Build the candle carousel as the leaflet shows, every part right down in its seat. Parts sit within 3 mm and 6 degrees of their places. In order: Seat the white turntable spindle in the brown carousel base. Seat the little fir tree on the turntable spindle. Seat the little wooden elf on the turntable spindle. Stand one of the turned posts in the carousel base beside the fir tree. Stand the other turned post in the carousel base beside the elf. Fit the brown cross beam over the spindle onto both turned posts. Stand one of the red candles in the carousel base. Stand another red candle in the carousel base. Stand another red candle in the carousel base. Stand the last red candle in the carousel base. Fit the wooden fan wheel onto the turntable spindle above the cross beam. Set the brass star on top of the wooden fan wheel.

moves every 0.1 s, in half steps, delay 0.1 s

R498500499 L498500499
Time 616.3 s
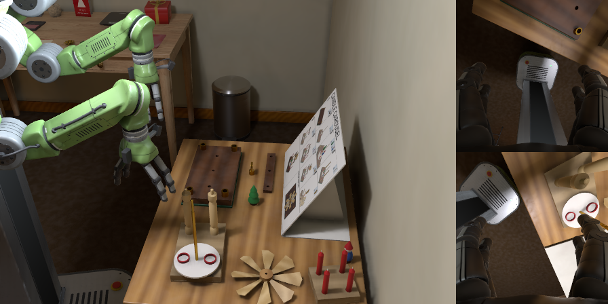C534 R442690498501600502588500453126t518426647i518574647m482574647r482426647e369649486 L437677579504600498527497404126t518574647i518426647m482426647r482574647e363642586

hold
R502498494496498499500
R509498488493494495500
R514498480488488493500
R519496473482484491500
R526492465476480489500
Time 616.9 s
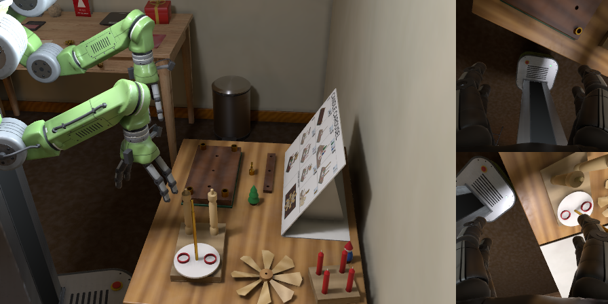C534 R444690495503600497590496457126t518426647i518574647m482574647r482426647e369649486 L437677579504600498527497404126t518574647i518426647m482426647r482574647e363642586

R531488458471476487500
R537480452464472487500e503496499
R545472449459468484500e503494499
R552462447453464484500e503494497
R557450447446460484500e505496498 Le500502500
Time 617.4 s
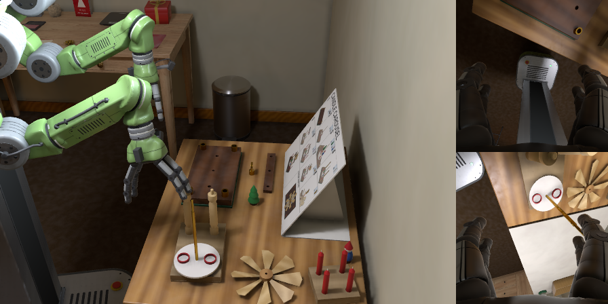C534 R454685483519594471596476484126t518426647i518574647m482574647r482426647e370649486 L437677579503600498527497404126t518574647i518426647m482426647r482574647e363642586

R564432449441456486500e505496498 Le500504500
R568418457434454488500
R571400469428452488500
R573384483421450487500
R570370503414450489500
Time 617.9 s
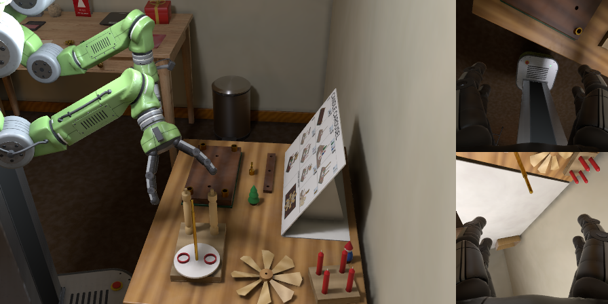C534 R473665469548563439587472540126t518426647i518574647m482574647r482426647e373648486 L437677579504600498527497404126t518574647i518426647m482426647r482574647e363642586

R567358527405452490500
R561350553400454492500
R552348577397456491500
R541356601399460485500
R530374618408462478500
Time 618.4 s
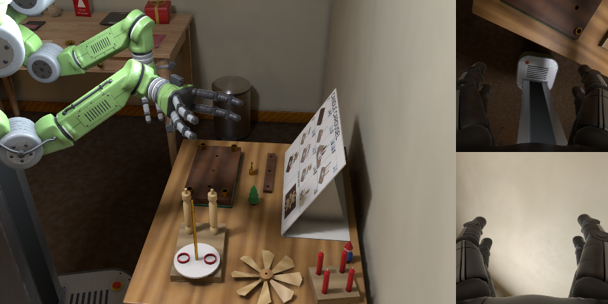C534 R490629476577508436562517577126t518426647i518574647m482574647r482426647e376649487 L437677579504600498527497404126t518574647i518426647m482426647r482574647e363642586

R521402630424458475500
R519434637439452475500
R515472640452446480500
R512508644458440493500
R510542643459438506500
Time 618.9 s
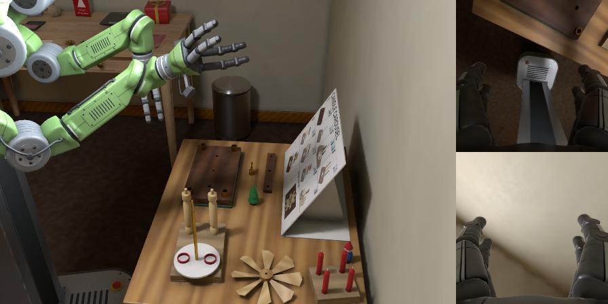C534 R499601515590457488539563567126t518426647i518574647m482574647r482426647e379652488 L437677579504600498527497404126t518574647i518426647m482426647r482574647e363642586

R502572636459442517500
R496592618457448524500
R491594597450456526500
R485580573441466520500e500444500
R482560553436472512500
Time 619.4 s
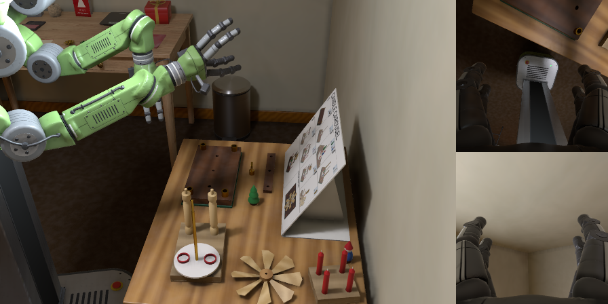C534 R500620551587478545498589546126t518426647i518574647m482574647r482426647e378641488 L437677579503600498527497404126t518574647i518426647m482426647r482574647e363642586

R485560539421476506500
R488552519419480499500 L500498500
R485536505427480494500
R484532492432482494500
R486532480434484494500
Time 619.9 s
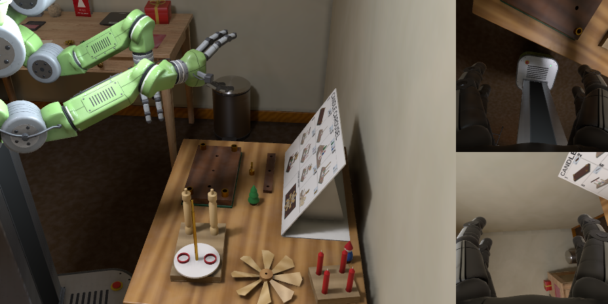C534 R496634560575516564494598483126t518426647i518574647m482574647r482426647e380639489 L437677579503600498527497404126t518574647i518426647m482426647r482574647e363642586

R486532469436484495500
R487530461438486496500
R490526453441488497500
R490522447445490498500
R491520443447492499500
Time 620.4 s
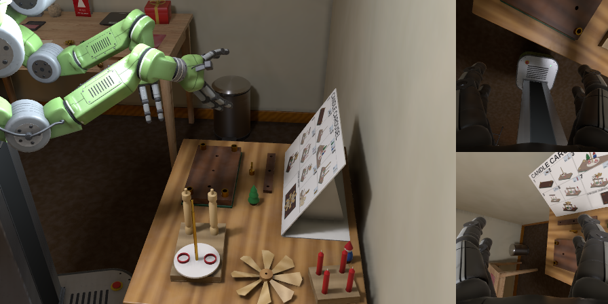C534 R493644551569548555505572430126t518426647i518574647m482574647r482426647e382639489 L437677579504600498527497404126t518574647i518426647m482426647r482574647e363642586

R490514441449494498500
R491510439453494499500
R490508441458496503500
R490504443463498503500
R489500449465498502500
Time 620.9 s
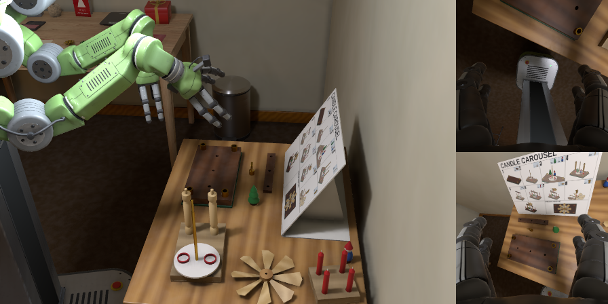C534 R491648534566568532511534406126t518426647i518574647m482574647r482426647e384639490 L437677579504600498527497404126t518574647i518426647m482426647r482574647e363642586

R490500453469498503500
R492498459473498503500
R492496465478498502500
R492496471482500502500
R494498476487500501500
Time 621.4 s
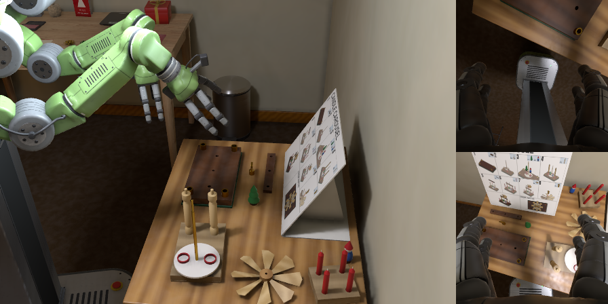C534 R489648521564575514513507401126t518426647i518574647m482574647r482426647e384638490 L437677579503600498527497404126t518574647i518426647m482426647r482574647e363642586

R495498485491500501500
R497498492
hold
hold
hold
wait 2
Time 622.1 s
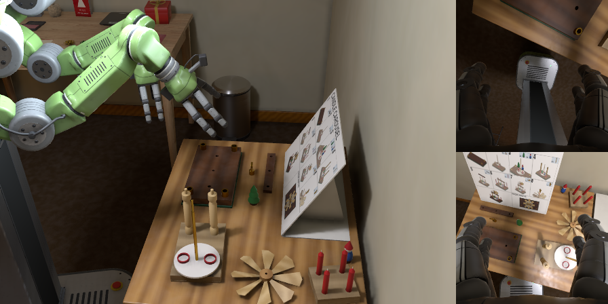C534 R488648517564576509513500401126t518426647i518574647m482574647r482426647e385638490 L437677579503600498527497404126t518574647i518426647m482426647r482574647e363642586

R496498499
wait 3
L497500501
L499500508503498499500
L502502518508494497500
L506502528512488496500
L509504540517486494500
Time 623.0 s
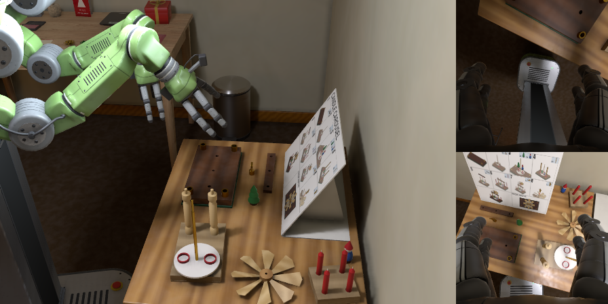C534 R488648517564576509513500401126t518426647i518574647m482574647r482426647e384638490 L438678582505600502530500405126t518574647i518426647m482426647r482574647e363643586

L511502551522482491500e496500500
Re506504502 L513500561527478491500e496496500
L514496570530476488500e497500501
L516490581534472483500e496506500
L518480588540470479500e494504500
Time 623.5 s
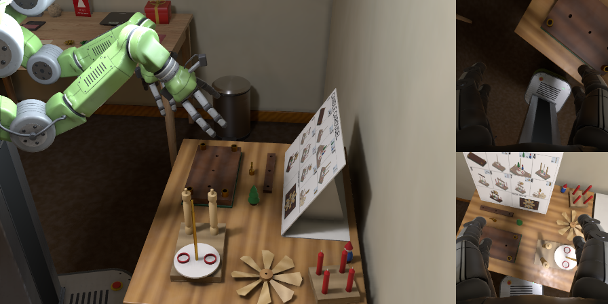C534 R488648517564576509513500401126t518426647i518574647m482574647r482426647e385639490 L442678599511596526549518415126t518574647i518426647m482426647r482574647e363643586

L518474594544470474500e494506500
L518464599545470470500e492508499
L518450599548470465500
L520436595552472460500e492508499
L521424591553476456500e489504500
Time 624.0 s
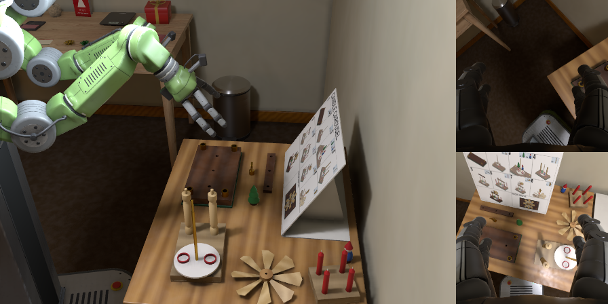C534 R488648517564576509513501401126t518426647i518574647m482574647r482426647e385640490 L448667627521573566577530443126t518574647i518426647m482426647r482574647e362646586

L523414581554482452500e489506500
Re500500500 L524404567556490448500e489514500
Re500496500 L528394551555498446500e487514500
Re500496500 L530390533553508445500e488512498
L536392512551518449500e488508498
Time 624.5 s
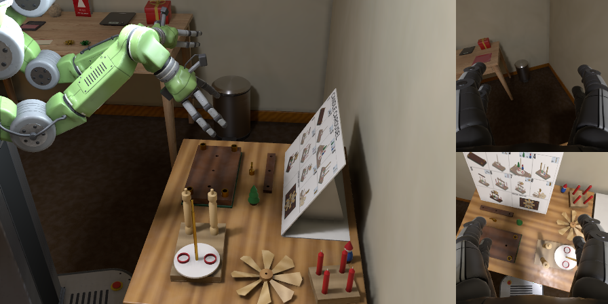C534 R488648517564576509513500401126t518426647i518574647m482574647r482426647e385639490 L455641646534521592592511464126t518574647i518426647m482426647r482574647e360647585

Re500498500 L543396488551528451500e488512498
L549408467547536456500e490512498
Re500498500 L554422448539546464500e490512498
L560440431533554474500e491510496
L563458419528560483500e493508497
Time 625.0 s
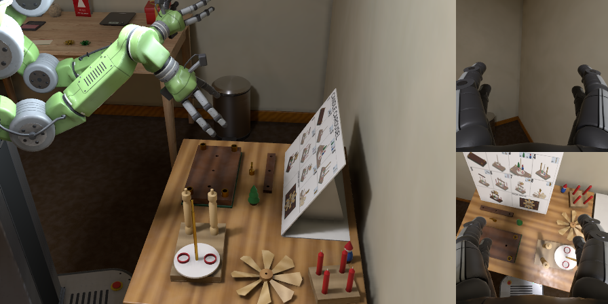C534 R488648517564576509513500401126t518426647i518574647m482574647r482426647e385639490 L470615639558468575578495437126t518574647i518426647m482426647r482574647e358650585

Re502500501 L564478411520564493500e497510497
L563492406515564501500e501508498
L561500407509562510500
L555510412504558517500
L546514417502554522500
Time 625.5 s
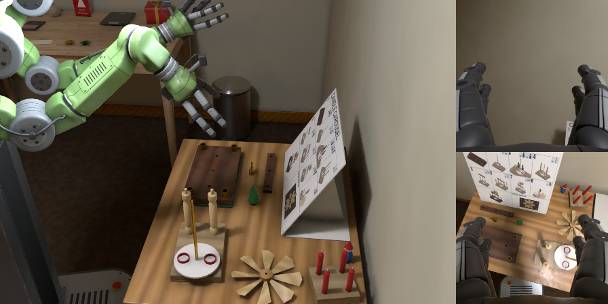C534 R488648517564576509513500401126t518426647i518574647m482574647r482426647e385639490 L488611614587460528532504406126t518574647i518426647m482426647r482574647e358652585

L539516425500550528500e521498501
L529522434499544532500e521500501
Re500498500 L520528446499536536500e524502505
L511532455499532538500e524498505
L505538465497526542500e522496504
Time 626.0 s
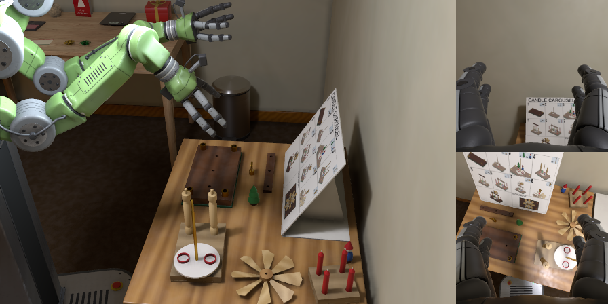C534 R488648517564576509513500401126t518426647i518574647m482574647r482426647e385639490 L497618595599486491492506400126t518574647i518426647m482426647r482574647e364652585

L498542478499520542500e524496505
L491546490499512542500e521496506
L485546501501506543500e521494506
L479544511501502543500e521494506
Re500498500 L475540521501496543500e523496507
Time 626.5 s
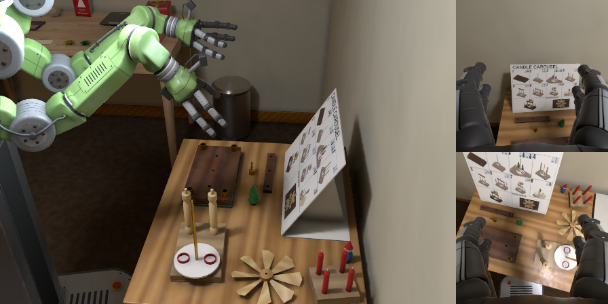C534 R488648517564576509513500401126t518426647i518574647m482574647r482426647e385639490 L496632591595524479479498402126t518574647i518426647m482426647r482574647e369651587

L473540526502492541500e521494506
L471536532503490537500e519492507
L468532535504488534500e517494506
L467524537503486531500e517496506
L466520539504484529500e515494506
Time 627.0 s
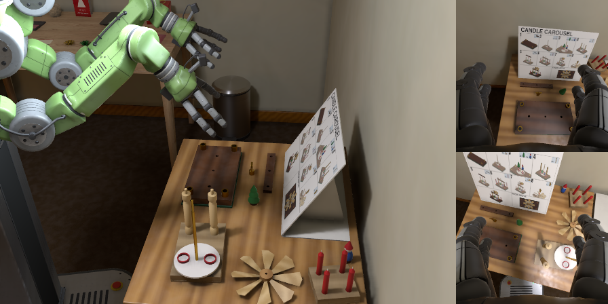C534 R488648517564576509513500401126t518426647i518574647m482574647r482426647e385639490 L488643600583555488489494401126t518574647i518426647m482426647r482574647e374650588

L466516539505484526500e513494505
L468512535505484521500e511496504
L471510532506484519500e511496504
L474506529504486517500e511496504
L477504526503488514500e509496504
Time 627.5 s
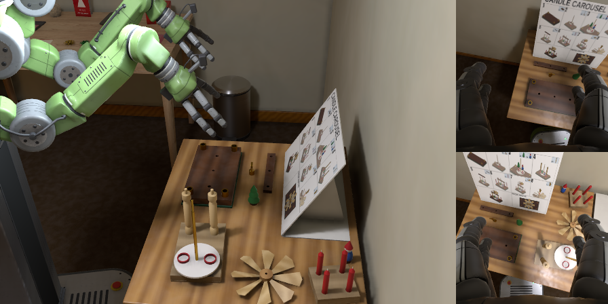C534 R488648517564576509513500401126t518426647i518574647m482574647r482426647e385639490 L479647610570571502506497400126t518574647i518426647m482426647r482574647e377649590

L480502520504490512500e507496503
L484502515503492508500e506498502
L490500509502496505500e504500501
L494500504501498503500e504498501
Le502498501
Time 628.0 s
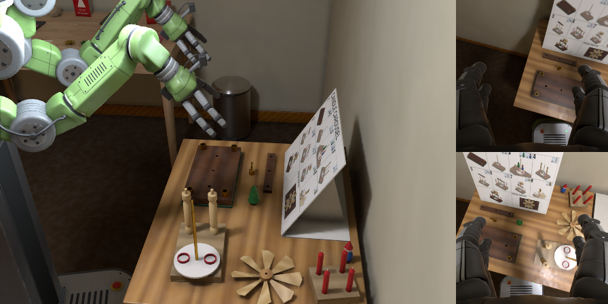C534 R488648517564576509513500401126t518426647i518574647m482574647r482426647e385639490 L475648615564576508513500401126t518574647i518426647m482426647r482574647e378649590

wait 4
L496498499
L494498498
hold
hold
L498498499
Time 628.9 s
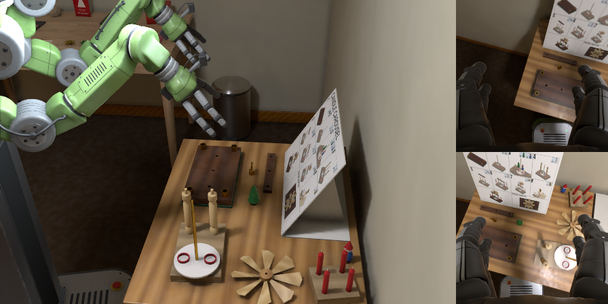C534 R488648517564576509513500401126t518426647i518574647m482574647r482426647e385639490 L475648615564576508513500401126t518574647i518426647m482426647r482574647e378649590

B500501493
B502502478
B503503461
B504503448
B505504442
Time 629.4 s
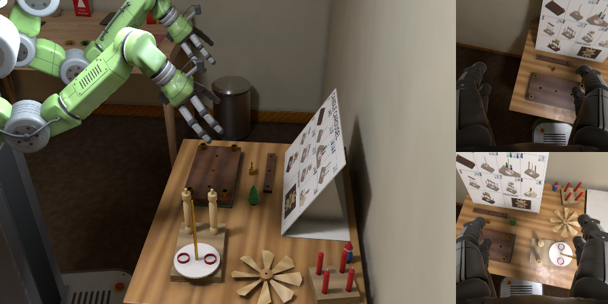C534 R487648507564576503505500400126t518426647i518574647m482574647r482426647e383639489 L482648606564576503505500400126t518574647i518426647m482426647r482574647e382648589

B505504444
B503504452
B502502467
R493496502 B501501486
hold
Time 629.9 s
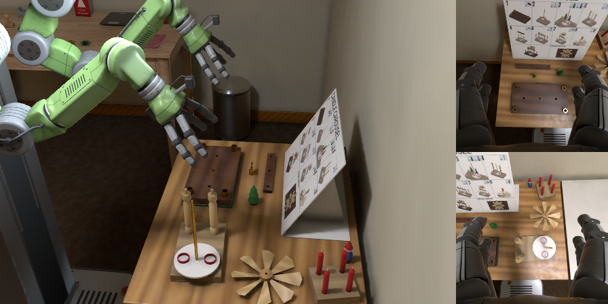C534 R482648486564576493488501401126t518426647i518574647m482574647r482426647e375639486 L494648584564577492488500401126t518574647i518426647m482426647r482574647e394648585

hold
R500500500499500502500
R500500500
hold
hold
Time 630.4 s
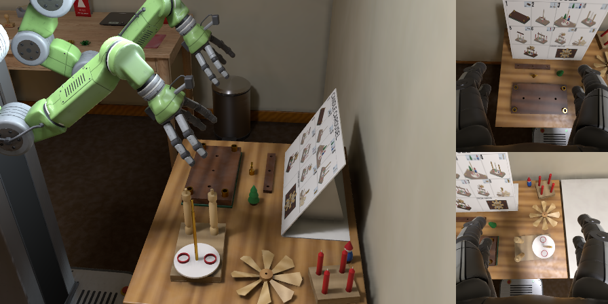C534 R482648487563577492488500401126t518426647i518574647m482574647r482426647e376639486 L494648585564576492488500401126t518574647i518426647m482426647r482574647e394648585

hold
R489516496t500503500i500497500m500497500r500503500e492516499 Le500498500
R479536492t500508500i500492500m500492500r500508500
R470558489499504502500t500512500i500488500m500488500r500512500
R463572484501508503500t500510500i500489500m500489500r500511500
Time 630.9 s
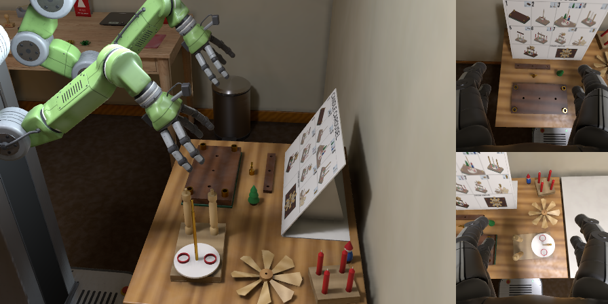C534 R479653486563577492488500401119t518432647i518568647m482568647r482432647e373642486 L494648585564576492488500401126t518574647i518426647m482426647r482574647e394648585

R457586484501512503500t500508500i500489500m500489500r500511500
R456590487500514504500t500506500i500489500m500489500r500511500
R459592491500514504500t500505500i500489500m500489500r500511500
R465596491500516504500t500506500i500489500m500489500r500511500
R472598489500516504500t500507500i500489500m500489500r500511500
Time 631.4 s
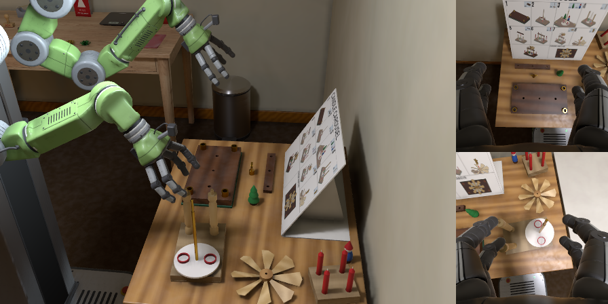C534 R469678482559579486476500403089t518445647i518550647m482550647r482450647e359648485 L494648585564576492488500401126t518574647i518426647m482426647r482574647e394648585

R476598489500514504500t500508500i500489500m500489500r500511500
R480592490500512504500t500508500i500489500m500488500r500512500
R484584492501510503500t500509500i500488500m500488500r500512500
R490564492502508501500t500509500i500488500m500488500r500512500
R494542493t500509500i500488500m500488500r500512500
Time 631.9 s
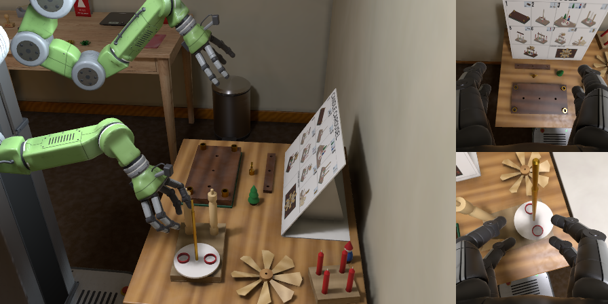C534 R463703479554582480464500407060t518458647i518533647m482533647r482467647e353653484 L494648585564576492488500401126t518574647i518426647m482426647r482574647e394648585

R497520497500500500500t500512500i500494500m500494500r500506500
Rt500512500i500494500m500494500r500506500
Rt500513500
R497498501t500506498i500488497m500488497r500512497
Rt500502500i500499500m500499500r500501500
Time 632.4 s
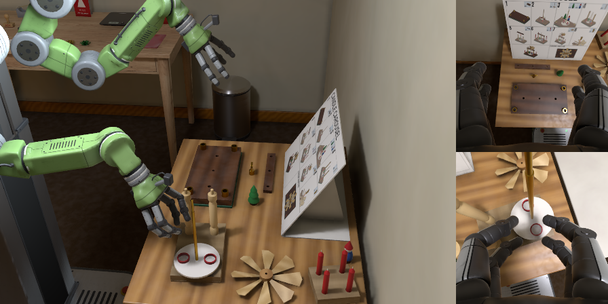C534 R463707478554582479464500407031t518476647i518522647m482522647r482478647e353654484 L494648585564576492488500401126t518574647i518426647m482426647r482574647e394648585

Rt500502500
Ri500504501
Rm500502500r500498500
hold
hold
R508514497
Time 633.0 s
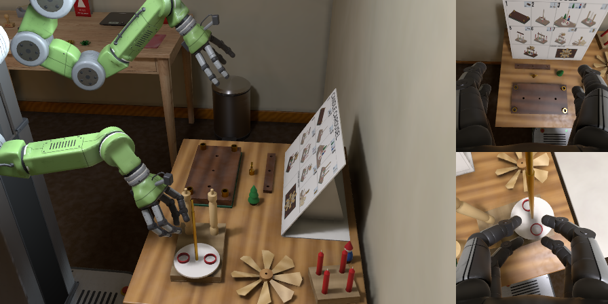C534 R463707478554582479464500407027t518478647i518522647m482522647r482478647e353654484 L494648585564576492488500401126t518574647i518426647m482426647r482574647e394648585

R518530492
R525538490
R525538490t500503500i500497500m500497500r500503500
R521532491t500502499i500496499m500497499r500503499
R515524493t500506498i500491497m500491497r500509497
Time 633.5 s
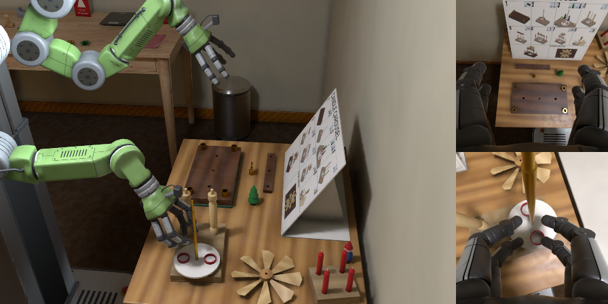C534 R469716476553582479464500407024t518480647i518520647m482521647r482479647e358657485 L494648585564576492488500401126t518574647i518426647m482426647r482574647e394648585

R508512497t500500501i500499500m500499500r500500501
Rt500503500i500495499m500496499r500504499
Rt500500501i500502502m500502502r500499502
Rt500503499i500497500m500497500r500504499
Rt500502500i500500501m500500501r500500501
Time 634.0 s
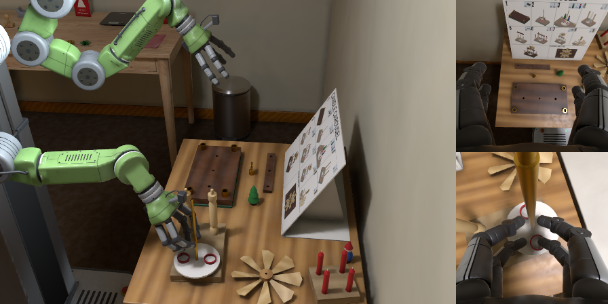C534 R471718476554582479464500407016t518483646i518516646m482516646r482484646e361658485 L494648585564576492488500401126t518574647i518426647m482426647r482574647e394648585

Rt500504500i500496500m500496500r500504500
Ri500496501
Rt500504500i500495500m500496500r500504500
Rt500504500i500495500m500496500r500504500
Rt500504500i500494499m500496500r500504500
Rt500499500i500499499m500496500r500504500
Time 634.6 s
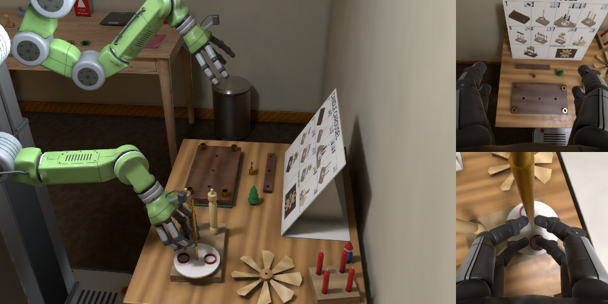C534 R471718476554582479464500407006t518489646i518511647m482512646r482489646e361658485 L494648585564576492488500401126t518574647i518426647m482426647r482574647e394648585

Ri500500499m500496500r500504500
Rm500496500r500504500
Ri500499500m500498500r500502500
Rt500504499i500494498m500496498r500504498
Rt500508497i500489495m500491495r500509495
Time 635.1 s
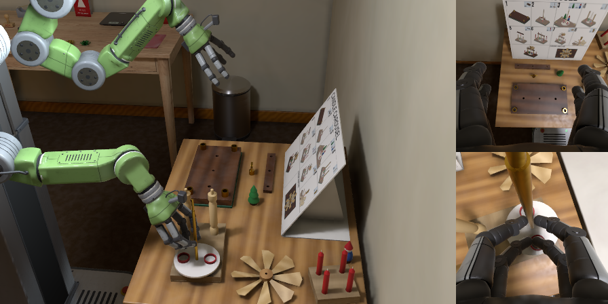C534 R471718476554582479464500407007t518487646i518510647m482507647r482493647e361658485 L494648585564576492488500401126t518574647i518426647m482426647r482574647e394648585

Rt500508497i500489495m500490495r500510495
hold
Ri500490496
hold
hold
R497482501
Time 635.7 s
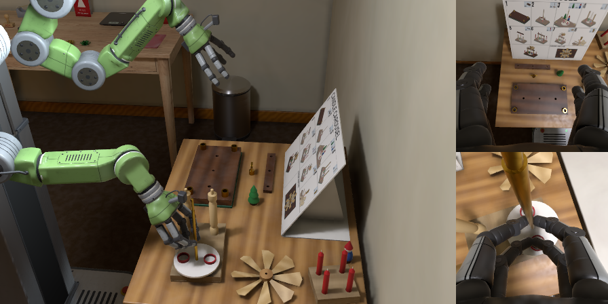C534 R471718476554582479464500407003t518489646i518509646m482506646r482494646e361658485 L494648585564576492488500401126t518574647i518426647m482426647r482574647e394648585

R497464501
R497454501
R499448502
R501432503500492500500
R500418506500482500500
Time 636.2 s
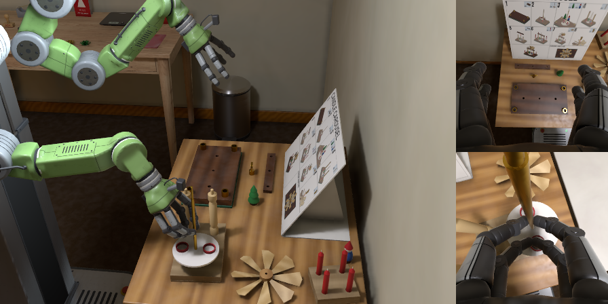C534 R471709476554582479464500407003t518489646i518509646m482506646r482494646e360656485 L494648585564576492488500401126t518574647i518426647m482426647r482574647e394648585

R500404513500476500500
R500398522500470500500
R500400534500468500500e513484500
R497406548500466500500e517490500
R493420564502464501500e516490497
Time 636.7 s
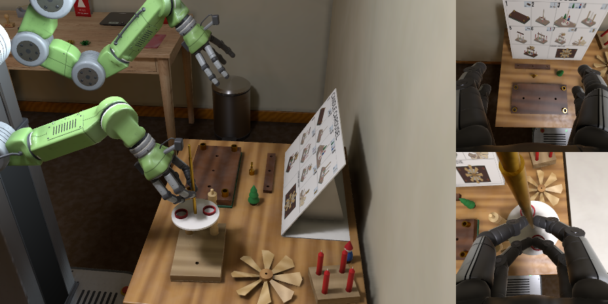C534 R471682483557582494490500401003t518489646i518509646m482506646r482494646e360650485 L494648585564576492488500401126t518574647i518426647m482426647r482574647e394648585

R486436576502462501500e514494497
R481462585502462501500e506502496
R476486591502462501500e501508496 Le502500501
R475508593502462501500
R479524590502462501500
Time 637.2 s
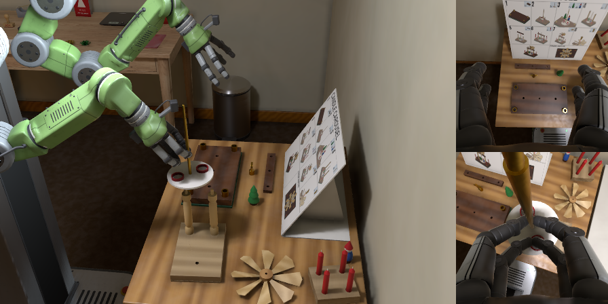C534 R467671505556582514524500403003t518489646i518509646m482506646r482494646e362650484 L494648585564577492488500401126t518574647i518426647m482426647r482574647e394649585

R486534587502462501500
R493542585502462501500
R502546586502462501500
R509550585502462501500
R516552583502462501500
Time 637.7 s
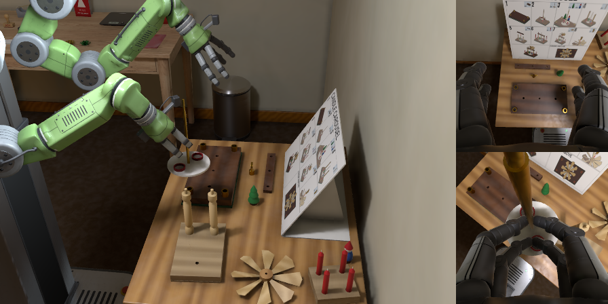C534 R465681529547582532556501417003t518489646i518509646m482506646r482494646e365653484 L494648585564576492488500401126t518574647i518426647m482426647r482574647e394648585

R522554583502462501500
R527556583503464499500
R531556582503464499500
R534558581502464501500
R535556582502466501500
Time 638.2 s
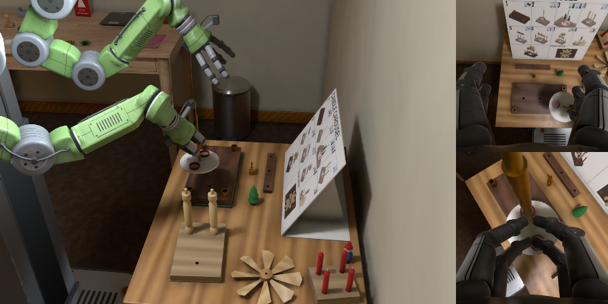C534 R472696552533582547581502441003t518489646i518509646m482506646r482494646e380656490 L494648585564576492488500401126t518574647i518426647m482426647r482574647e394648585

R536554575503472499500
R533550566503476499500
R525540548501484498500
R517528530501492498500
R506514513
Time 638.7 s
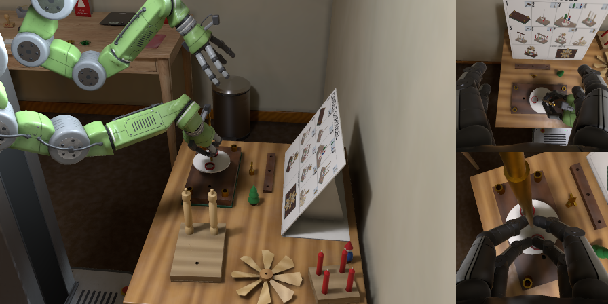C534 R481710569521582553591502460003t518489646i518509646m482506646r482494646e398656500 L494648585564576492488500401126t518574647i518426647m482426647r482574647e394648585

hold
hold
R498498499
hold
R498502499
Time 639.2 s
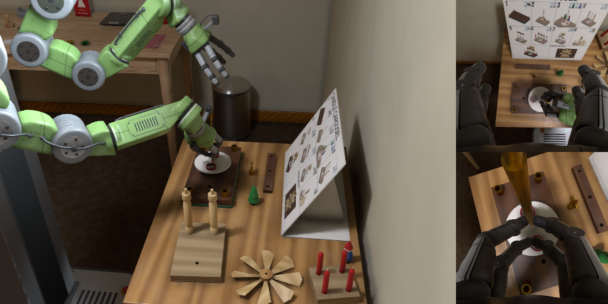C534 R481711570521582553592502460003t518489646i518509646m482506646r482494646e399656501 L494648585564576492488500401126t518574647i518426647m482426647r482574647e394648585

R498506499500502500500
R498508499
R498508499
hold
R497502497t500504499
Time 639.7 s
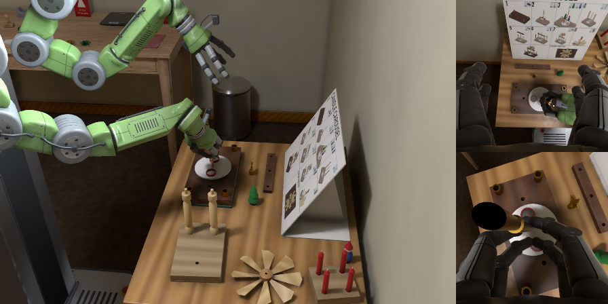C534 R481713571522582553591502459000t518493645i518503644m482506646r482494646e399656502 L494648585564576492488500401126t518574647i518426647m482426647r482574647e394648585

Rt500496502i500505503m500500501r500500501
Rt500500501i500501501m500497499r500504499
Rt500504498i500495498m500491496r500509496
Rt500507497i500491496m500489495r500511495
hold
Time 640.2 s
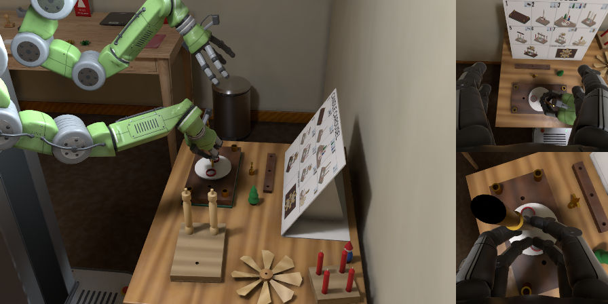C534 R481713570522582553591502459000t519493645i518503644m482506646r482494646e399656501 L494648585564576492488500401126t518574647i518426647m482426647r482574647e394648585

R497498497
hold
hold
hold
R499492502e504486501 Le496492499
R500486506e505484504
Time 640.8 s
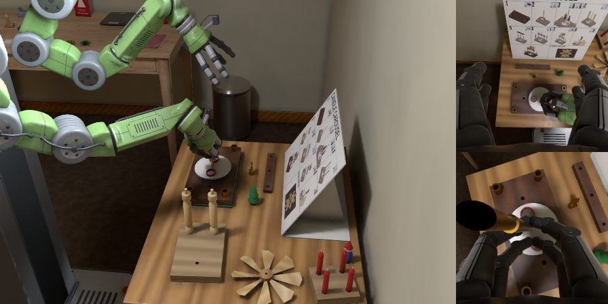C534 R481713570522582553591502459000t519492646i518502644m482506646r482494646e399656501 L494648585564576492488500401126t518574647i518426647m482426647r482574647e394648585

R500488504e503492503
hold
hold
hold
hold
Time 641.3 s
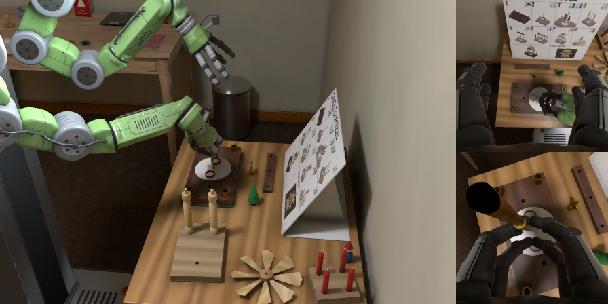C534 R482711571522582553591502459000t519492646i518503645m482506646r482494646e400654502 L494648585564576492488500401126t518574647i518426647m482426647r482574647e393648584

Rt500502499i500499499m500496498r500504498
Rt500494500i500509501m500506500r500494500
Rt500489501i500516502m500513501r500487501
Rt500490501i500515502m500513501r500487501
hold
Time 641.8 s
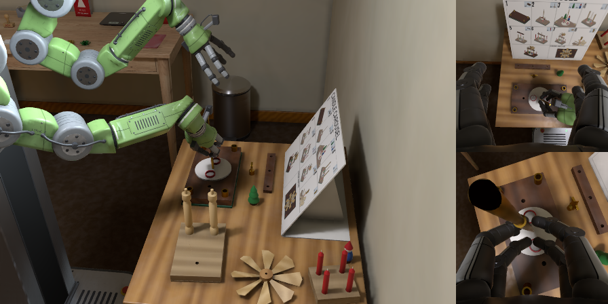C534 R482711571522582553591502459008t519486646i518510645m482511646r482489646e400654502 L494648585564576492488500401126t518574647i518426647m482426647r482574647e393648584

hold
hold
hold
hold
R491498490500504500500
R483500483500506500500t500503500i500497500m500497500r500504500
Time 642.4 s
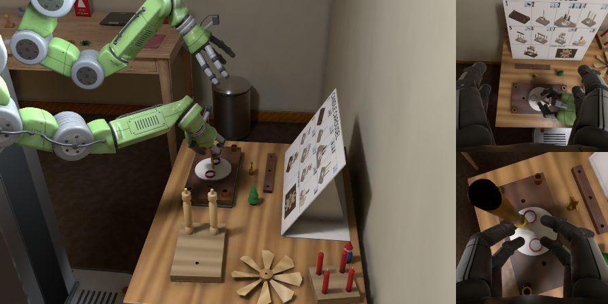C534 R482711571522582553591502459023t519480647i518520647m482520647r482480647e400654502 L494648585564576492488500401126t518574647i518426647m482426647r482574647e393648584

R486500486500504500500t500506500i500495500m500494500r500506500
Ri500495500r500506500
Rt500506500i500495500m500494500r500506500
Rt500506500i500495500m500494500r500506500
Rt500506500i500495500m500494500r500506500
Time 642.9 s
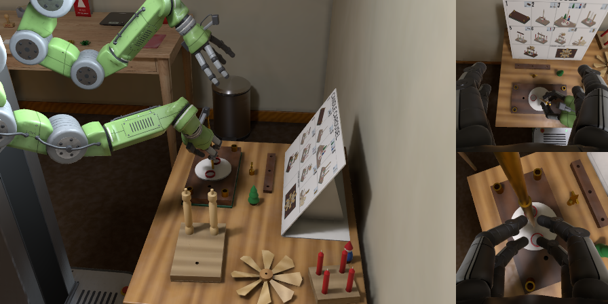C534 R480711569523582552590502457010t519488647i518514647m482513647r482487647e397655500 L494648585564576492488500401126t518574647i518426647m482426647r482574647e393648584

Rt500506500i500495500m500494500r500506500
Rt500501500i500499500m500494500r500506500
Rt500503498i500495498m500497498r500504498
Rt500506497i500490496m500493496r500507496
Rt500509496i500487494m500490494r500510494
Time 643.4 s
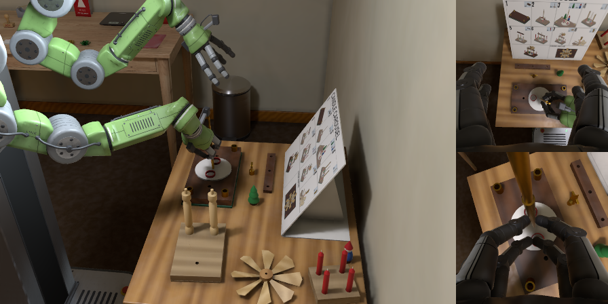C534 R480712569523582552590502457004t519491647i518512647m482507647r482494647e397655500 L494648585564576492488500401126t518574647i518426647m482426647r482574647e393648584

hold
Ri500488495
Rm500491496
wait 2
R500498500501496498500
R503498499501492498500
R504498500500488500500
R504498501500486500500
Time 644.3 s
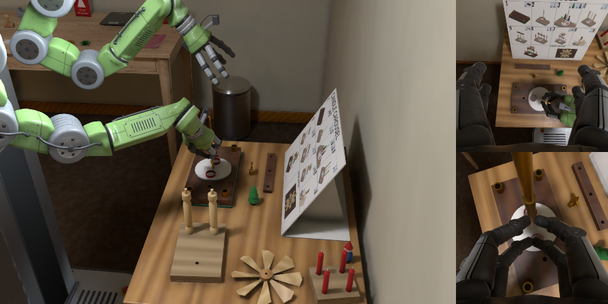C534 R480712569521582553592502460003t519492647i518511647m482506646r482495646e398655500 L494648585564576492488500401126t518574647i518426647m482426647r482574647e393648584

R504498501502488501500
R503498499500490500500
R501498498500494500500
hold
hold
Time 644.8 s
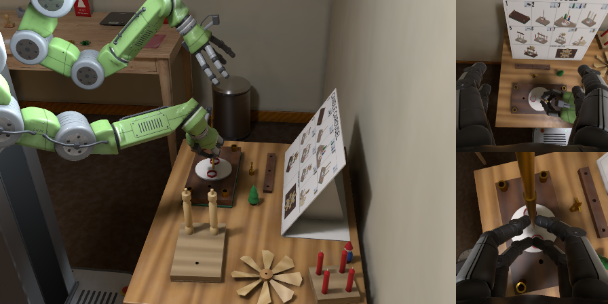C534 R481712569516582555595502469003t519492647i518511647m482506646r482495646e401654501 L494648585564576492488500401126t518574647i518426647m482426647r482574647e393648584

hold
R498500499500502500500t500506497i500491497m500493497r500507497
Rt500502499i500497499m500498499r500502499
R496498499t500499500i500501500m500501500r500499500
Rt500499500i500501500m500501500r500499500
Rt500498500i500502500m500502500r500498500
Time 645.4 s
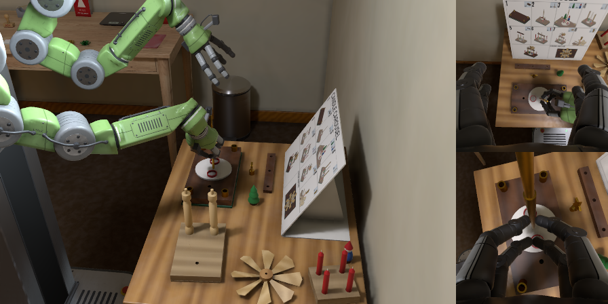C534 R481712569517582555595503468006t519491647i518513647m482508646r482493646e401654501 L494648585564576492488500401126t518574647i518426647m482426647r482574647e393648584

Rt500498500i500502500m500502500r500498500
Rt500494500i500505500m500506500r500493500
Rt500491499i500508499m500509500r500490500
Rt500493500i500505500m500508501
Ri500502500m500506501r500494501
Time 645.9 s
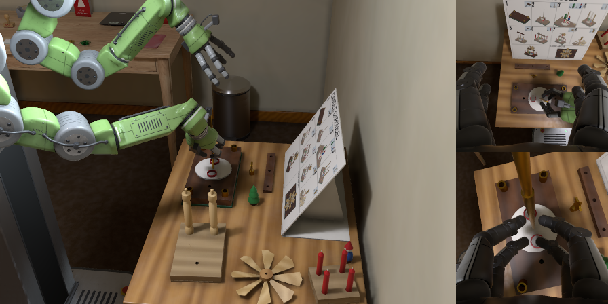C534 R481712570517582555595503468020t519483646i518519647m482515646r482486646e401654501 L494648585564576492488500401126t518574647i518426647m482426647r482574647e393648584

hold
hold
R495486490r500499500
R493474478500502500500
R496484466501506498500
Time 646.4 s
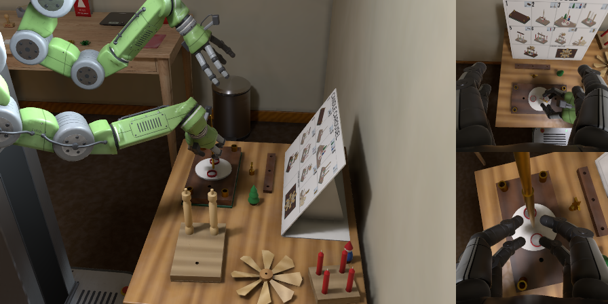C534 R481711569517582555595503468022t519481647i518519647m482519647r482482647e401654501 L494648585564576492488500401126t518574647i518426647m482426647r482574647e393648584

R501502451501510498500t500501500i500499500
R510514429503518499500
R518518413503528499500 L500502496t500497500i500503500m500503500r500497500
R526510407503534497500 L507514488t500492500i500508500m500508500r500492500
R533496408503536497500 L515530478t500488500i500512500m500512500r500488500
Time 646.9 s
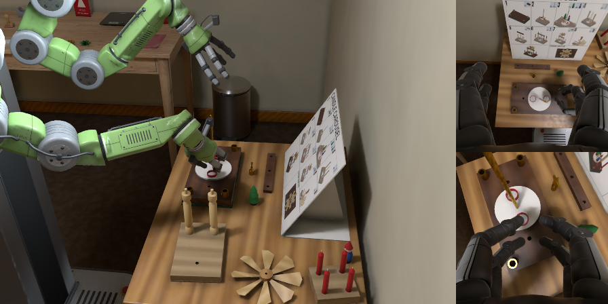C534 R484711550527580553587502452021t519482647i518519647m482519647r482481647e394656494 L494649584564576492488500401126t518572647i518428647m482428647r482572647e393648584

R537484413501538496500 L524550464500502500500t500490500i500511500m500511500r500489500
R540476421501538496500 L532566454500504500500t500492500i500511500m500511500r500489500
R543468426501538496500 L536578450500504500500t500494500i500511500m500511500r500489500
R544466429501538496500 L535582447500506500500t500495500i500511500m500511500r500489500
R546468430502538494500 L531584446502506501500t500494500i500511500m500511500r500489500
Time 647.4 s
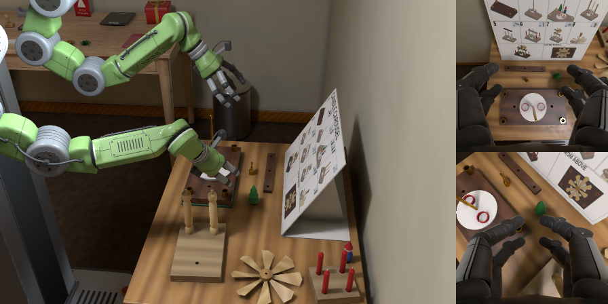C534 R495707530545578543568502427021t519482647i518518647m482519647r482481647e390657489 L502664574563577491486500401097t518558647i518445647m482445647r482555647e395652583

R547468428500538494500 L523586445500504500500t500493500i500511500m500511500r500489500
R547474421500538496500 L512588445500504500500t500492500i500511500m500511500r500489500
R546482417500536496500 L503590446t500492500i500512500m500512500r500488500
R544492416500534496500 L495592447t500491500i500512500m500512500r500488500
R540500421500530496500 L486592448t500491500i500512500m500512500r500488500
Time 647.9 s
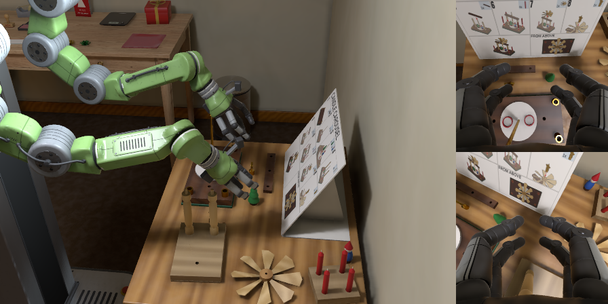C534 R510699506561575524536501407021t519482647i518518647m482519647r482481647e394655487 L508690558561578489482501402066t518545647i518463647m482463647r482537647e396658580

R530504439500522496500 L480594452t500491500i500505500m500505500r500495500
R517504460499512497500 L476592455t500488500i500504500m500504500r500496500
R507502481 L477588459t500498499i500503499m500503499r500497499
R502498494 L479582464t500493499i500514497m500514497r500486497
L486562474t500497500i500501500m500501500r500499500
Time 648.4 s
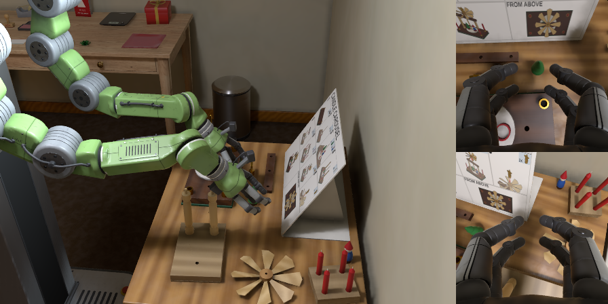C534 R516700494565574516523500403021t519482647i518518647m482519647r482481647e398654485 L503715546562578489482501402044t518533647i518473646m482473646r482527646e392663579

L491542484t500495501
L497520492t500497500
hold
hold
hold
hold
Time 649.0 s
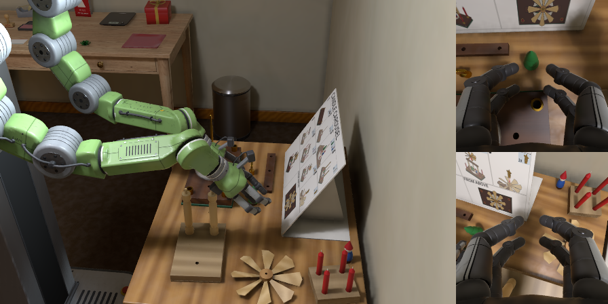C534 R516700494565574515523500403021t519482647i518518647m482519647r482481647e398654485 L502723542562578489482500402038t518527646i518473647m482473647r482527647e392665579

hold
R497500501
hold
R497498501
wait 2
L509512499
L522528500
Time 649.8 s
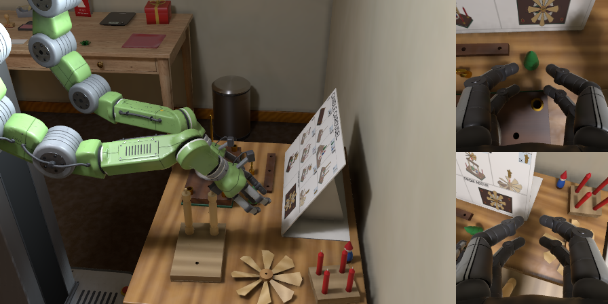C534 R516700494565574515523500403021t519482647i518518647m482519647r482481647e398654485 L502723542562578489482500402038t518527646i518473647m482473647r482527647e392665579

L529536498498500499500
L529536496t500498500i500503500m500503500r500497500
L525530497i500504499m500504499r500496499
R497498501 L516522497t500494499i500509498m500509498r500491498
L507510498t500500501i500501500m500501500r500499500
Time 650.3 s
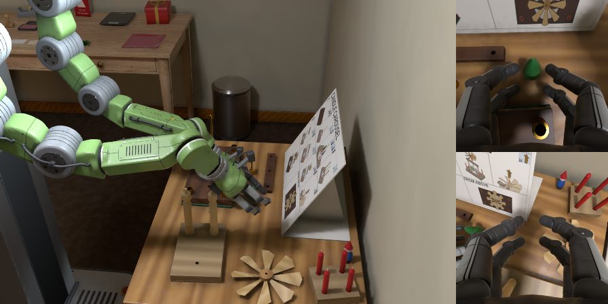C534 R516700494565574515523500403021t519482647i518518647m482519647r482481647e398654485 L509732542562578488482500402034t518525646i518475647m482475647r482525647e400665576

L500502500t500496499i500506499m500506499r500494499
Lt500500501i500498501m500498501r500502501
hold
Lt500499501i500501501m500501501r500499501
Lt500494499i500504500m500504500r500496500
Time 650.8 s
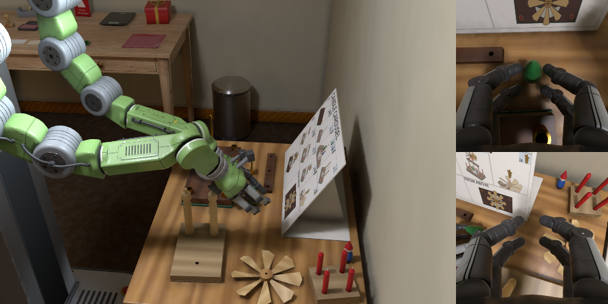C534 R516700494565574515523500403021t519482647i518518647m482519647r482481647e398654485 L510734541562578488482500402028t518523647i518479646m482479646r482521646e402665575

Lt500494499i500505500m500505500r500495500
Lt500494500i500505500m500505500r500495500
Lt500496500i500505500m500505500r500495500
Lt500499500i500501500m500501500r500499500
Lt500496498i500508497m500505498r500494498
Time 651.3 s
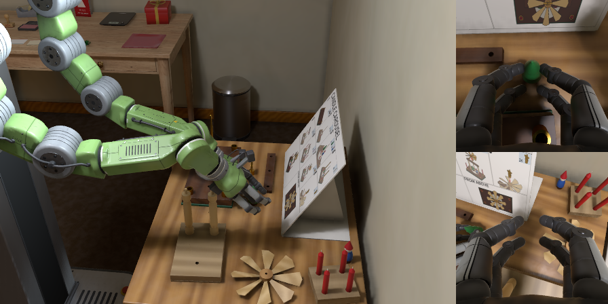C534 R516700494565574515523500403021t519482647i518518647m482519647r482481647e398654485 L510734541562578488482500402018t518517647i518482647m482485647r482515647e402665575

Lt500491496i500514494m500511495r500489495
Lt500488495i500517493m500514494r500486494
hold
Lt500488495i500517493m500507497r500493497
hold
Li500517494
L498496499
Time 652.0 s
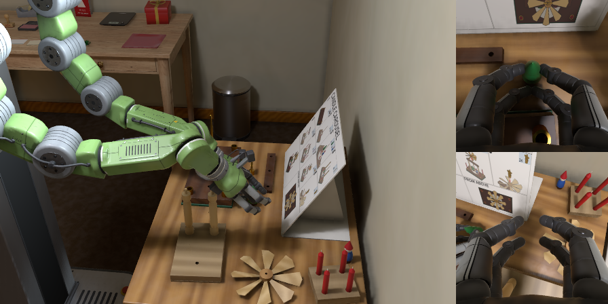C534 R516700494565574515523500403021t519482647i518518647m482519647r482481647e398654485 L510734541562578488482500402015t518516646i518484646m482494643r482506643e402665575

L497480501
L500458504
L506436513
L513418522
L522414538
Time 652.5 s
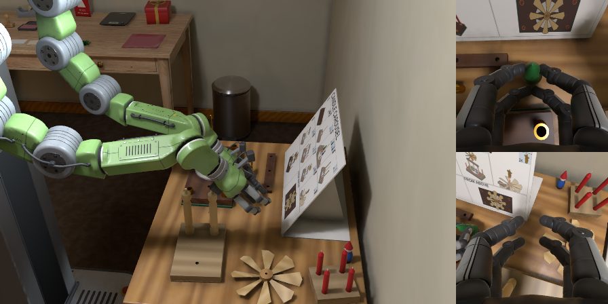C534 R516700494565574516523500403021t519482647i518518647m482519647r482481647e398654485 L511728542562578488482500402014t518515646i518485646m482494643r482506643e400664576

L526420555500504500500
L528432573500514500500
L524444584500524500500e521492523
L509462595502528501500e515498529
L490480599502532501500e505500532
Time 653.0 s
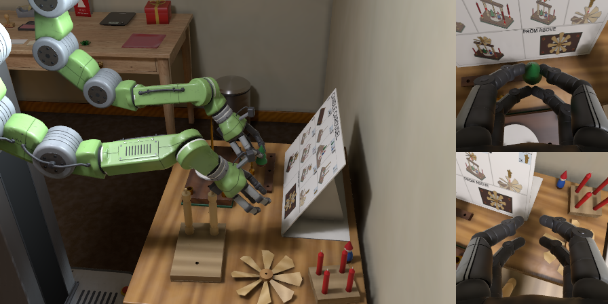C534 R516700494565574516523500403021t519482647i518518647m482519647r482481647e398655485 L518706558561577482472499404014t518515646i518485646m482494643r482506643e403660580

L465500594500534500500
L445514584500534500500
L432526573500536500500
L425532562500536500500
L417540545500534500500
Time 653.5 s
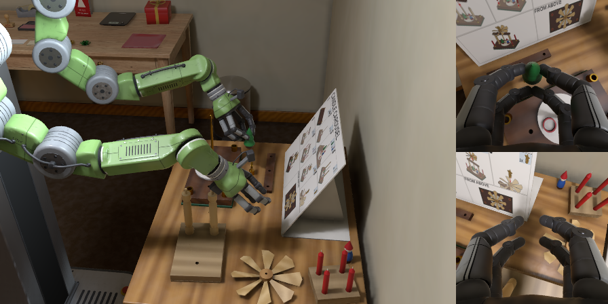C534 R516700494565574516523500403021t519482647i518518647m482519647r482481647e398655485 L507707582552577464443500418014t518515646i518485646m482494643r482506643e399662588

L413544531502532501500
L417544511501528503500
L426542491499524502500
L445536481499516502500
L467526481501508503500
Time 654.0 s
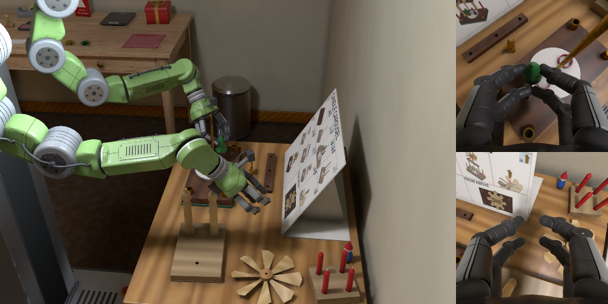C534 R516700494565574515523500403021t519482647i518518647m482519647r482481647e398655485 L485718588540577451422500437014t518515646i518485646m482494643r482506643e390664588

L485512488
hold
hold
hold
L499502502
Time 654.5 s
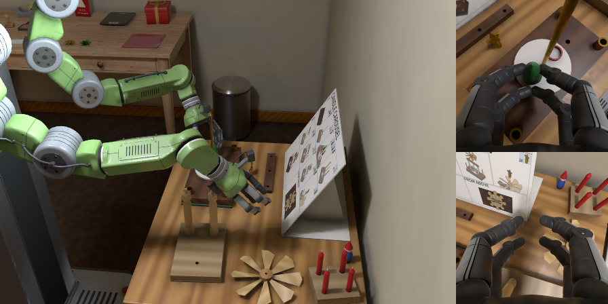C534 R516700494565574515523500403021t519482647i518518647m482519647r482481647e398655485 L481721586538578450420500440014t518515646i518485646m482494643r482506643e387665586

L500504500
L500504500
L500504500
L498506499
L498508499
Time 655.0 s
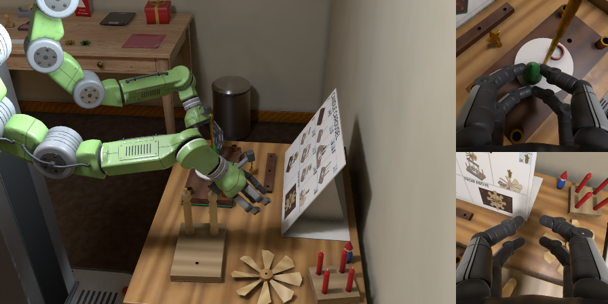C534 R516700494565574515523500403021t519482647i518518647m482519647r482481647e398655485 L482723586538578450420500440014t518515646i518485646m482494643r482506643e388665587

hold
hold
hold
L500500500
L500502500t500492497i500512495m500505498r500495498
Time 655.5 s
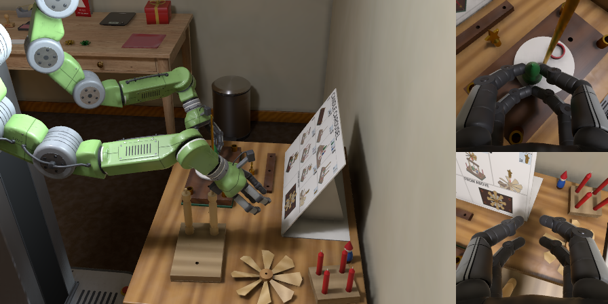C534 R516700494565574515523500403021t519482647i518518647m482519647r482481647e398655485 L482724586538578450420500440014t518515646i518485646m482494643r482506643e388665587

L500502500t500497499i500504498m500502499r500498499
Lt500501500i500499500m500499500r500501500
Lt500502500i500499500m500499500r500501500
Lt500502500i500499500m500498500r500502500
Lt500502500i500498500m500498500r500502500
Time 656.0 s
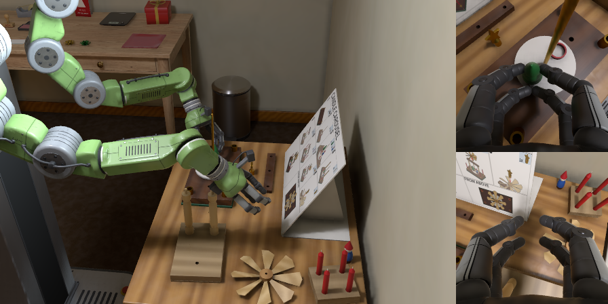C534 R516700494565574515523500403021t519482647i518518647m482519647r482481647e398655485 L482724586538578450420500440018t518517646i518483647m482492643r482507643e388665587

Lt500506500i500494500m500492501r500508501
Lt500508500i500493500m500488502r500513502
Lt500505501m500488503r500513503
Lm500491502r500509502
Lr500505501
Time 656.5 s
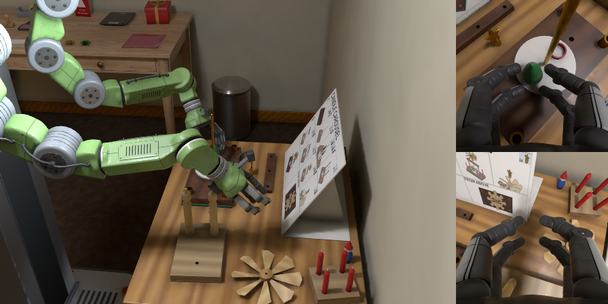C534 R516700494565574515523500403021t519482647i518518647m482519647r482481647e398655485 L482724586538578450420500440032t518525646i518476647m482480645r482520646e388665587

Lm500497501r500503501
hold
hold
R490486498500506500500m500499500r500501500 L493484508m500499500
R481472499500512500500 L487470518i500501500
R472462500499520502500 L491456531
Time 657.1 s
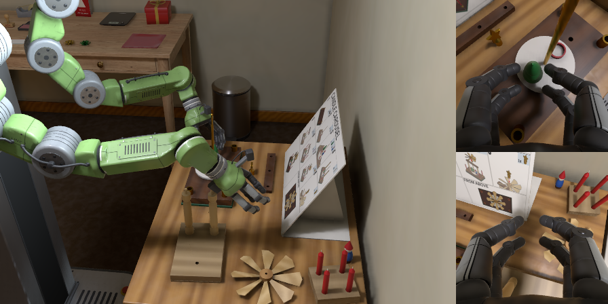C534 R515698494566574513520500402021t519482647i518518647m482518647r482481647e397655485 L481722588538578450420500440033t518524647i518475647m482476647r482524647e388665587

R468456501499528502500 L502446541500496500500
R464454499499532502500 L517436551500492500500
R461456500499532502500 L527434557500490500500m500501500
R460460500501532503500 L534442558500490500500
R460466500501528503500 L533452553500492500500
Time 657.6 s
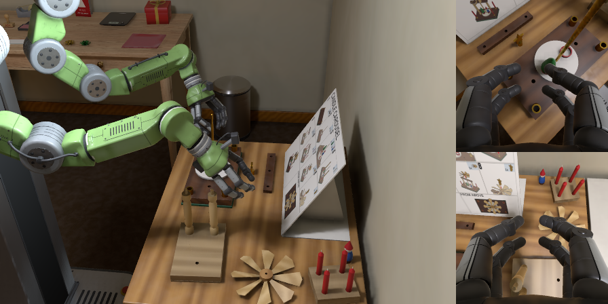C534 R506687493566575496494500400021t519482647i518518647m482518647r482482647e389653487 L485707601541578452424500435032t518524647i518476647m482476647r482524647e392661590

R464476499499520502500 L525464541500494500500
R471484498499514502500 L515476529
R482492497 L506488513
R493498497500502500500
hold
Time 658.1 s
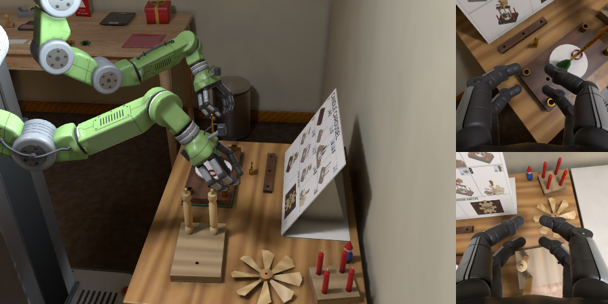C534 R498683493564576487480500402021t519482647i518518647m482518647r482482647e384652488 L490700609543578454427500432032t518524647i518476647m482476647r482524647e399658596

hold
R498498499 L498498499
hold
B502503500
B510511500
B520522500
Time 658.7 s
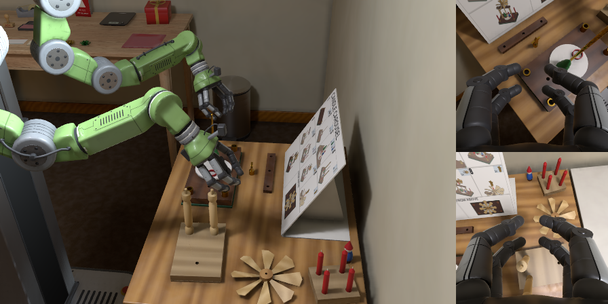C534 R499682493564576487480500402021t519482647i518518647m482518647r482482647e385652489 L490700609543578454427500432032t518524647i518476647m482476647r482524647e400658596

B529532500
B535538500
B539542500
B538541500
B533536499
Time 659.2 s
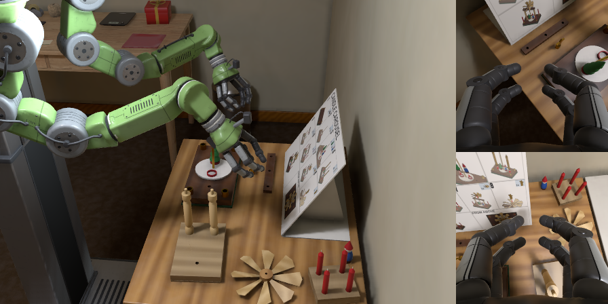C534 R517682509564576487480500402021t519482647i518518647m482518647r482482647e403652504 L509700625543578454427500432032t518524647i518476647m482476647r482524647e418658612

B525528500
B516518500
hold
hold
hold
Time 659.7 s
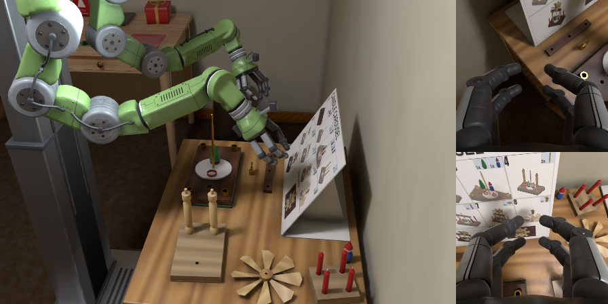C534 R531683520564576487480500402021t519482647i518518647m482518647r482482647e415652515 L522700637542578453427500432032t518524647i518476647m482476647r482524647e430658622

hold
L505504504500498500500
hold
L501500503500500500500
hold
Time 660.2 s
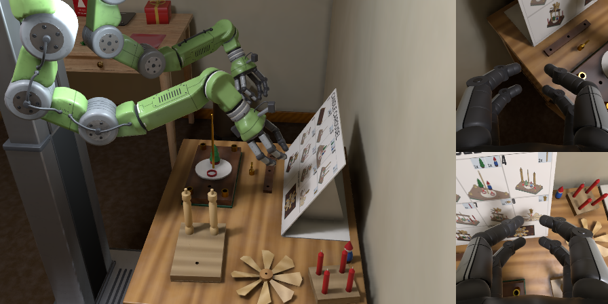C534 R530683519564576487480500402021t519482647i518518647m482518647r482482647e416652515 L522700636543578454427500432032t518524647i518476647m482476647r482524647e430658623

hold
hold
R497500497 L499500497
R500510500e502510501 L500510500e502510501
R500526500e502528501 L500526500e502528501
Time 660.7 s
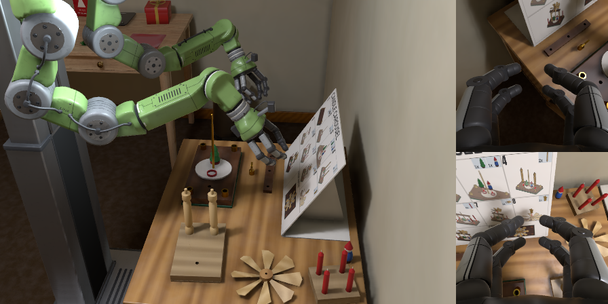C534 R530682519564576487480500402021t519482647i518518647m482518647r482482647e415652515 L521700636543578454427500432032t518524647i518476647m482476647r482524647e430658623

R498542499e500542500 L498540499e500540500
R498550499e500544500 L498550499e500544500
R498548499e500542500 L496548499e500544500
R496544499e500544500 L496542499e500544500
R496540499e500544500 L498540499e500544500
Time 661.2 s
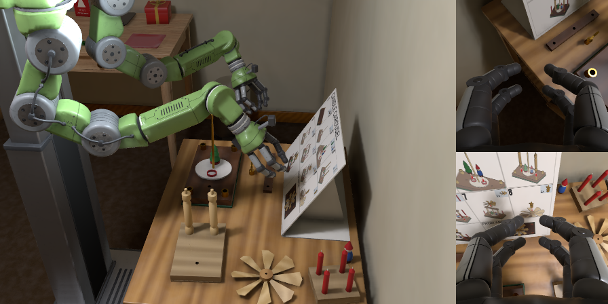C534 R530694520564576487480500402021t519482647i518518647m482518647r482482647e415662515 L522712636543578454427500432032t518524647i518476647m482476647r482524647e430668623

R498534499e502542501 L498534499e502542501
R498520499e504530501 L498520499e502530501
hold
hold
hold
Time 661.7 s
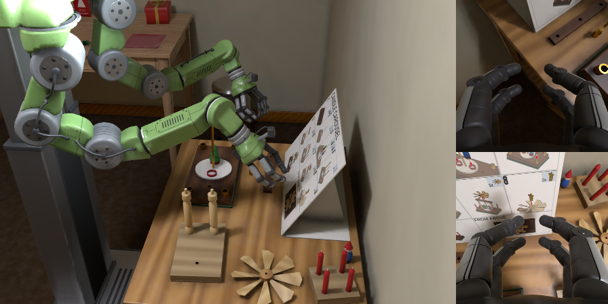C534 R530701520564576487480500402021t519482647i518518647m482518647r482482647e416670515 L522719636543578454427500432032t518524647i518476647m482476647r482524647e430677623

hold
hold
R509502482t500495500i500505500m500506500r500495500
R521504461t500491500i500509500m500509500r500491500
R530508439501502503500i500508500
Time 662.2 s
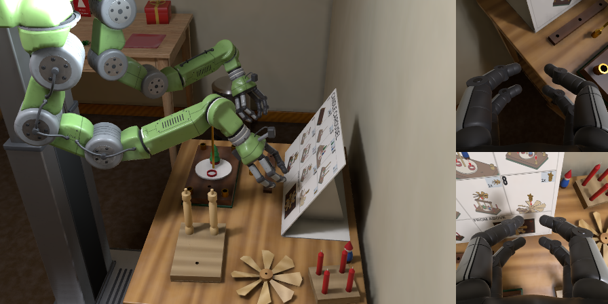C534 R531701518564576487480500402022t519481647i518519647m482519647r482481647e416670515 L522719636543578454427500432032t518524647i518476647m482476647r482524647e430677623

R534510421 L499498497
R535512408500504504500
R534516404502506507500
R537520403502508507500
R541526409501508509500
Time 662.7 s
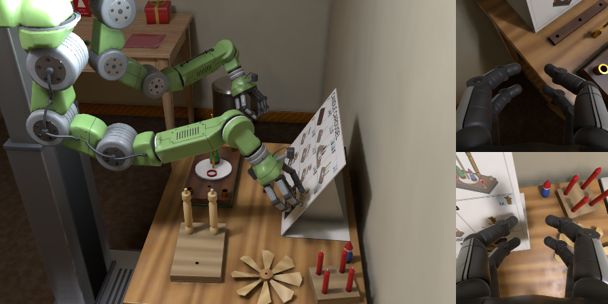C534 R540705497560579486477500403038t519473647i518527647m482527647r482473647e427669510 L522719636543578454427500432032t518524647i518476647m482476647r482524647e430677623

R550536423503508510500
R559544441502508507500
R564550471502506507500
R563550496500506504500
R548540509501504503500
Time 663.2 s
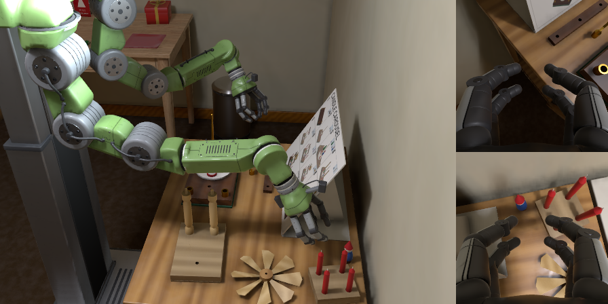C534 R555716479552584484470500405038t519473647i518527647m482527647r482473647e447663503 L522719636543578454427500432032t518524647i518476647m482476647r482524647e430677623

R530528511
R512512507
R500502504
hold
hold
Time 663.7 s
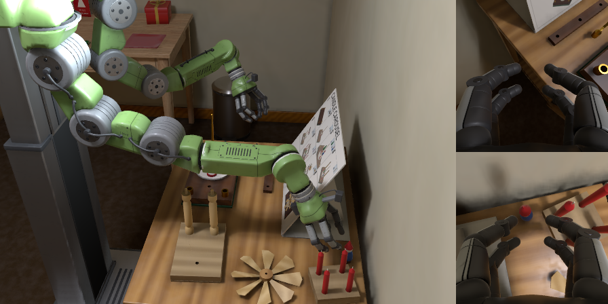C534 R563723480550585484468500405038t519473647i518527647m482527647r482473647e456660503 L522719636543578454427500432032t518524647i518476647m482476647r482524647e430677622

R508516501
R516532502
R522538504498500499500
R525538503t500504500i500497500m500497500r500503500
R520532503500500500500t500503499i500496499m500496499r500504499
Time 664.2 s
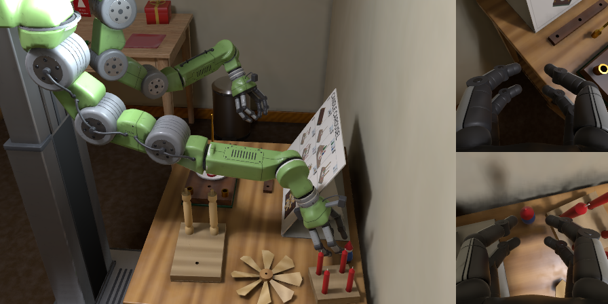C534 R566729481550585483468500405038t519473647i518527647m482527647r482473647e460658503 L522719636543578454427500432032t518524647i518476647m482476647r482524647e430677623

R512522502t500507498i500490497m500490497r500510497
R504510501t500501500i500499500m500499500r500501500
Rt500504499i500495499m500495499r500505499
Rt500499501i500502502m500503502r500497502
Ri500502501m500502501r500498501
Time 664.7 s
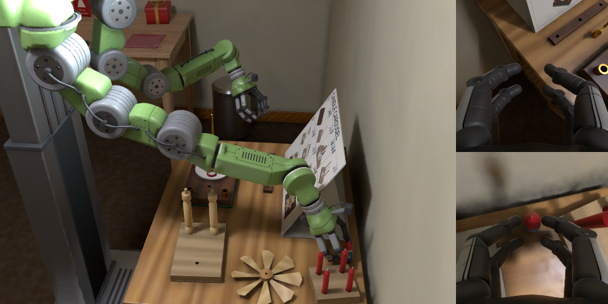C534 R570734481550585483468500405027t519478646i518521646m482521645r482479646e466655502 L522719636543578454427500432032t518524647i518476647m482476647r482524647e430677622

Rt500501501i500500501m500500501r500501501
Rt500507500i500495500m500495500r500505500
Rt500505500i500495500m500495500
Rt500505500i500495500m500495500r500505500
Rt500504500i500495500m500495500r500505500
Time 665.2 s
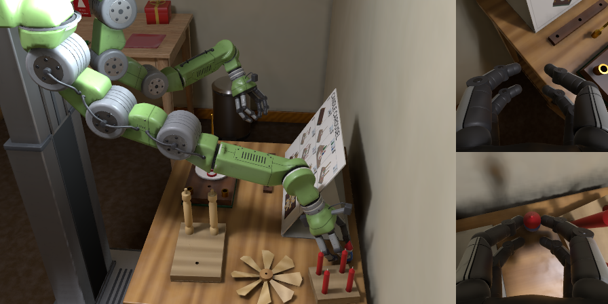C534 R570734481550585483468500405019t519483647i518518647m482518647r482482647e466655502 L522719636543578454427500432032t518524647i518476647m482476647r482524647e430677622

Rt500501500i500499500m500499500r500501500
Rt500504498i500494497m500495498r500505498
Rt500507497i500489495m500491496r500509496
Rt500508497i500488495m500490496r500510496
R498498499t500509497i500487496m500492497r500508497
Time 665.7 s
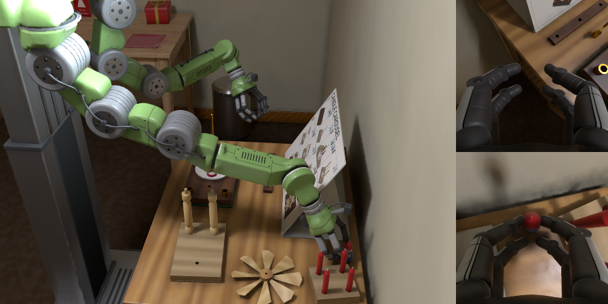C534 R570734481550585483468500405015t519485646i518516646m482511645r482489645e466655502 L522719636543578454427500432032t518524647i518476647m482476647r482524647e430677622

hold
Rt500509497i500487496m500496499r500504499
Rt500510496i500486495
R496496499m500495498r500505498
R491486496
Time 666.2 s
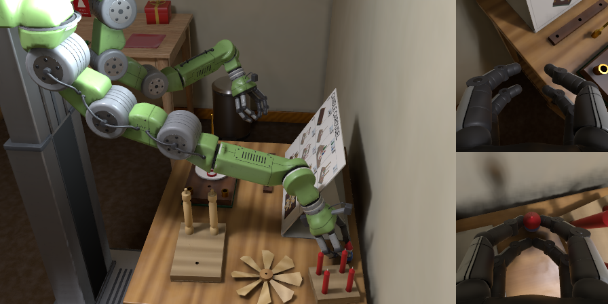C534 R570734481550585483468500405014t519486646i518515646m482506643r482494644e467655502 L522719636543578454427500432032t518524647i518476647m482476647r482524647e430677622

R481470495
R460452491500496500500i500485494m500494497r500506497
R442442489500490500500t500512495i500483493m500493496r500507496
R427436494500482500500m500493497r500507497
R420434502500478500500e418530501
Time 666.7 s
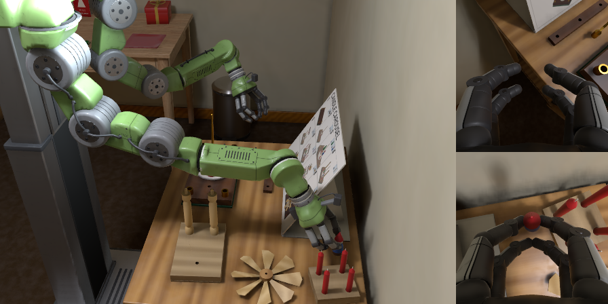C534 R561724479551585486473500404013t519486646i518515646m482506643r482494643e455660502 L522719636543578454427500432032t518524647i518476647m482476647r482524647e430677622

R423438518500474500500
R425446534500472500500
R431458557501470503500
R439470575501468503500
R445482584501466503500
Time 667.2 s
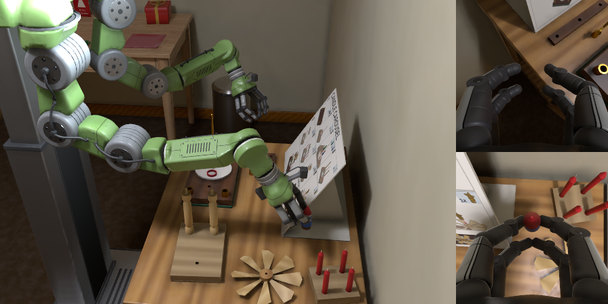C534 R541709489553584499499499400013t519486646i518515646m482506643r482494643e433666505 L522719636543578454427500432032t518524647i518476647m482476647r482524647e430677623

R448494587502466501500
R451500590502466501500
R449504590501466503500
R448508587502466501500
R444512586502466501500
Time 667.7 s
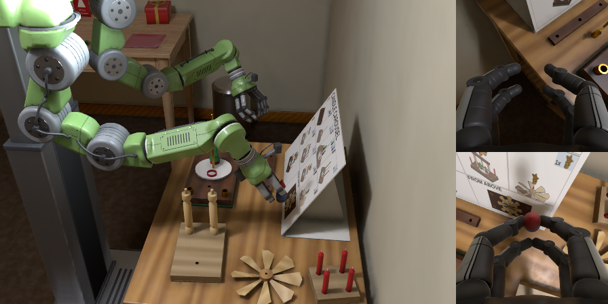C534 R527708513551585515529499404013t519486646i518515646m482506643r482494643e420668510 L522719636543578454427500432032t518524647i518476647m482476647r482524647e430677623

R439516582502464501500
R435516580502464501500
R432518577502466501500
R429518574502468501500
R428520571502468501500
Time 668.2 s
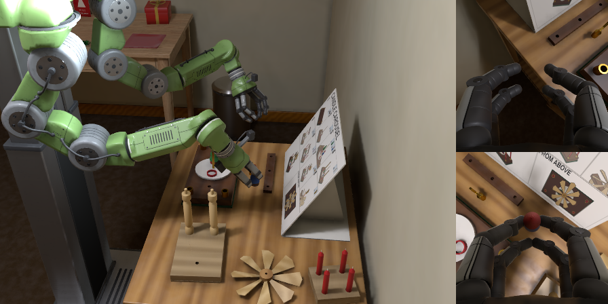C534 R510713536544585530557499418013t519486646i518515646m482506643r482494643e407670513 L522719636543578454427500432032t518524647i518476647m482476647r482524647e430677623

R424520570502468501500
R423522567502470501500
R422524565502472501500
R426524560502474501500
R433520552502478501500
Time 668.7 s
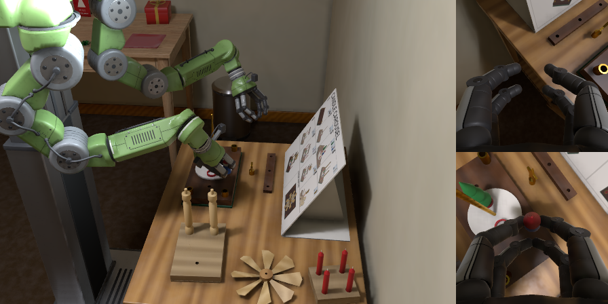C534 R489718554534585540577499436013t519486646i518515646m482506643r482494643e394671511 L522719636543578454427500432032t518524647i518476647m482476647r482524647e430677623

R447518538500486500500
R465514525
R482508513502498501500
hold
hold
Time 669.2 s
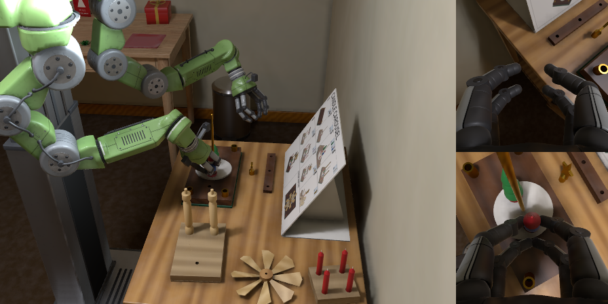C534 R479722562531585543582499443013t519486646i518515646m482506643r482494643e388671508 L522719636543578454427500432032t518524647i518476647m482476647r482524647e430677623

hold
R498502499
R499504502
R499504502
R498504499
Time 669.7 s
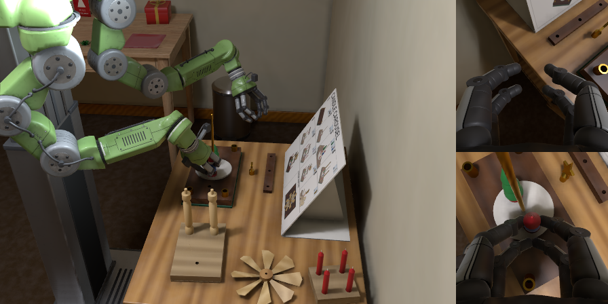C534 R480723562530585544582500443013t519486646i518515646m482506643r482494643e388671508 L522719636543578454427500432032t518524647i518476647m482476647r482524647e430677623

R498506499
R498508499
hold
hold
hold
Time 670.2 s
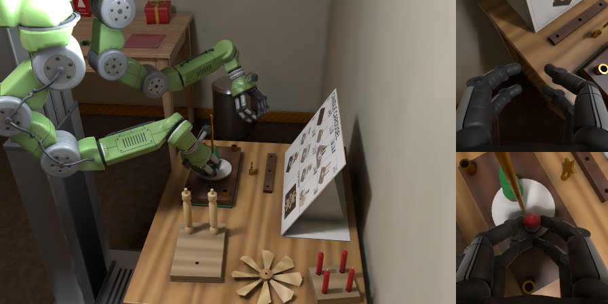C534 R480725562530585544582500443013t519486646i518515646m482506643r482494643e388672508 L522719636543578454427500432032t518524647i518476647m482476647r482524647e430677623

R498500499
R498502499t500509497i500488496m500495498r500505498
Rt500503499i500496499m500498499r500502499
Rt500499500i500501500m500501500r500499500
Rt500499500i500501500m500501500r500499500
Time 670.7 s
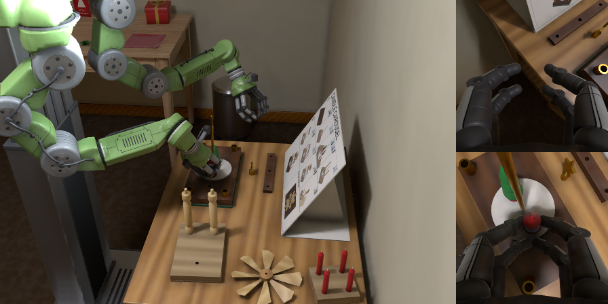C534 R480725562530585544582500443014t519486647i518516647m482507643r482493643e388672508 L522719636543578454427500432032t518524647i518476647m482476647r482524647e430677623

Rt500498500i500501500m500502500r500498500
Rt500497500i500502500m500502500r500498500
Rt500494500i500505500m500508501r500492501
Rt500492500i500508500m500513502r500487502
Rt500494500i500505500m500513502r500487502
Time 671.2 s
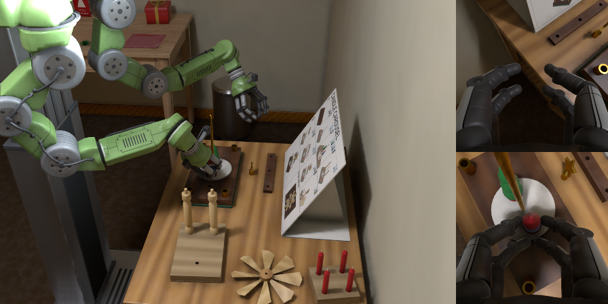C534 R480725562530585544582500443024t519480647i518520647m482512644r482488644e388672508 L522719636543578454427500432032t518524647i518476647m482476647r482524647e430677623

Rm500509502r500491502
Rm500505501r500495501
hold
hold
hold
R493484491
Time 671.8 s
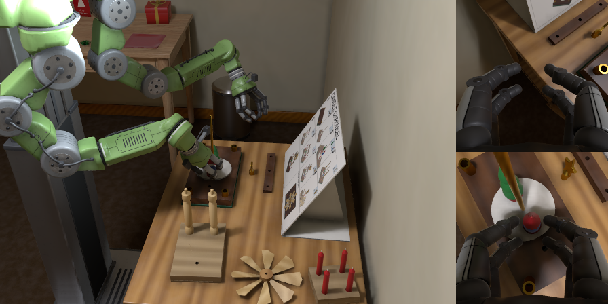C534 R480725562530585544582500443032t519475647i518524647m482524646r482476646e388672508 L522719636543578454427500432032t518524647i518476647m482476647r482524647e430677623

R490464481e490502498
R495444474
R508428469
R525418467
R540416468
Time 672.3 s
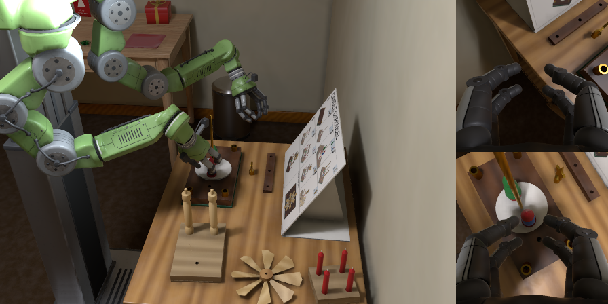C534 R479714557531584544582500443033t519475647i518524647m482524646r482476646e387670509 L522719636543578454427500432032t518524647i518476647m482476647r482524647e430677623

R552418470
R557418473
R559420473
R559422473
R560424471
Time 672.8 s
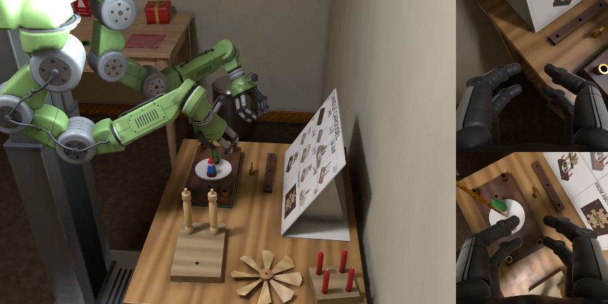C534 R494692549530585544582500443033t519475647i518524647m482524646r482476646e402663513 L522719636543578454427500432032t518524647i518476647m482476647r482524647e430677623

R561424469
R560426467501498498500
R559428462503496497500
R556430453506494496500
R553434445508492495500
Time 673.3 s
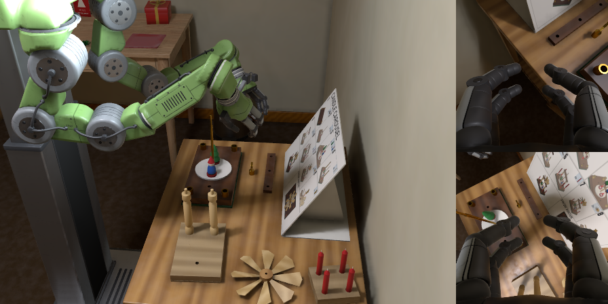C534 R511671541530584545583500445033t519475647i518524647m482524646r482476646e423654512 L522719636543578454427500432032t518524647i518476647m482476647r482524647e430677623

R549436439509490493500
R547438437510490491500
R544442440509490493500
R539448446508492495500
R530460460506496496500
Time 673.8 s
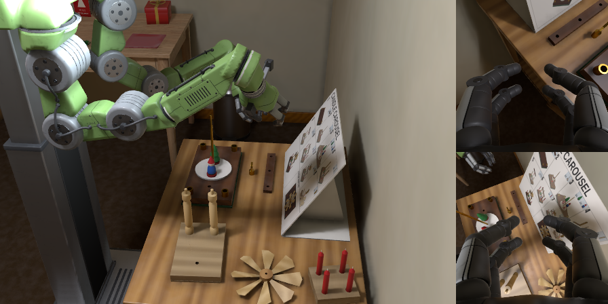C534 R525654525529578555588500453033t519475647i518524647m482524646r482476646e440641504 L522719636543578454427500432032t518524647i518476647m482476647r482524647e430677623

R518472475
R507486488
R499494497
hold
hold
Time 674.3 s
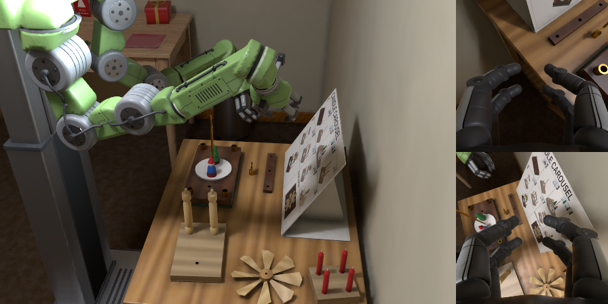C534 R530648519529576558589500455033t519475647i518524647m482524646r482476646e445635500 L522719636543578454427500432032t518524647i518476647m482476647r482524647e430677623

R498498499 L498498499
R498492499e503494499 L498492499e502492501
R496478499e500480500 L498478499e502480501
R496464499e500466500 L498464499e502466501
R496454500e503456499 L498454499e502458501
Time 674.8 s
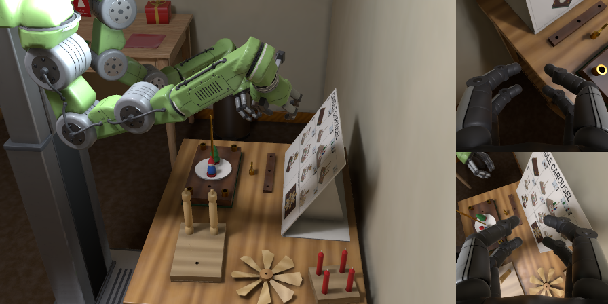C534 R530646519529576558589500455033t519475647i518524647m482524646r482476646e445634500 L522717636543578454427500432032t518524647i518476647m482476647r482524647e430675623

R496444500e504450500 L498444499e504454501
R498446499e504450500 L498446499e502454501
R498452499e503452499 L498450499e502454501
R498458499e503456499 L498456499e502454501
R498456499e503458499 L498456499e502454501
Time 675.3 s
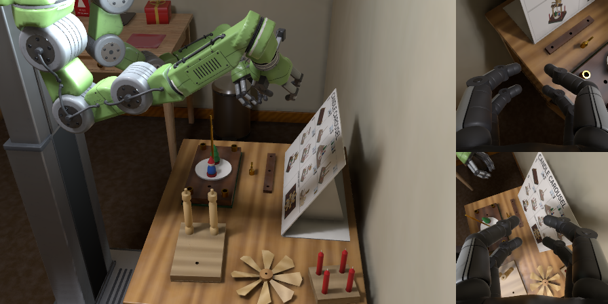C534 R530632519529576558589500455033t519475647i518524647m482524646r482476646e445621500 L522703636543578454427500432032t518524647i518476647m482476647r482524647e430663623

R496456499e503456499 L497456501e502456501
R496454499e501456498 L497454501e502456501
R496454499e503456499 L498454499e502456501
R498456499e503458499 L498458499e502456501
R498466499e500464500 L498466499e500460500
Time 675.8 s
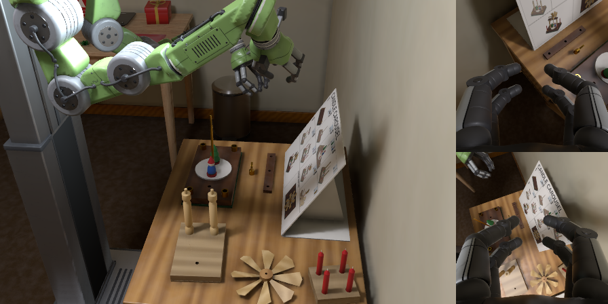C534 R530620519529576558589500455033t519475647i518524647m482524646r482476646e445608500 L522691636543578454427500432032t518524647i518476647m482476647r482524647e430651623

R498480499e500476500 L498478499e500472500
hold
hold
hold
hold
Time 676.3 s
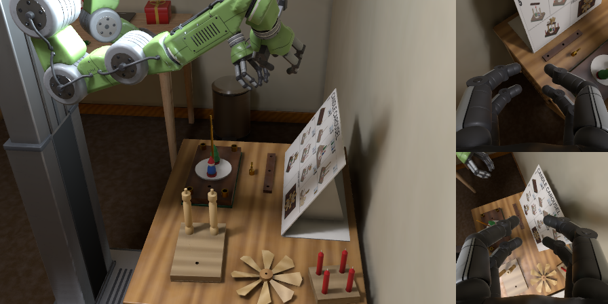C534 R530616519529576558589500455033t519475647i518524647m482524646r482476646e445603500 L522687636543578454427500432032t518524647i518476647m482476647r482524647e430645623

hold
L488494481502500501500t500504500i500496500m500496500r500504500
R496498500 L479490458503500503500
L477488431508500507500m500496500
L476490412513500511500i500498500
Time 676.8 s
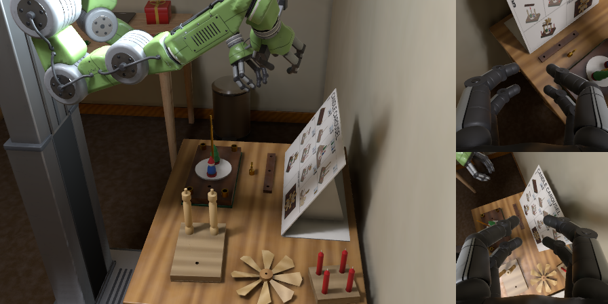C534 R530616520529576558589500455033t519475647i518524647m482524646r482476646e445603500 L519685630542580456427500432038t518528647i518473647m482473647r482527647e428645620

L479494398516502515500
L485498392517502517500
L492506390517500517500
L494512391517500517500
L493516393517502517500
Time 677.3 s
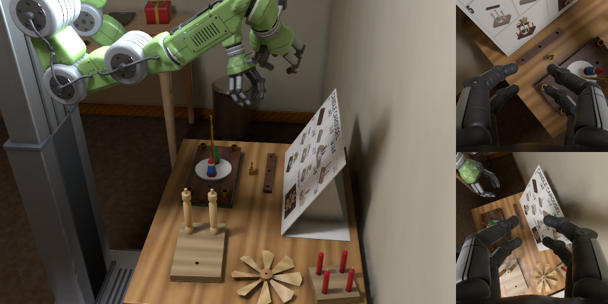C534 R530616519529576558589500455033t519475647i518524647m482524646r482476646e445603500 L515686602529591470427501432040t518528647i518472647m482472647r482528647e422644612

L488520395517502517500
L479522398512500513500
L467524402509500510500
L449522408
L436520416
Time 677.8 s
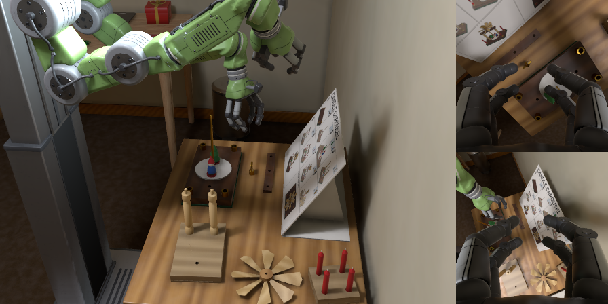C534 R530616519529576558589500455033t519475647i518524647m482524646r482476646e445603500 L510693574517597483427500432040t518528647i518472647m482472647r482528647e426642607

L424516424
L418514428
L416512434
L415512436
L413510435
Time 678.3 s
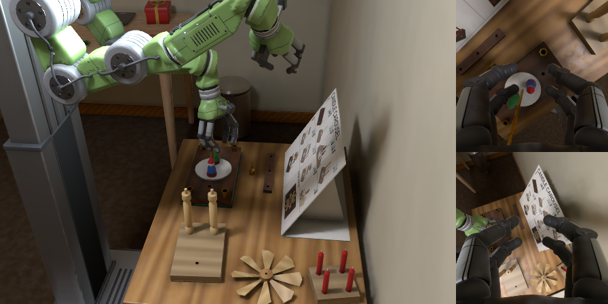C534 R530616519529576558589500455033t519475647i518524647m482524646r482476646e445603500 L488697553517597483427501432040t518528647i518472647m482472647r482528647e415643608

L414508433
L420508429
L426508423
L438506415
L452504407
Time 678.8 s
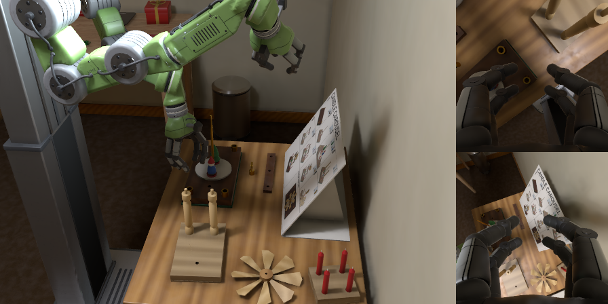C534 R530616519529576558589500455033t519475647i518524647m482524646r482476646e445603500 L467700533517597483427501432040t518528647i518472647m482472647r482528647e412643609

L470504403
L485504409
L496504430
L504506456
L503502480
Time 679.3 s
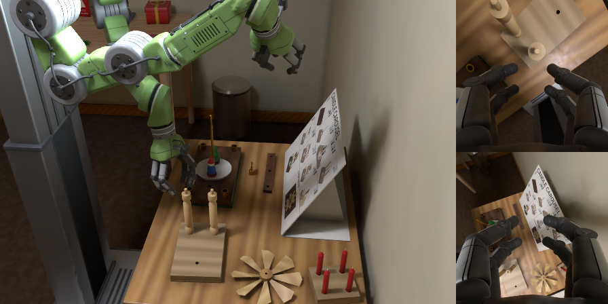C534 R530616519529576558589500455033t519475647i518524647m482524646r482476646e445603500 L462702511517597483427501432040t518528647i518472647m482472647r482528647e419642593

Le505514491
Le503514497
hold
L499500502500500500500
L500502500
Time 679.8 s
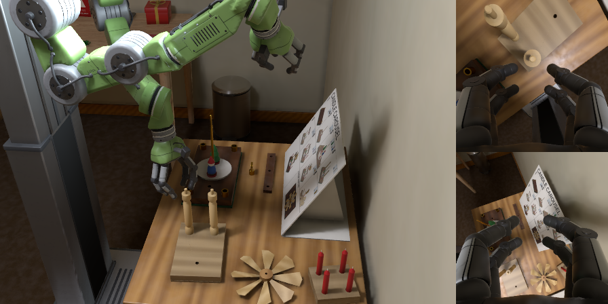C534 R530616519529576558589500455033t519475647i518524647m482524646r482476646e445603500 L462702509517597482426500432040t518528647i518472647m482472647r482528647e420643591

L503516499
L506534496
L507544494
L507546494t500496500i500503500m500503500r500497500
L504540495t500496499i500504499m500504499r500496499
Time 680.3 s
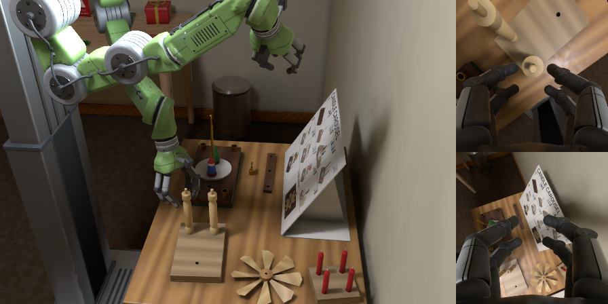C534 R530616519529576558589500455033t519475647i518524647m482524646r482476646e445603500 L464710508516597483427500432040t518528647i518472647m482472647r482528647e421644589

L503530497t500491498i500512497m500512497r500488497
L501514498t500498500i500502500m500502500r500497500
L499504502500500500500t500494498i500508498m500508498r500492498
Lt500503501i500496502m500496502r500504502
Li500496501r500504501
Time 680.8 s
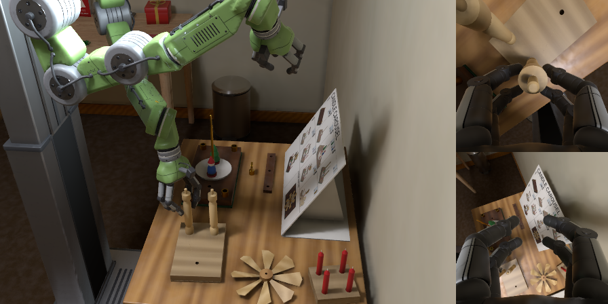C534 R530616519529576558589500455033t519475647i518524647m482524646r482476646e445603500 L465715507516597483427500432023t518520645i518481645m482481645r482519645e422645587

hold
hold
L499498502m500499500
L500498504
hold
hold
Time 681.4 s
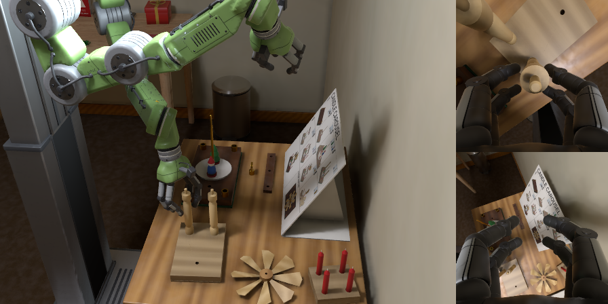C534 R530616519529576558589500455033t519475647i518524647m482524646r482476646e445603500 L465715507516597483427500432032t518524647i518476646m482476647r482524647e422645588

hold
Lt500495500i500505500m500506500r500495500
Li500510500r500490500
Lt500495500i500506500m500506500r500495500
Lt500495500i500505500m500506500r500495500
Lt500495500i500504500m500505500r500497500
Lt500495498i500508497m500508497r500492497
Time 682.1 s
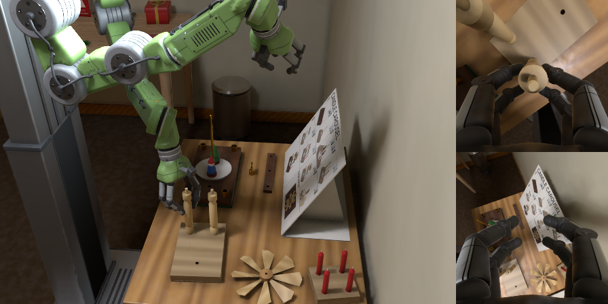C534 R530616519529576558589500455033t519475647i518524647m482524646r482476646e445603500 L465715507516597483427500432020t518519647i518482647m482482647r482517647e422645588

Lt500490495i500517492m500514493r500485493
Lt500486493i500523489m500518491r500481491
hold
Lt500484494i500522491m500512495r500488495
hold
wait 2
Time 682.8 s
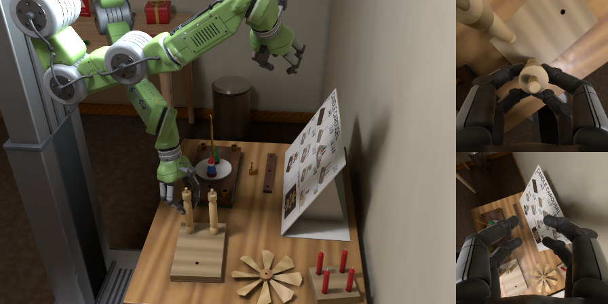C534 R530616519529576558589500455033t519475647i518524647m482524646r482476646e445603500 L465715507516597483427500432016t518517646i518485646m482494643r482505642e422645588

L497482501
L499464502
Re503498499 L502460505e500498504
L510464512
L527472530500496500500t500485494m500510495r500490495
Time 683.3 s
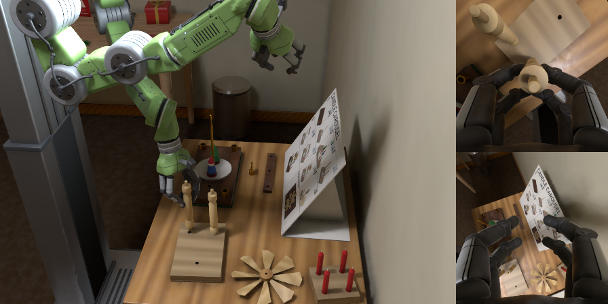C534 R530616519529576558589500455033t519475647i518524647m482524646r482476646e445603500 L466709508516597482426500432016t518517646i518485646m482494643r482505643e422645588

L547476546500492500500
L561482564500486500500
L568482575500482500500
L567484583502478501500
L564484584503476499500i500521491
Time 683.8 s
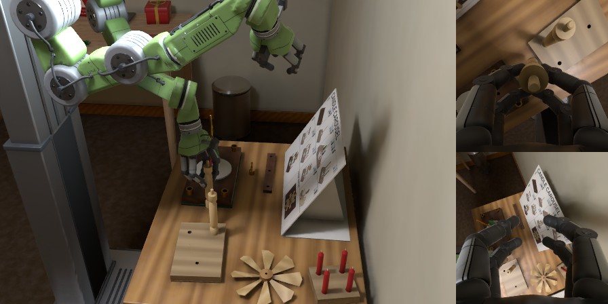C534 R530616519529576558589500455033t519475647i518524647m482524646r482476646e445603500 L481703523518597484435499424016t518517646i518485646m482494643r482505643e423644594

L559486588501474498500
L553486591501474498500
L548486595501472498500
L542488599503472499500
L535490601503472499500
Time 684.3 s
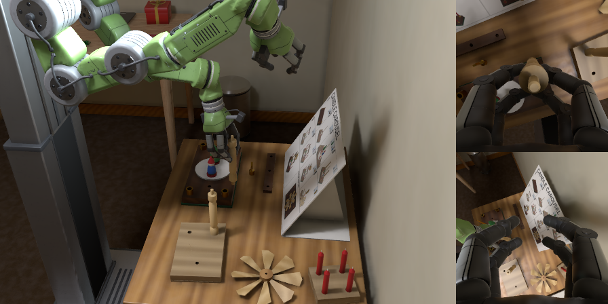C534 R530616519529576558589500455033t519475647i518524647m482524646r482476646e445603500 L496700548521597489456499410016t518517646i518485646m482494643r482505643e422643602

R497498501 L530492603502472501500
L522492605500472500500
L514496606501472498500
L502500608503472499500
L486504604503474499500
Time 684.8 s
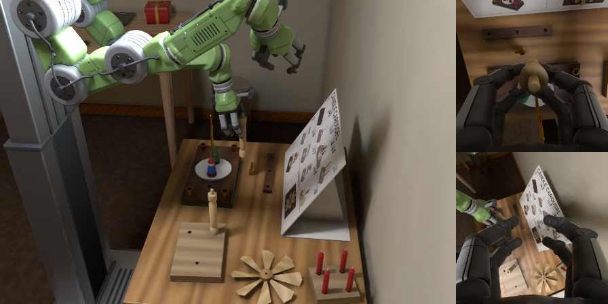C534 R530616519529576558589500455033t519475647i518524647m482524646r482476646e445603500 L503698577523597494480499402016t518517646i518485646m482494643r482505643e417643608

L460514588503476499500
L437524570503476499500
L422532543502478501500
L418536518502482501500
L437530502503490499500
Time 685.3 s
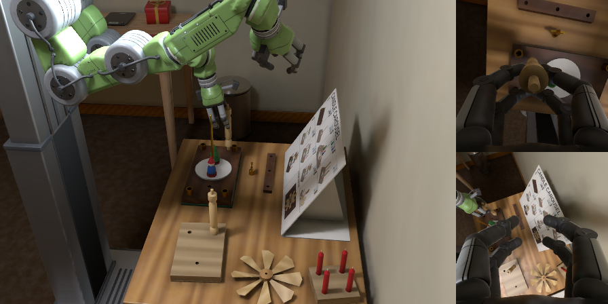C534 R530616519529576558589500455033t519475647i518524647m482524646r482476646e445603500 L488704595524597500502500400016t518517646i518485646m482494643r482505643e400642613

L458524497500494500500
L480514497
L494504500500500500500
hold
hold
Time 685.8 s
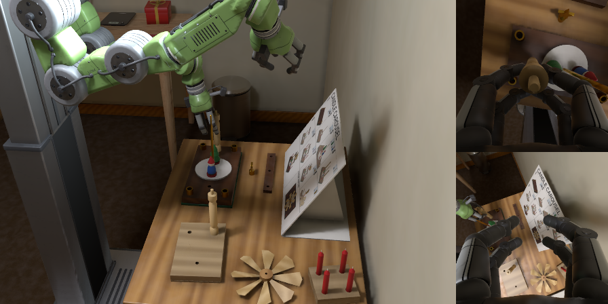C534 R530616519529576558589500455033t519475647i518524647m482524646r482476646e445603500 L481708595524597502506500400016t518517646i518485646m482494643r482505643e392641616

hold
hold
L498498499
hold
L498500499
hold
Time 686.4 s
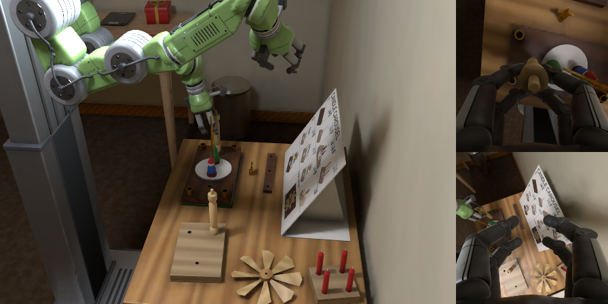C534 R530616519529576558589500455033t519475647i518524647m482524646r482476646e445603500 L481708595524597501506500400016t518517646i518485646m482494643r482505643e392641616

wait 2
L497502501
L495504502
L495506502
L497506501
L500504500
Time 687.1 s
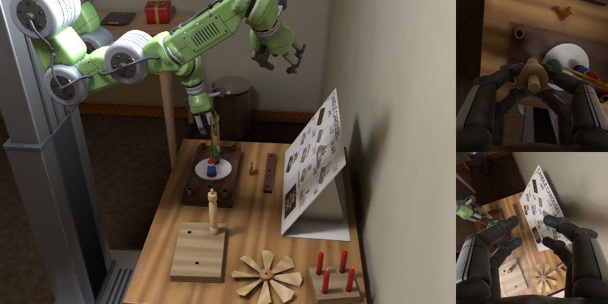C534 R530616519529576558589500455033t519475647i518524647m482524646r482476646e445603500 L480709595524597501506500400016t518517646i518485646m482494643r482505643e392641616

L500504500
hold
L497500501
hold
hold
L497508501
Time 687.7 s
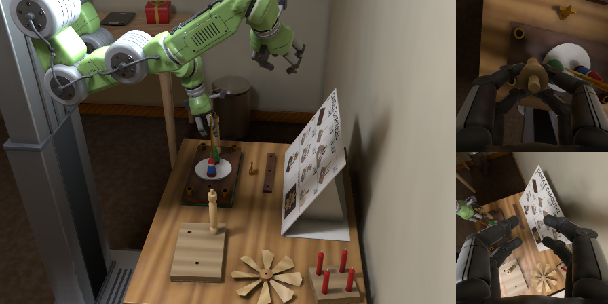C534 R530616519529576558589500455033t519475647i518524647m482524646r482476646e445603500 L480710595524597501506500400016t518517646i518485646m482494643r482505643e392642616

L497516501
L497518501
L498514499t500489496i500516494m500507497r500493497
L498508499t500496499i500505498m500503499r500497499
Lt500501500i500499500m500499500r500501500
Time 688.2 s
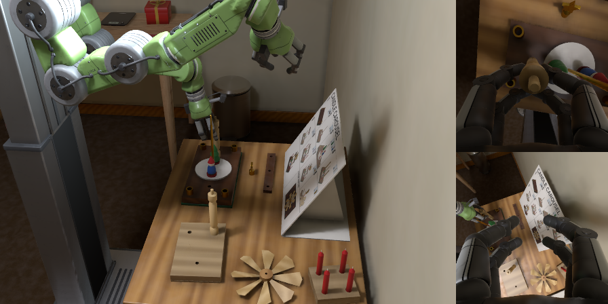C534 R530616519529576558589500455033t519475647i518524647m482524646r482476646e445603500 L480714595524597502506500400016t518517646i518485646m482494643r482505643e392643616

L497502501t500501500i500499500m500499500r500501500
Lt500502500i500499500m500498500r500502500
Lt500502500i500498500m500498500r500502500
Lt500506500i500495500m500492501r500508501
Lt500507500i500492500m500487502r500514502
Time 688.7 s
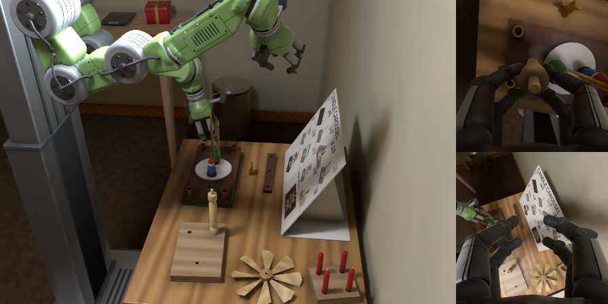C534 R530616519529576558589500455033t519475647i518524647m482524646r482476646e445603500 L480714595524597502506500400022t518520647i518482646m482491643r482508643e392643616

Lt500504499i500494500m500487502r500514502
Lt500501500m500490502r500510502
Lr500506501
Lm500497501r500503501
Lr500502501
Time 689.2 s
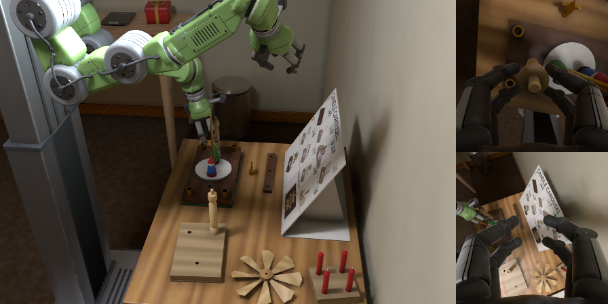C534 R530616519529576558589500455033t519475647i518524647m482524646r482476646e445603500 L480714595524597501506500400034t518525647i518475646m482476646r482524646e392643616

Lm500499500
hold
L497496501
L494482500
L488472498
L476484495
L462506488t500503500i500497500m500497500r500502500
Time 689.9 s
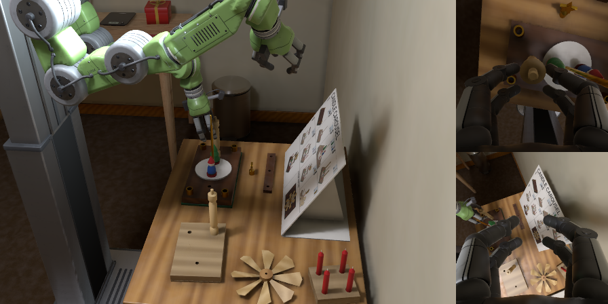C534 R530616519529576558589500455033t519475647i518524647m482524646r482476646e445603500 L479711595524597501506500400034t518525647i518475646m482475646r482526647e391641617

L447524471
L436534454r500502500
L440530432499508497500
L451518415498518493500
L466504404499524491500
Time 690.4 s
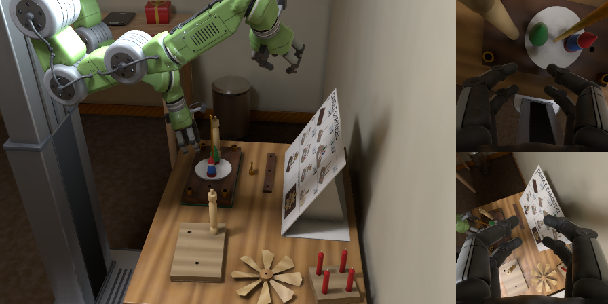C534 R530615519529576558589500455033t519475647i518524647m482524646r482476646e445603500 L465717582526597501502501400040t518528647i518472646m482472646r482528647e388640626

L479494398497528490500
L491484394496530488500
L499478395496532488500
L505476395496534488500
L510476399494534487500
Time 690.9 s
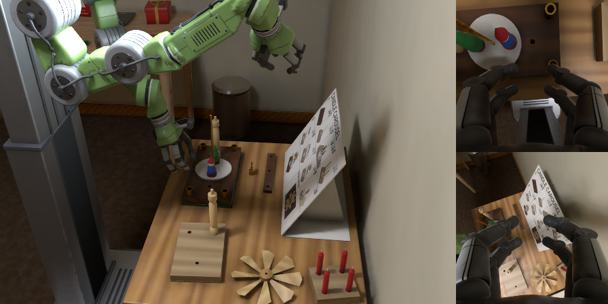C534 R530616519529576558589500455033t519475647i518524647m482524646r482476646e445603500 L462714554536593492475501403040t518528647i518472646m482472646r482528647e402643628

L516474401493534489500
L522474402493534489500
L528474404492532488500
L531474407491530490500
L534476415493526491500
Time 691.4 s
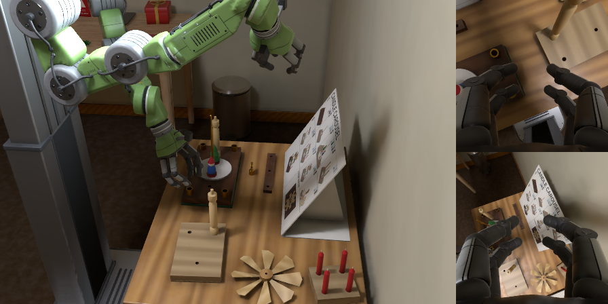C534 R530616519529576558589500455033t519475647i518524647m482524646r482476646e445603500 L468708527540588475447500415040t518528647i518472646m482472646r482528647e410646614

L535482424494522493500
L530490443495514496500
L522494464495508496500
L510498485
hold
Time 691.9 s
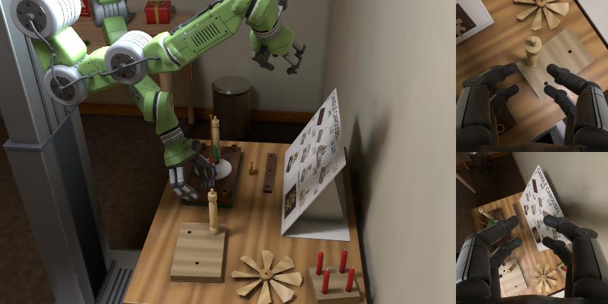C534 R530616519529576558589500455033t519475647i518524647m482524646r482476646e445603500 L476705510540585466435500424040t518528647i518472646m482472646r482528647e416647601

hold
L499498502
L500502500
L506516496
L514530490
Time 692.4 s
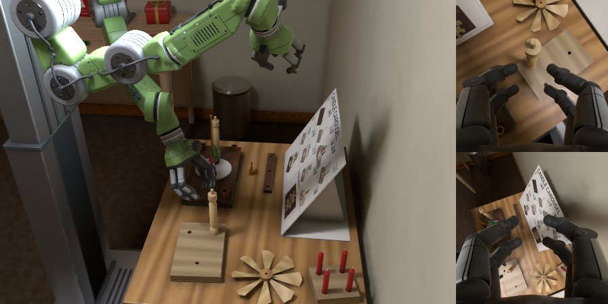C534 R530616519529576558589500455033t519475647i518524647m482524646r482476646e445603500 L476705510540585465435500424040t518528647i518472646m482472646r482528647e416647601

L518538486499500502500
L519540484t500497500i500503500m500502500r500497500
L516534487500500500500t500497499i500504499m500503499r500496499
L510526491t500492498i500511497m500511497r500488497
L503512497t500499500i500501500m500501500r500498500
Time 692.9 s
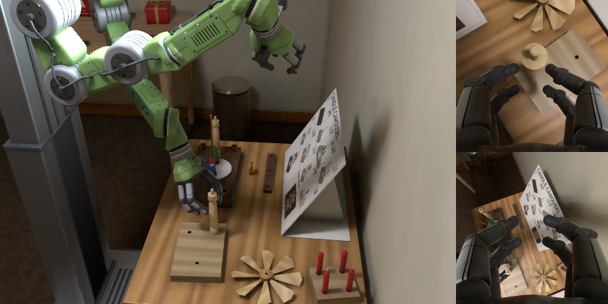C534 R530616519529576558589500455033t519475647i518524647m482524646r482476646e445603500 L481715506540585466435500424034t518525646i518475646m482474646r482525646e420649595

Lt500494499i500507499m500507499r500492498
L499498502t500502501i500497502m500497502r500505502
Li500497501r500504501
Lt500500501i500500501m500500501r500500501
Lt500496500i500504500m500504500r500496500
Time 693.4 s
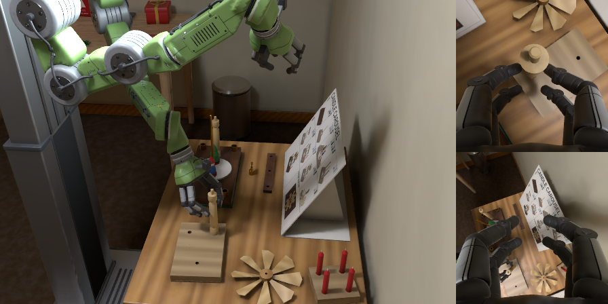C534 R530616519529576558589500455033t519475647i518524647m482524646r482476646e445603500 L482717505540585465435500424030t518523646i518477646m482477646r482523646e421649594

Lt500495500m500505500
Lt500495500i500504500m500505500r500496500
Lt500496500i500504500m500504500r500496500
Lt500496500i500504500m500505500r500496500
Lt500497499i500505499m500504499r500496499
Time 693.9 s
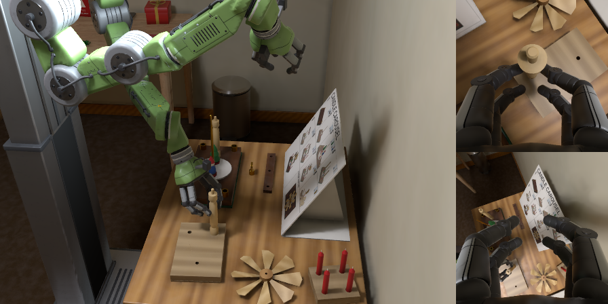C534 R530616519529576558589500455033t519475647i518524647m482524646r482476646e445603500 L482717505540585465435500424019t518517647i518482647m482483646r482516646e421649594

Lt500491496i500513494m500512495r500489495
Lt500485493i500522490m500518491r500482491
Lt500485493i500522490m500517492r500483492
Lt500484494i500523491r500488495
Li500523490m500511495
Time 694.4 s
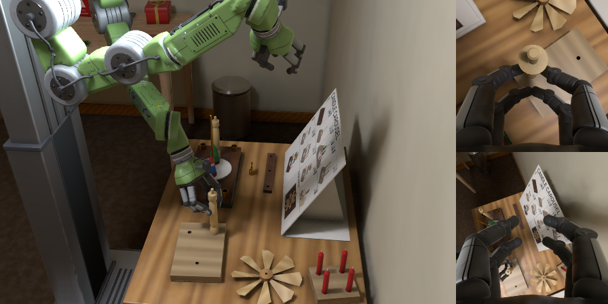C534 R530616519529576558589500455033t519475647i518524647m482524646r482476646e445603500 L482717505540585466435500424016t518516646i518483646m482494642r482506642e421649594

Lt500484493
Lt500484493
Li500522491r500490495
hold
Lt500485494i500521492m500510496r500491496
hold
L499498504t500486494i500520491m500509496
Lr500492496
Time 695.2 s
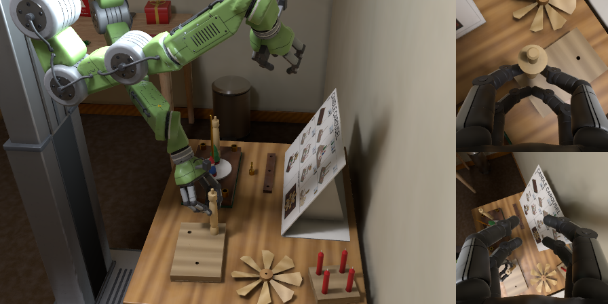C534 R530616519529576558589500455033t519475647i518524647m482524646r482476646e445603500 L482717505540585465435500424016t518516646i518483646m482494643r482506643e421649594

Lt500487494i500519492m500508496
Lt500487495i500518493m500507497r500493497
hold
L499490502
L499474502
L497464503
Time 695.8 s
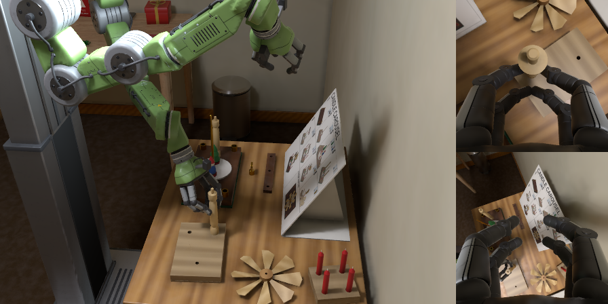C534 R530616519529576558589500455033t519475647i518524647m482524646r482476646e445603500 L482716505540585465435500424016t519516647i518483646m482494643r482506643e420649594

L498462506
L497470520500498500500t500488495i500517493m500506497r500494497
L494478538500494500500
L489488562500490500500
L488490583502488501500
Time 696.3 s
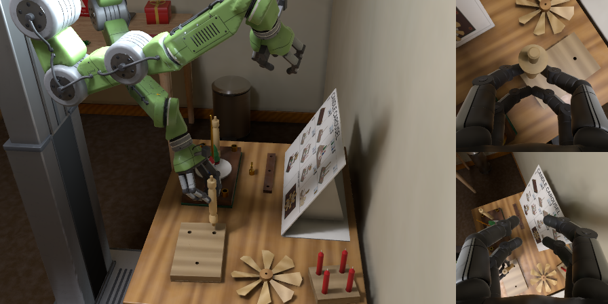C534 R530616519529576558589500455033t519475647i518524647m482524646r482476646e445603500 L481708510540585466436499423016t519516647i518483646m482494643r482506643e418648598

L489490592502486501500
L490492590501484498500
L488498589501482498500
L487504591502482501500
L488508589502484501500
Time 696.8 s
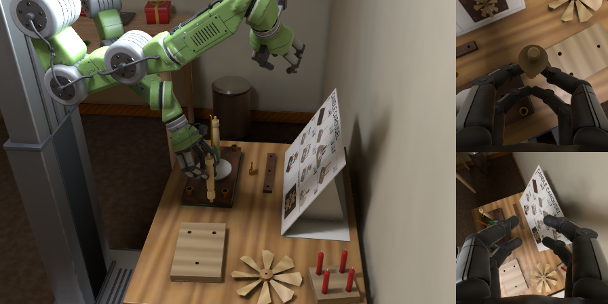C534 R530616519529576558589500455033t519475647i518524647m482524646r482476646e445603500 L479706531544585471446500416016t519516647i518483646m482494643r482506643e408646615

L489510586503486499500
L490510571503488499500
L492510550500492500500
L496508528
L498504512
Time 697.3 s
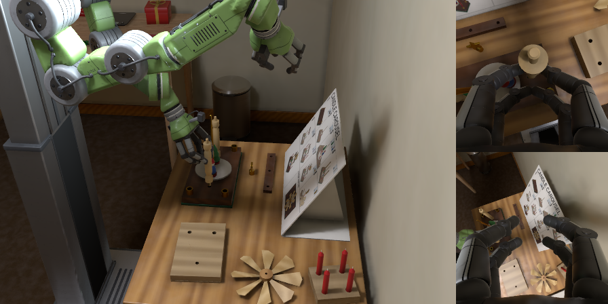C534 R530616519529576558589500455033t519475647i518524647m482524646r482476646e445603500 L476708554547586478457500409016t519516647i518484646m482494643r482506643e398644627

hold
hold
hold
hold
L498504499
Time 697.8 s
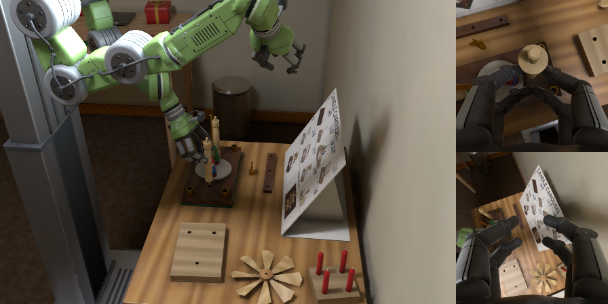C534 R530616519529576558589500455033t519475647i518524647m482524646r482476646e445603500 L476709555547586478458500409016t519516647i518484646m482494643r482506643e397644627

L500508500
L500510500
L497510501
L497506501
hold
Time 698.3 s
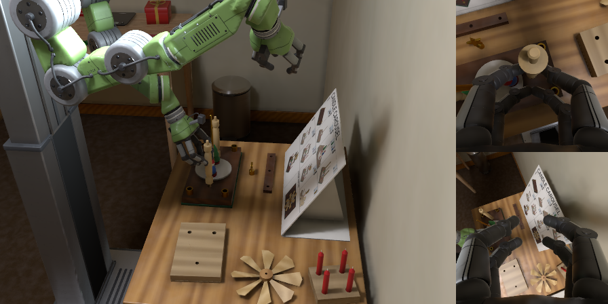C534 R530616519529576558589500455033t519475647i518524647m482524646r482476646e445603500 L476711555547586478458500409016t519516647i518484646m482494643r482506643e398644627

hold
L497500501
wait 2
L498508499
L497516501
L497516501
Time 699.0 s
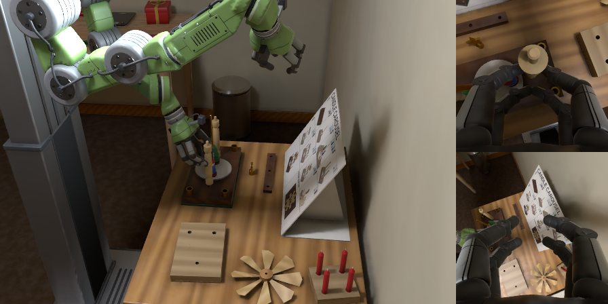C534 R530616519529576558589500455033t519475647i518524647m482524646r482476646e445603500 L476712555547586478458500409016t519516647i518484646m482494643r482506643e398644627

L497514501t500491496i500513495m500505498r500495498
Lt500497499i500504499m500502499r500498499
Lt500501500i500499500m500499500r500501500
Lt500501500i500499500m500499500r500501500
Lt500502500i500498500m500498500r500502500
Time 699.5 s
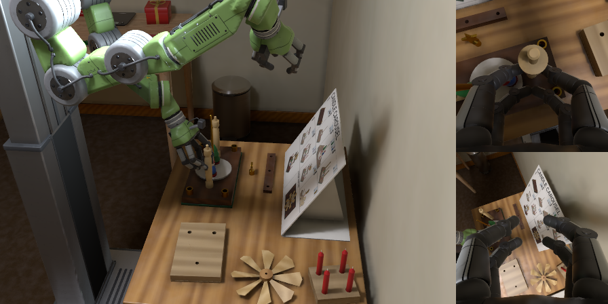C534 R530616519529576558589500455033t519475647i518524647m482524646r482476646e445603500 L476715555547585478458500409019t519517647i518482647m482493643r482507643e398645627

L500500500t500502500i500498500m500498500r500502500
Lt500505500i500495500m500492501r500508501
Lt500507500i500493500m500486502r500513502
Lt500505500i500495500m500487503r500513503
Lm500490502r500510502
hold
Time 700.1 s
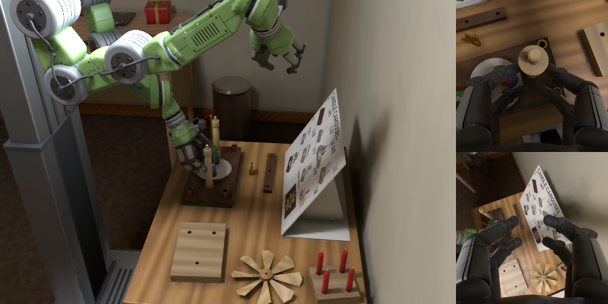C534 R530616519529576558589500455033t519475647i518524647m482524646r482476646e445603500 L476715555547586478458500409033t519525647i518475647m482481645r482519645e398645626

Lr500503501
hold
Lm500499500r500501500
Lr500501500
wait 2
L488482504
L478460509t500502500i500498500m500497500r500502500e490492522
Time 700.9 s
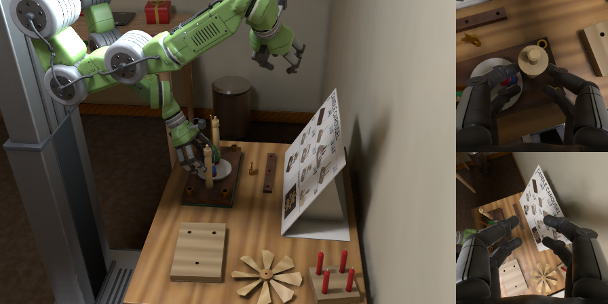C534 R530616519529576558589500455033t519475647i518524647m482524646r482476646e445603500 L476715555547586478458500409034t519525647i518475647m482475646r482525647e398645626

L472436511
L475416510
L496406499503510503500
L523406485507522509500
L552418477508530512500
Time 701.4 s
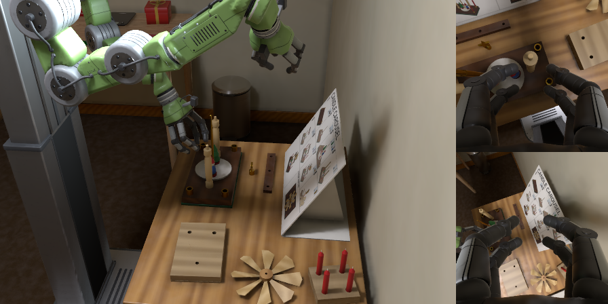C534 R530615519529576558589500455033t519475647i518524647m482524646r482476646e445603500 L472695556545586477453500412038t519527647i518473647m482472646r482527647e395640631

L572438474508534514500
L585458483508534512500
L588476499511534511500
L583498518511534511500
L575514535511534511500
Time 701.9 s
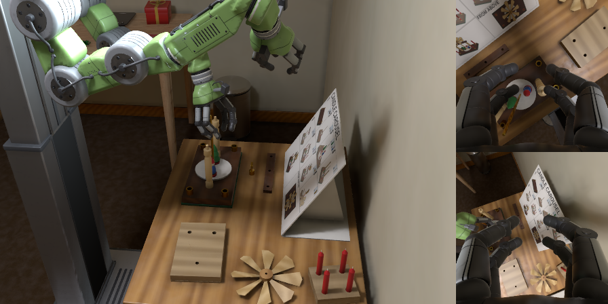C534 R530616519529576558589500455033t519475647i518524647m482524646r482476646e445603500 L493683553526593473428501431038t519527647i518473647m482472646r482527647e410639611

L564526546510534508500
L556532551511534506500
L551536551513534505500
L547540550515532506500
L547544552515532506500
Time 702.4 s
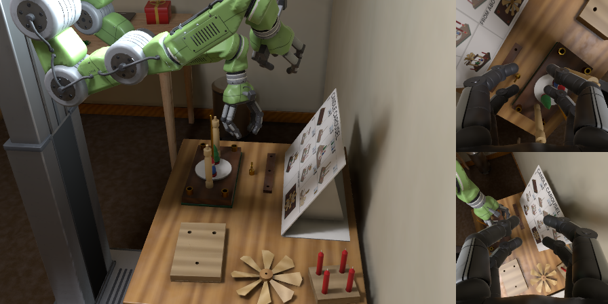C534 R530616519529576558589500455033t519475647i518524647m482524646r482476646e445603500 L509692565510597478409500458038t519527647i518473647m482472646r482527647e428639604

L546544554514534503500
L546548554515534501500
L546552554515534501500
L543556555515534499500
L543562555516532497500
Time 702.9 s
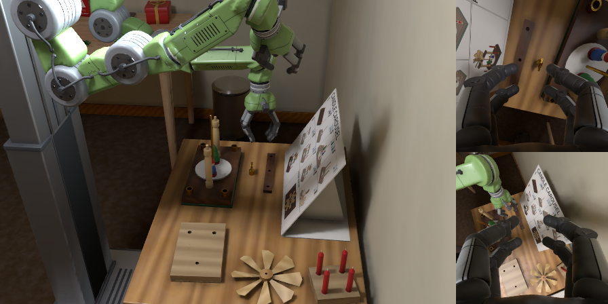C534 R530616519529576558589500455033t519475647i518524647m482524646r482476646e445603500 L522706580500599489401499489038t519527647i518473647m482472646r482527647e445639603

L539568549514530497500
L534568541512528496500
L520558527510518497500
L508542512506508496500
L500520504
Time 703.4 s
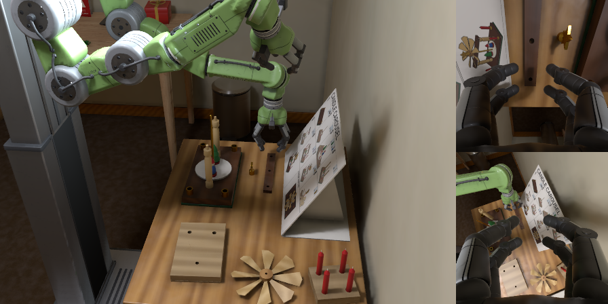C534 R530616519529576558589500455033t519475647i518524647m482524646r482476646e445603500 L531723591498600499401499513038t519527647i518473647m482472646r482527647e457641603

L496504500
Le496526499
hold
hold
L500518500
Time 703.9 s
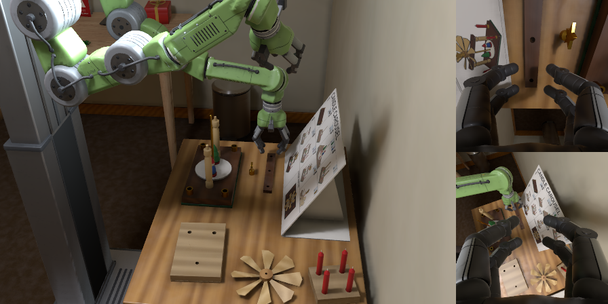C534 R530615519529576558589500455033t519475647i518524647m482524646r482476646e445603500 L531725591500600500401500513038t519527647i518473647m482472646r482527647e457642603

L500538500
L498548499
L498548499
L498542499
L498530499
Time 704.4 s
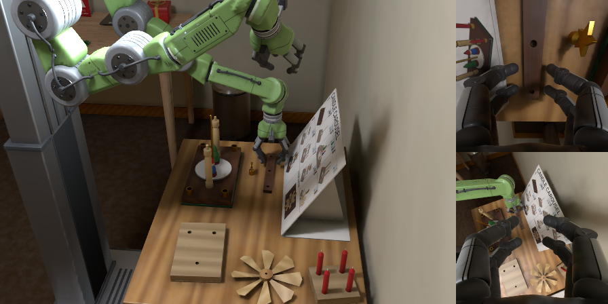C534 R530616519529576558589500455033t519475647i518524647m482524646r482476646e445603500 L532736591500600500401500513038t519527647i518473647m482472646r482527647e461643602

L498516499
hold
hold
hold
Lt500497500i500503500m500502500r500498500
Lt500495500i500508500m500508500r500492500
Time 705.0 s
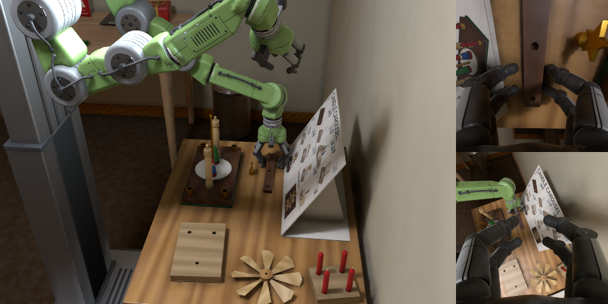C534 R530616519529576558589500455033t519475647i518524647m482524646r482476646e445603500 L532739591500600500401500513038t519527647i518473647m482472646r482527646e463642602

Lt500495500i500510500m500511500r500490500
Lt500495500i500505500m500504500r500495500
Lt500495500i500504500m500505500r500495500
Lt500496498i500506498m500505498r500494498
Lt500489496i500517494m500517494r500483494
Lt500482492i500527488m500527488r500473488
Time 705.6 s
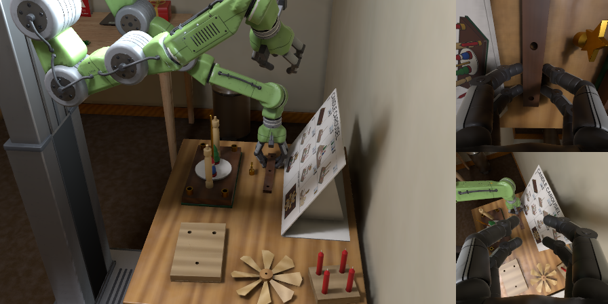C534 R530616519529576558589500455033t519475647i518524647m482524646r482476646e445603500 L532739591500600500401500513024t519521647i518480647m482480646r482520647e463642602

Lt500480491i500530486m500530486r500471486
hold
Lt500481492i500528487m500528487
Lr500472487
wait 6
L497480503
L495456502
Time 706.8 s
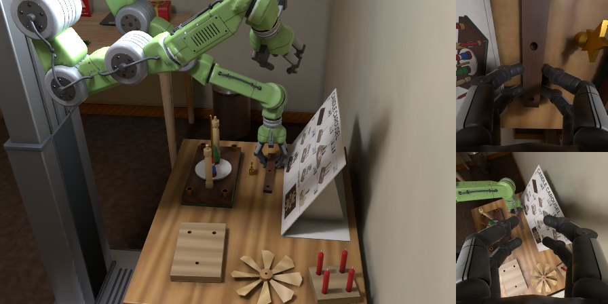C534 R530616519529576558589500455033t519475647i518524647m482524646r482476646e445603500 L532739591500600500401500513022t519519646i518482646m482481646r482519646e463642602

L491430501
L479412499
L466404494
L457404488501498503500
L450406485501498503500
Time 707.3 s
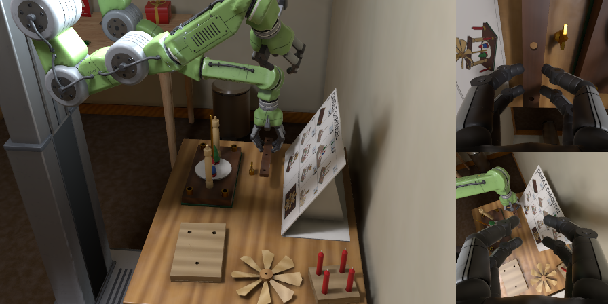C534 R530616519529576558589500455033t519475647i518524647m482524646r482476646e445603500 L527720591501600500401501513022t519519646i518482646m482481646r482519646e451643603

L442410483
L435416484
L433418485501498503500
L430420487e452484503
L428422486
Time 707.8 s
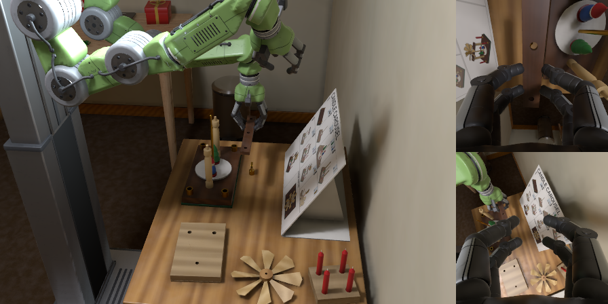C534 R530616519529576558589500455033t519475647i518524647m482524646r482476646e445603500 L512697587501600501401501512022t519519646i518482646m482481646r482519646e436640604

L430428487
L434438488
L447454493
L461472496
L479488499
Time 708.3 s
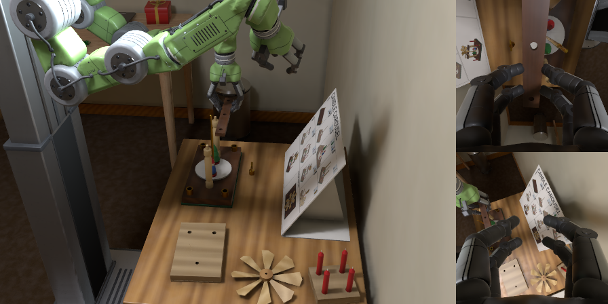C534 R530616519529576558589500455033t519475647i518524647m482524646r482476646e445603500 L494679584501600501401501512022t519519646i518482646m482481646r482519646e422634607

L494496500
hold
hold
L480500507e487506506
L465502514e470508510
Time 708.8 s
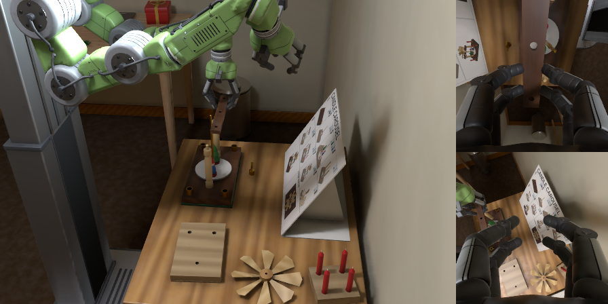C534 R530616519529576558589500455033t519475647i518524647m482524646r482476646e445603500 L492677583500600501401500512022t519519646i518482646m482481646r482519646e421632607

L461502517498498499500e465506513
L467502513e473502509
L480506507e485502505
Re503498499 L494508504e497506501
L499514502
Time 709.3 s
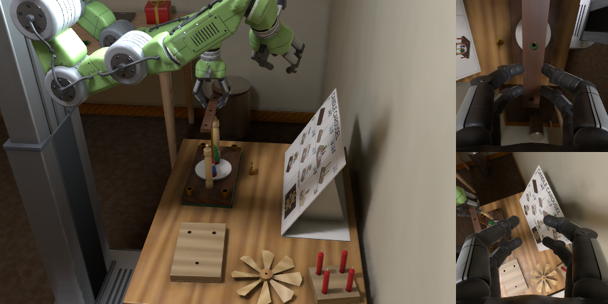C534 R530615519529576558589500455033t519475647i518524647m482524646r482476646e445603500 L484678586501600500401501511022t519519646i518482646m482481646r482519646e413634610

L500520500
L498524499
L496526500
L497522501
L497518501
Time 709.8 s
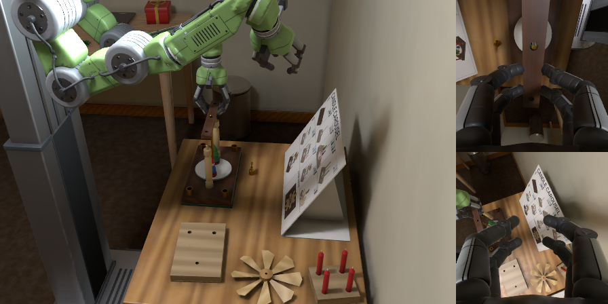C534 R530616519529576558589500455033t519475647i518524647m482524646r482476646e445603500 L485684586500600500401500511022t519519646i518482646m482481646r482519646e412637610

L497510501
hold
hold
hold
hold
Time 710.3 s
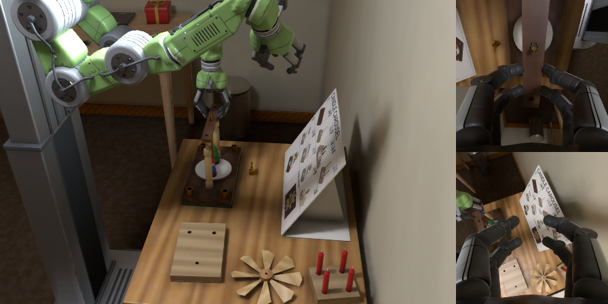C534 R530616519529576558589500455033t519475647i518524647m482524646r482476646e445603500 L485687587500600500401500511022t519519646i518482646m482481646r482519646e412638610

L497500501
L497502501500502500500
L498506499
L498508499
L499510502
L499510502
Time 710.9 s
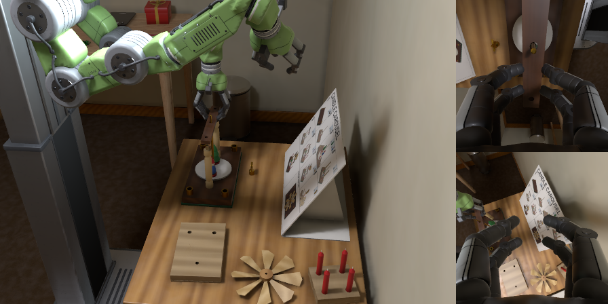C534 R530616519529576558589500455033t519475647i518524647m482524646r482476646e445603500 L484689587500600501401500512022t519519646i518482646m482481646r482519646e412639610

L497510501
L497508501
L497508501
L498510499
L498510499
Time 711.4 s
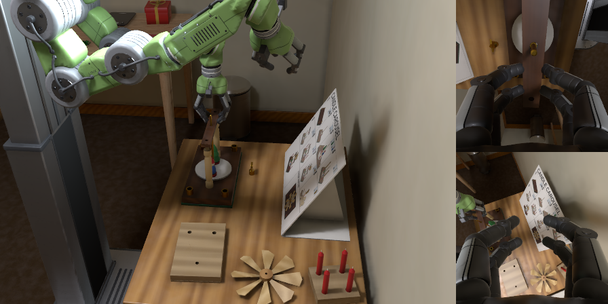C534 R530616519529576558589500455033t519475647i518524647m482524646r482476646e445603500 L484692587500600501401500511022t519519646i518482646m482481646r482519646e412640610

L497510501t500482493i500529486m500529486
L497510501
L497510501
L497510501
L497508501
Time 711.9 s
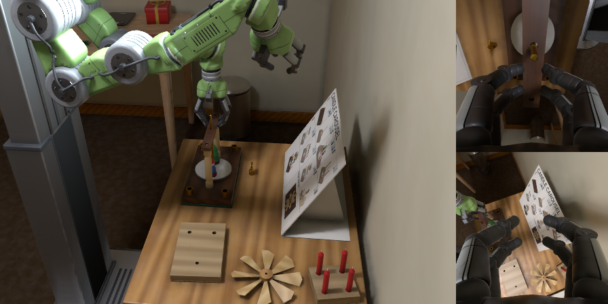C534 R530616519529576558589500455033t519475647i518524647m482524646r482476646e445603500 L484695587500600501401500511022t519520646i518482646m482481646r482519646e411641610

L498508499
L498508499
hold
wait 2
L497502501t500490497i500515495m500515495r500485495
Lt500500499i500501500m500501500r500499500
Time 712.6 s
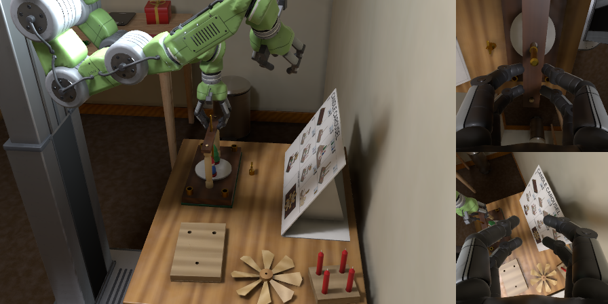C534 R530616519529576558589500455033t519475647i518524647m482524646r482476646e445603500 L484697587500600500401500511022t519520646i518482646m482481646r482519646e411642610

Lt500501500i500499500m500499500r500501500
Lt500501500i500499500m500499500r500501500
Lt500502500i500498500m500498500r500501500
Lt500502500i500498500m500498500r500502500
Lt500505500i500494500m500494500r500505500
Lt500503500m500495500
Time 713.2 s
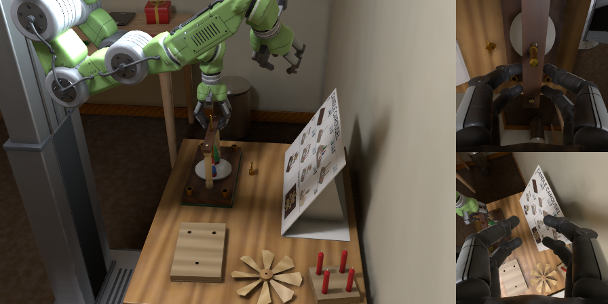C534 R530616519529576558589500455033t519475647i518524647m482524646r482476646e445603500 L484697587500600500401500511028t519523646i518479647m482478646r482522646e411642610

Lt500502500
hold
hold
hold
L499482502t500501500e503482499
L502466501e507478498
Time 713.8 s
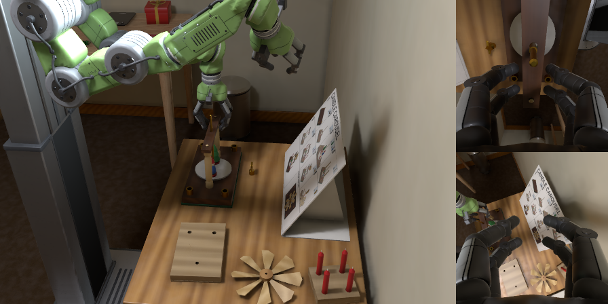C534 R530616519529576558589500455033t519475647i518524647m482524646r482476646e445603500 L484697587500600500401500511037t519526646i518473647m482473646r482527646e411642610

L516462504
L534466506
L559460509
L579454513497500501500
L590450517491498501500
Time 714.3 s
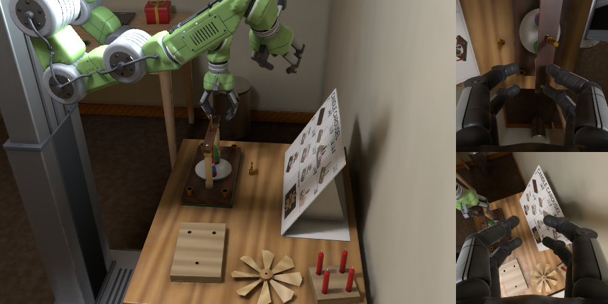C534 R530616519529576558589500455033t519475647i518524647m482524646r482476646e445603500 L492687588500600500401500511038t519527646i518473647m482473646r482527646e419637608

L594450518480494501500
L592448522474494501500
L590448523470494501500
L589448525466492500500
L588448527464490499500e584464532
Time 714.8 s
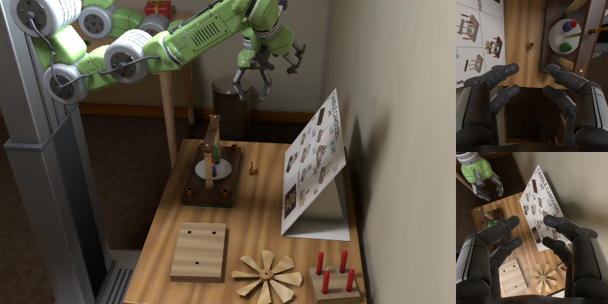C534 R530616519529576558589500455033t519475647i518524647m482524646r482476646e445603500 L518674592498598482400499507038t519527646i518473647m482473646r482527646e443628608

L586448528464490499500e582464537
L583448529464492499500e581458541
L582444531465492497500e577452544
L582442531465492497500e575448545
L576444531469492497500
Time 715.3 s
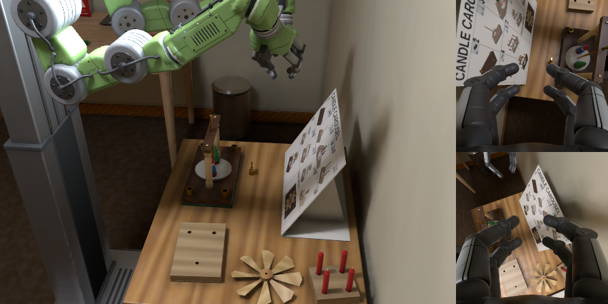C534 R530616519529576558589500455033t519475647i518524647m482524646r482476646e445603500 L539661599499588453400499501038t519527646i518473647m482473646r482527646e466615619

L567448527474492496500
L551460519482494497500
L534474511491496496500
L516486504
hold
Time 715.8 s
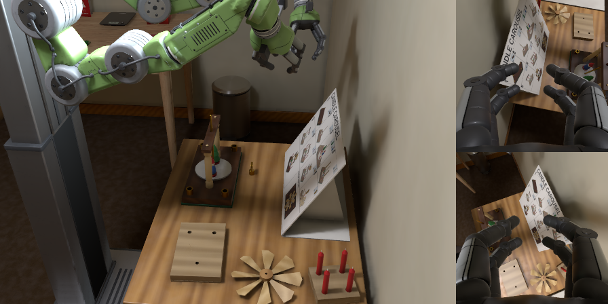C534 R530616519529576558589500455033t519475647i518524647m482524646r482476646e444603500 L559648606503574433400499495038t519527646i518473647m482473646r482527646e481602628

hold
Le506518500
hold
hold
B500499500
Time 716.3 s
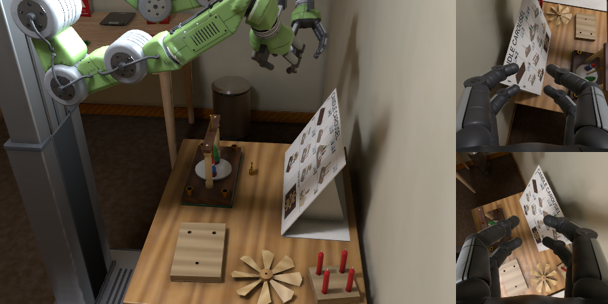C534 R530616519529576558589500455033t519475647i518524647m482524646r482476646e445603500 L559647606504574433400500495038t519527646i518473647m482473646r482527646e482603628

B499491500
B498477500
B496466500
B496464500
B497472500
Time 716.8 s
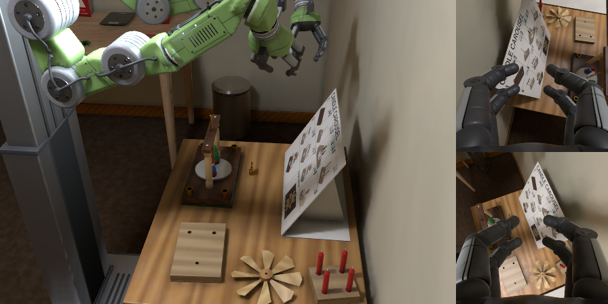C534 R529615513529577557589500455033t519475647i518524647m482524646r482476646e443603492 L558648599504574433400500494038t519527646i518473647m482473646r482527646e480603620

B499487500
hold
hold
hold
hold
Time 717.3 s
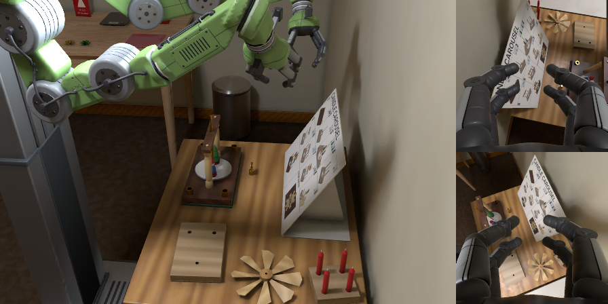C534 R526616503529576558589500455033t519475647i518524647m482524646r482476646e441603485 L556647590504574433400500495038t519527646i518473647m482473646r482527646e478603613

hold
hold
Le508506501
hold
hold
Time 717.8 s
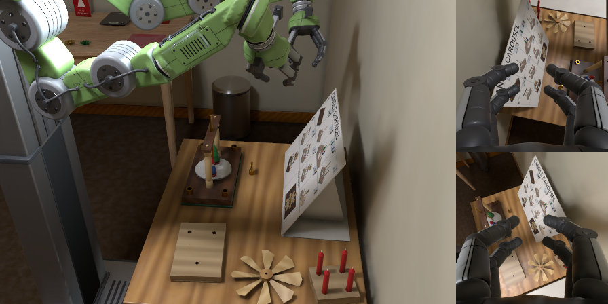C534 R526616502529576558589500455033t519475647i518524647m482524646r482476646e441603485 L556647589504575433400500495038t519527646i518473647m482473646r482527646e478603613

R500500511 L499502508
R498508506e503510499 L497510503e503508499
R494522498e503524499 L494522498e504524500
R495538492e503538499 L494536493e504536500
R497550492e503546499 L496546494e504542500
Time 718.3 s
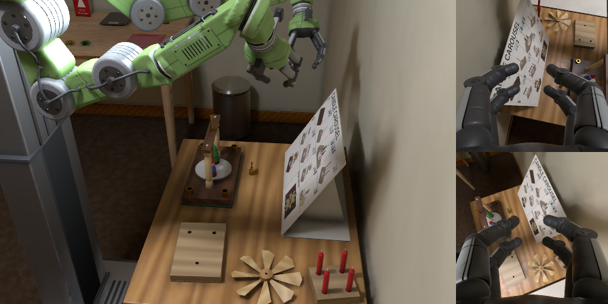C534 R526618505529576558589500455033t519475647i518524647m482524646r482476646e441605485 L556650591504574433400500495038t519527646i518473647m482473646r482527646e478606613

R499550497e503548499 L497548497e504544500
R497546501e504546500 L497544501e504544500
R497544501e504544500 L497542501e504544500
R496538500e504542500 L496538500e504542500
R496526500e507532498 L496526499e504534500
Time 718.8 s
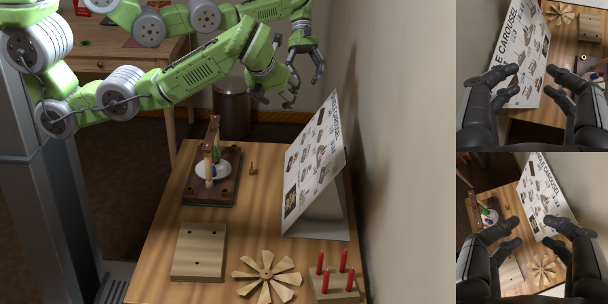C534 R526632504529576558589500455033t519475647i518524647m482524646r482476646e441618485 L556663590504574433400500495038t519527646i518473647m482473646r482527646e478618613

L496508499
hold
hold
hold
hold
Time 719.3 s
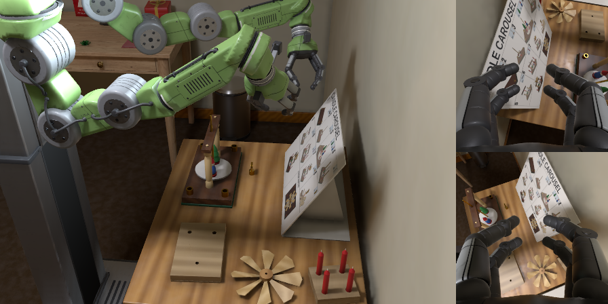C534 R526635504529576558589500455033t519475647i518524647m482524646r482476646e441622485 L556666590504574433400500495038t519527646i518473647m482473646r482527646e478623613

R501514485500502500500e508516495 Le504496500
R505532470500506500500
R510552457497510501500
R512566445497516501500
R513576438497520501500
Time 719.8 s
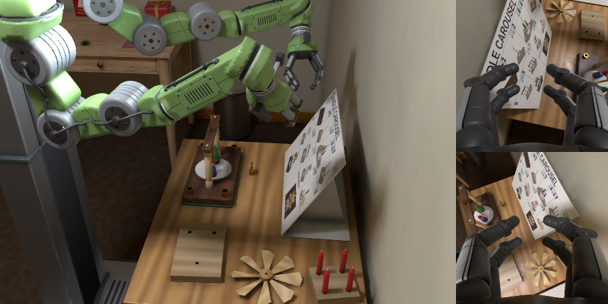C534 R528640500531576557588500452033t519475647i518524647m482524646r482476646e441627483 L556667590504574433400500494038t519527646i518473647m482473646r482527646e478622613

R511580436496524500500
R511582436495526502500
R513582438495526502500
R513584437495528502500
R513584438495528502500
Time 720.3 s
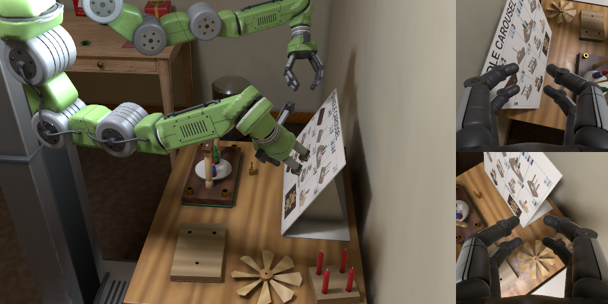C534 R533664481540579546575501434033t519475647i518524647m482524646r482476646e439638480 L556666590504574433400500494038t519527646i518473647m482473646r482527646e478623613

R513582438495528502500
R513582438495528502500
R513582437497528503500
R515582437497526503500
R515582437495526502500
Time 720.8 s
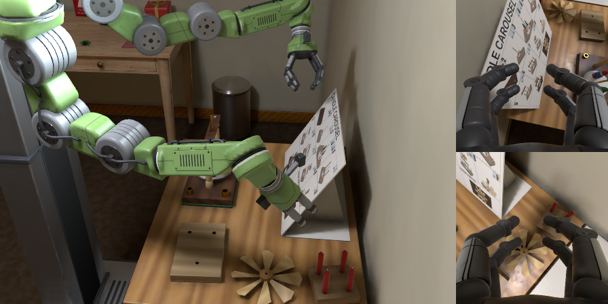C534 R537687464547582533556501417033t519475647i518524647m482524646r482476646e438647476 L556666590504574433400500494038t519527646i518473647m482473646r482527646e478623613

R514582439495526502500
R515578444497522503500
R515570450497518501500
R512552464497514501500
R506536479
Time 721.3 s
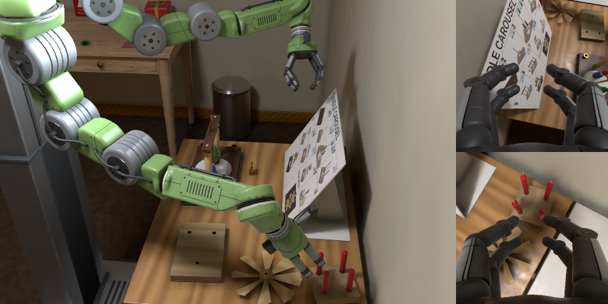C534 R542709448549585521538501408033t519475647i518524647m482524646r482476646e443650471 L556666590504574433400500494038t519527646i518473647m482473646r482527646e478623613

R504516491
hold
hold
hold
hold
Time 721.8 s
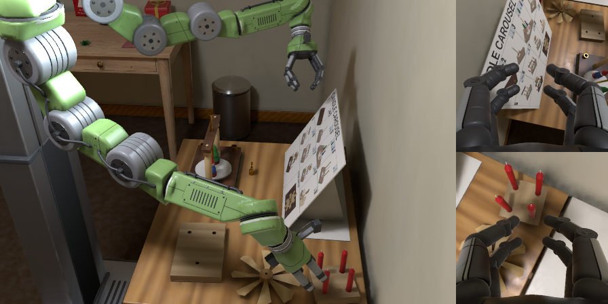C534 R543714444549585519535500406033t519475647i518524647m482524646r482476646e445650470 L556666590504574433400500494038t519527646i518473647m482473646r482527646e478623613

hold
R496498499
R496498499
hold
hold
R507514505
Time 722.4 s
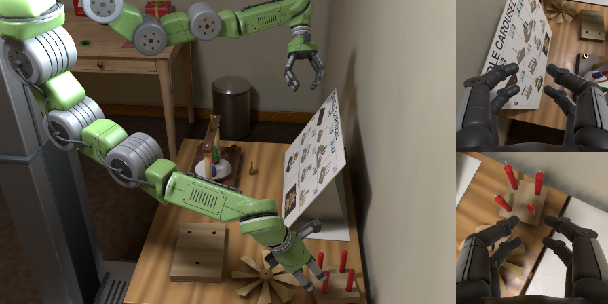C534 R543714444549585519535500406033t519475647i518524647m482524646r482476646e445650470 L556666590504574433400500495038t519527646i518473647m482473646r482527646e478623613

R514530508498502499500
R521538508
R522540510t500503500i500497500m500498501r500502501
R518534509i500496499m500498500r500502500
R512524507t500506498i500490497m500492498r500508498
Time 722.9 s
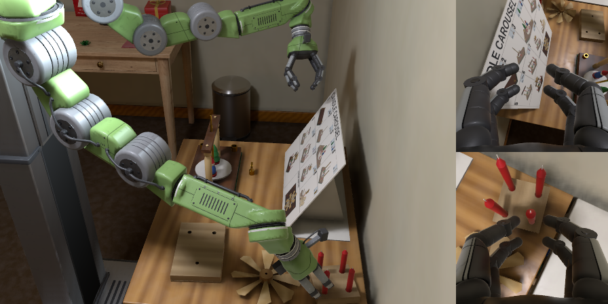C534 R548723446549585518535500406030t519477647i518523647m482523647r482477647e450650469 L556667590504574433400500494038t519527646i518473647m482473646r482527646e478623613

R505510504t500501500i500499500m500498500r500502500
Rt500504499i500494499m500493499r500507499
Rt500499501i500503501m500502501r500498501
hold
R498498499t500501501i500500501m500499501r500501501
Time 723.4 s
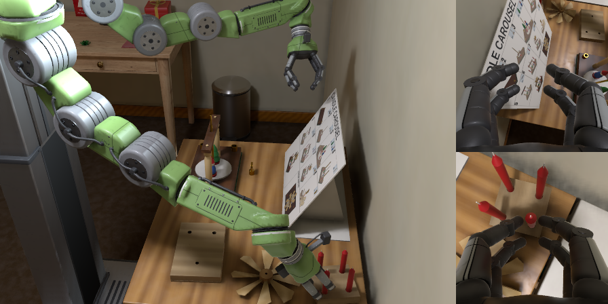C534 R550726447550585518535500406021t519480646i518518646m482518646r482482646e452649469 L556666590504574433400500494038t519527646i518473647m482473646r482527646e478623613

Rt500504500i500497500m500496500r500504500
Rt500505500i500496500m500495500r500505500
Rt500505500i500496500m500495500r500505500
Rt500505500i500496500m500495500r500505500
Rt500505500i500496500m500495500r500505500
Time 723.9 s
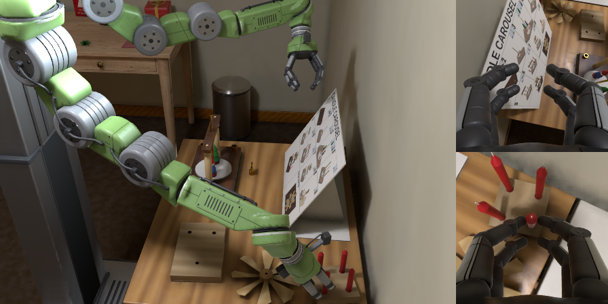C534 R550726447550585518534499406013t519486647i518515646m482514647r482486647e452649469 L556666590504574433400500495038t519527646i518473647m482473646r482527646e478623613

Rt500501500i500499500
Rt500504498i500494498m500495498r500505498
Rt500508496i500488495m500490495r500510495
R497498501t500511495i500483493m500486493r500514493
Ri500484493m500489495
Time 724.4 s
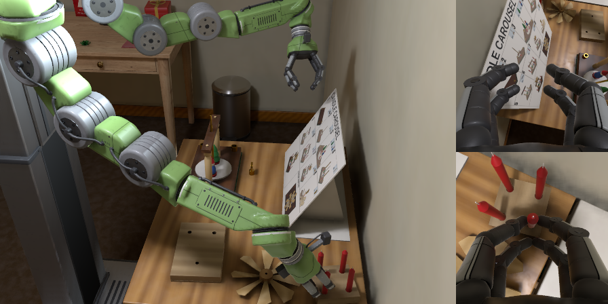C534 R550726447550585518534499406009t519488646i518514646m482506644r482494644e452649469 L556667590504574433400500494038t519527646i518473647m482473646r482527646e478623613

Rt500511495i500483493
Ri500484493m500490495
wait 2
R497480501
R497462501
R492458503
R485464511500498500500
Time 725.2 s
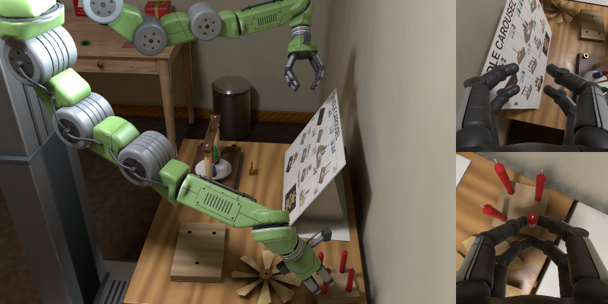C534 R550722447550585518534499406008t519488646i518513646m482506644r482494644e451649469 L556667590504574433400500495038t519527646i518473647m482473646r482527646e478623613

R470470529500492500500
R453476551500486500500e455528530
R440480569500480500500e444538536
R432482579500474500500
R433486586502472501500
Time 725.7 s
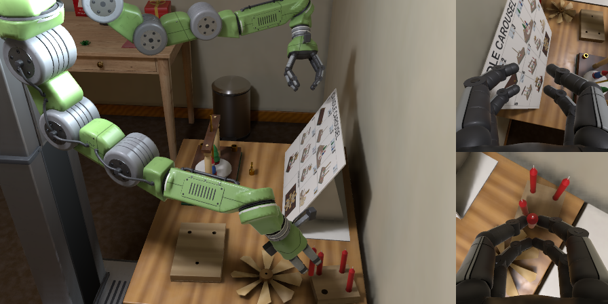C534 R540714457548585521543498410008t519488646i518513646m482506644r482494644e440655476 L556666590504574433400500495038t519527646i518473647m482473646r482527646e478622613

R438490590502470501500
R448496594502468501500
R452500598502466501500
R457504601502466501500
R457506601500466500500
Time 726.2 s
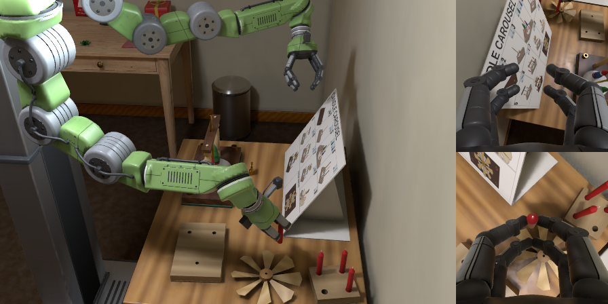C534 R526712479542585532564498423008t519488646i518513646m482506644r482494644e426660486 L556666590504574433400500495038t519527646i518473647m482473646r482527646e478622613

R454504600501468498500
R448502598503470499500
R443502594502472501500
R440500591502474501500
R436500591502482501500
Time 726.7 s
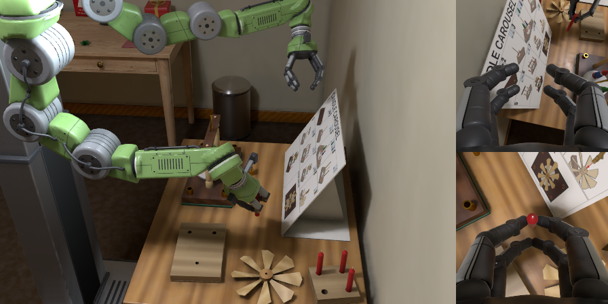C534 R512713509531585543584497446008t519488646i518513646m482506644r482494644e416662494 L556666590504574433400500495038t519527646i518473647m482473646r482527646e478622613

R434500589502490501500
R437500583
R439502575
R453504557
R469506536
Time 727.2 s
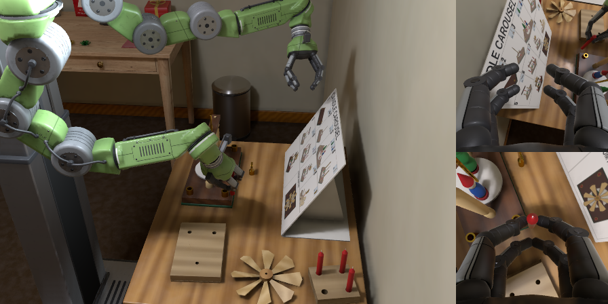C534 R495713532527585545588497453008t519488646i518513646m482506644r482494644e401663497 L556666590504574433400500495038t519527646i518473647m482473646r482527646e478622613

R483504517
hold
hold
hold
hold
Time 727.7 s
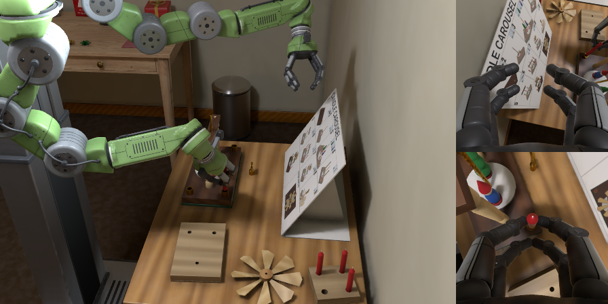C534 R491714537527585546589498454008t519488646i518513646m482506644r482494644e397663497 L556667590504574433400500495038t519527646i518473647m482473646r482527646e478622613

hold
R498504499
R497508501
R497506501
R498504499
R498504499
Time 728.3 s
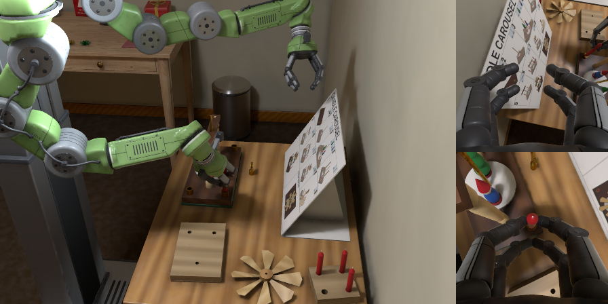C534 R491715537526585546589498454008t519488646i518513646m482506644r482494644e397663497 L556667590504574433400500494038t519527646i518473647m482473646r482527646e478622613

R498506499
hold
hold
hold
R496508499
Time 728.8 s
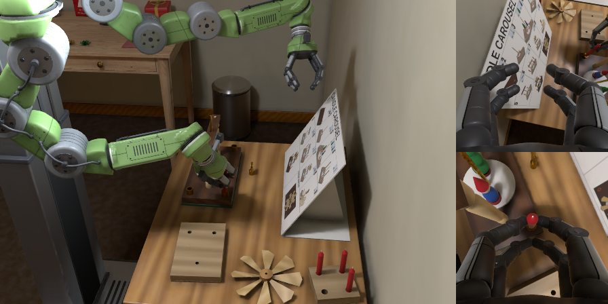C534 R491717538526585546589498454008t519488646i518513646m482506644r482494644e397664497 L556667590504574433400500494038t519527646i518473647m482473646r482527646e478622613

R496518499
R496518499
R499514497t500508497i500487495m500492497r500508497
Rt500503499i500496498m500497499r500503499
R496502499t500499500i500501500m500501500r500499500
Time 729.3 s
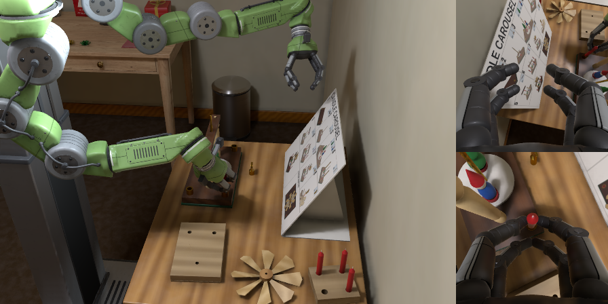C534 R491720537527585546589497454009t519488646i518513646m482506644r482494644e397665497 L556666590504574433400500494038t519527646i518473647m482473646r482527646e478622613

Rt500499500i500501500m500501500r500499500
Rt500498500i500501500m500502500r500498500
Rt500498500i500502500m500502500r500498500
Rt500494500i500506500m500507500r500492500
Rt500493500i500507500m500511501r500489501
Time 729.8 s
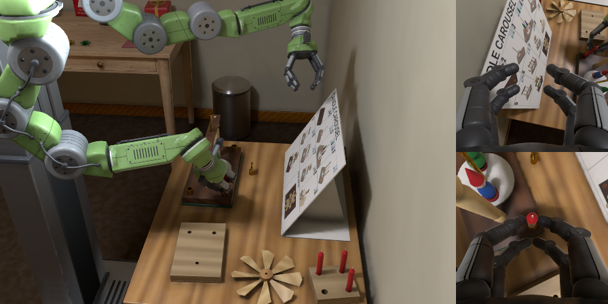C534 R490721537526585546589498454014t519485646i518516646m482509645r482491645e397665497 L556667590504574433400500494038t519527646i518473647m482473646r482527646e478622613

Ri500504500m500510501r500490501
Ri500502500m500507501r500493501
Rm500504501r500496501
hold
hold
R493484491
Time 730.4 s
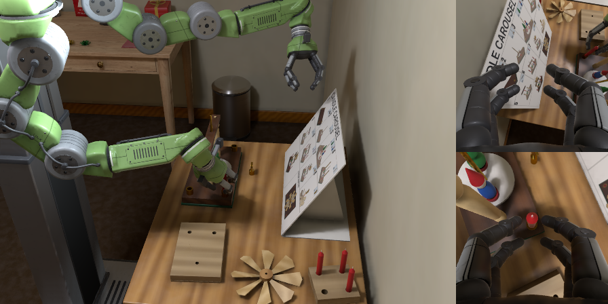C534 R490721537526585546589498454026t519479646i518521646m482520646r482479646e397665497 L556667590504574433400500494038t519527646i518473647m482473646r482527646e478622613

R491466479t500497500i500503500m500503500r500497500
R495450468
R505442459500502500500
R534450455503510499500
R562466455503518499500
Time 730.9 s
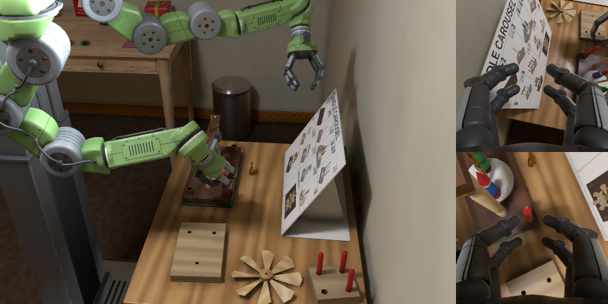C534 R490711531527585546588497453032t519476646i518524646m482523646r482477646e396662497 L556666590504574433400500495038t519527646i518473647m482473646r482527646e478622613

R579482455503524499500
R584496453505526498500
R581506445505530498500
R572510435504534495500
R559510424505534493500
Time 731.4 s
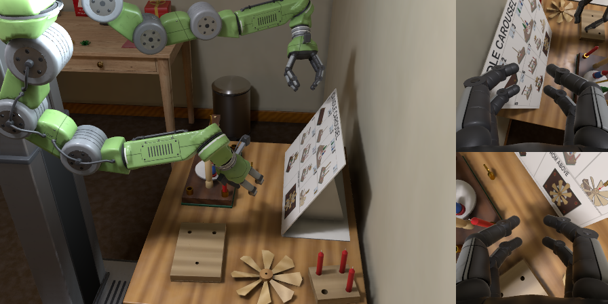C534 R511707518537582543576499435032t519476646i518524646m482523646r482476646e410661496 L556667590504574433400500494038t519527646i518473647m482473646r482527646e478622613

R548512413504534495500
R540514410502536494500
R536516409503536493500
R535516406503536493500
R533514406502534494500e519512484 Le504496500
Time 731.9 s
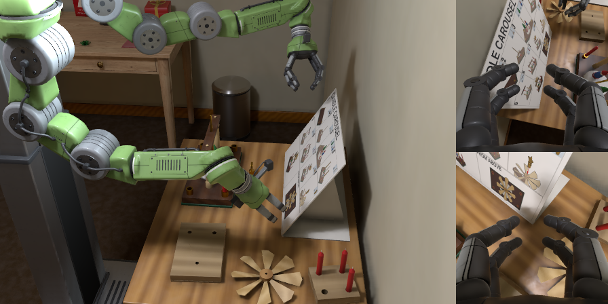C534 R525711495553579532552500414032t519476646i518524646m482523646r482476646e417662492 L556666590504574433400500494038t519527646i518473647m482473646r482527646e478622613

R533512406500532494500
R533514408500532494500
R531514413500528494500
R527514423500524496500
R522512442500516496500
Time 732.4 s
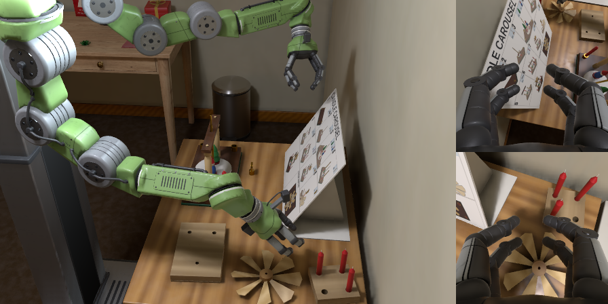C534 R535715470563575517525500403032t519476646i518524646m482523646r482476646e423663487 L556666590504574433400500494038t519527646i518473647m482473646r482527646e478622613

R516510463499508497500
R506506483
R500500496
hold
hold
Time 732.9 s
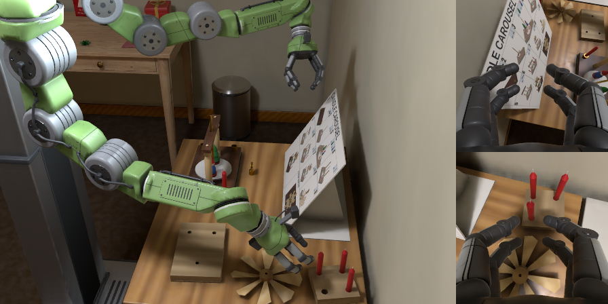C534 R540717461566574512518500402032t519476646i518524646m482523646r482476646e427663483 L556667590504574433400500494038t519527646i518473647m482473646r482527646e478622613

R509512504
R523526507
R529534507
R530534505t500502500i500498500m500498500r500502500
R526528505
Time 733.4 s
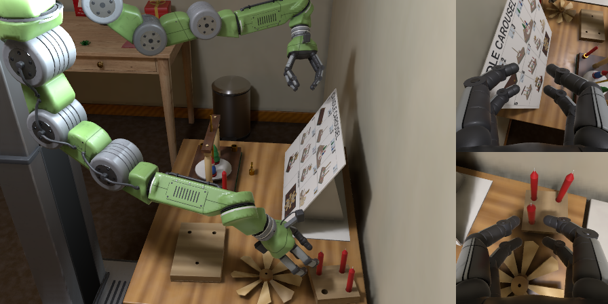C534 R544722462566575512518500402032t519476646i518524646m482523646r482476646e432663483 L556666590504574433400500494038t519527646i518473647m482473646r482527646e478622613

R518520504t500506499i500492498m500492498r500508498
R507510503t499500500i500500501m500501500r500500501
Rt500504499i500494499m500495499r500505499
Rt500500501i500501501m500502501r500499501
Rt500503500i500495499m500496500r500505499
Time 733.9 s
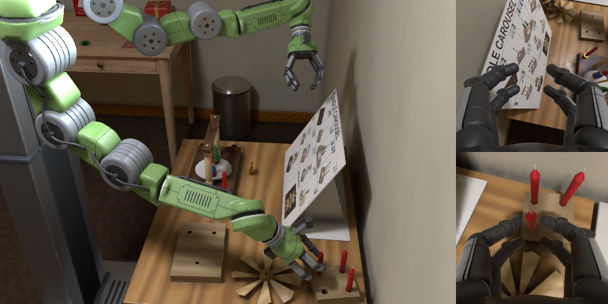C534 R549727463566574512518500402024t518479646i518520646m482520646r482480646e437662482 L556666590504574433400500494038t519527646i518473647m482473646r482527646e478622613

Rt500501501i500499501m500500501r500501501
Rt500504501i500496501m500497501r500504501
Rt500504501i500496501m500497501r500503501
Rt500506500i500495500m500495500r500505500
Rt500506500i500494500m500495500r500506500
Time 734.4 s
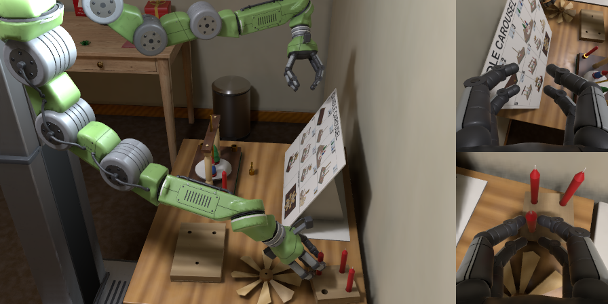C534 R549727463566574512518500402015t518484647i518516647m482517647r482484647e437662482 L556667590504574433400500494038t519527646i518473647m482473646r482527646e478622613

Rt500502499i500498499r500502499
Rt500505497i500492496m500494497r500506497
Rt500509496i500486494m500489495r500511495
Rt500512495i500483493m500487494r500514494
Rt500512495
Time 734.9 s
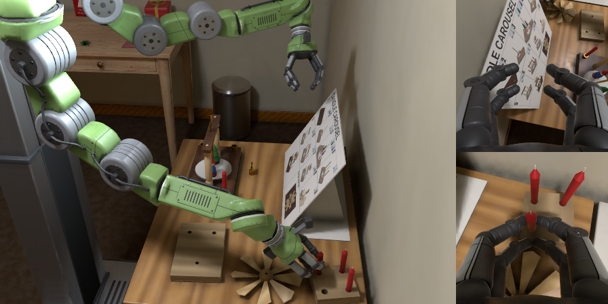C534 R549727463566574512518500402009t518487647i518512646m482507644r482494644e436662482 L556667590504574433400500494038t519527646i518473647m482473646r482527646e478622613

Rt500512495i500483493m500491496
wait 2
R498480499
R497462501
R495456507
R492458521
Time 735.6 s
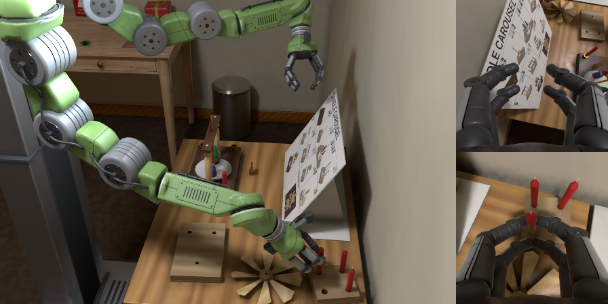C534 R549723463566574512518500402008t518488647i518512646m482506644r482495644e436661482 L556667590504574433400500495038t519527646i518473647m482473646r482527646e478622613

R487454544
R481452568
R473450582
R468448591
R464448591
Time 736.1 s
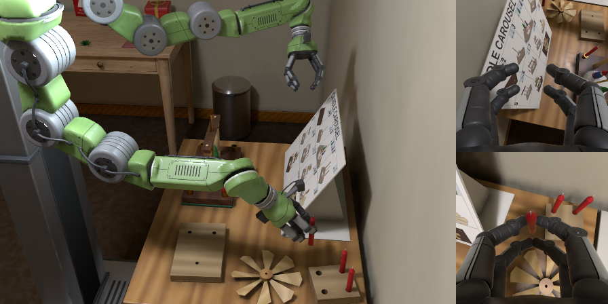C534 R544709479566574511518499402008t518488647i518512646m482506644r482495644e428661489 L556667590504574433400500495038t519527646i518473647m482473646r482527646e478622613

R460448590
R455450590
R452452589
R449454585
R443454583
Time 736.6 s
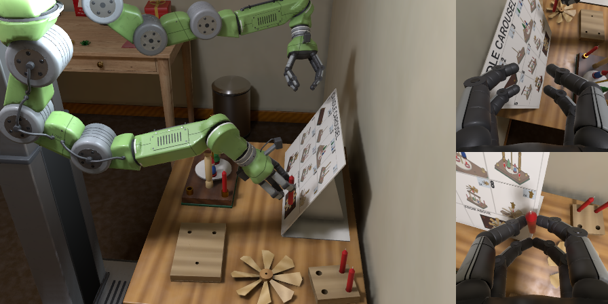C534 R532695503566574511518499402008t518488647i518512646m482506644r482495644e415660496 L556667590504574433400500495038t519527646i518473647m482473646r482527646e478622613

R435456580502500501500
R430458578
R425462574
R422466571502498501500
R419468568502494501500
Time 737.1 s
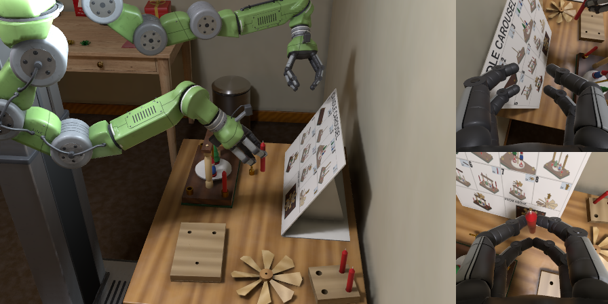C534 R514684525566574511517500402008t518488647i518512646m482506644r482495644e401657498 L556667590504574433400500495038t519527646i518473647m482473646r482527646e478622613

R415470566500488500500
R413476566500486500500
R411480565501486503500
R411486565501484503500
R413492567502482501500
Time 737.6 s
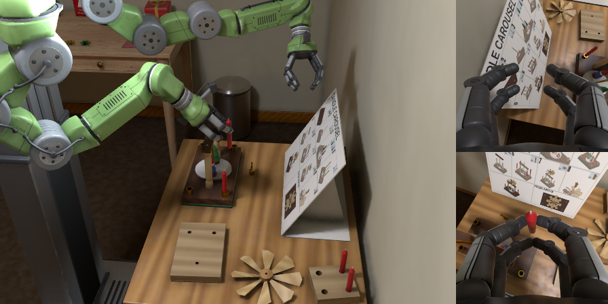C534 R491677543565574518527500404008t518488647i518512646m482506644r482495644e389654493 L556667590504574433400500495038t519527646i518473647m482473646r482527646e478622613

R414502570502482501500
R417510573501482503500
R425522579499480502500
R437534583499480502500
R454548587502482501500
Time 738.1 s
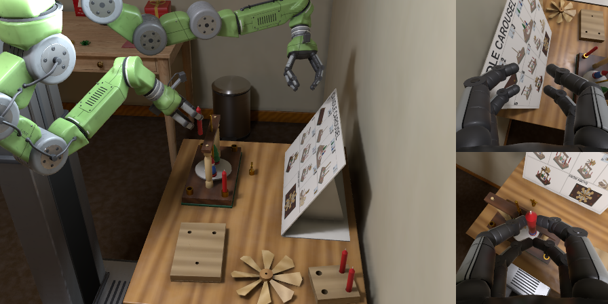C534 R469679563561574528543500410008t518488647i518512646m482506644r482495644e387653485 L556666590504574433400500495038t519527646i518473647m482473646r482527646e478622613

R471558587502482501500
R485566586502480501500
R496570584502482501500
R508574580502484501500
R513576578502484501500
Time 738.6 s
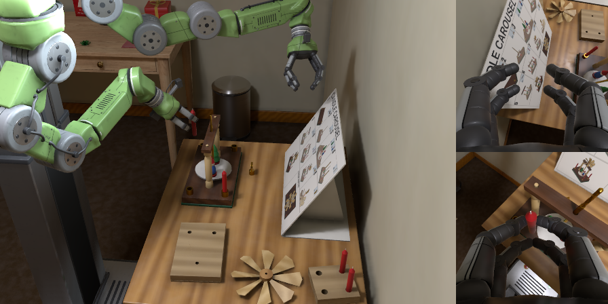C534 R465696587556574537556500417008t518488647i518512646m482506644r482495644e394659494 L556666590504574433400500494038t519527646i518473647m482473646r482527646e478622613

R519574569502484501500
R520570561502486501500
R517554545
R511536528
R504520512
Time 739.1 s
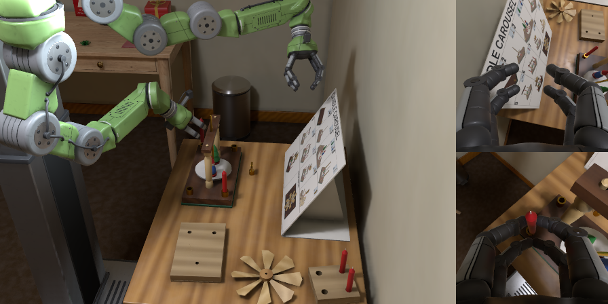C534 R470714604551574543564501423008t518488647i518512646m482506644r482495644e401664507 L556667590504574433400500494038t519527646i518473647m482473646r482527646e478622613

R499506502500498500500
hold
hold
R499500497
hold
R499500497
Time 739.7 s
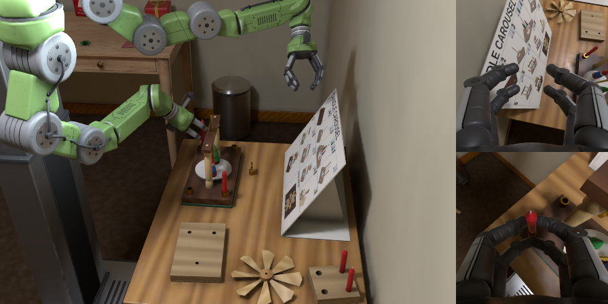C534 R471715604551574543564501423008t518488647i518512646m482506644r482495644e402664509 L556667590504574433400500494038t519527646i518473647m482473646r482527646e478622613

R499500497
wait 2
R497502497
R495504496
R494504498
R496504499
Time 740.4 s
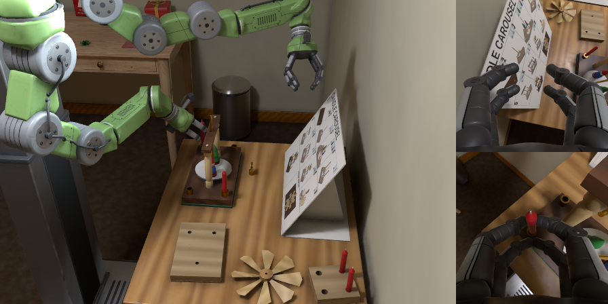C534 R470716604551574543564501423008t518488647i518512646m482506644r482495644e402664509 L556667590504574433400500494038t519527646i518473647m482473646r482527646e478622613

R498504499
R498504499
R498502499
hold
hold
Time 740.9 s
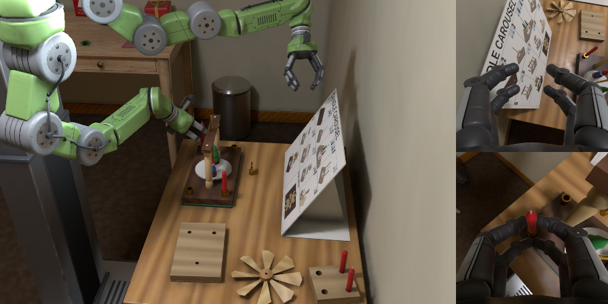C534 R470718604551574543564501423008t518488647i518512646m482506644r482495644e402665509 L556667590504574433400500494038t519527646i518473647m482473646r482527646e478622613

hold
hold
R496498499
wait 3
R499506497
R499514497
R496518499
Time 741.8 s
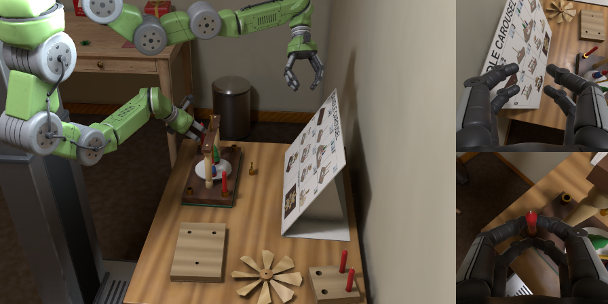C534 R470718604551574543564501423008t518488647i518512646m482506644r482495644e402665509 L556667590504574433400500494038t519527646i518473647m482473646r482527646e478622613

R496514499t500509496i500487495m500493497r500507497
R498506499t500503499i500496499m500498499r500502499
Rt500499500i500501500m500501500r500499500
Rt500499500i500501500m500501500r500499500
Rt500498500i500502500m500502500r500498500
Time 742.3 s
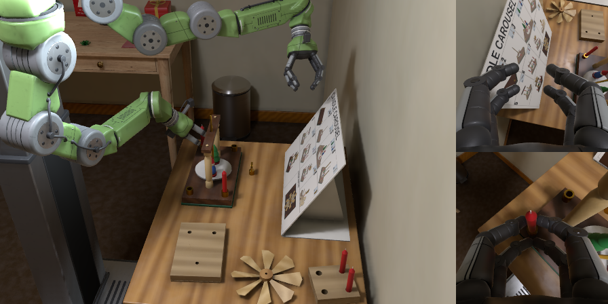C534 R470721604551574543564501423010t518487647i518513647m482507644r482494644e402665509 L556667590504574433400500494038t519527646i518473647m482473646r482527646e478622613

R499500497t500498500i500502500m500502500r500498500
Rt500495500i500505500m500506501r500493501
Rt500494500i500507500m500510502r500489502
Rm500510502r500489502
Ri500503500
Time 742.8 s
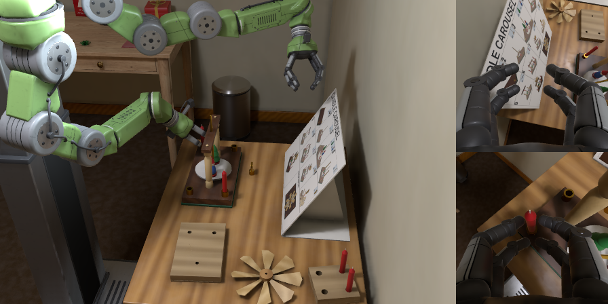C534 R470721604551574543564501423021t518481647i518518647m482513645r482487645e402666509 L556667590504574433400500494038t519527646i518473647m482473646r482527646e478622613

Rm500504501r500495501
hold
hold
Rm500501500
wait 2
R486484491
R475466480t500498500i500502500m500502500r500498500
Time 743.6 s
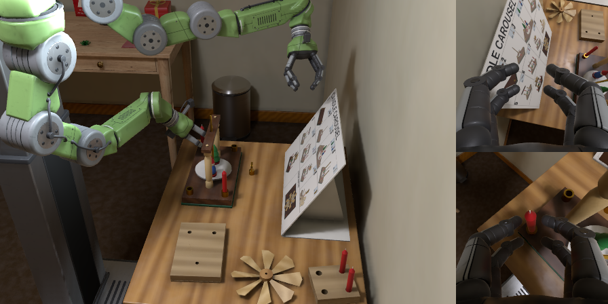C534 R470721604551574543564501423026t518479647i518521647m482521647r482479647e402666509 L556667590504574433400500494038t519527646i518473647m482473646r482527646e478622613

R466450466500504500500t500497500i500503500m500503500r500497500
R463436452500508500500
R469426441501512498500
R479426432501514498500
R495432423500516500500
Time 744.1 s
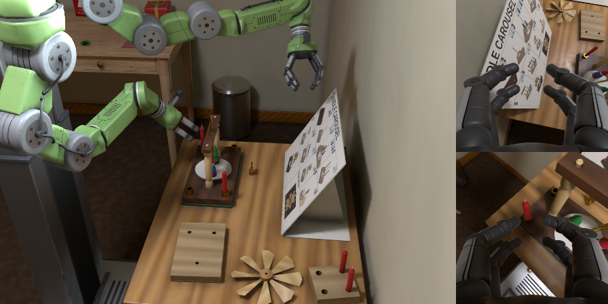C534 R462707594554574541560501420032t518476647i518524647m482524647r482476647e396662498 L556666590504574433400500495038t519527646i518473647m482473646r482527646e478622613

R510438418500518500500e476484457
R525446416501518498500
R537454413499520497500
R548462413498520499500
R556470414498520499500
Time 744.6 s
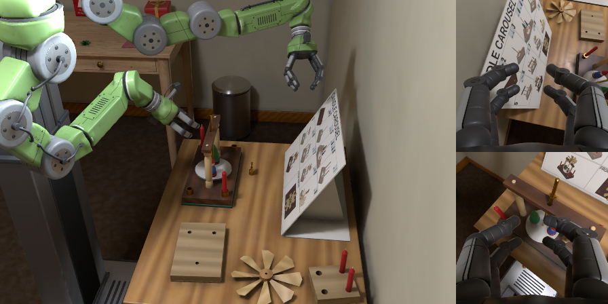C534 R467691572560573533547501412032t518476647i518524647m482524647r482476647e389657486 L556667590504574433400500495038t519527646i518473647m482473646r482527646e478622613

R562478416499522497500
R565484418499522497500
R568490421499522497500
R570496422499522497500
R572504422499520497500
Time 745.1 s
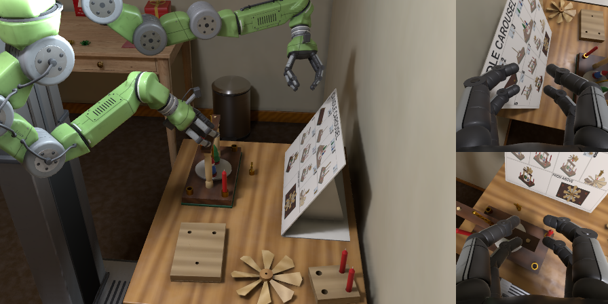C534 R484685549565573521530501405032t518476647i518524647m482524647r482476647e385656488 L556666590504574433400500494038t519527646i518473647m482473646r482527646e478622613

R573510425499520497500
R573516425499520497500
R571520424500520496500
R569526425501520498500
R567530425501520498500
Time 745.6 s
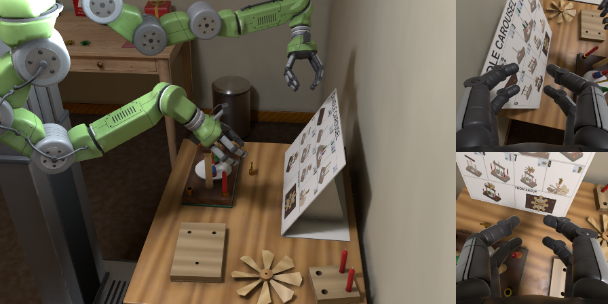C534 R502688531569572510515500401032t518476647i518524647m482524647r482476647e391658495 L556667590504574433400500494038t519527646i518473647m482473646r482527646e478622613

R565532424499518497500
R564534421499516497500
R562534421499514497500
R560536420499512497500
R559536417499508497500
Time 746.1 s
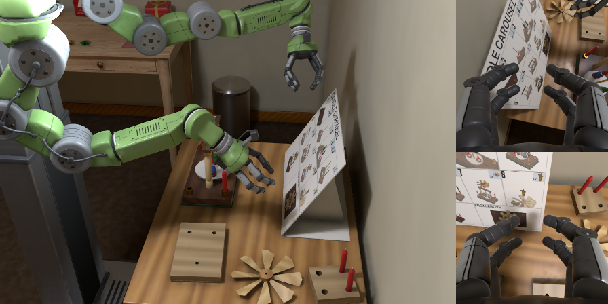C534 R523697508570571499498500400032t518476647i518524647m482524647r482476647e402661498 L556667590504574433400500494038t519527646i518473647m482473646r482527646e478622613

R557534417
R555534416
R555536416
R555536416
R555536416
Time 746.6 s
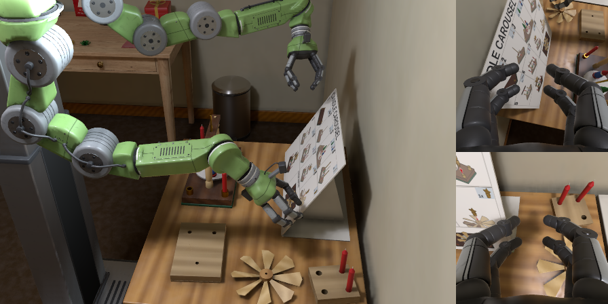C534 R539707486571571496495500400032t518476647i518524647m482524647r482476647e417663495 L556667590504574433400500494038t519527646i518473647m482473646r482527646e478622613

R551534421
R544530429
R533524446
R523516466
R511508483
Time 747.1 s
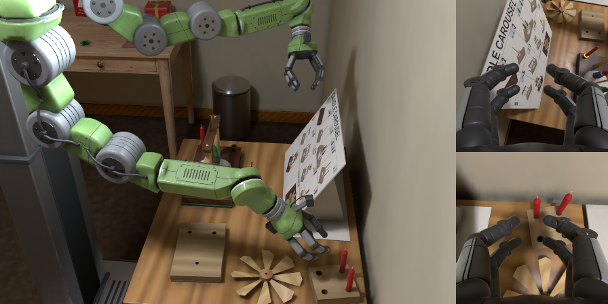C534 R552716467571571496495500400032t518476647i518524647m482524647r482476647e433661488 L556667590504574433400500494038t519527646i518473647m482473646r482527646e478622613

hold
hold
hold
R511510500
R524524498
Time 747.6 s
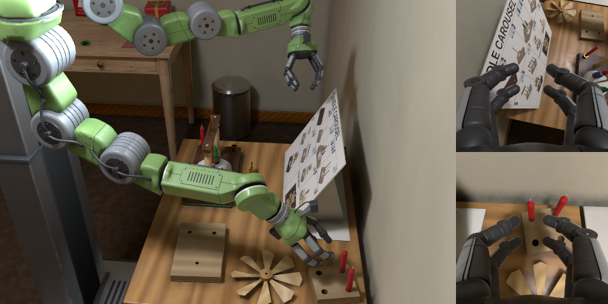C534 R554718465571571496495500400032t518476647i518524647m482524647r482476647e435661487 L556666590504574433400500494038t519527646i518473647m482473646r482527646e478622613

R532532499
R532532499500502500500t500504500i500497500m500497500r500503500
R527526497t500503499i500496499m500496499r500504499
R518518498500500500500t500507497i500490497m500491497r500509497
R507508498t500501500i500499500m500499500r500501500
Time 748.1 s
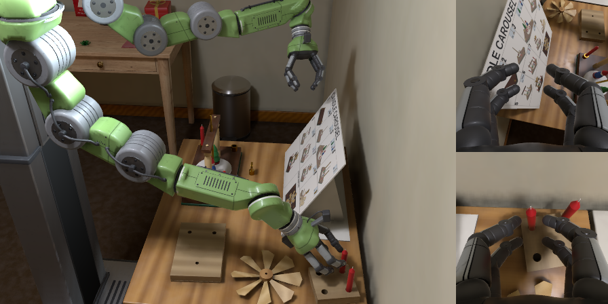C534 R562726465571571496494500400027t518479647i518522647m482522646r482478646e446658485 L556667590504574433400500494038t519527646i518473647m482473646r482527646e478622613

Rt500504499i500495499m500496499r500505499
Rt500498502i500503502m500502502r500497502
Rt500498501i500502501m500502501r500498501
Rt500500501i500499501m500500501r500500501
Rt500505500i500495500m500496500r500504500
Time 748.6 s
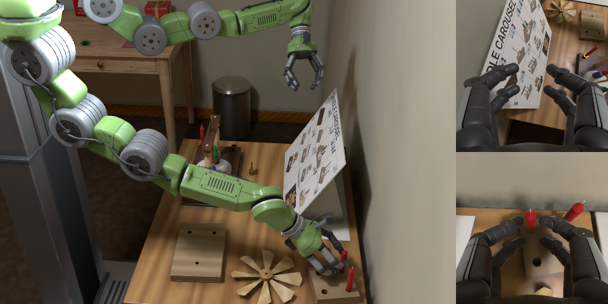C534 R563727465571571496494500400022t518480647i518519647m482519646r482481646e448657485 L556666590504574433400500494038t519527646i518473647m482473646r482527646e478622613

hold
Rt500505500i500495500m500495500r500505500
Rt500505500i500495500m500496500r500504500
Rt500505500m500496500r500504500
Rt500502499i500497499m500499500r500501500
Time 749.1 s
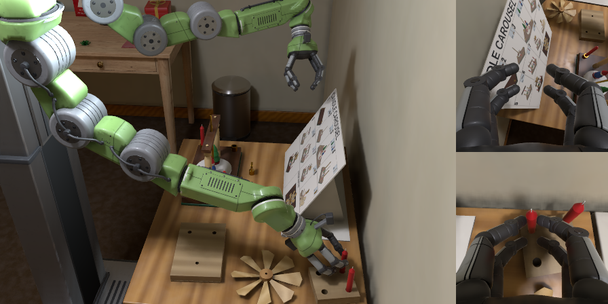C534 R564727465571571496494500400011t518486647i518514647m482514646r482486646e448657485 L556667590504574433400500495038t519527646i518473647m482473646r482527646e478622613

Rt500505497i500491496m500494497r500506497
Rt500509496i500484493m500488495r500512495
Rt500512495i500482492m500486494r500514494
hold
Rt500512495
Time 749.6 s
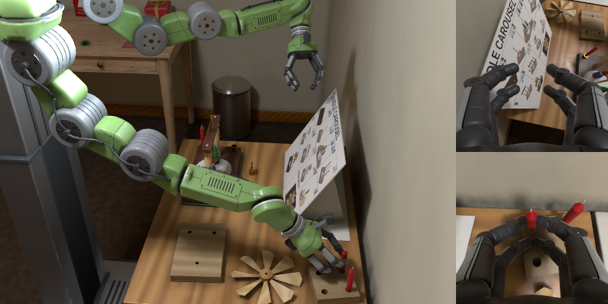C534 R564727465571571496494500400008t518488646i518512646m482506643r482494643e448657485 L556667590504574433400500495038t519527646i518473647m482473646r482527646e478622613

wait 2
R498482499
R497464501
R492458503
R486460510
R470464527500490500500
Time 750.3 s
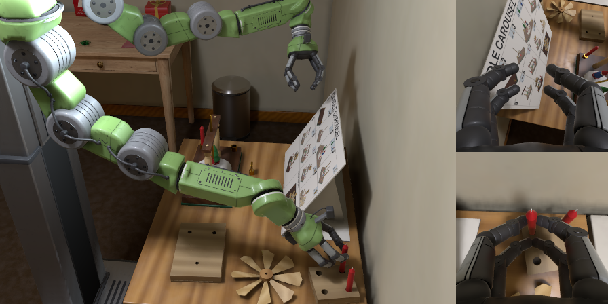C534 R563721465571571496494500400008t518488646i518512646m482506643r482494643e446657485 L556667590504574433400500495038t519527646i518473647m482473646r482527646e478622613

R453468546500480500500
R439470560500472500500
R431470568500466500500
R433472571500462500500
R437474570502462501500
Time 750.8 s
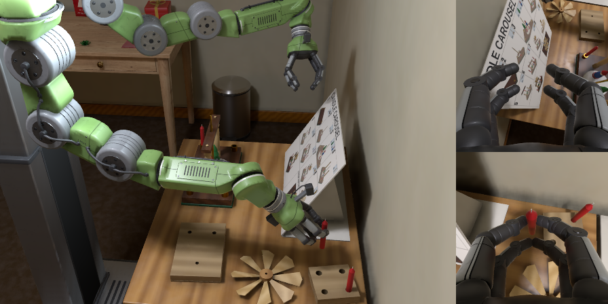C534 R550712478570571509513499401008t518488646i518512646m482506643r482494643e430661489 L556666590504574433400500495038t519527646i518473647m482473646r482527646e478622613

R442478570502462501500
R446482569502460501500
R450486569502460501500
R456488571503462499500
R461492575503462499500
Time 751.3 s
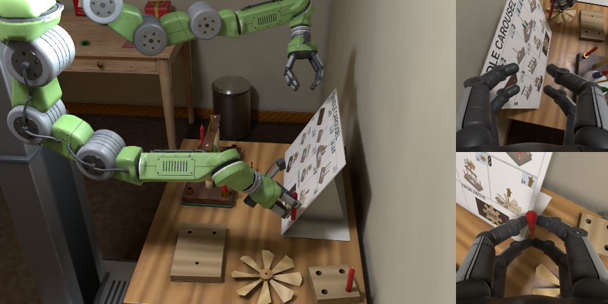C534 R535707498563571532546499411008t518488646i518512646m482506643r482494643e419662492 L556667590504574433400500495038t519527646i518473647m482473646r482527646e478622613

R467496577502460501500
R470500574500460500500
R474502576500462500500
R475504576502462501500
R475506576502460501500
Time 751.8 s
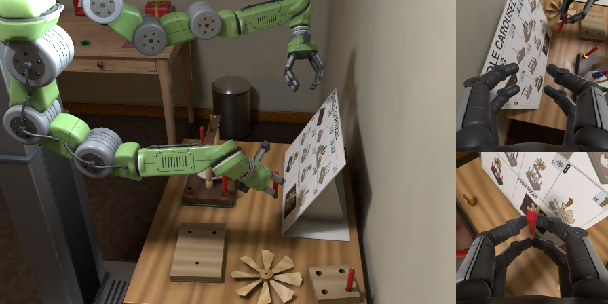C534 R525706519548571552574499433008t518488646i518512646m482506643r482494643e418662495 L556667590504574433400500495038t519527646i518473647m482473646r482527646e478622613

R477506577502460501500
R477506577502462501500
R478504575500462500500
R477506577500462500500
R477506579502464501500
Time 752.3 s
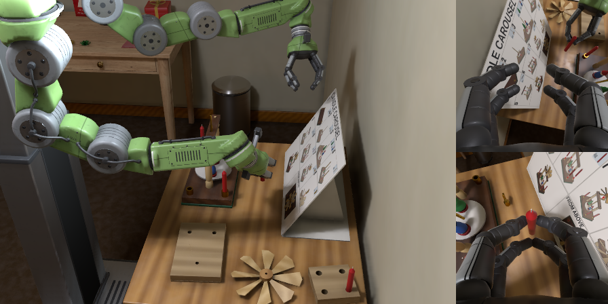C534 R519708541527571565593499463008t518488646i518512646m482506643r482494643e425661498 L556667590504574433400500494038t519527646i518473647m482473646r482527646e478622613

R477508579502464501500
R479506580500462500500
R477506583500462500500
R475508584500464500500
R475508589502464501500
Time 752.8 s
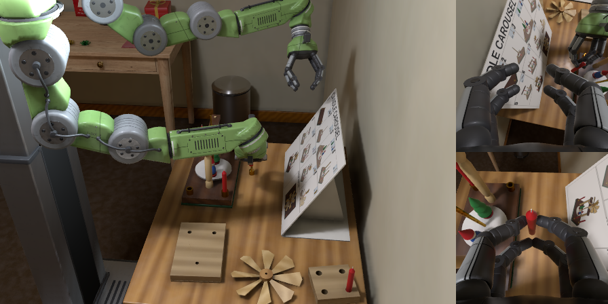C534 R513710563502571570600500498008t518488646i518512646m482506643r482494643e436658505 L556667590504574433400500494038t519527646i518473647m482473646r482527646e478622613

R474508593503464499500
R473508595501464498500
R474510593500466500500
R476510585500472500500
R480508563501482498500
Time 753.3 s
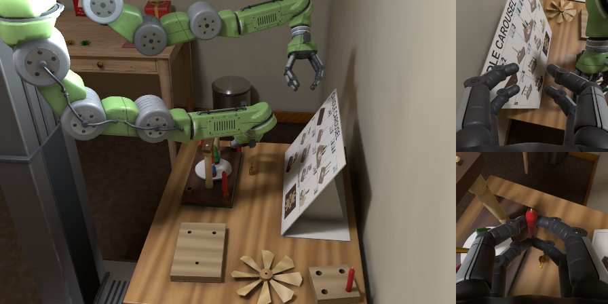C534 R505714589478570567595500531008t518488646i518512646m482506643r482494643e449650519 L556667590504574433400500494038t519527646i518473647m482473646r482527646e478622613

R487506540
R491504518
R495500502500500500500
hold
hold
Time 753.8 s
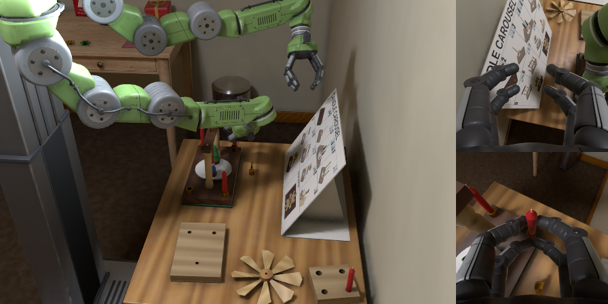C534 R502716600473570565592499539008t518488646i518512646m482506643r482494643e454647526 L556667590504574433400500494038t519527646i518473647m482473646r482527646e478622613

hold
hold
hold
R494498498
R494500498
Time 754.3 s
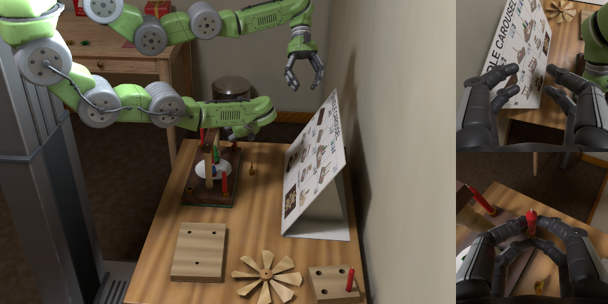C534 R503716600472570565592500539008t518488646i518512646m482506643r482494643e454647526 L556667590504574433400500494038t519527646i518473647m482473646r482527646e478622613

R497502497
R497504497
R496504499
R496502499
hold
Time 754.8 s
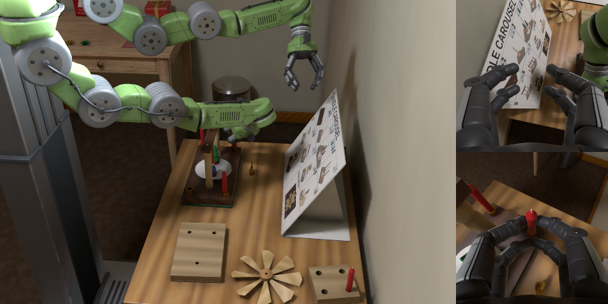C534 R502717600472570565592500540008t518488646i518512646m482506643r482494643e454647526 L556667590504574433400500494038t519527646i518473647m482473646r482527646e478622613

hold
hold
hold
R497506497
R497514497
R499516497
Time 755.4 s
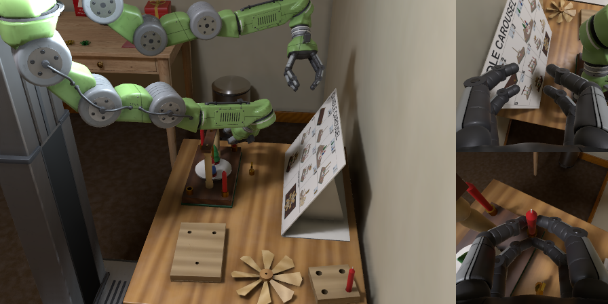C534 R502719599472570565592500539008t518488646i518512646m482506643r482494643e454647526 L556667590504574433400500494038t519527646i518473647m482473646r482527646e478622613

R497512497t500509496i500487494m500494497r500507497
R497504497t500503499i500495498m500498499r500502499
Rt500499500i500501500m500501500r500499500
Rt500499500i500501500m500501500
R496498499t500498500i500502500m500502500r500498500
Rt500498500i500502500m500502500r500498500
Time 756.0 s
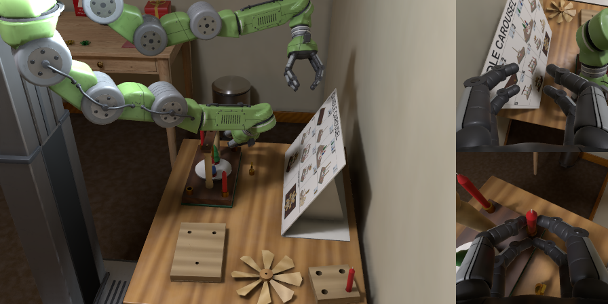C534 R502721599472570565592500539012t518486647i518514647m482507644r482493644e455647526 L556667590504574433400500494038t519527646i518473647m482473646r482527646e478622613

Rt500494500i500505500m500506501r500493501
Rt500494500i500506500m500510502r500490502
Rt500495500i500505500m500510502r500490502
Rm500508502r500493502
Rr500495501
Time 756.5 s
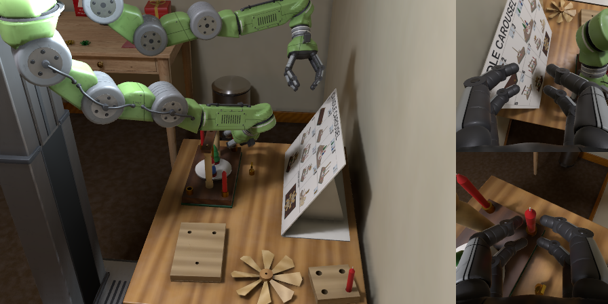C534 R502721599472570565592500539024t518479647i518520647m482516645r482484645e456647527 L556667590504574433400500495038t519527646i518473647m482473646r482527646e478622613

hold
hold
Rm500501500
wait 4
R495496496
hold
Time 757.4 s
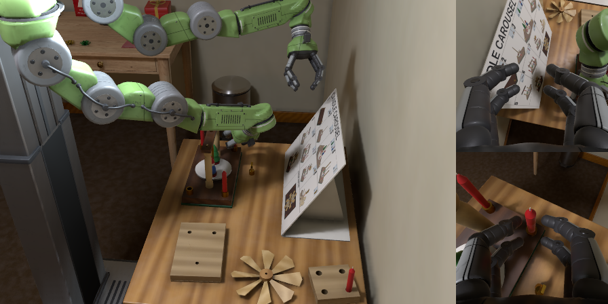C534 R502721599472570565592500539026t518479647i518521647m482521647r482479646e456647527 L556667590504574433400500494038t519527646i518473647m482473646r482527646e478622613

hold
hold
R500486487
R506474472
R513476456500506500500
R516486440498512499500t500498500i500503500m500503500r500497500
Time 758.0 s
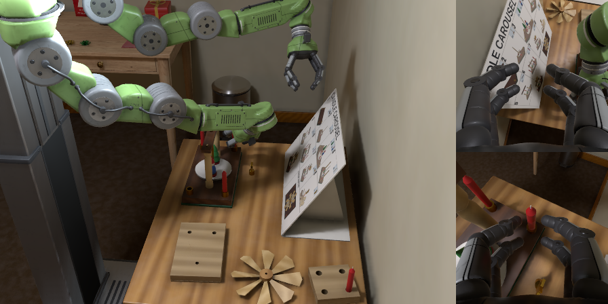C534 R503718597472570565592500539026t518479647i518521647m482521647r482479646e455647524 L556667590504574433400500495038t519527646i518473647m482473646r482527646e478622613

R521492420498522499500e473532451
R526492407498530499500t500498500r500498500
R528494404496534499500
R529494406496536500500
R527494412496536500500
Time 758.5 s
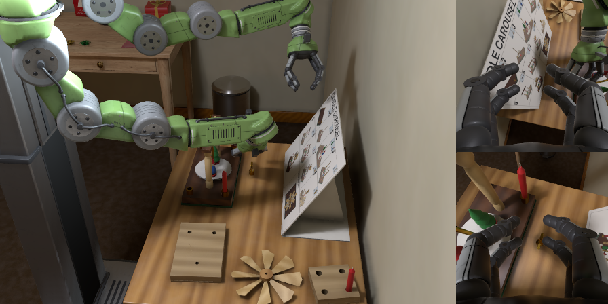C534 R511716575488572568598499518031t518476647i518524647m482524647r482476646e445655511 L556667590504574433400500495038t519527646i518473647m482473646r482527646e478622613

R525494416496536499500
R525494417496536499500
R522496419496536500500
R521494420497536501500
R521494422497536501500
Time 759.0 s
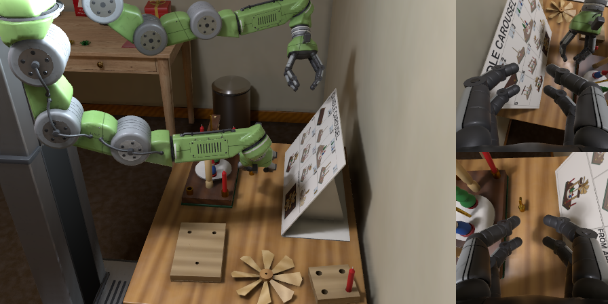C534 R519715552512575565599499483032t518476647i518524647m482524647r482476646e435659502 L556667590504574433400500495038t519527646i518473647m482473646r482527646e478622613

R522494425496538500500
R521494427495538502500
R519494426495536502500
R519492426496536500500
R519494426497536501500
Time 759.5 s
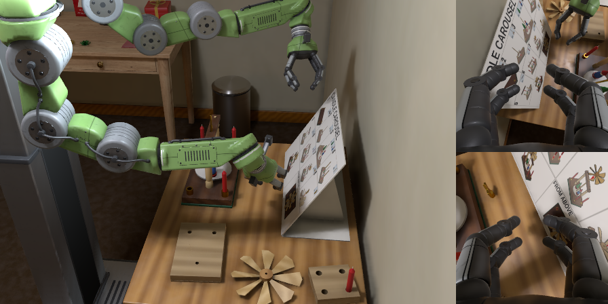C534 R526713531531577555587500451032t518476647i518524647m482524647r482476646e429660497 L556667590504574433400500495038t519527646i518473647m482473646r482527646e478622613

R521494427497536503500
R521496427497536503500
R521496429495536502500
R523496427495538502500
R525496428497538501500
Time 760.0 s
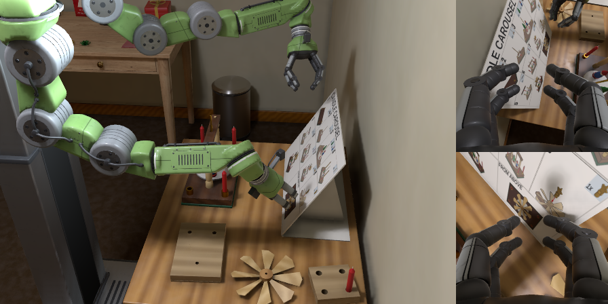C534 R533712511546580540565500424032t518476647i518524647m482524647r482476646e427660494 L556667590504574433400500495038t519527646i518473647m482473646r482527646e478622613

R526498426497536503500
R526500424497536503500
R527500423497538503500
R528500421499538504500
R530500420499536504500
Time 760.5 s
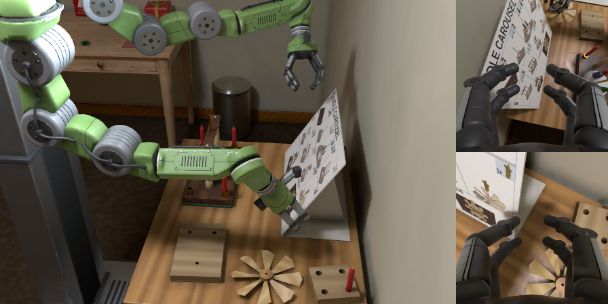C534 R541712490554582520535500406032t518476647i518524647m482524647r482476646e431658491 L556667590504574433400500494038t519527646i518473647m482473646r482527646e478622613

R531500418499536504500
R533500412499538504500
R536500411497538503500
R535502413497534503500
R532502420499530502500
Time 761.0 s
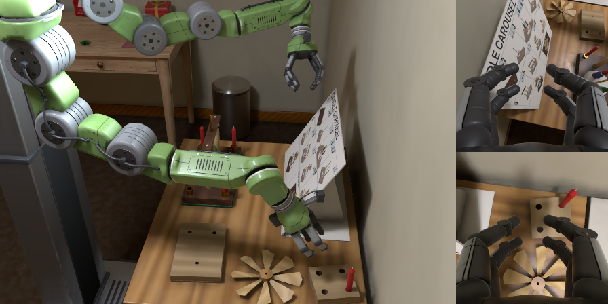C534 R550713468554584503505501400032t518476647i518524647m482524647r482476646e442653485 L556666590504574433400500494038t519527646i518473647m482473646r482527646e478622613

R523502438500520500500
R516504459
R508502479
hold
hold
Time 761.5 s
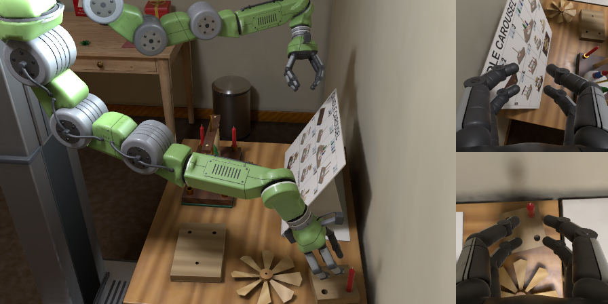C534 R557714451553585493486500401032t518476647i518524647m482524647r482476646e451648479 L556667590504574433400500494038t519527646i518473647m482473646r482527646e478622613

hold
R497498501
hold
R497500501
hold
hold
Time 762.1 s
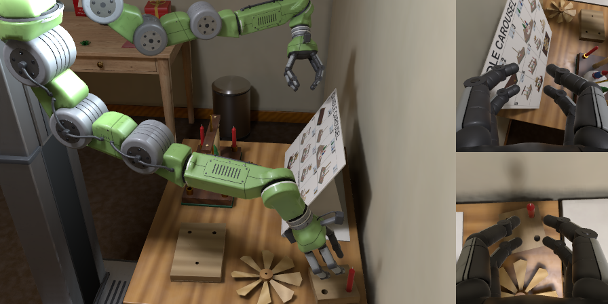C534 R557714451553585493486500401032t518476647i518524647m482524647r482476646e451648479 L556667590504574433400500495038t519527646i518473647m482473646r482527646e478622613

R497498501
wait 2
R506512500499502502500
R518528498
R524538498
R523540496t500503500i500496500m500497500r500503500
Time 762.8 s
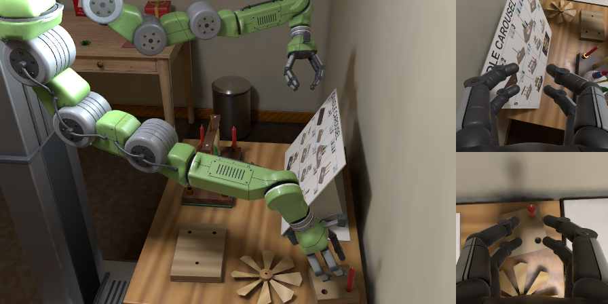C534 R559718451552585492486500401032t518476647i518524647m482524647r482476646e455647479 L556666590504574433400500494038t519527646i518473647m482473646r482527646e478622613

R519534496t500503499i500496499m500496499r500503499
R511522498t500507498i500490497m500491498r500509498e533488491 Le504496500
R503510499t500501500i500498500m500499500r500501500
Rt500504499i500494499m500495499r500505499
Rt500498501i500503501m500502501r500498501
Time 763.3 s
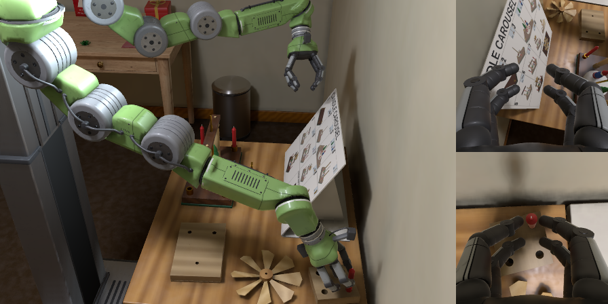C534 R565726451552585492486500401019t518481646i518517645m482518645r482482645e463643476 L556667590504574433400500494038t519527646i518473647m482473646r482527646e478622613

Ri500503501m500502501r500498501
hold
hold
hold
R496496500
hold
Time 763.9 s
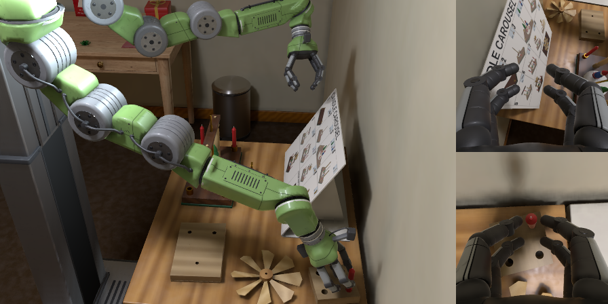C534 R565726450552585492486500401024t518480647i518520647m482520647r482480646e463643476 L556667590504574433400500495038t519527646i518473647m482473646r482527646e478622613

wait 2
Rt500505500i500495500m500495500r500505500
R496496500
Rt500505500i500495500m500495500r500505500
Rt500505500i500495500m500495500r500505500
Rt500505500i500495500m500495500r500505500
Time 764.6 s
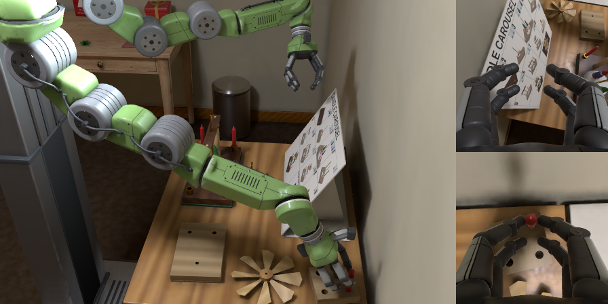C534 R565726450552585492486500401015t518485647i518516647m482516647r482484647e463643476 L556667590504574433400500495038t519527646i518473647m482473646r482527646e478622613

Rt500501500i500498500m500499500r500501500
Rt500504498i500492497m500494498r500505498
Rt500508496i500486494m500489495r500511495
Rt500511495i500483492m500486493r500514493
hold
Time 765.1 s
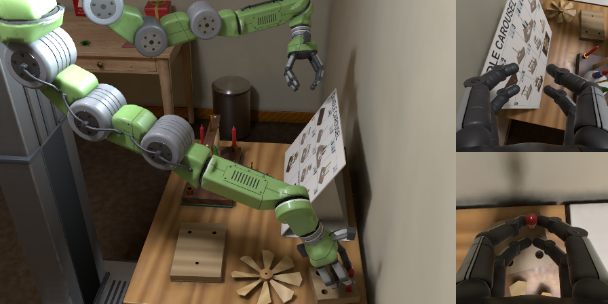C534 R565726450552585492486500401009t518487646i518512647m482506644r482493644e463643476 L556667590504574433400500495038t519527646i518473647m482473646r482527646e478622613

Rt500512495i500483493m500490496r500510496
hold
hold
R496480500
R495464502
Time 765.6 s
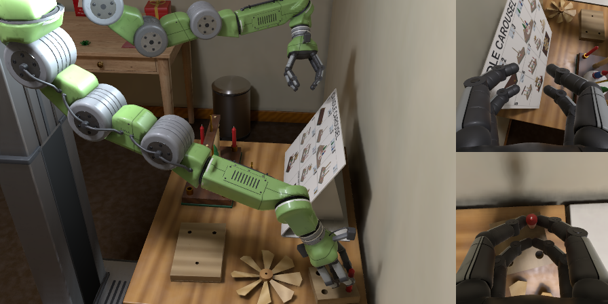C534 R565726450552585492486500401008t518488646i518512646m482506644r482494644e463643476 L556667590504574433400500494038t519527646i518473647m482473646r482527646e478622613

R492458505e485506505
R488462510500498500500e482512508
R476472529500494500500e470524517
R462482550500488500500
R447488568500480500500
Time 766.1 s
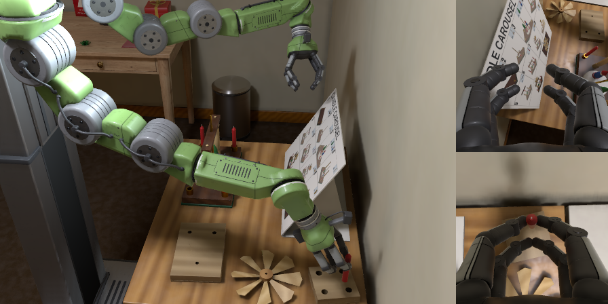C534 R561717455552585494489500401008t518488646i518512646m482506644r482494644e456647479 L556666590504574433400500495038t519527646i518473647m482473646r482527646e478621613

R440488580500474500500
R438488584502470501500
R438488586502468501500
R438490584502468501500
R440492584502466501500
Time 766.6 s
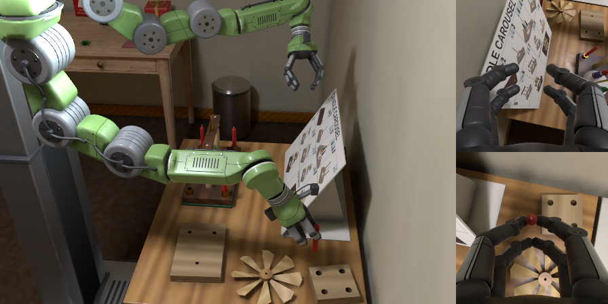C534 R547713475553585505511499401008t518488646i518512646m482506644r482494644e438657488 L556666590504574433400500495038t519527646i518473647m482473646r482527646e478621613

R440494584502464501500
R437494583502464501500
R432496579502464501500
R429498576502462501500
R424500572502462501500
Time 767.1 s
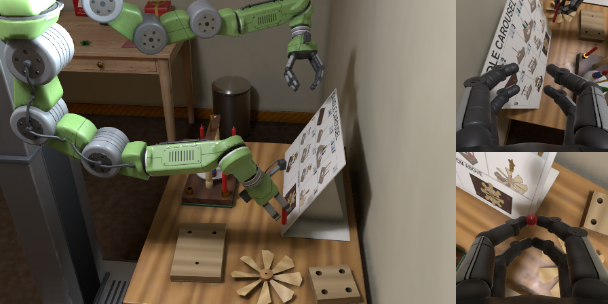C534 R528711500548585523545499411008t518488646i518512646m482506644r482494644e422661494 L556667590504574433400500495038t519527646i518473647m482473646r482527646e478621613

R421500567502462501500
R417502563502462501500
R414502557502462501500
R410502556501464503500
R411502554501464503500e447506504
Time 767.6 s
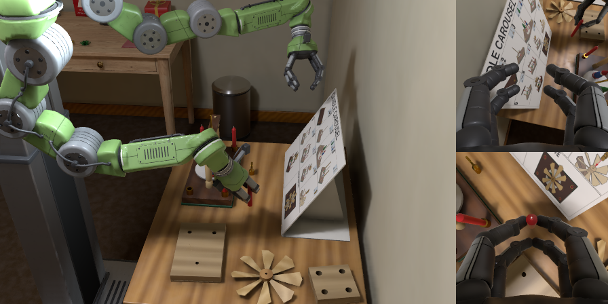C534 R508711516538585537570499429008t518488646i518512646m482506644r482494644e406663496 L556667590504574433400500495038t519527646i518473647m482473646r482527646e478621613

R409504553502464501500
R408504551502466501500
R408504551502468501500
R408506551501470503500
R412506546501472503500
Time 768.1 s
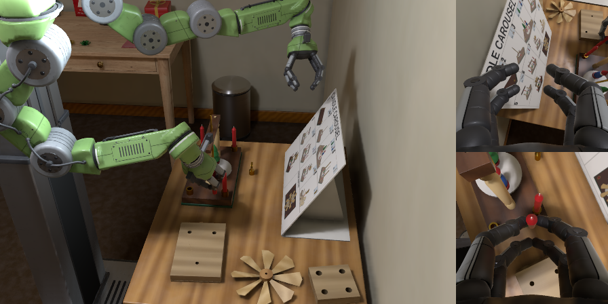C534 R481712532524585547590499456008t518488646i518512646m482506644r482494644e390663497 L556667590504574433400500495038t519527646i518473647m482473646r482527646e478621613

R421506541502476501500
R439508531502484501500
R458510521
R477506510
hold
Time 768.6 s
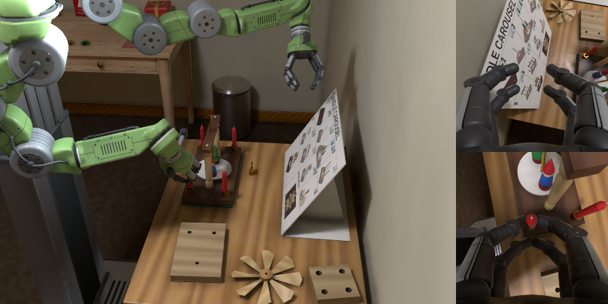C534 R464714540517585550595500469008t518488646i518512646m482506644r482494644e379661493 L556666590504574433400500495038t519527646i518473647m482473646r482527646e478621613

hold
hold
hold
hold
R501502498
hold
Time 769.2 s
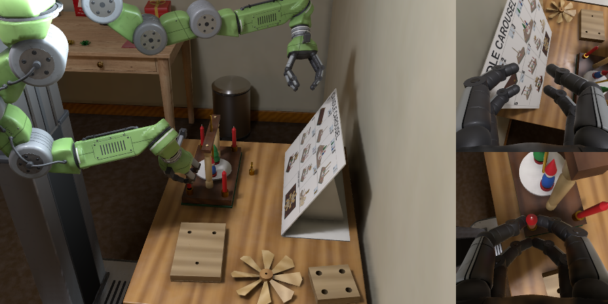C534 R464714541516585550595500469008t518488646i518512646m482506644r482494644e378661493 L556666590504574433400500494038t519527646i518473647m482473646r482527646e478621613

hold
hold
R498502499
R498504499
R496508499
R496510499
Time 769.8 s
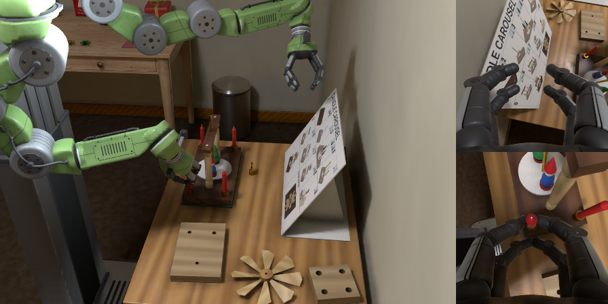C534 R464715541516585550595500469008t518488646i518512646m482506644r482494644e378661493 L556666590504574433400500494038t519527646i518473647m482473646r482527646e478621613

R498506499
hold
hold
R498510499
R498518499
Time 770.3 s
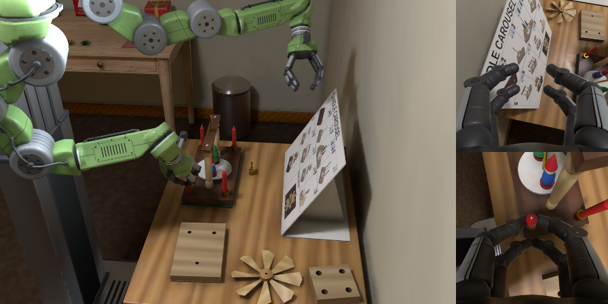C534 R464717541516585550595500469008t518488646i518512646m482506644r482494644e378661493 L556667590504574433400500494038t519527646i518473647m482473646r482527646e478621613

R496518499
R496514499t500508497i500487495m500493497r500507497
R498508499t500503499i500495498m500498499r500502499
Rt500499500i500501500m500501500r500499500
Rt500499500m500501500r500499500
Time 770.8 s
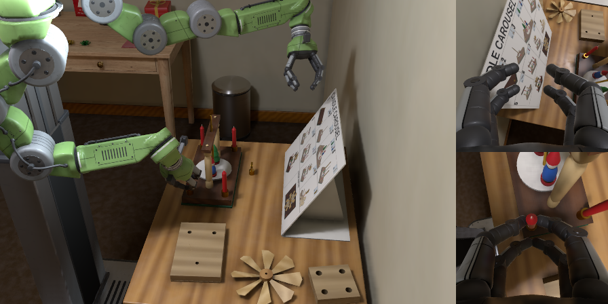C534 R464720541516585551595500469009t518487646i518513647m482506644r482494644e378662493 L556666590504574433400500494038t519527646i518473647m482473646r482527646e478621613

Rt500498500i500502500m500502500r500498500
R498500499t500498500i500502500m500502500r500498500
Rt500494500i500506500m500508501r500493501
Rt500494500i500507500m500511501r500489501e504520501
Rm500510502r500490502
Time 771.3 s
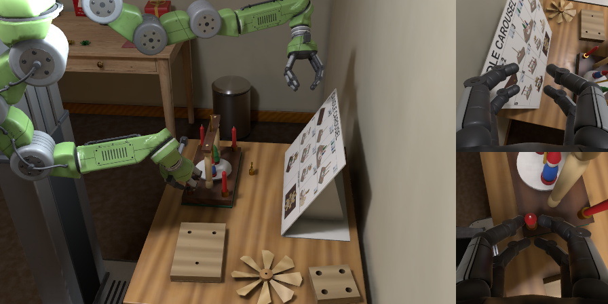C534 R464721541516585550595500469019t518482647i518518647m482512645r482488645e378662493 L556667590504574433400500495038t519527646i518473647m482473646r482527646e478621613

Rt500498500m500507501r500493501
Ri500501500r500496501
hold
Rm500501500
Rr500499500
hold
R497496497
R495482490
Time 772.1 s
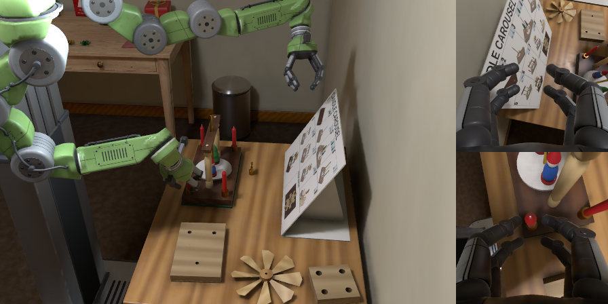C534 R464721541516585550595500469027t518479647i518522647m482521646r482479646e378664493 L556666590504574433400500494038t519527646i518473647m482473646r482527646e478621613

R495464479t500497500i500503500m500503500r500497500
R499448468t500491500i500508500m500509500r500491500
R511438459t500491500i500509500m500509500r500491500
R538446461m500507500
R567462465
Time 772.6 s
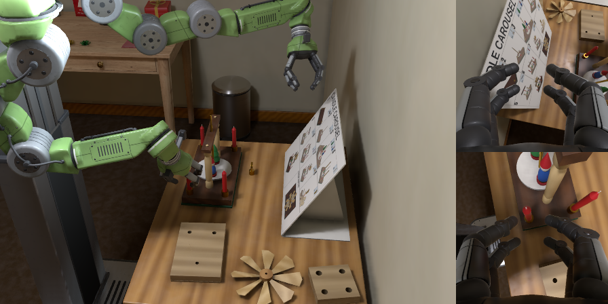C534 R465710534517585551595500469040t518471647i518528647m482528646r482472646e377660495 L556666590504574433400500495038t519527646i518473647m482473646r482527646e478621613

R590484472
R600500478500502500500
R600512478503512499500
R595520474503522499500
R589524463501528496500
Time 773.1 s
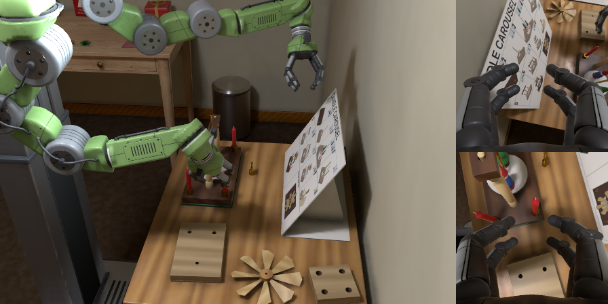C534 R489707527517584551594501466046t518469647i518531647m482531646r482469646e400661497 L556667590504574433400500494038t519527646i518473647m482473646r482527646e478621613

R581524449502532494500
R565524430504536495500
R549524416504538495500
R532524405502538494500
R518522400502538494500
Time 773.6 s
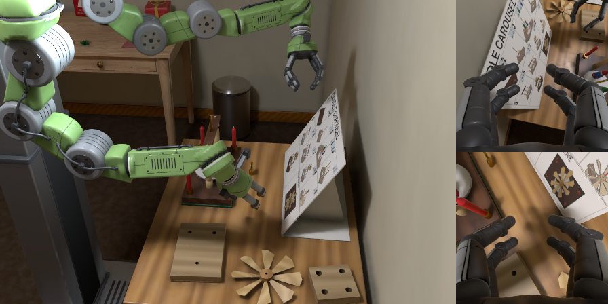C534 R510713511533582547580501440046t518469647i518531647m482531646r482469646e412663494 L556667590504574433400500494038t519527646i518473647m482473646r482527646e478621613

R508518398502538494500
R503518396500538496500
R501518396500536496500
R500518397501534496500
R498518403501530496500
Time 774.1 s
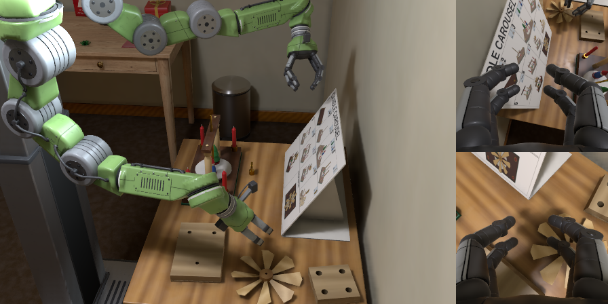C534 R514718483550579535556501417046t518469647i518531647m482531646r482469646e411665491 L556666590504574433400500494038t519527646i518473647m482473646r482527646e478621613

R497516411500526496500
R498514433499518497500
R499512457
R500508478498504499500
hold
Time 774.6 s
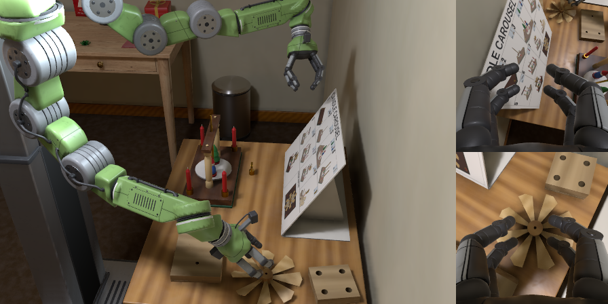C534 R514723463557578526540501408046t518469647i518531647m482531646r482469646e412666487 L556666590504574433400500494038t519527646i518473647m482473646r482527646e478621613

hold
hold
hold
R509512505
R520526510500498500500
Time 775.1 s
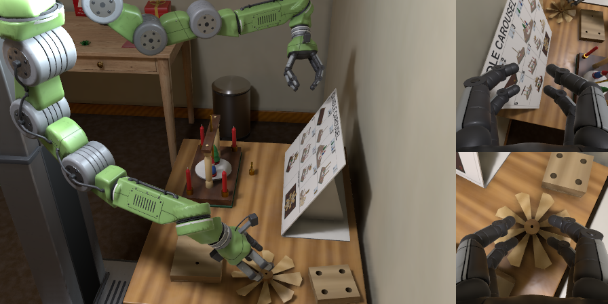C534 R514723462558578524539500408046t518469647i518531647m482531646r482469646e412666487 L556666590504574433400500495038t519527646i518473647m482473646r482527646e478621613

R525536512
R525536512
R522530510
R516522508
R507510505
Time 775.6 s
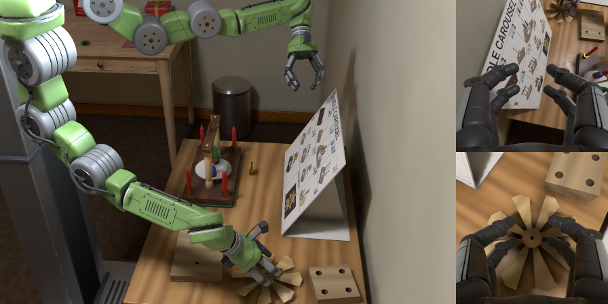C534 R521732465557578525540500408046t518469647i518531647m482531646r482469646e418667485 L556667590504574433400500494038t519527646i518473647m482473646r482527646e478621613

R500502500
hold
hold
Rt500503500i500497500m500498500r500503500
Rt500508500i500491500m500492500r500508500
Rt500501500i500497500m500498500r500502500
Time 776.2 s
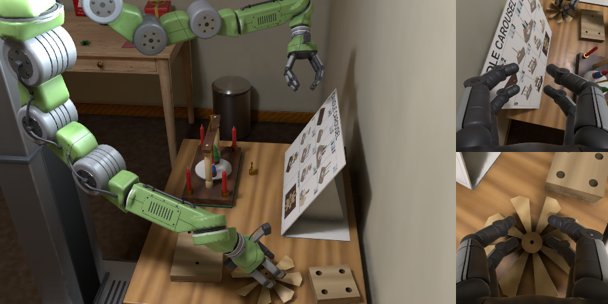C534 R522733465558578525540500408043t518471647i518530647m482530646r482471646e419668485 L556667590504574433400500494038t519527646i518473647m482473646r482527646e478621613

Rt500505499i500492498m500492499r500508499
Rt500504500i500496500m500497500r500503500
Ri500495500m500496500r500504500
Rt500504501m500496501r500503501
Rt500502499i500496499m500495499r500505499
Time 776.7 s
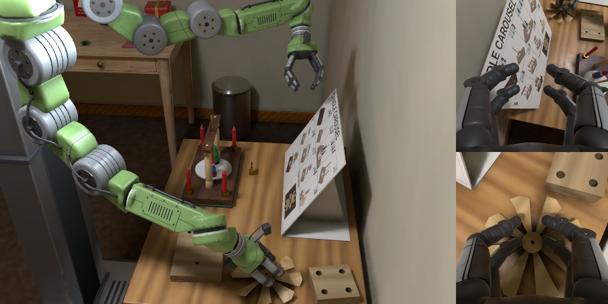C534 R522733465558578525540500408027t518478647i518521646m482523646r482477646e419668485 L556666590504574433400500494038t519527646i518473647m482473646r482527646e478621613

Rt500506497i500490496m500489496r500512496
Rt500501500i500500501m500497500r500503500
Rt500499501i500503501
Ri500505502m500497500r500503500
hold
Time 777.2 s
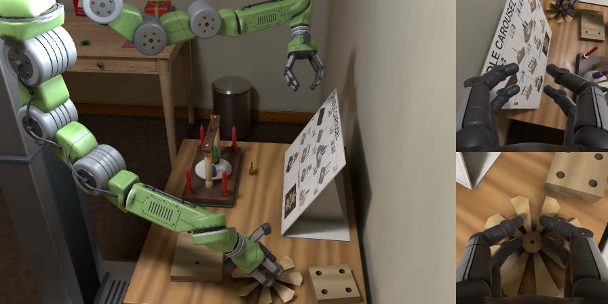C534 R522733465558578525540500408021t518481646i518518646m482523647r482478647e419668485 L556666590504574433400500495038t519527646i518473647m482473646r482527646e478621613

Rm500495499r500504499
Rr500505499
R497496501
R499480504m500494499
R501458509r500506498
R503436527m500493498
R505426549
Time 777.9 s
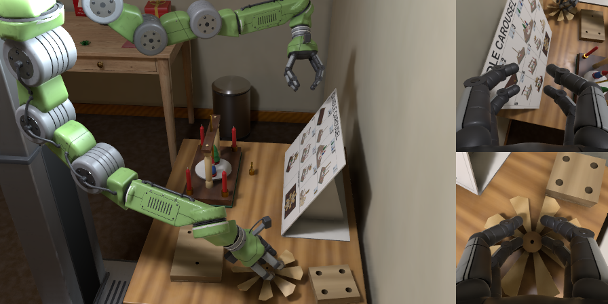C534 R522727467558578525539500408023t518480646i518520646m482522647r482478647e418667486 L556667590504574433400500495038t519527646i518473647m482473646r482527646e478621613

R508428569r500507498
R508436582m500493498
R507442590m500492498
R503446593r500508498
R498450596m500492497
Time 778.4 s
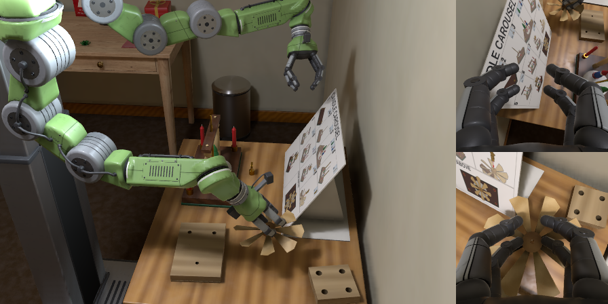C534 R525710488558578524539500408023t518480646i518520646m482522647r482478647e414663492 L556667590504574433400500495038t519527646i518473647m482473646r482527646e478621613

R494450596m500491497
R486448593r500509497
R481448591
R473446588501500498500m500491497r500510497
R466442583
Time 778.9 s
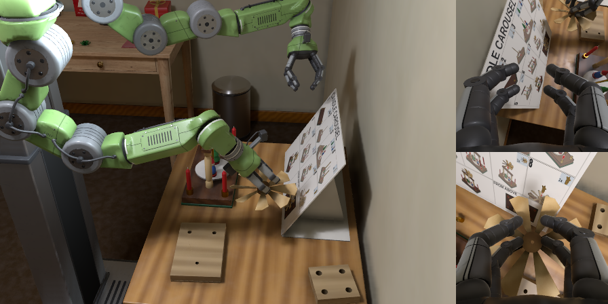C534 R522697511558578524539499408023t518480646i518520646m482521647r482478647e409660497 L556667590504574433400500495038t519527646i518473647m482473646r482527646e478621613

R457440580m500490497r500510497
R452442576r500511497
R447442572
R443442571m500489497
R437446570
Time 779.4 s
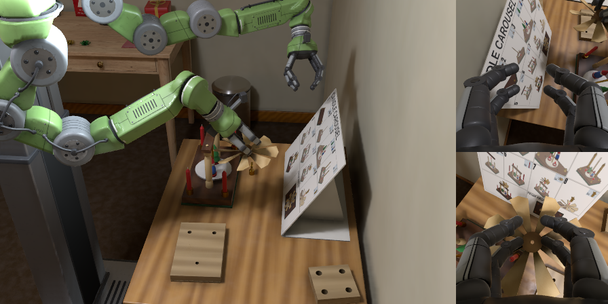C534 R509680535559577524539499408023t518480646i518520646m482522647r482478647e403656499 L556667590504574433400500495038t519527646i518473647m482473646r482527646e478621613

R431450568r500512496
R428458567499500502500m500489496
R425466568m500488496
R423478569
R422492571502500501500r500513496
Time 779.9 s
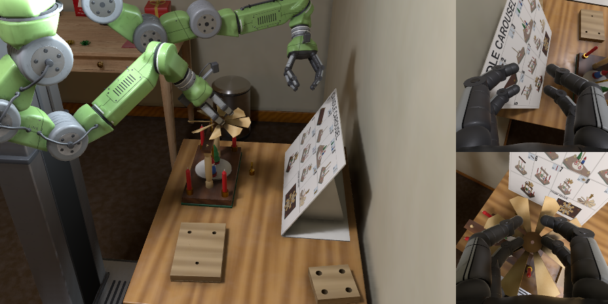C534 R490668554559577523538499408023t518480646i518520646m482521647r482479647e397651498 L556667590504574433400500495038t519527646i518473647m482473646r482527646e478621613

R425506568
R434516561m500487496
R453522546
R473520531r500514496
R488512515
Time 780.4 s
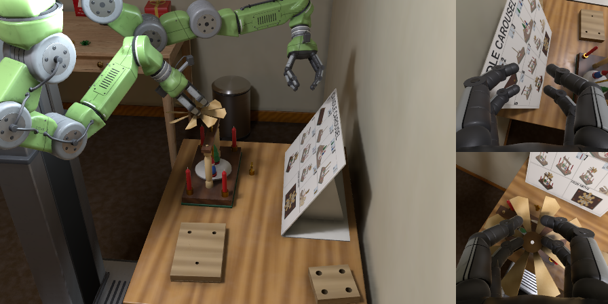C534 R474671570559577523538499407023t518480646i518520646m482521647r482479647e396651497 L556666590504574433400500495038t519527646i518473647m482473646r482527646e478621613

Re512540519
Rm500486495e513540518
R497498497500500500500r500515496
R496498499
Rm500485495
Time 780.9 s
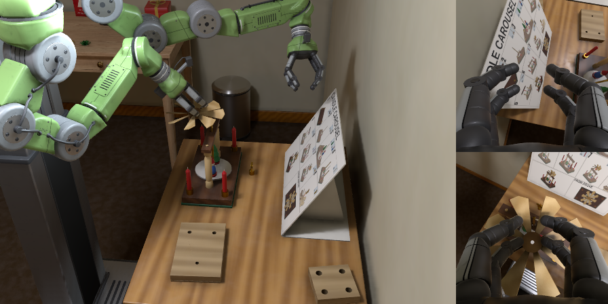C534 R474672572559577524538499407023t518480646i518520646m482521647r482479647e396653497 L556667590504574433400500494038t519527646i518473647m482473646r482527646e478621613

R500498500
R512500502e508506512
R528500506r500516495
R537500510502500501500
R541498511m500484495
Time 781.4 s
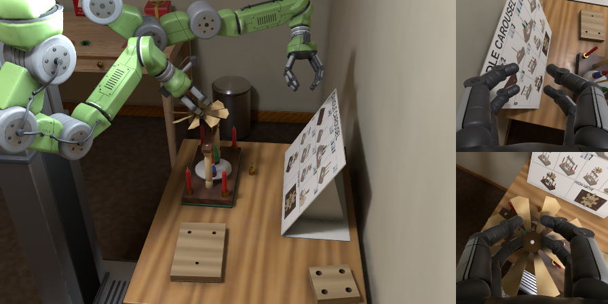C534 R478672573559578524538499407023t518480646i518520646m482521647r482479647e398653500 L556667590504574433400500494038t519527646i518473647m482473646r482527646e478621613

R537500510r500516494
R528498506500498500500
R514500503
R503504499502500501500m500483495r500516494
R497506497
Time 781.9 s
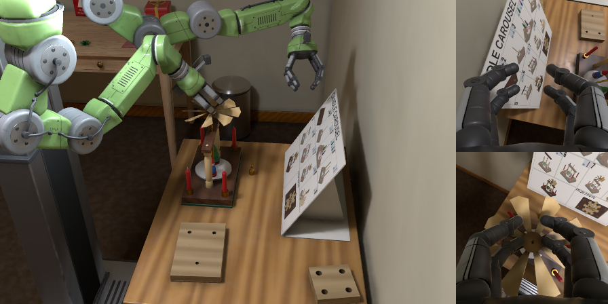C534 R486673576558578524539500408023t518480646i518520646m482522647r482479647e403653505 L556667590504574433400500494038t519527646i518473647m482473646r482527646e478621613

R494508498m500482494r500516494
hold
Rr500517494
hold
R499498497m500481493
R499502497
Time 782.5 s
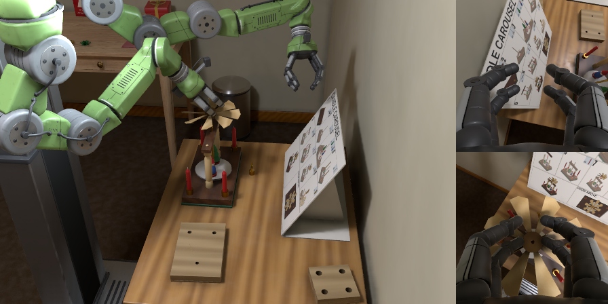C534 R486675575557578525538501408023t518480646i518520646m482522647r482479647e403653505 L556667590504574433400500494038t519527646i518473647m482473646r482527646e478621613

R496516499
R496530499m500481493r500517493
R497534497
R499530497t500497500i500503500m500483493r500514494
R498516499t500491500i500509500m500490494r500508495
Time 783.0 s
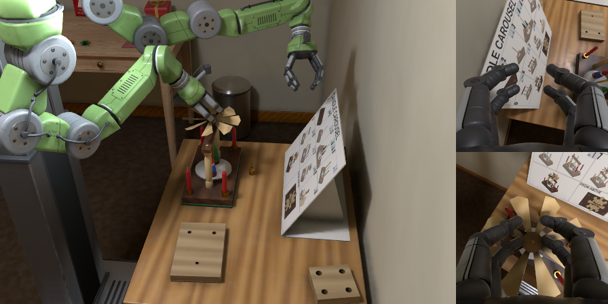C534 R486681575557578524538501408024t518480646i518520646m482521647r482479647e402655504 L556667590504574433400500494038t519527646i518473647m482473646r482527646e478621613

Rt500489500i500511500m500495495r500504496
R496500499m500497496r500503496
Rm500499498r500501498e504510506
Rm500500499r500500499
Rm500502501r500498500
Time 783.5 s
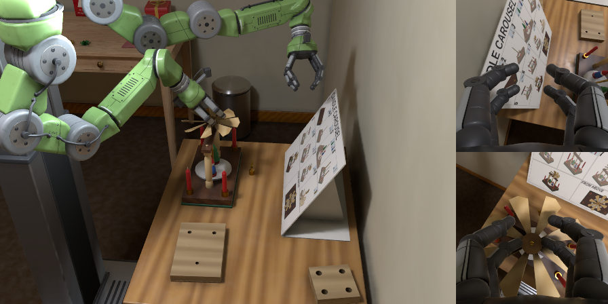C534 R486682575557578525538501408046t518469646i518531647m482522643r482477644e402656504 L556667590504574433400500494038t519527646i518473647m482473646r482527646e478621613

Rm500503501r500497501
Rm500505502r500496501
Rm500507502r500494502
Rm500506502r500495502
Rm500504501r500496502
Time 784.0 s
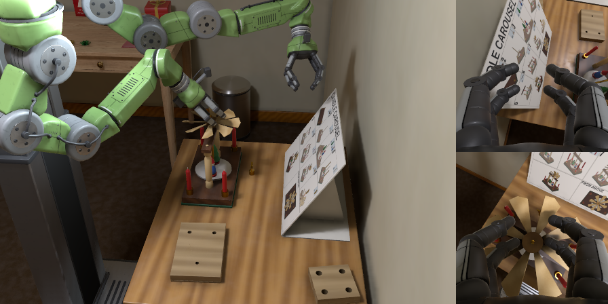C534 R486682575557578525538501408047t518469646i518531647m482528646r482471645e402657504 L556667590504574433400500494038t519527646i518473647m482473646r482527646e478621613

hold
hold
R486482492
R476464484500498500500t500502500i500497500m500498500r500503500
R485452466500490500500t500505500i500495500m500496500r500505500
R505450448500482500500i500495500m500496500r500505500
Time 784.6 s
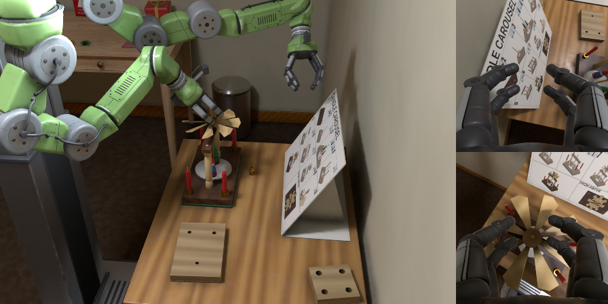C534 R483679574557578525539501408046t518469646i518531647m482531646r482469647e400656502 L556667590504574433400500495038t519527646i518473647m482473646r482527646e478621613

R534458432500472500500t500505500i500495500m500496500r500505500
R561472425500466500500t500501500i500499500m500499500r500501500
R572490427501464498500t500504499i500494498m500495499r500506498
R575508436501462498500t500502500i500498500m500499500r500502500
R570528450499462497500i500496499m500497499r500504499
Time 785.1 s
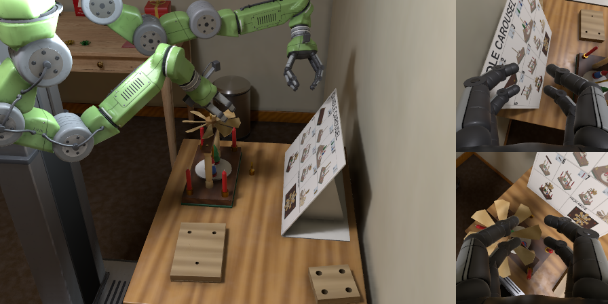C534 R494670557549578540562501422034t518475646i518525646m482526646r482475646e401654500 L556666590504574433400500494038t519527646i518473647m482473646r482527646e478621613

R566542461499462497500t500506499i500491498m500491498r500509498
R559554473501462498500t500501500i500499500m500499500r500501500
R553566484501462498500t500499500i500503501m500502501r500497501
R543574495501464498500t500497501m500504502
R535580503501464498500
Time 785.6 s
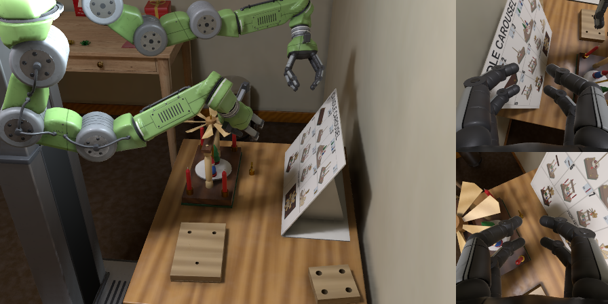C534 R512683549532577555586501449026t518478646i518520646m482521646r482480646e418655501 L556667590504574433400500494038t519527646i518473647m482473646r482527646e478621613

R525584512501462498500
R516588521499462497500
R503592531498464499500
R493592540500464500500
R486586548501466498500
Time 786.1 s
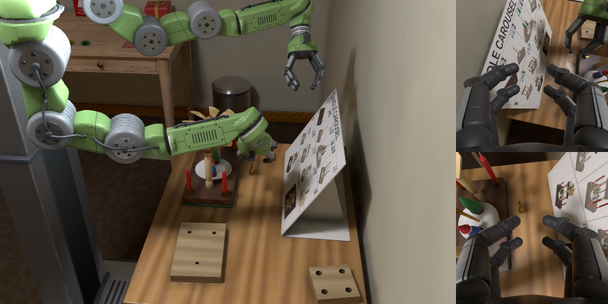C534 R518706553511577563598500482030t518477647i518523646m482524647r482477646e435657502 L556667590504574433400500494038t519527646i518473647m482473646r482527646e478621613

R485578552501470498500
R487560544498478499500
R491540531498488499500
R492520516
hold
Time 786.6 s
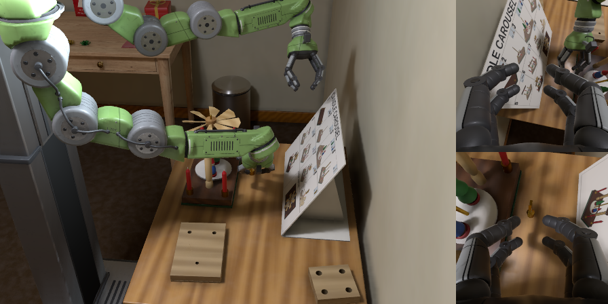C534 R516724564496576564600501506030t518477647i518523646m482524647r482477646e445657508 L556667590504574433400500494038t519527646i518473647m482473646r482527646e478621613

hold
hold
R496512511
R495526524
R495534530501502498500
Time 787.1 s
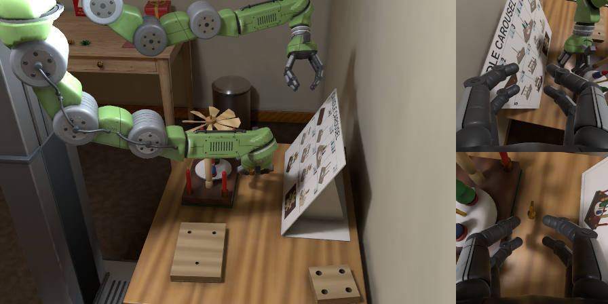C534 R515726566496577564600500506030t518477647i518523646m482524647r482477646e445657509 L556666590504574433400500495038t519527646i518473647m482473646r482527646e478621613

R495536530
R495530526
R497520518
R496512509
hold
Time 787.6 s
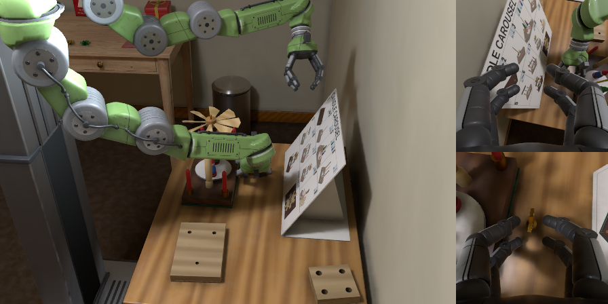C534 R515735574496576564600500506030t518477647i518523646m482524647r482477646e448658513 L556667590504574433400500494038t519527646i518473647m482473646r482527646e478621613

R497498497
hold
hold
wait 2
R497496497
hold
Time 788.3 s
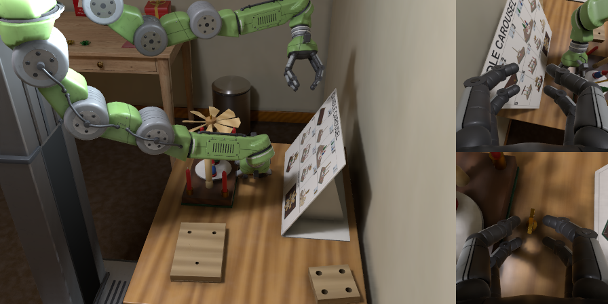C534 R515736574497576564600500505030t518477647i518523646m482524647r482477646e448658513 L556667590504574433400500494038t519527646i518473647m482473646r482527646e478621613

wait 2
Rt500505500i500496500m500495500r500504500
hold
Rt500505500i500496500m500494500r500504500
Rt500505500i500496500m500494500r500504500
Rt500505500i500496500m500494500r500504500
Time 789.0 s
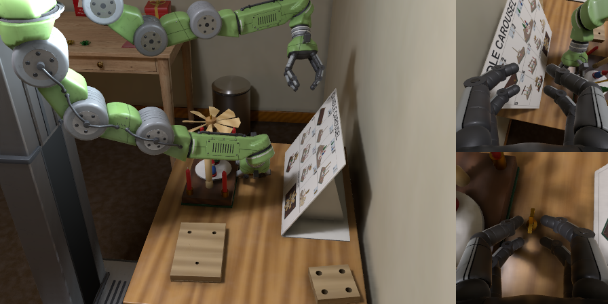C534 R515736574497576564600500505022t518482647i518519646m482519647r482480646e448658513 L556667590504574433400500494038t519527646i518473647m482473646r482527646e478621613

Rt500505500i500496500m500494500r500504500
Rt500505500i500496500m500494500r500504500
Rt500505500i500496500m500494499r500504500
Rt500505500i500496500m500494499r500504500
Rt500505500i500496500m500495500r500505500
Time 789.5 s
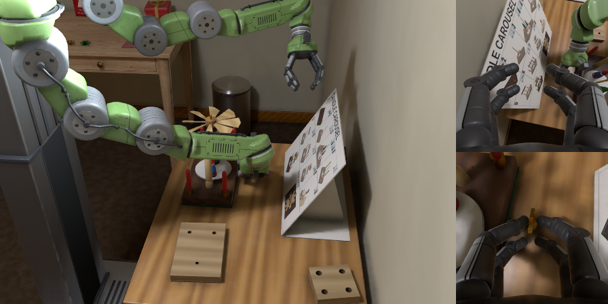C534 R515736574497576564600500505008t518490647i518514646m482510647r482486646e448658513 L556667590504574433400500494038t519527646i518473647m482473646r482527646e478621613

Rt500505500i500496500m500496500r500505500
Rt500499500i500501500m500497500r500505500
Rt500499499r500505500
Rt500502499i500498499m500499500r500503500
R498498499t500507498i500492498m500493497r500506497
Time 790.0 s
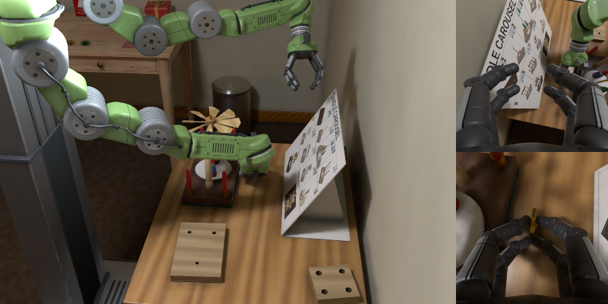C534 R515736574497576564600500505005t518492647i518513647m482506647r482492647e448658513 L556667590504574433400500495038t519527646i518473647m482473646r482527646e478621613

Rt500511496i500486495m500487494r500512494
Rt500513494i500482492m500483491r500516491
Rr500515492
hold
Ri500482492
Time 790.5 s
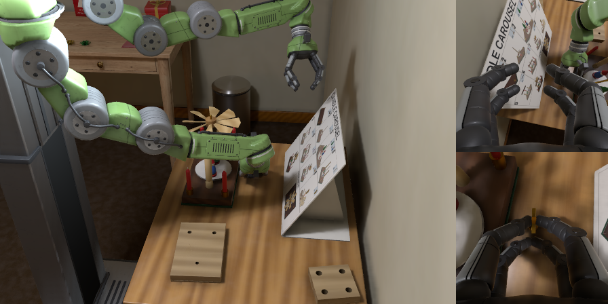C534 R515736574497576564600500505001t518495646i518511647m482504646r482493646e448658513 L556667590504574433400500495038t519527646i518473647m482473646r482527646e478621613

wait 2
R497482492
R499464485
R501444468e485502484
R502430454500500500500e483502477
R502420445500502500500
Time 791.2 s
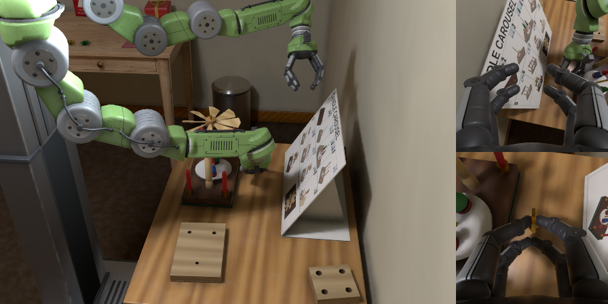C534 R516727569497577564600499505001t518495646i518511646m482504646r482493646e445659510 L556667590504574433400500495038t519527646i518473647m482473646r482527646e478621613

R502414443500504500500
R500408444499504502500
R498406450501504503500
R492404459501504503500
R485402466499504502500
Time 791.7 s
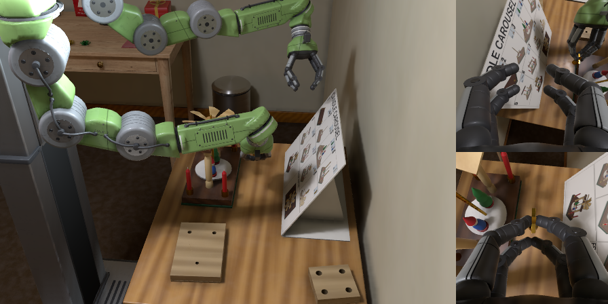C534 R516703555500577564600499501001t518495646i518511646m482504646r482493646e439656504 L556667590504574433400500495038t519527646i518473647m482473646r482527646e478621613

R473400481500504500500
R462402499502504501500
R446414518501504503500
R432432534501504503500
R420454547501504503500
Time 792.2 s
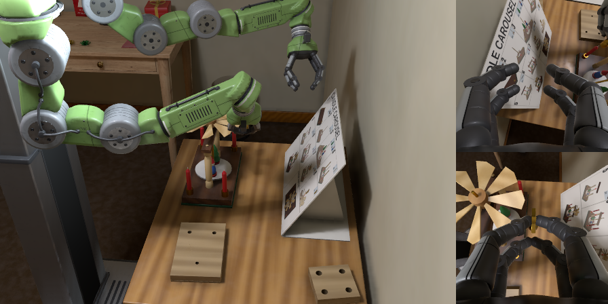C534 R506678554504577564600499495001t518495646i518511646m482504646r482493646e431650502 L556667590504574433400500495038t519527646i518473647m482473646r482527646e478621613

R414470553501504503500e440510507
R414486551501504503500e441518503 Le503500499
R423498546
R440506535502500501500
R460510521
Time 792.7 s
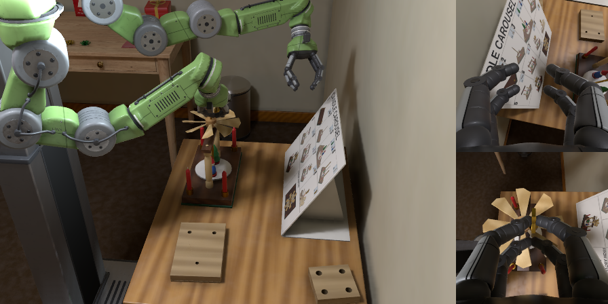C534 R485673567506577564600499491001t518495646i518511646m482504646r482493646e415652503 L556666590504574433400500495038t519527646i518473647m482473646r482527646e478621613

R479508509
hold
hold
R498498499500500500500
hold
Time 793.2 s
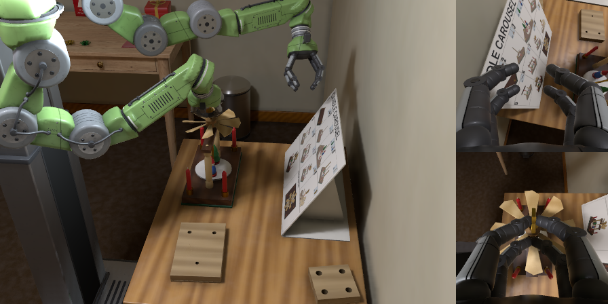C534 R482675569506576564600500491001t518495646i518511646m482504646r482493646e411653503 L556667590504574433400500495038t519527646i518473647m482473646r482527646e478621613

hold
R496500499500496500500
R498504499500492500500
R498504499
R496506499
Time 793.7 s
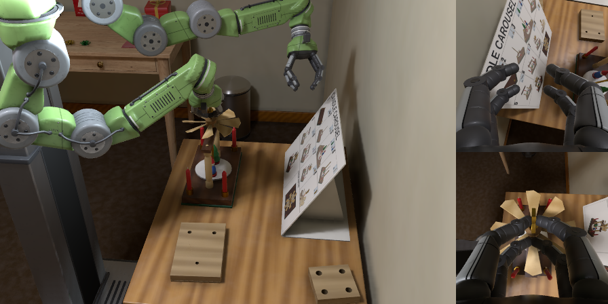C534 R482675570504577564600500495001t518495646i518511646m482504646r482493646e412653503 L556667590504574433400500494038t519527646i518473647m482473646r482527646e478621613

R496508499
R496508499
R496506499
hold
hold
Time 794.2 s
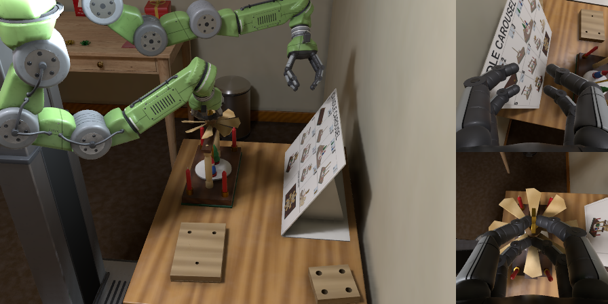C534 R482677570504577564600500495001t518495646i518511646m482504646r482493646e411654503 L556667590504574433400500494038t519527646i518473647m482473646r482527646e478621613

hold
R499506497
R499514497t500509496i500486494m500488494r500511495
R498510499t500503498i500495498m500496498r500504498
R496502499t500499500i500501500m500501500r500499500
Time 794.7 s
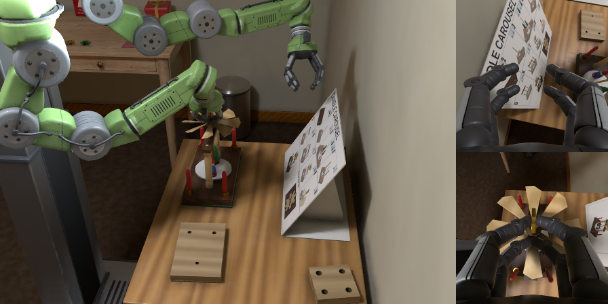C534 R482679570504577564600500495001t518494647i518511647m482504646r482493646e411655503 L556667590504574433400500494038t519527646i518473647m482473646r482527646e478621613

Rt500499500i500501500m500501500r500499500
Rt500498500i500502500m500502500r500499500
R499500497t500498500i500502500m500502500r500498500
Rt500493500i500505500m500507500r500495500
Rt500490500i500508500m500511500r500491500
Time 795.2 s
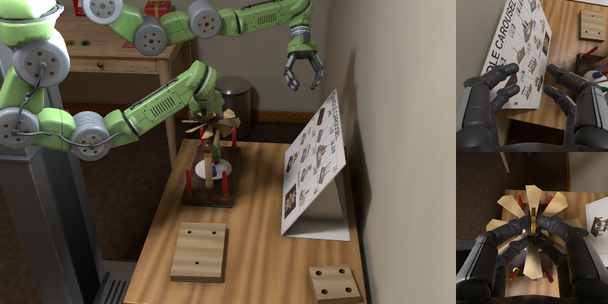C534 R482679570504577564600500495007t518491647i518514647m482507647r482490646e411655503 L556667590504574433400500494038t519527646i518473647m482473646r482527646e478621613

Rt500492500i500505500
Ri500501500
hold
Ri500498500
hold
hold
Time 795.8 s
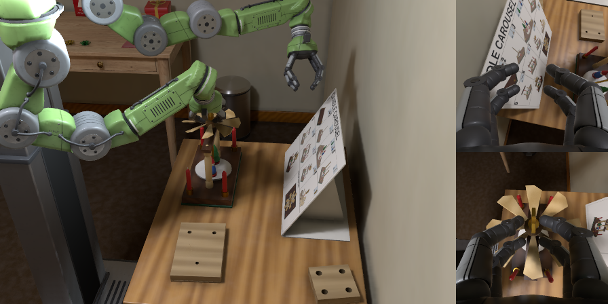C534 R482679570504577564600500495020t518482647i518518647m482518647r482482646e411655503 L556667590504574433400500494038t519527646i518473647m482473646r482527646e478621613

R496486488
R497470473t500497500i500503500m500503500r500497500
R505456459500508500500t500492500i500508500m500508500r500492500
R512446447500520500500t500487500i500513500m500513500r500487500
R521442439500528500500t500484500i500517500m500517500r500483500
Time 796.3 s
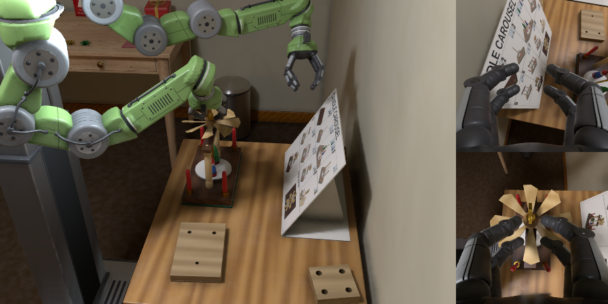C534 R483672563507576564599500490030t518476647i518523647m482522647r482477646e410653502 L556667590504574433400500495038t519527646i518473647m482473646r482527646e478621613

R530442439497532501500t500488500
R533446440497532501500m500508500
R536450443498532499500
R539454442498534499500
R542454441500534500500
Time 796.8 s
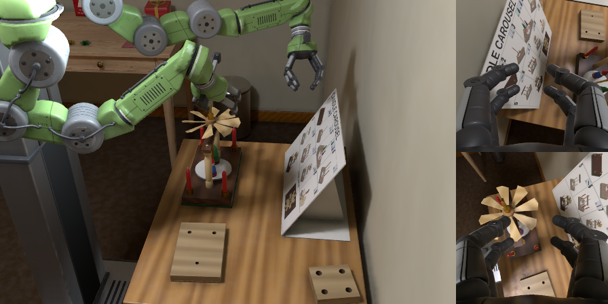C534 R493658547525577559592500461059t518462647i518537647m482537647r482463646e410647499 L556667590504574433400500495038t519527646i518473647m482473646r482527646e478621613

R539458442499530502500
R538462446497526501500
R527472457498518499500
R518482470498510499500
R506490485
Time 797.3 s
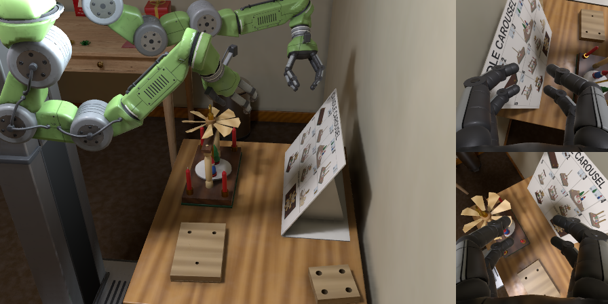C534 R503648533537578551581500441059t518462647i518537647m482538647r482463646e417645498 L556667590504574433400500494038t519527646i518473647m482473646r482527646e478621613

hold
hold
R498500499
hold
hold
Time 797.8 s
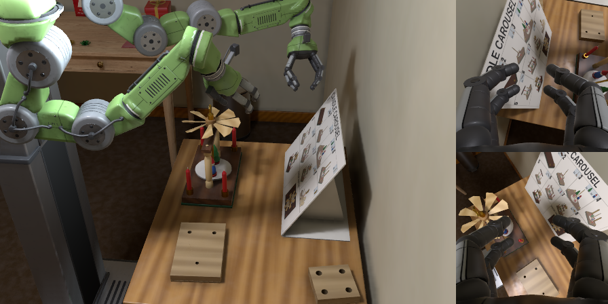C534 R504648532537578550580500440059t518462647i518537647m482538647r482463646e418644498 L556667590504574433400500494038t519527646i518473647m482473646r482527646e478621613

hold
hold
hold
hold
hold
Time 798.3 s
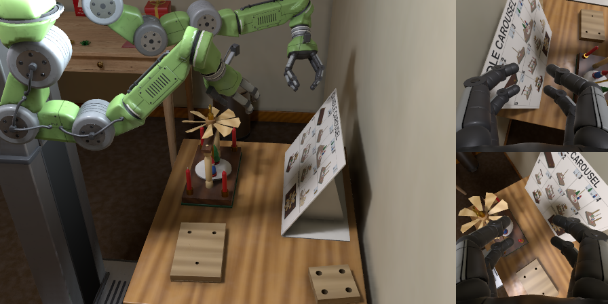C534 R504648532537578550580500440059t518462647i518537647m482538647r482463646e418644498 L556667590504574433400500495038t519527646i518473647m482473646r482527646e478621613

done
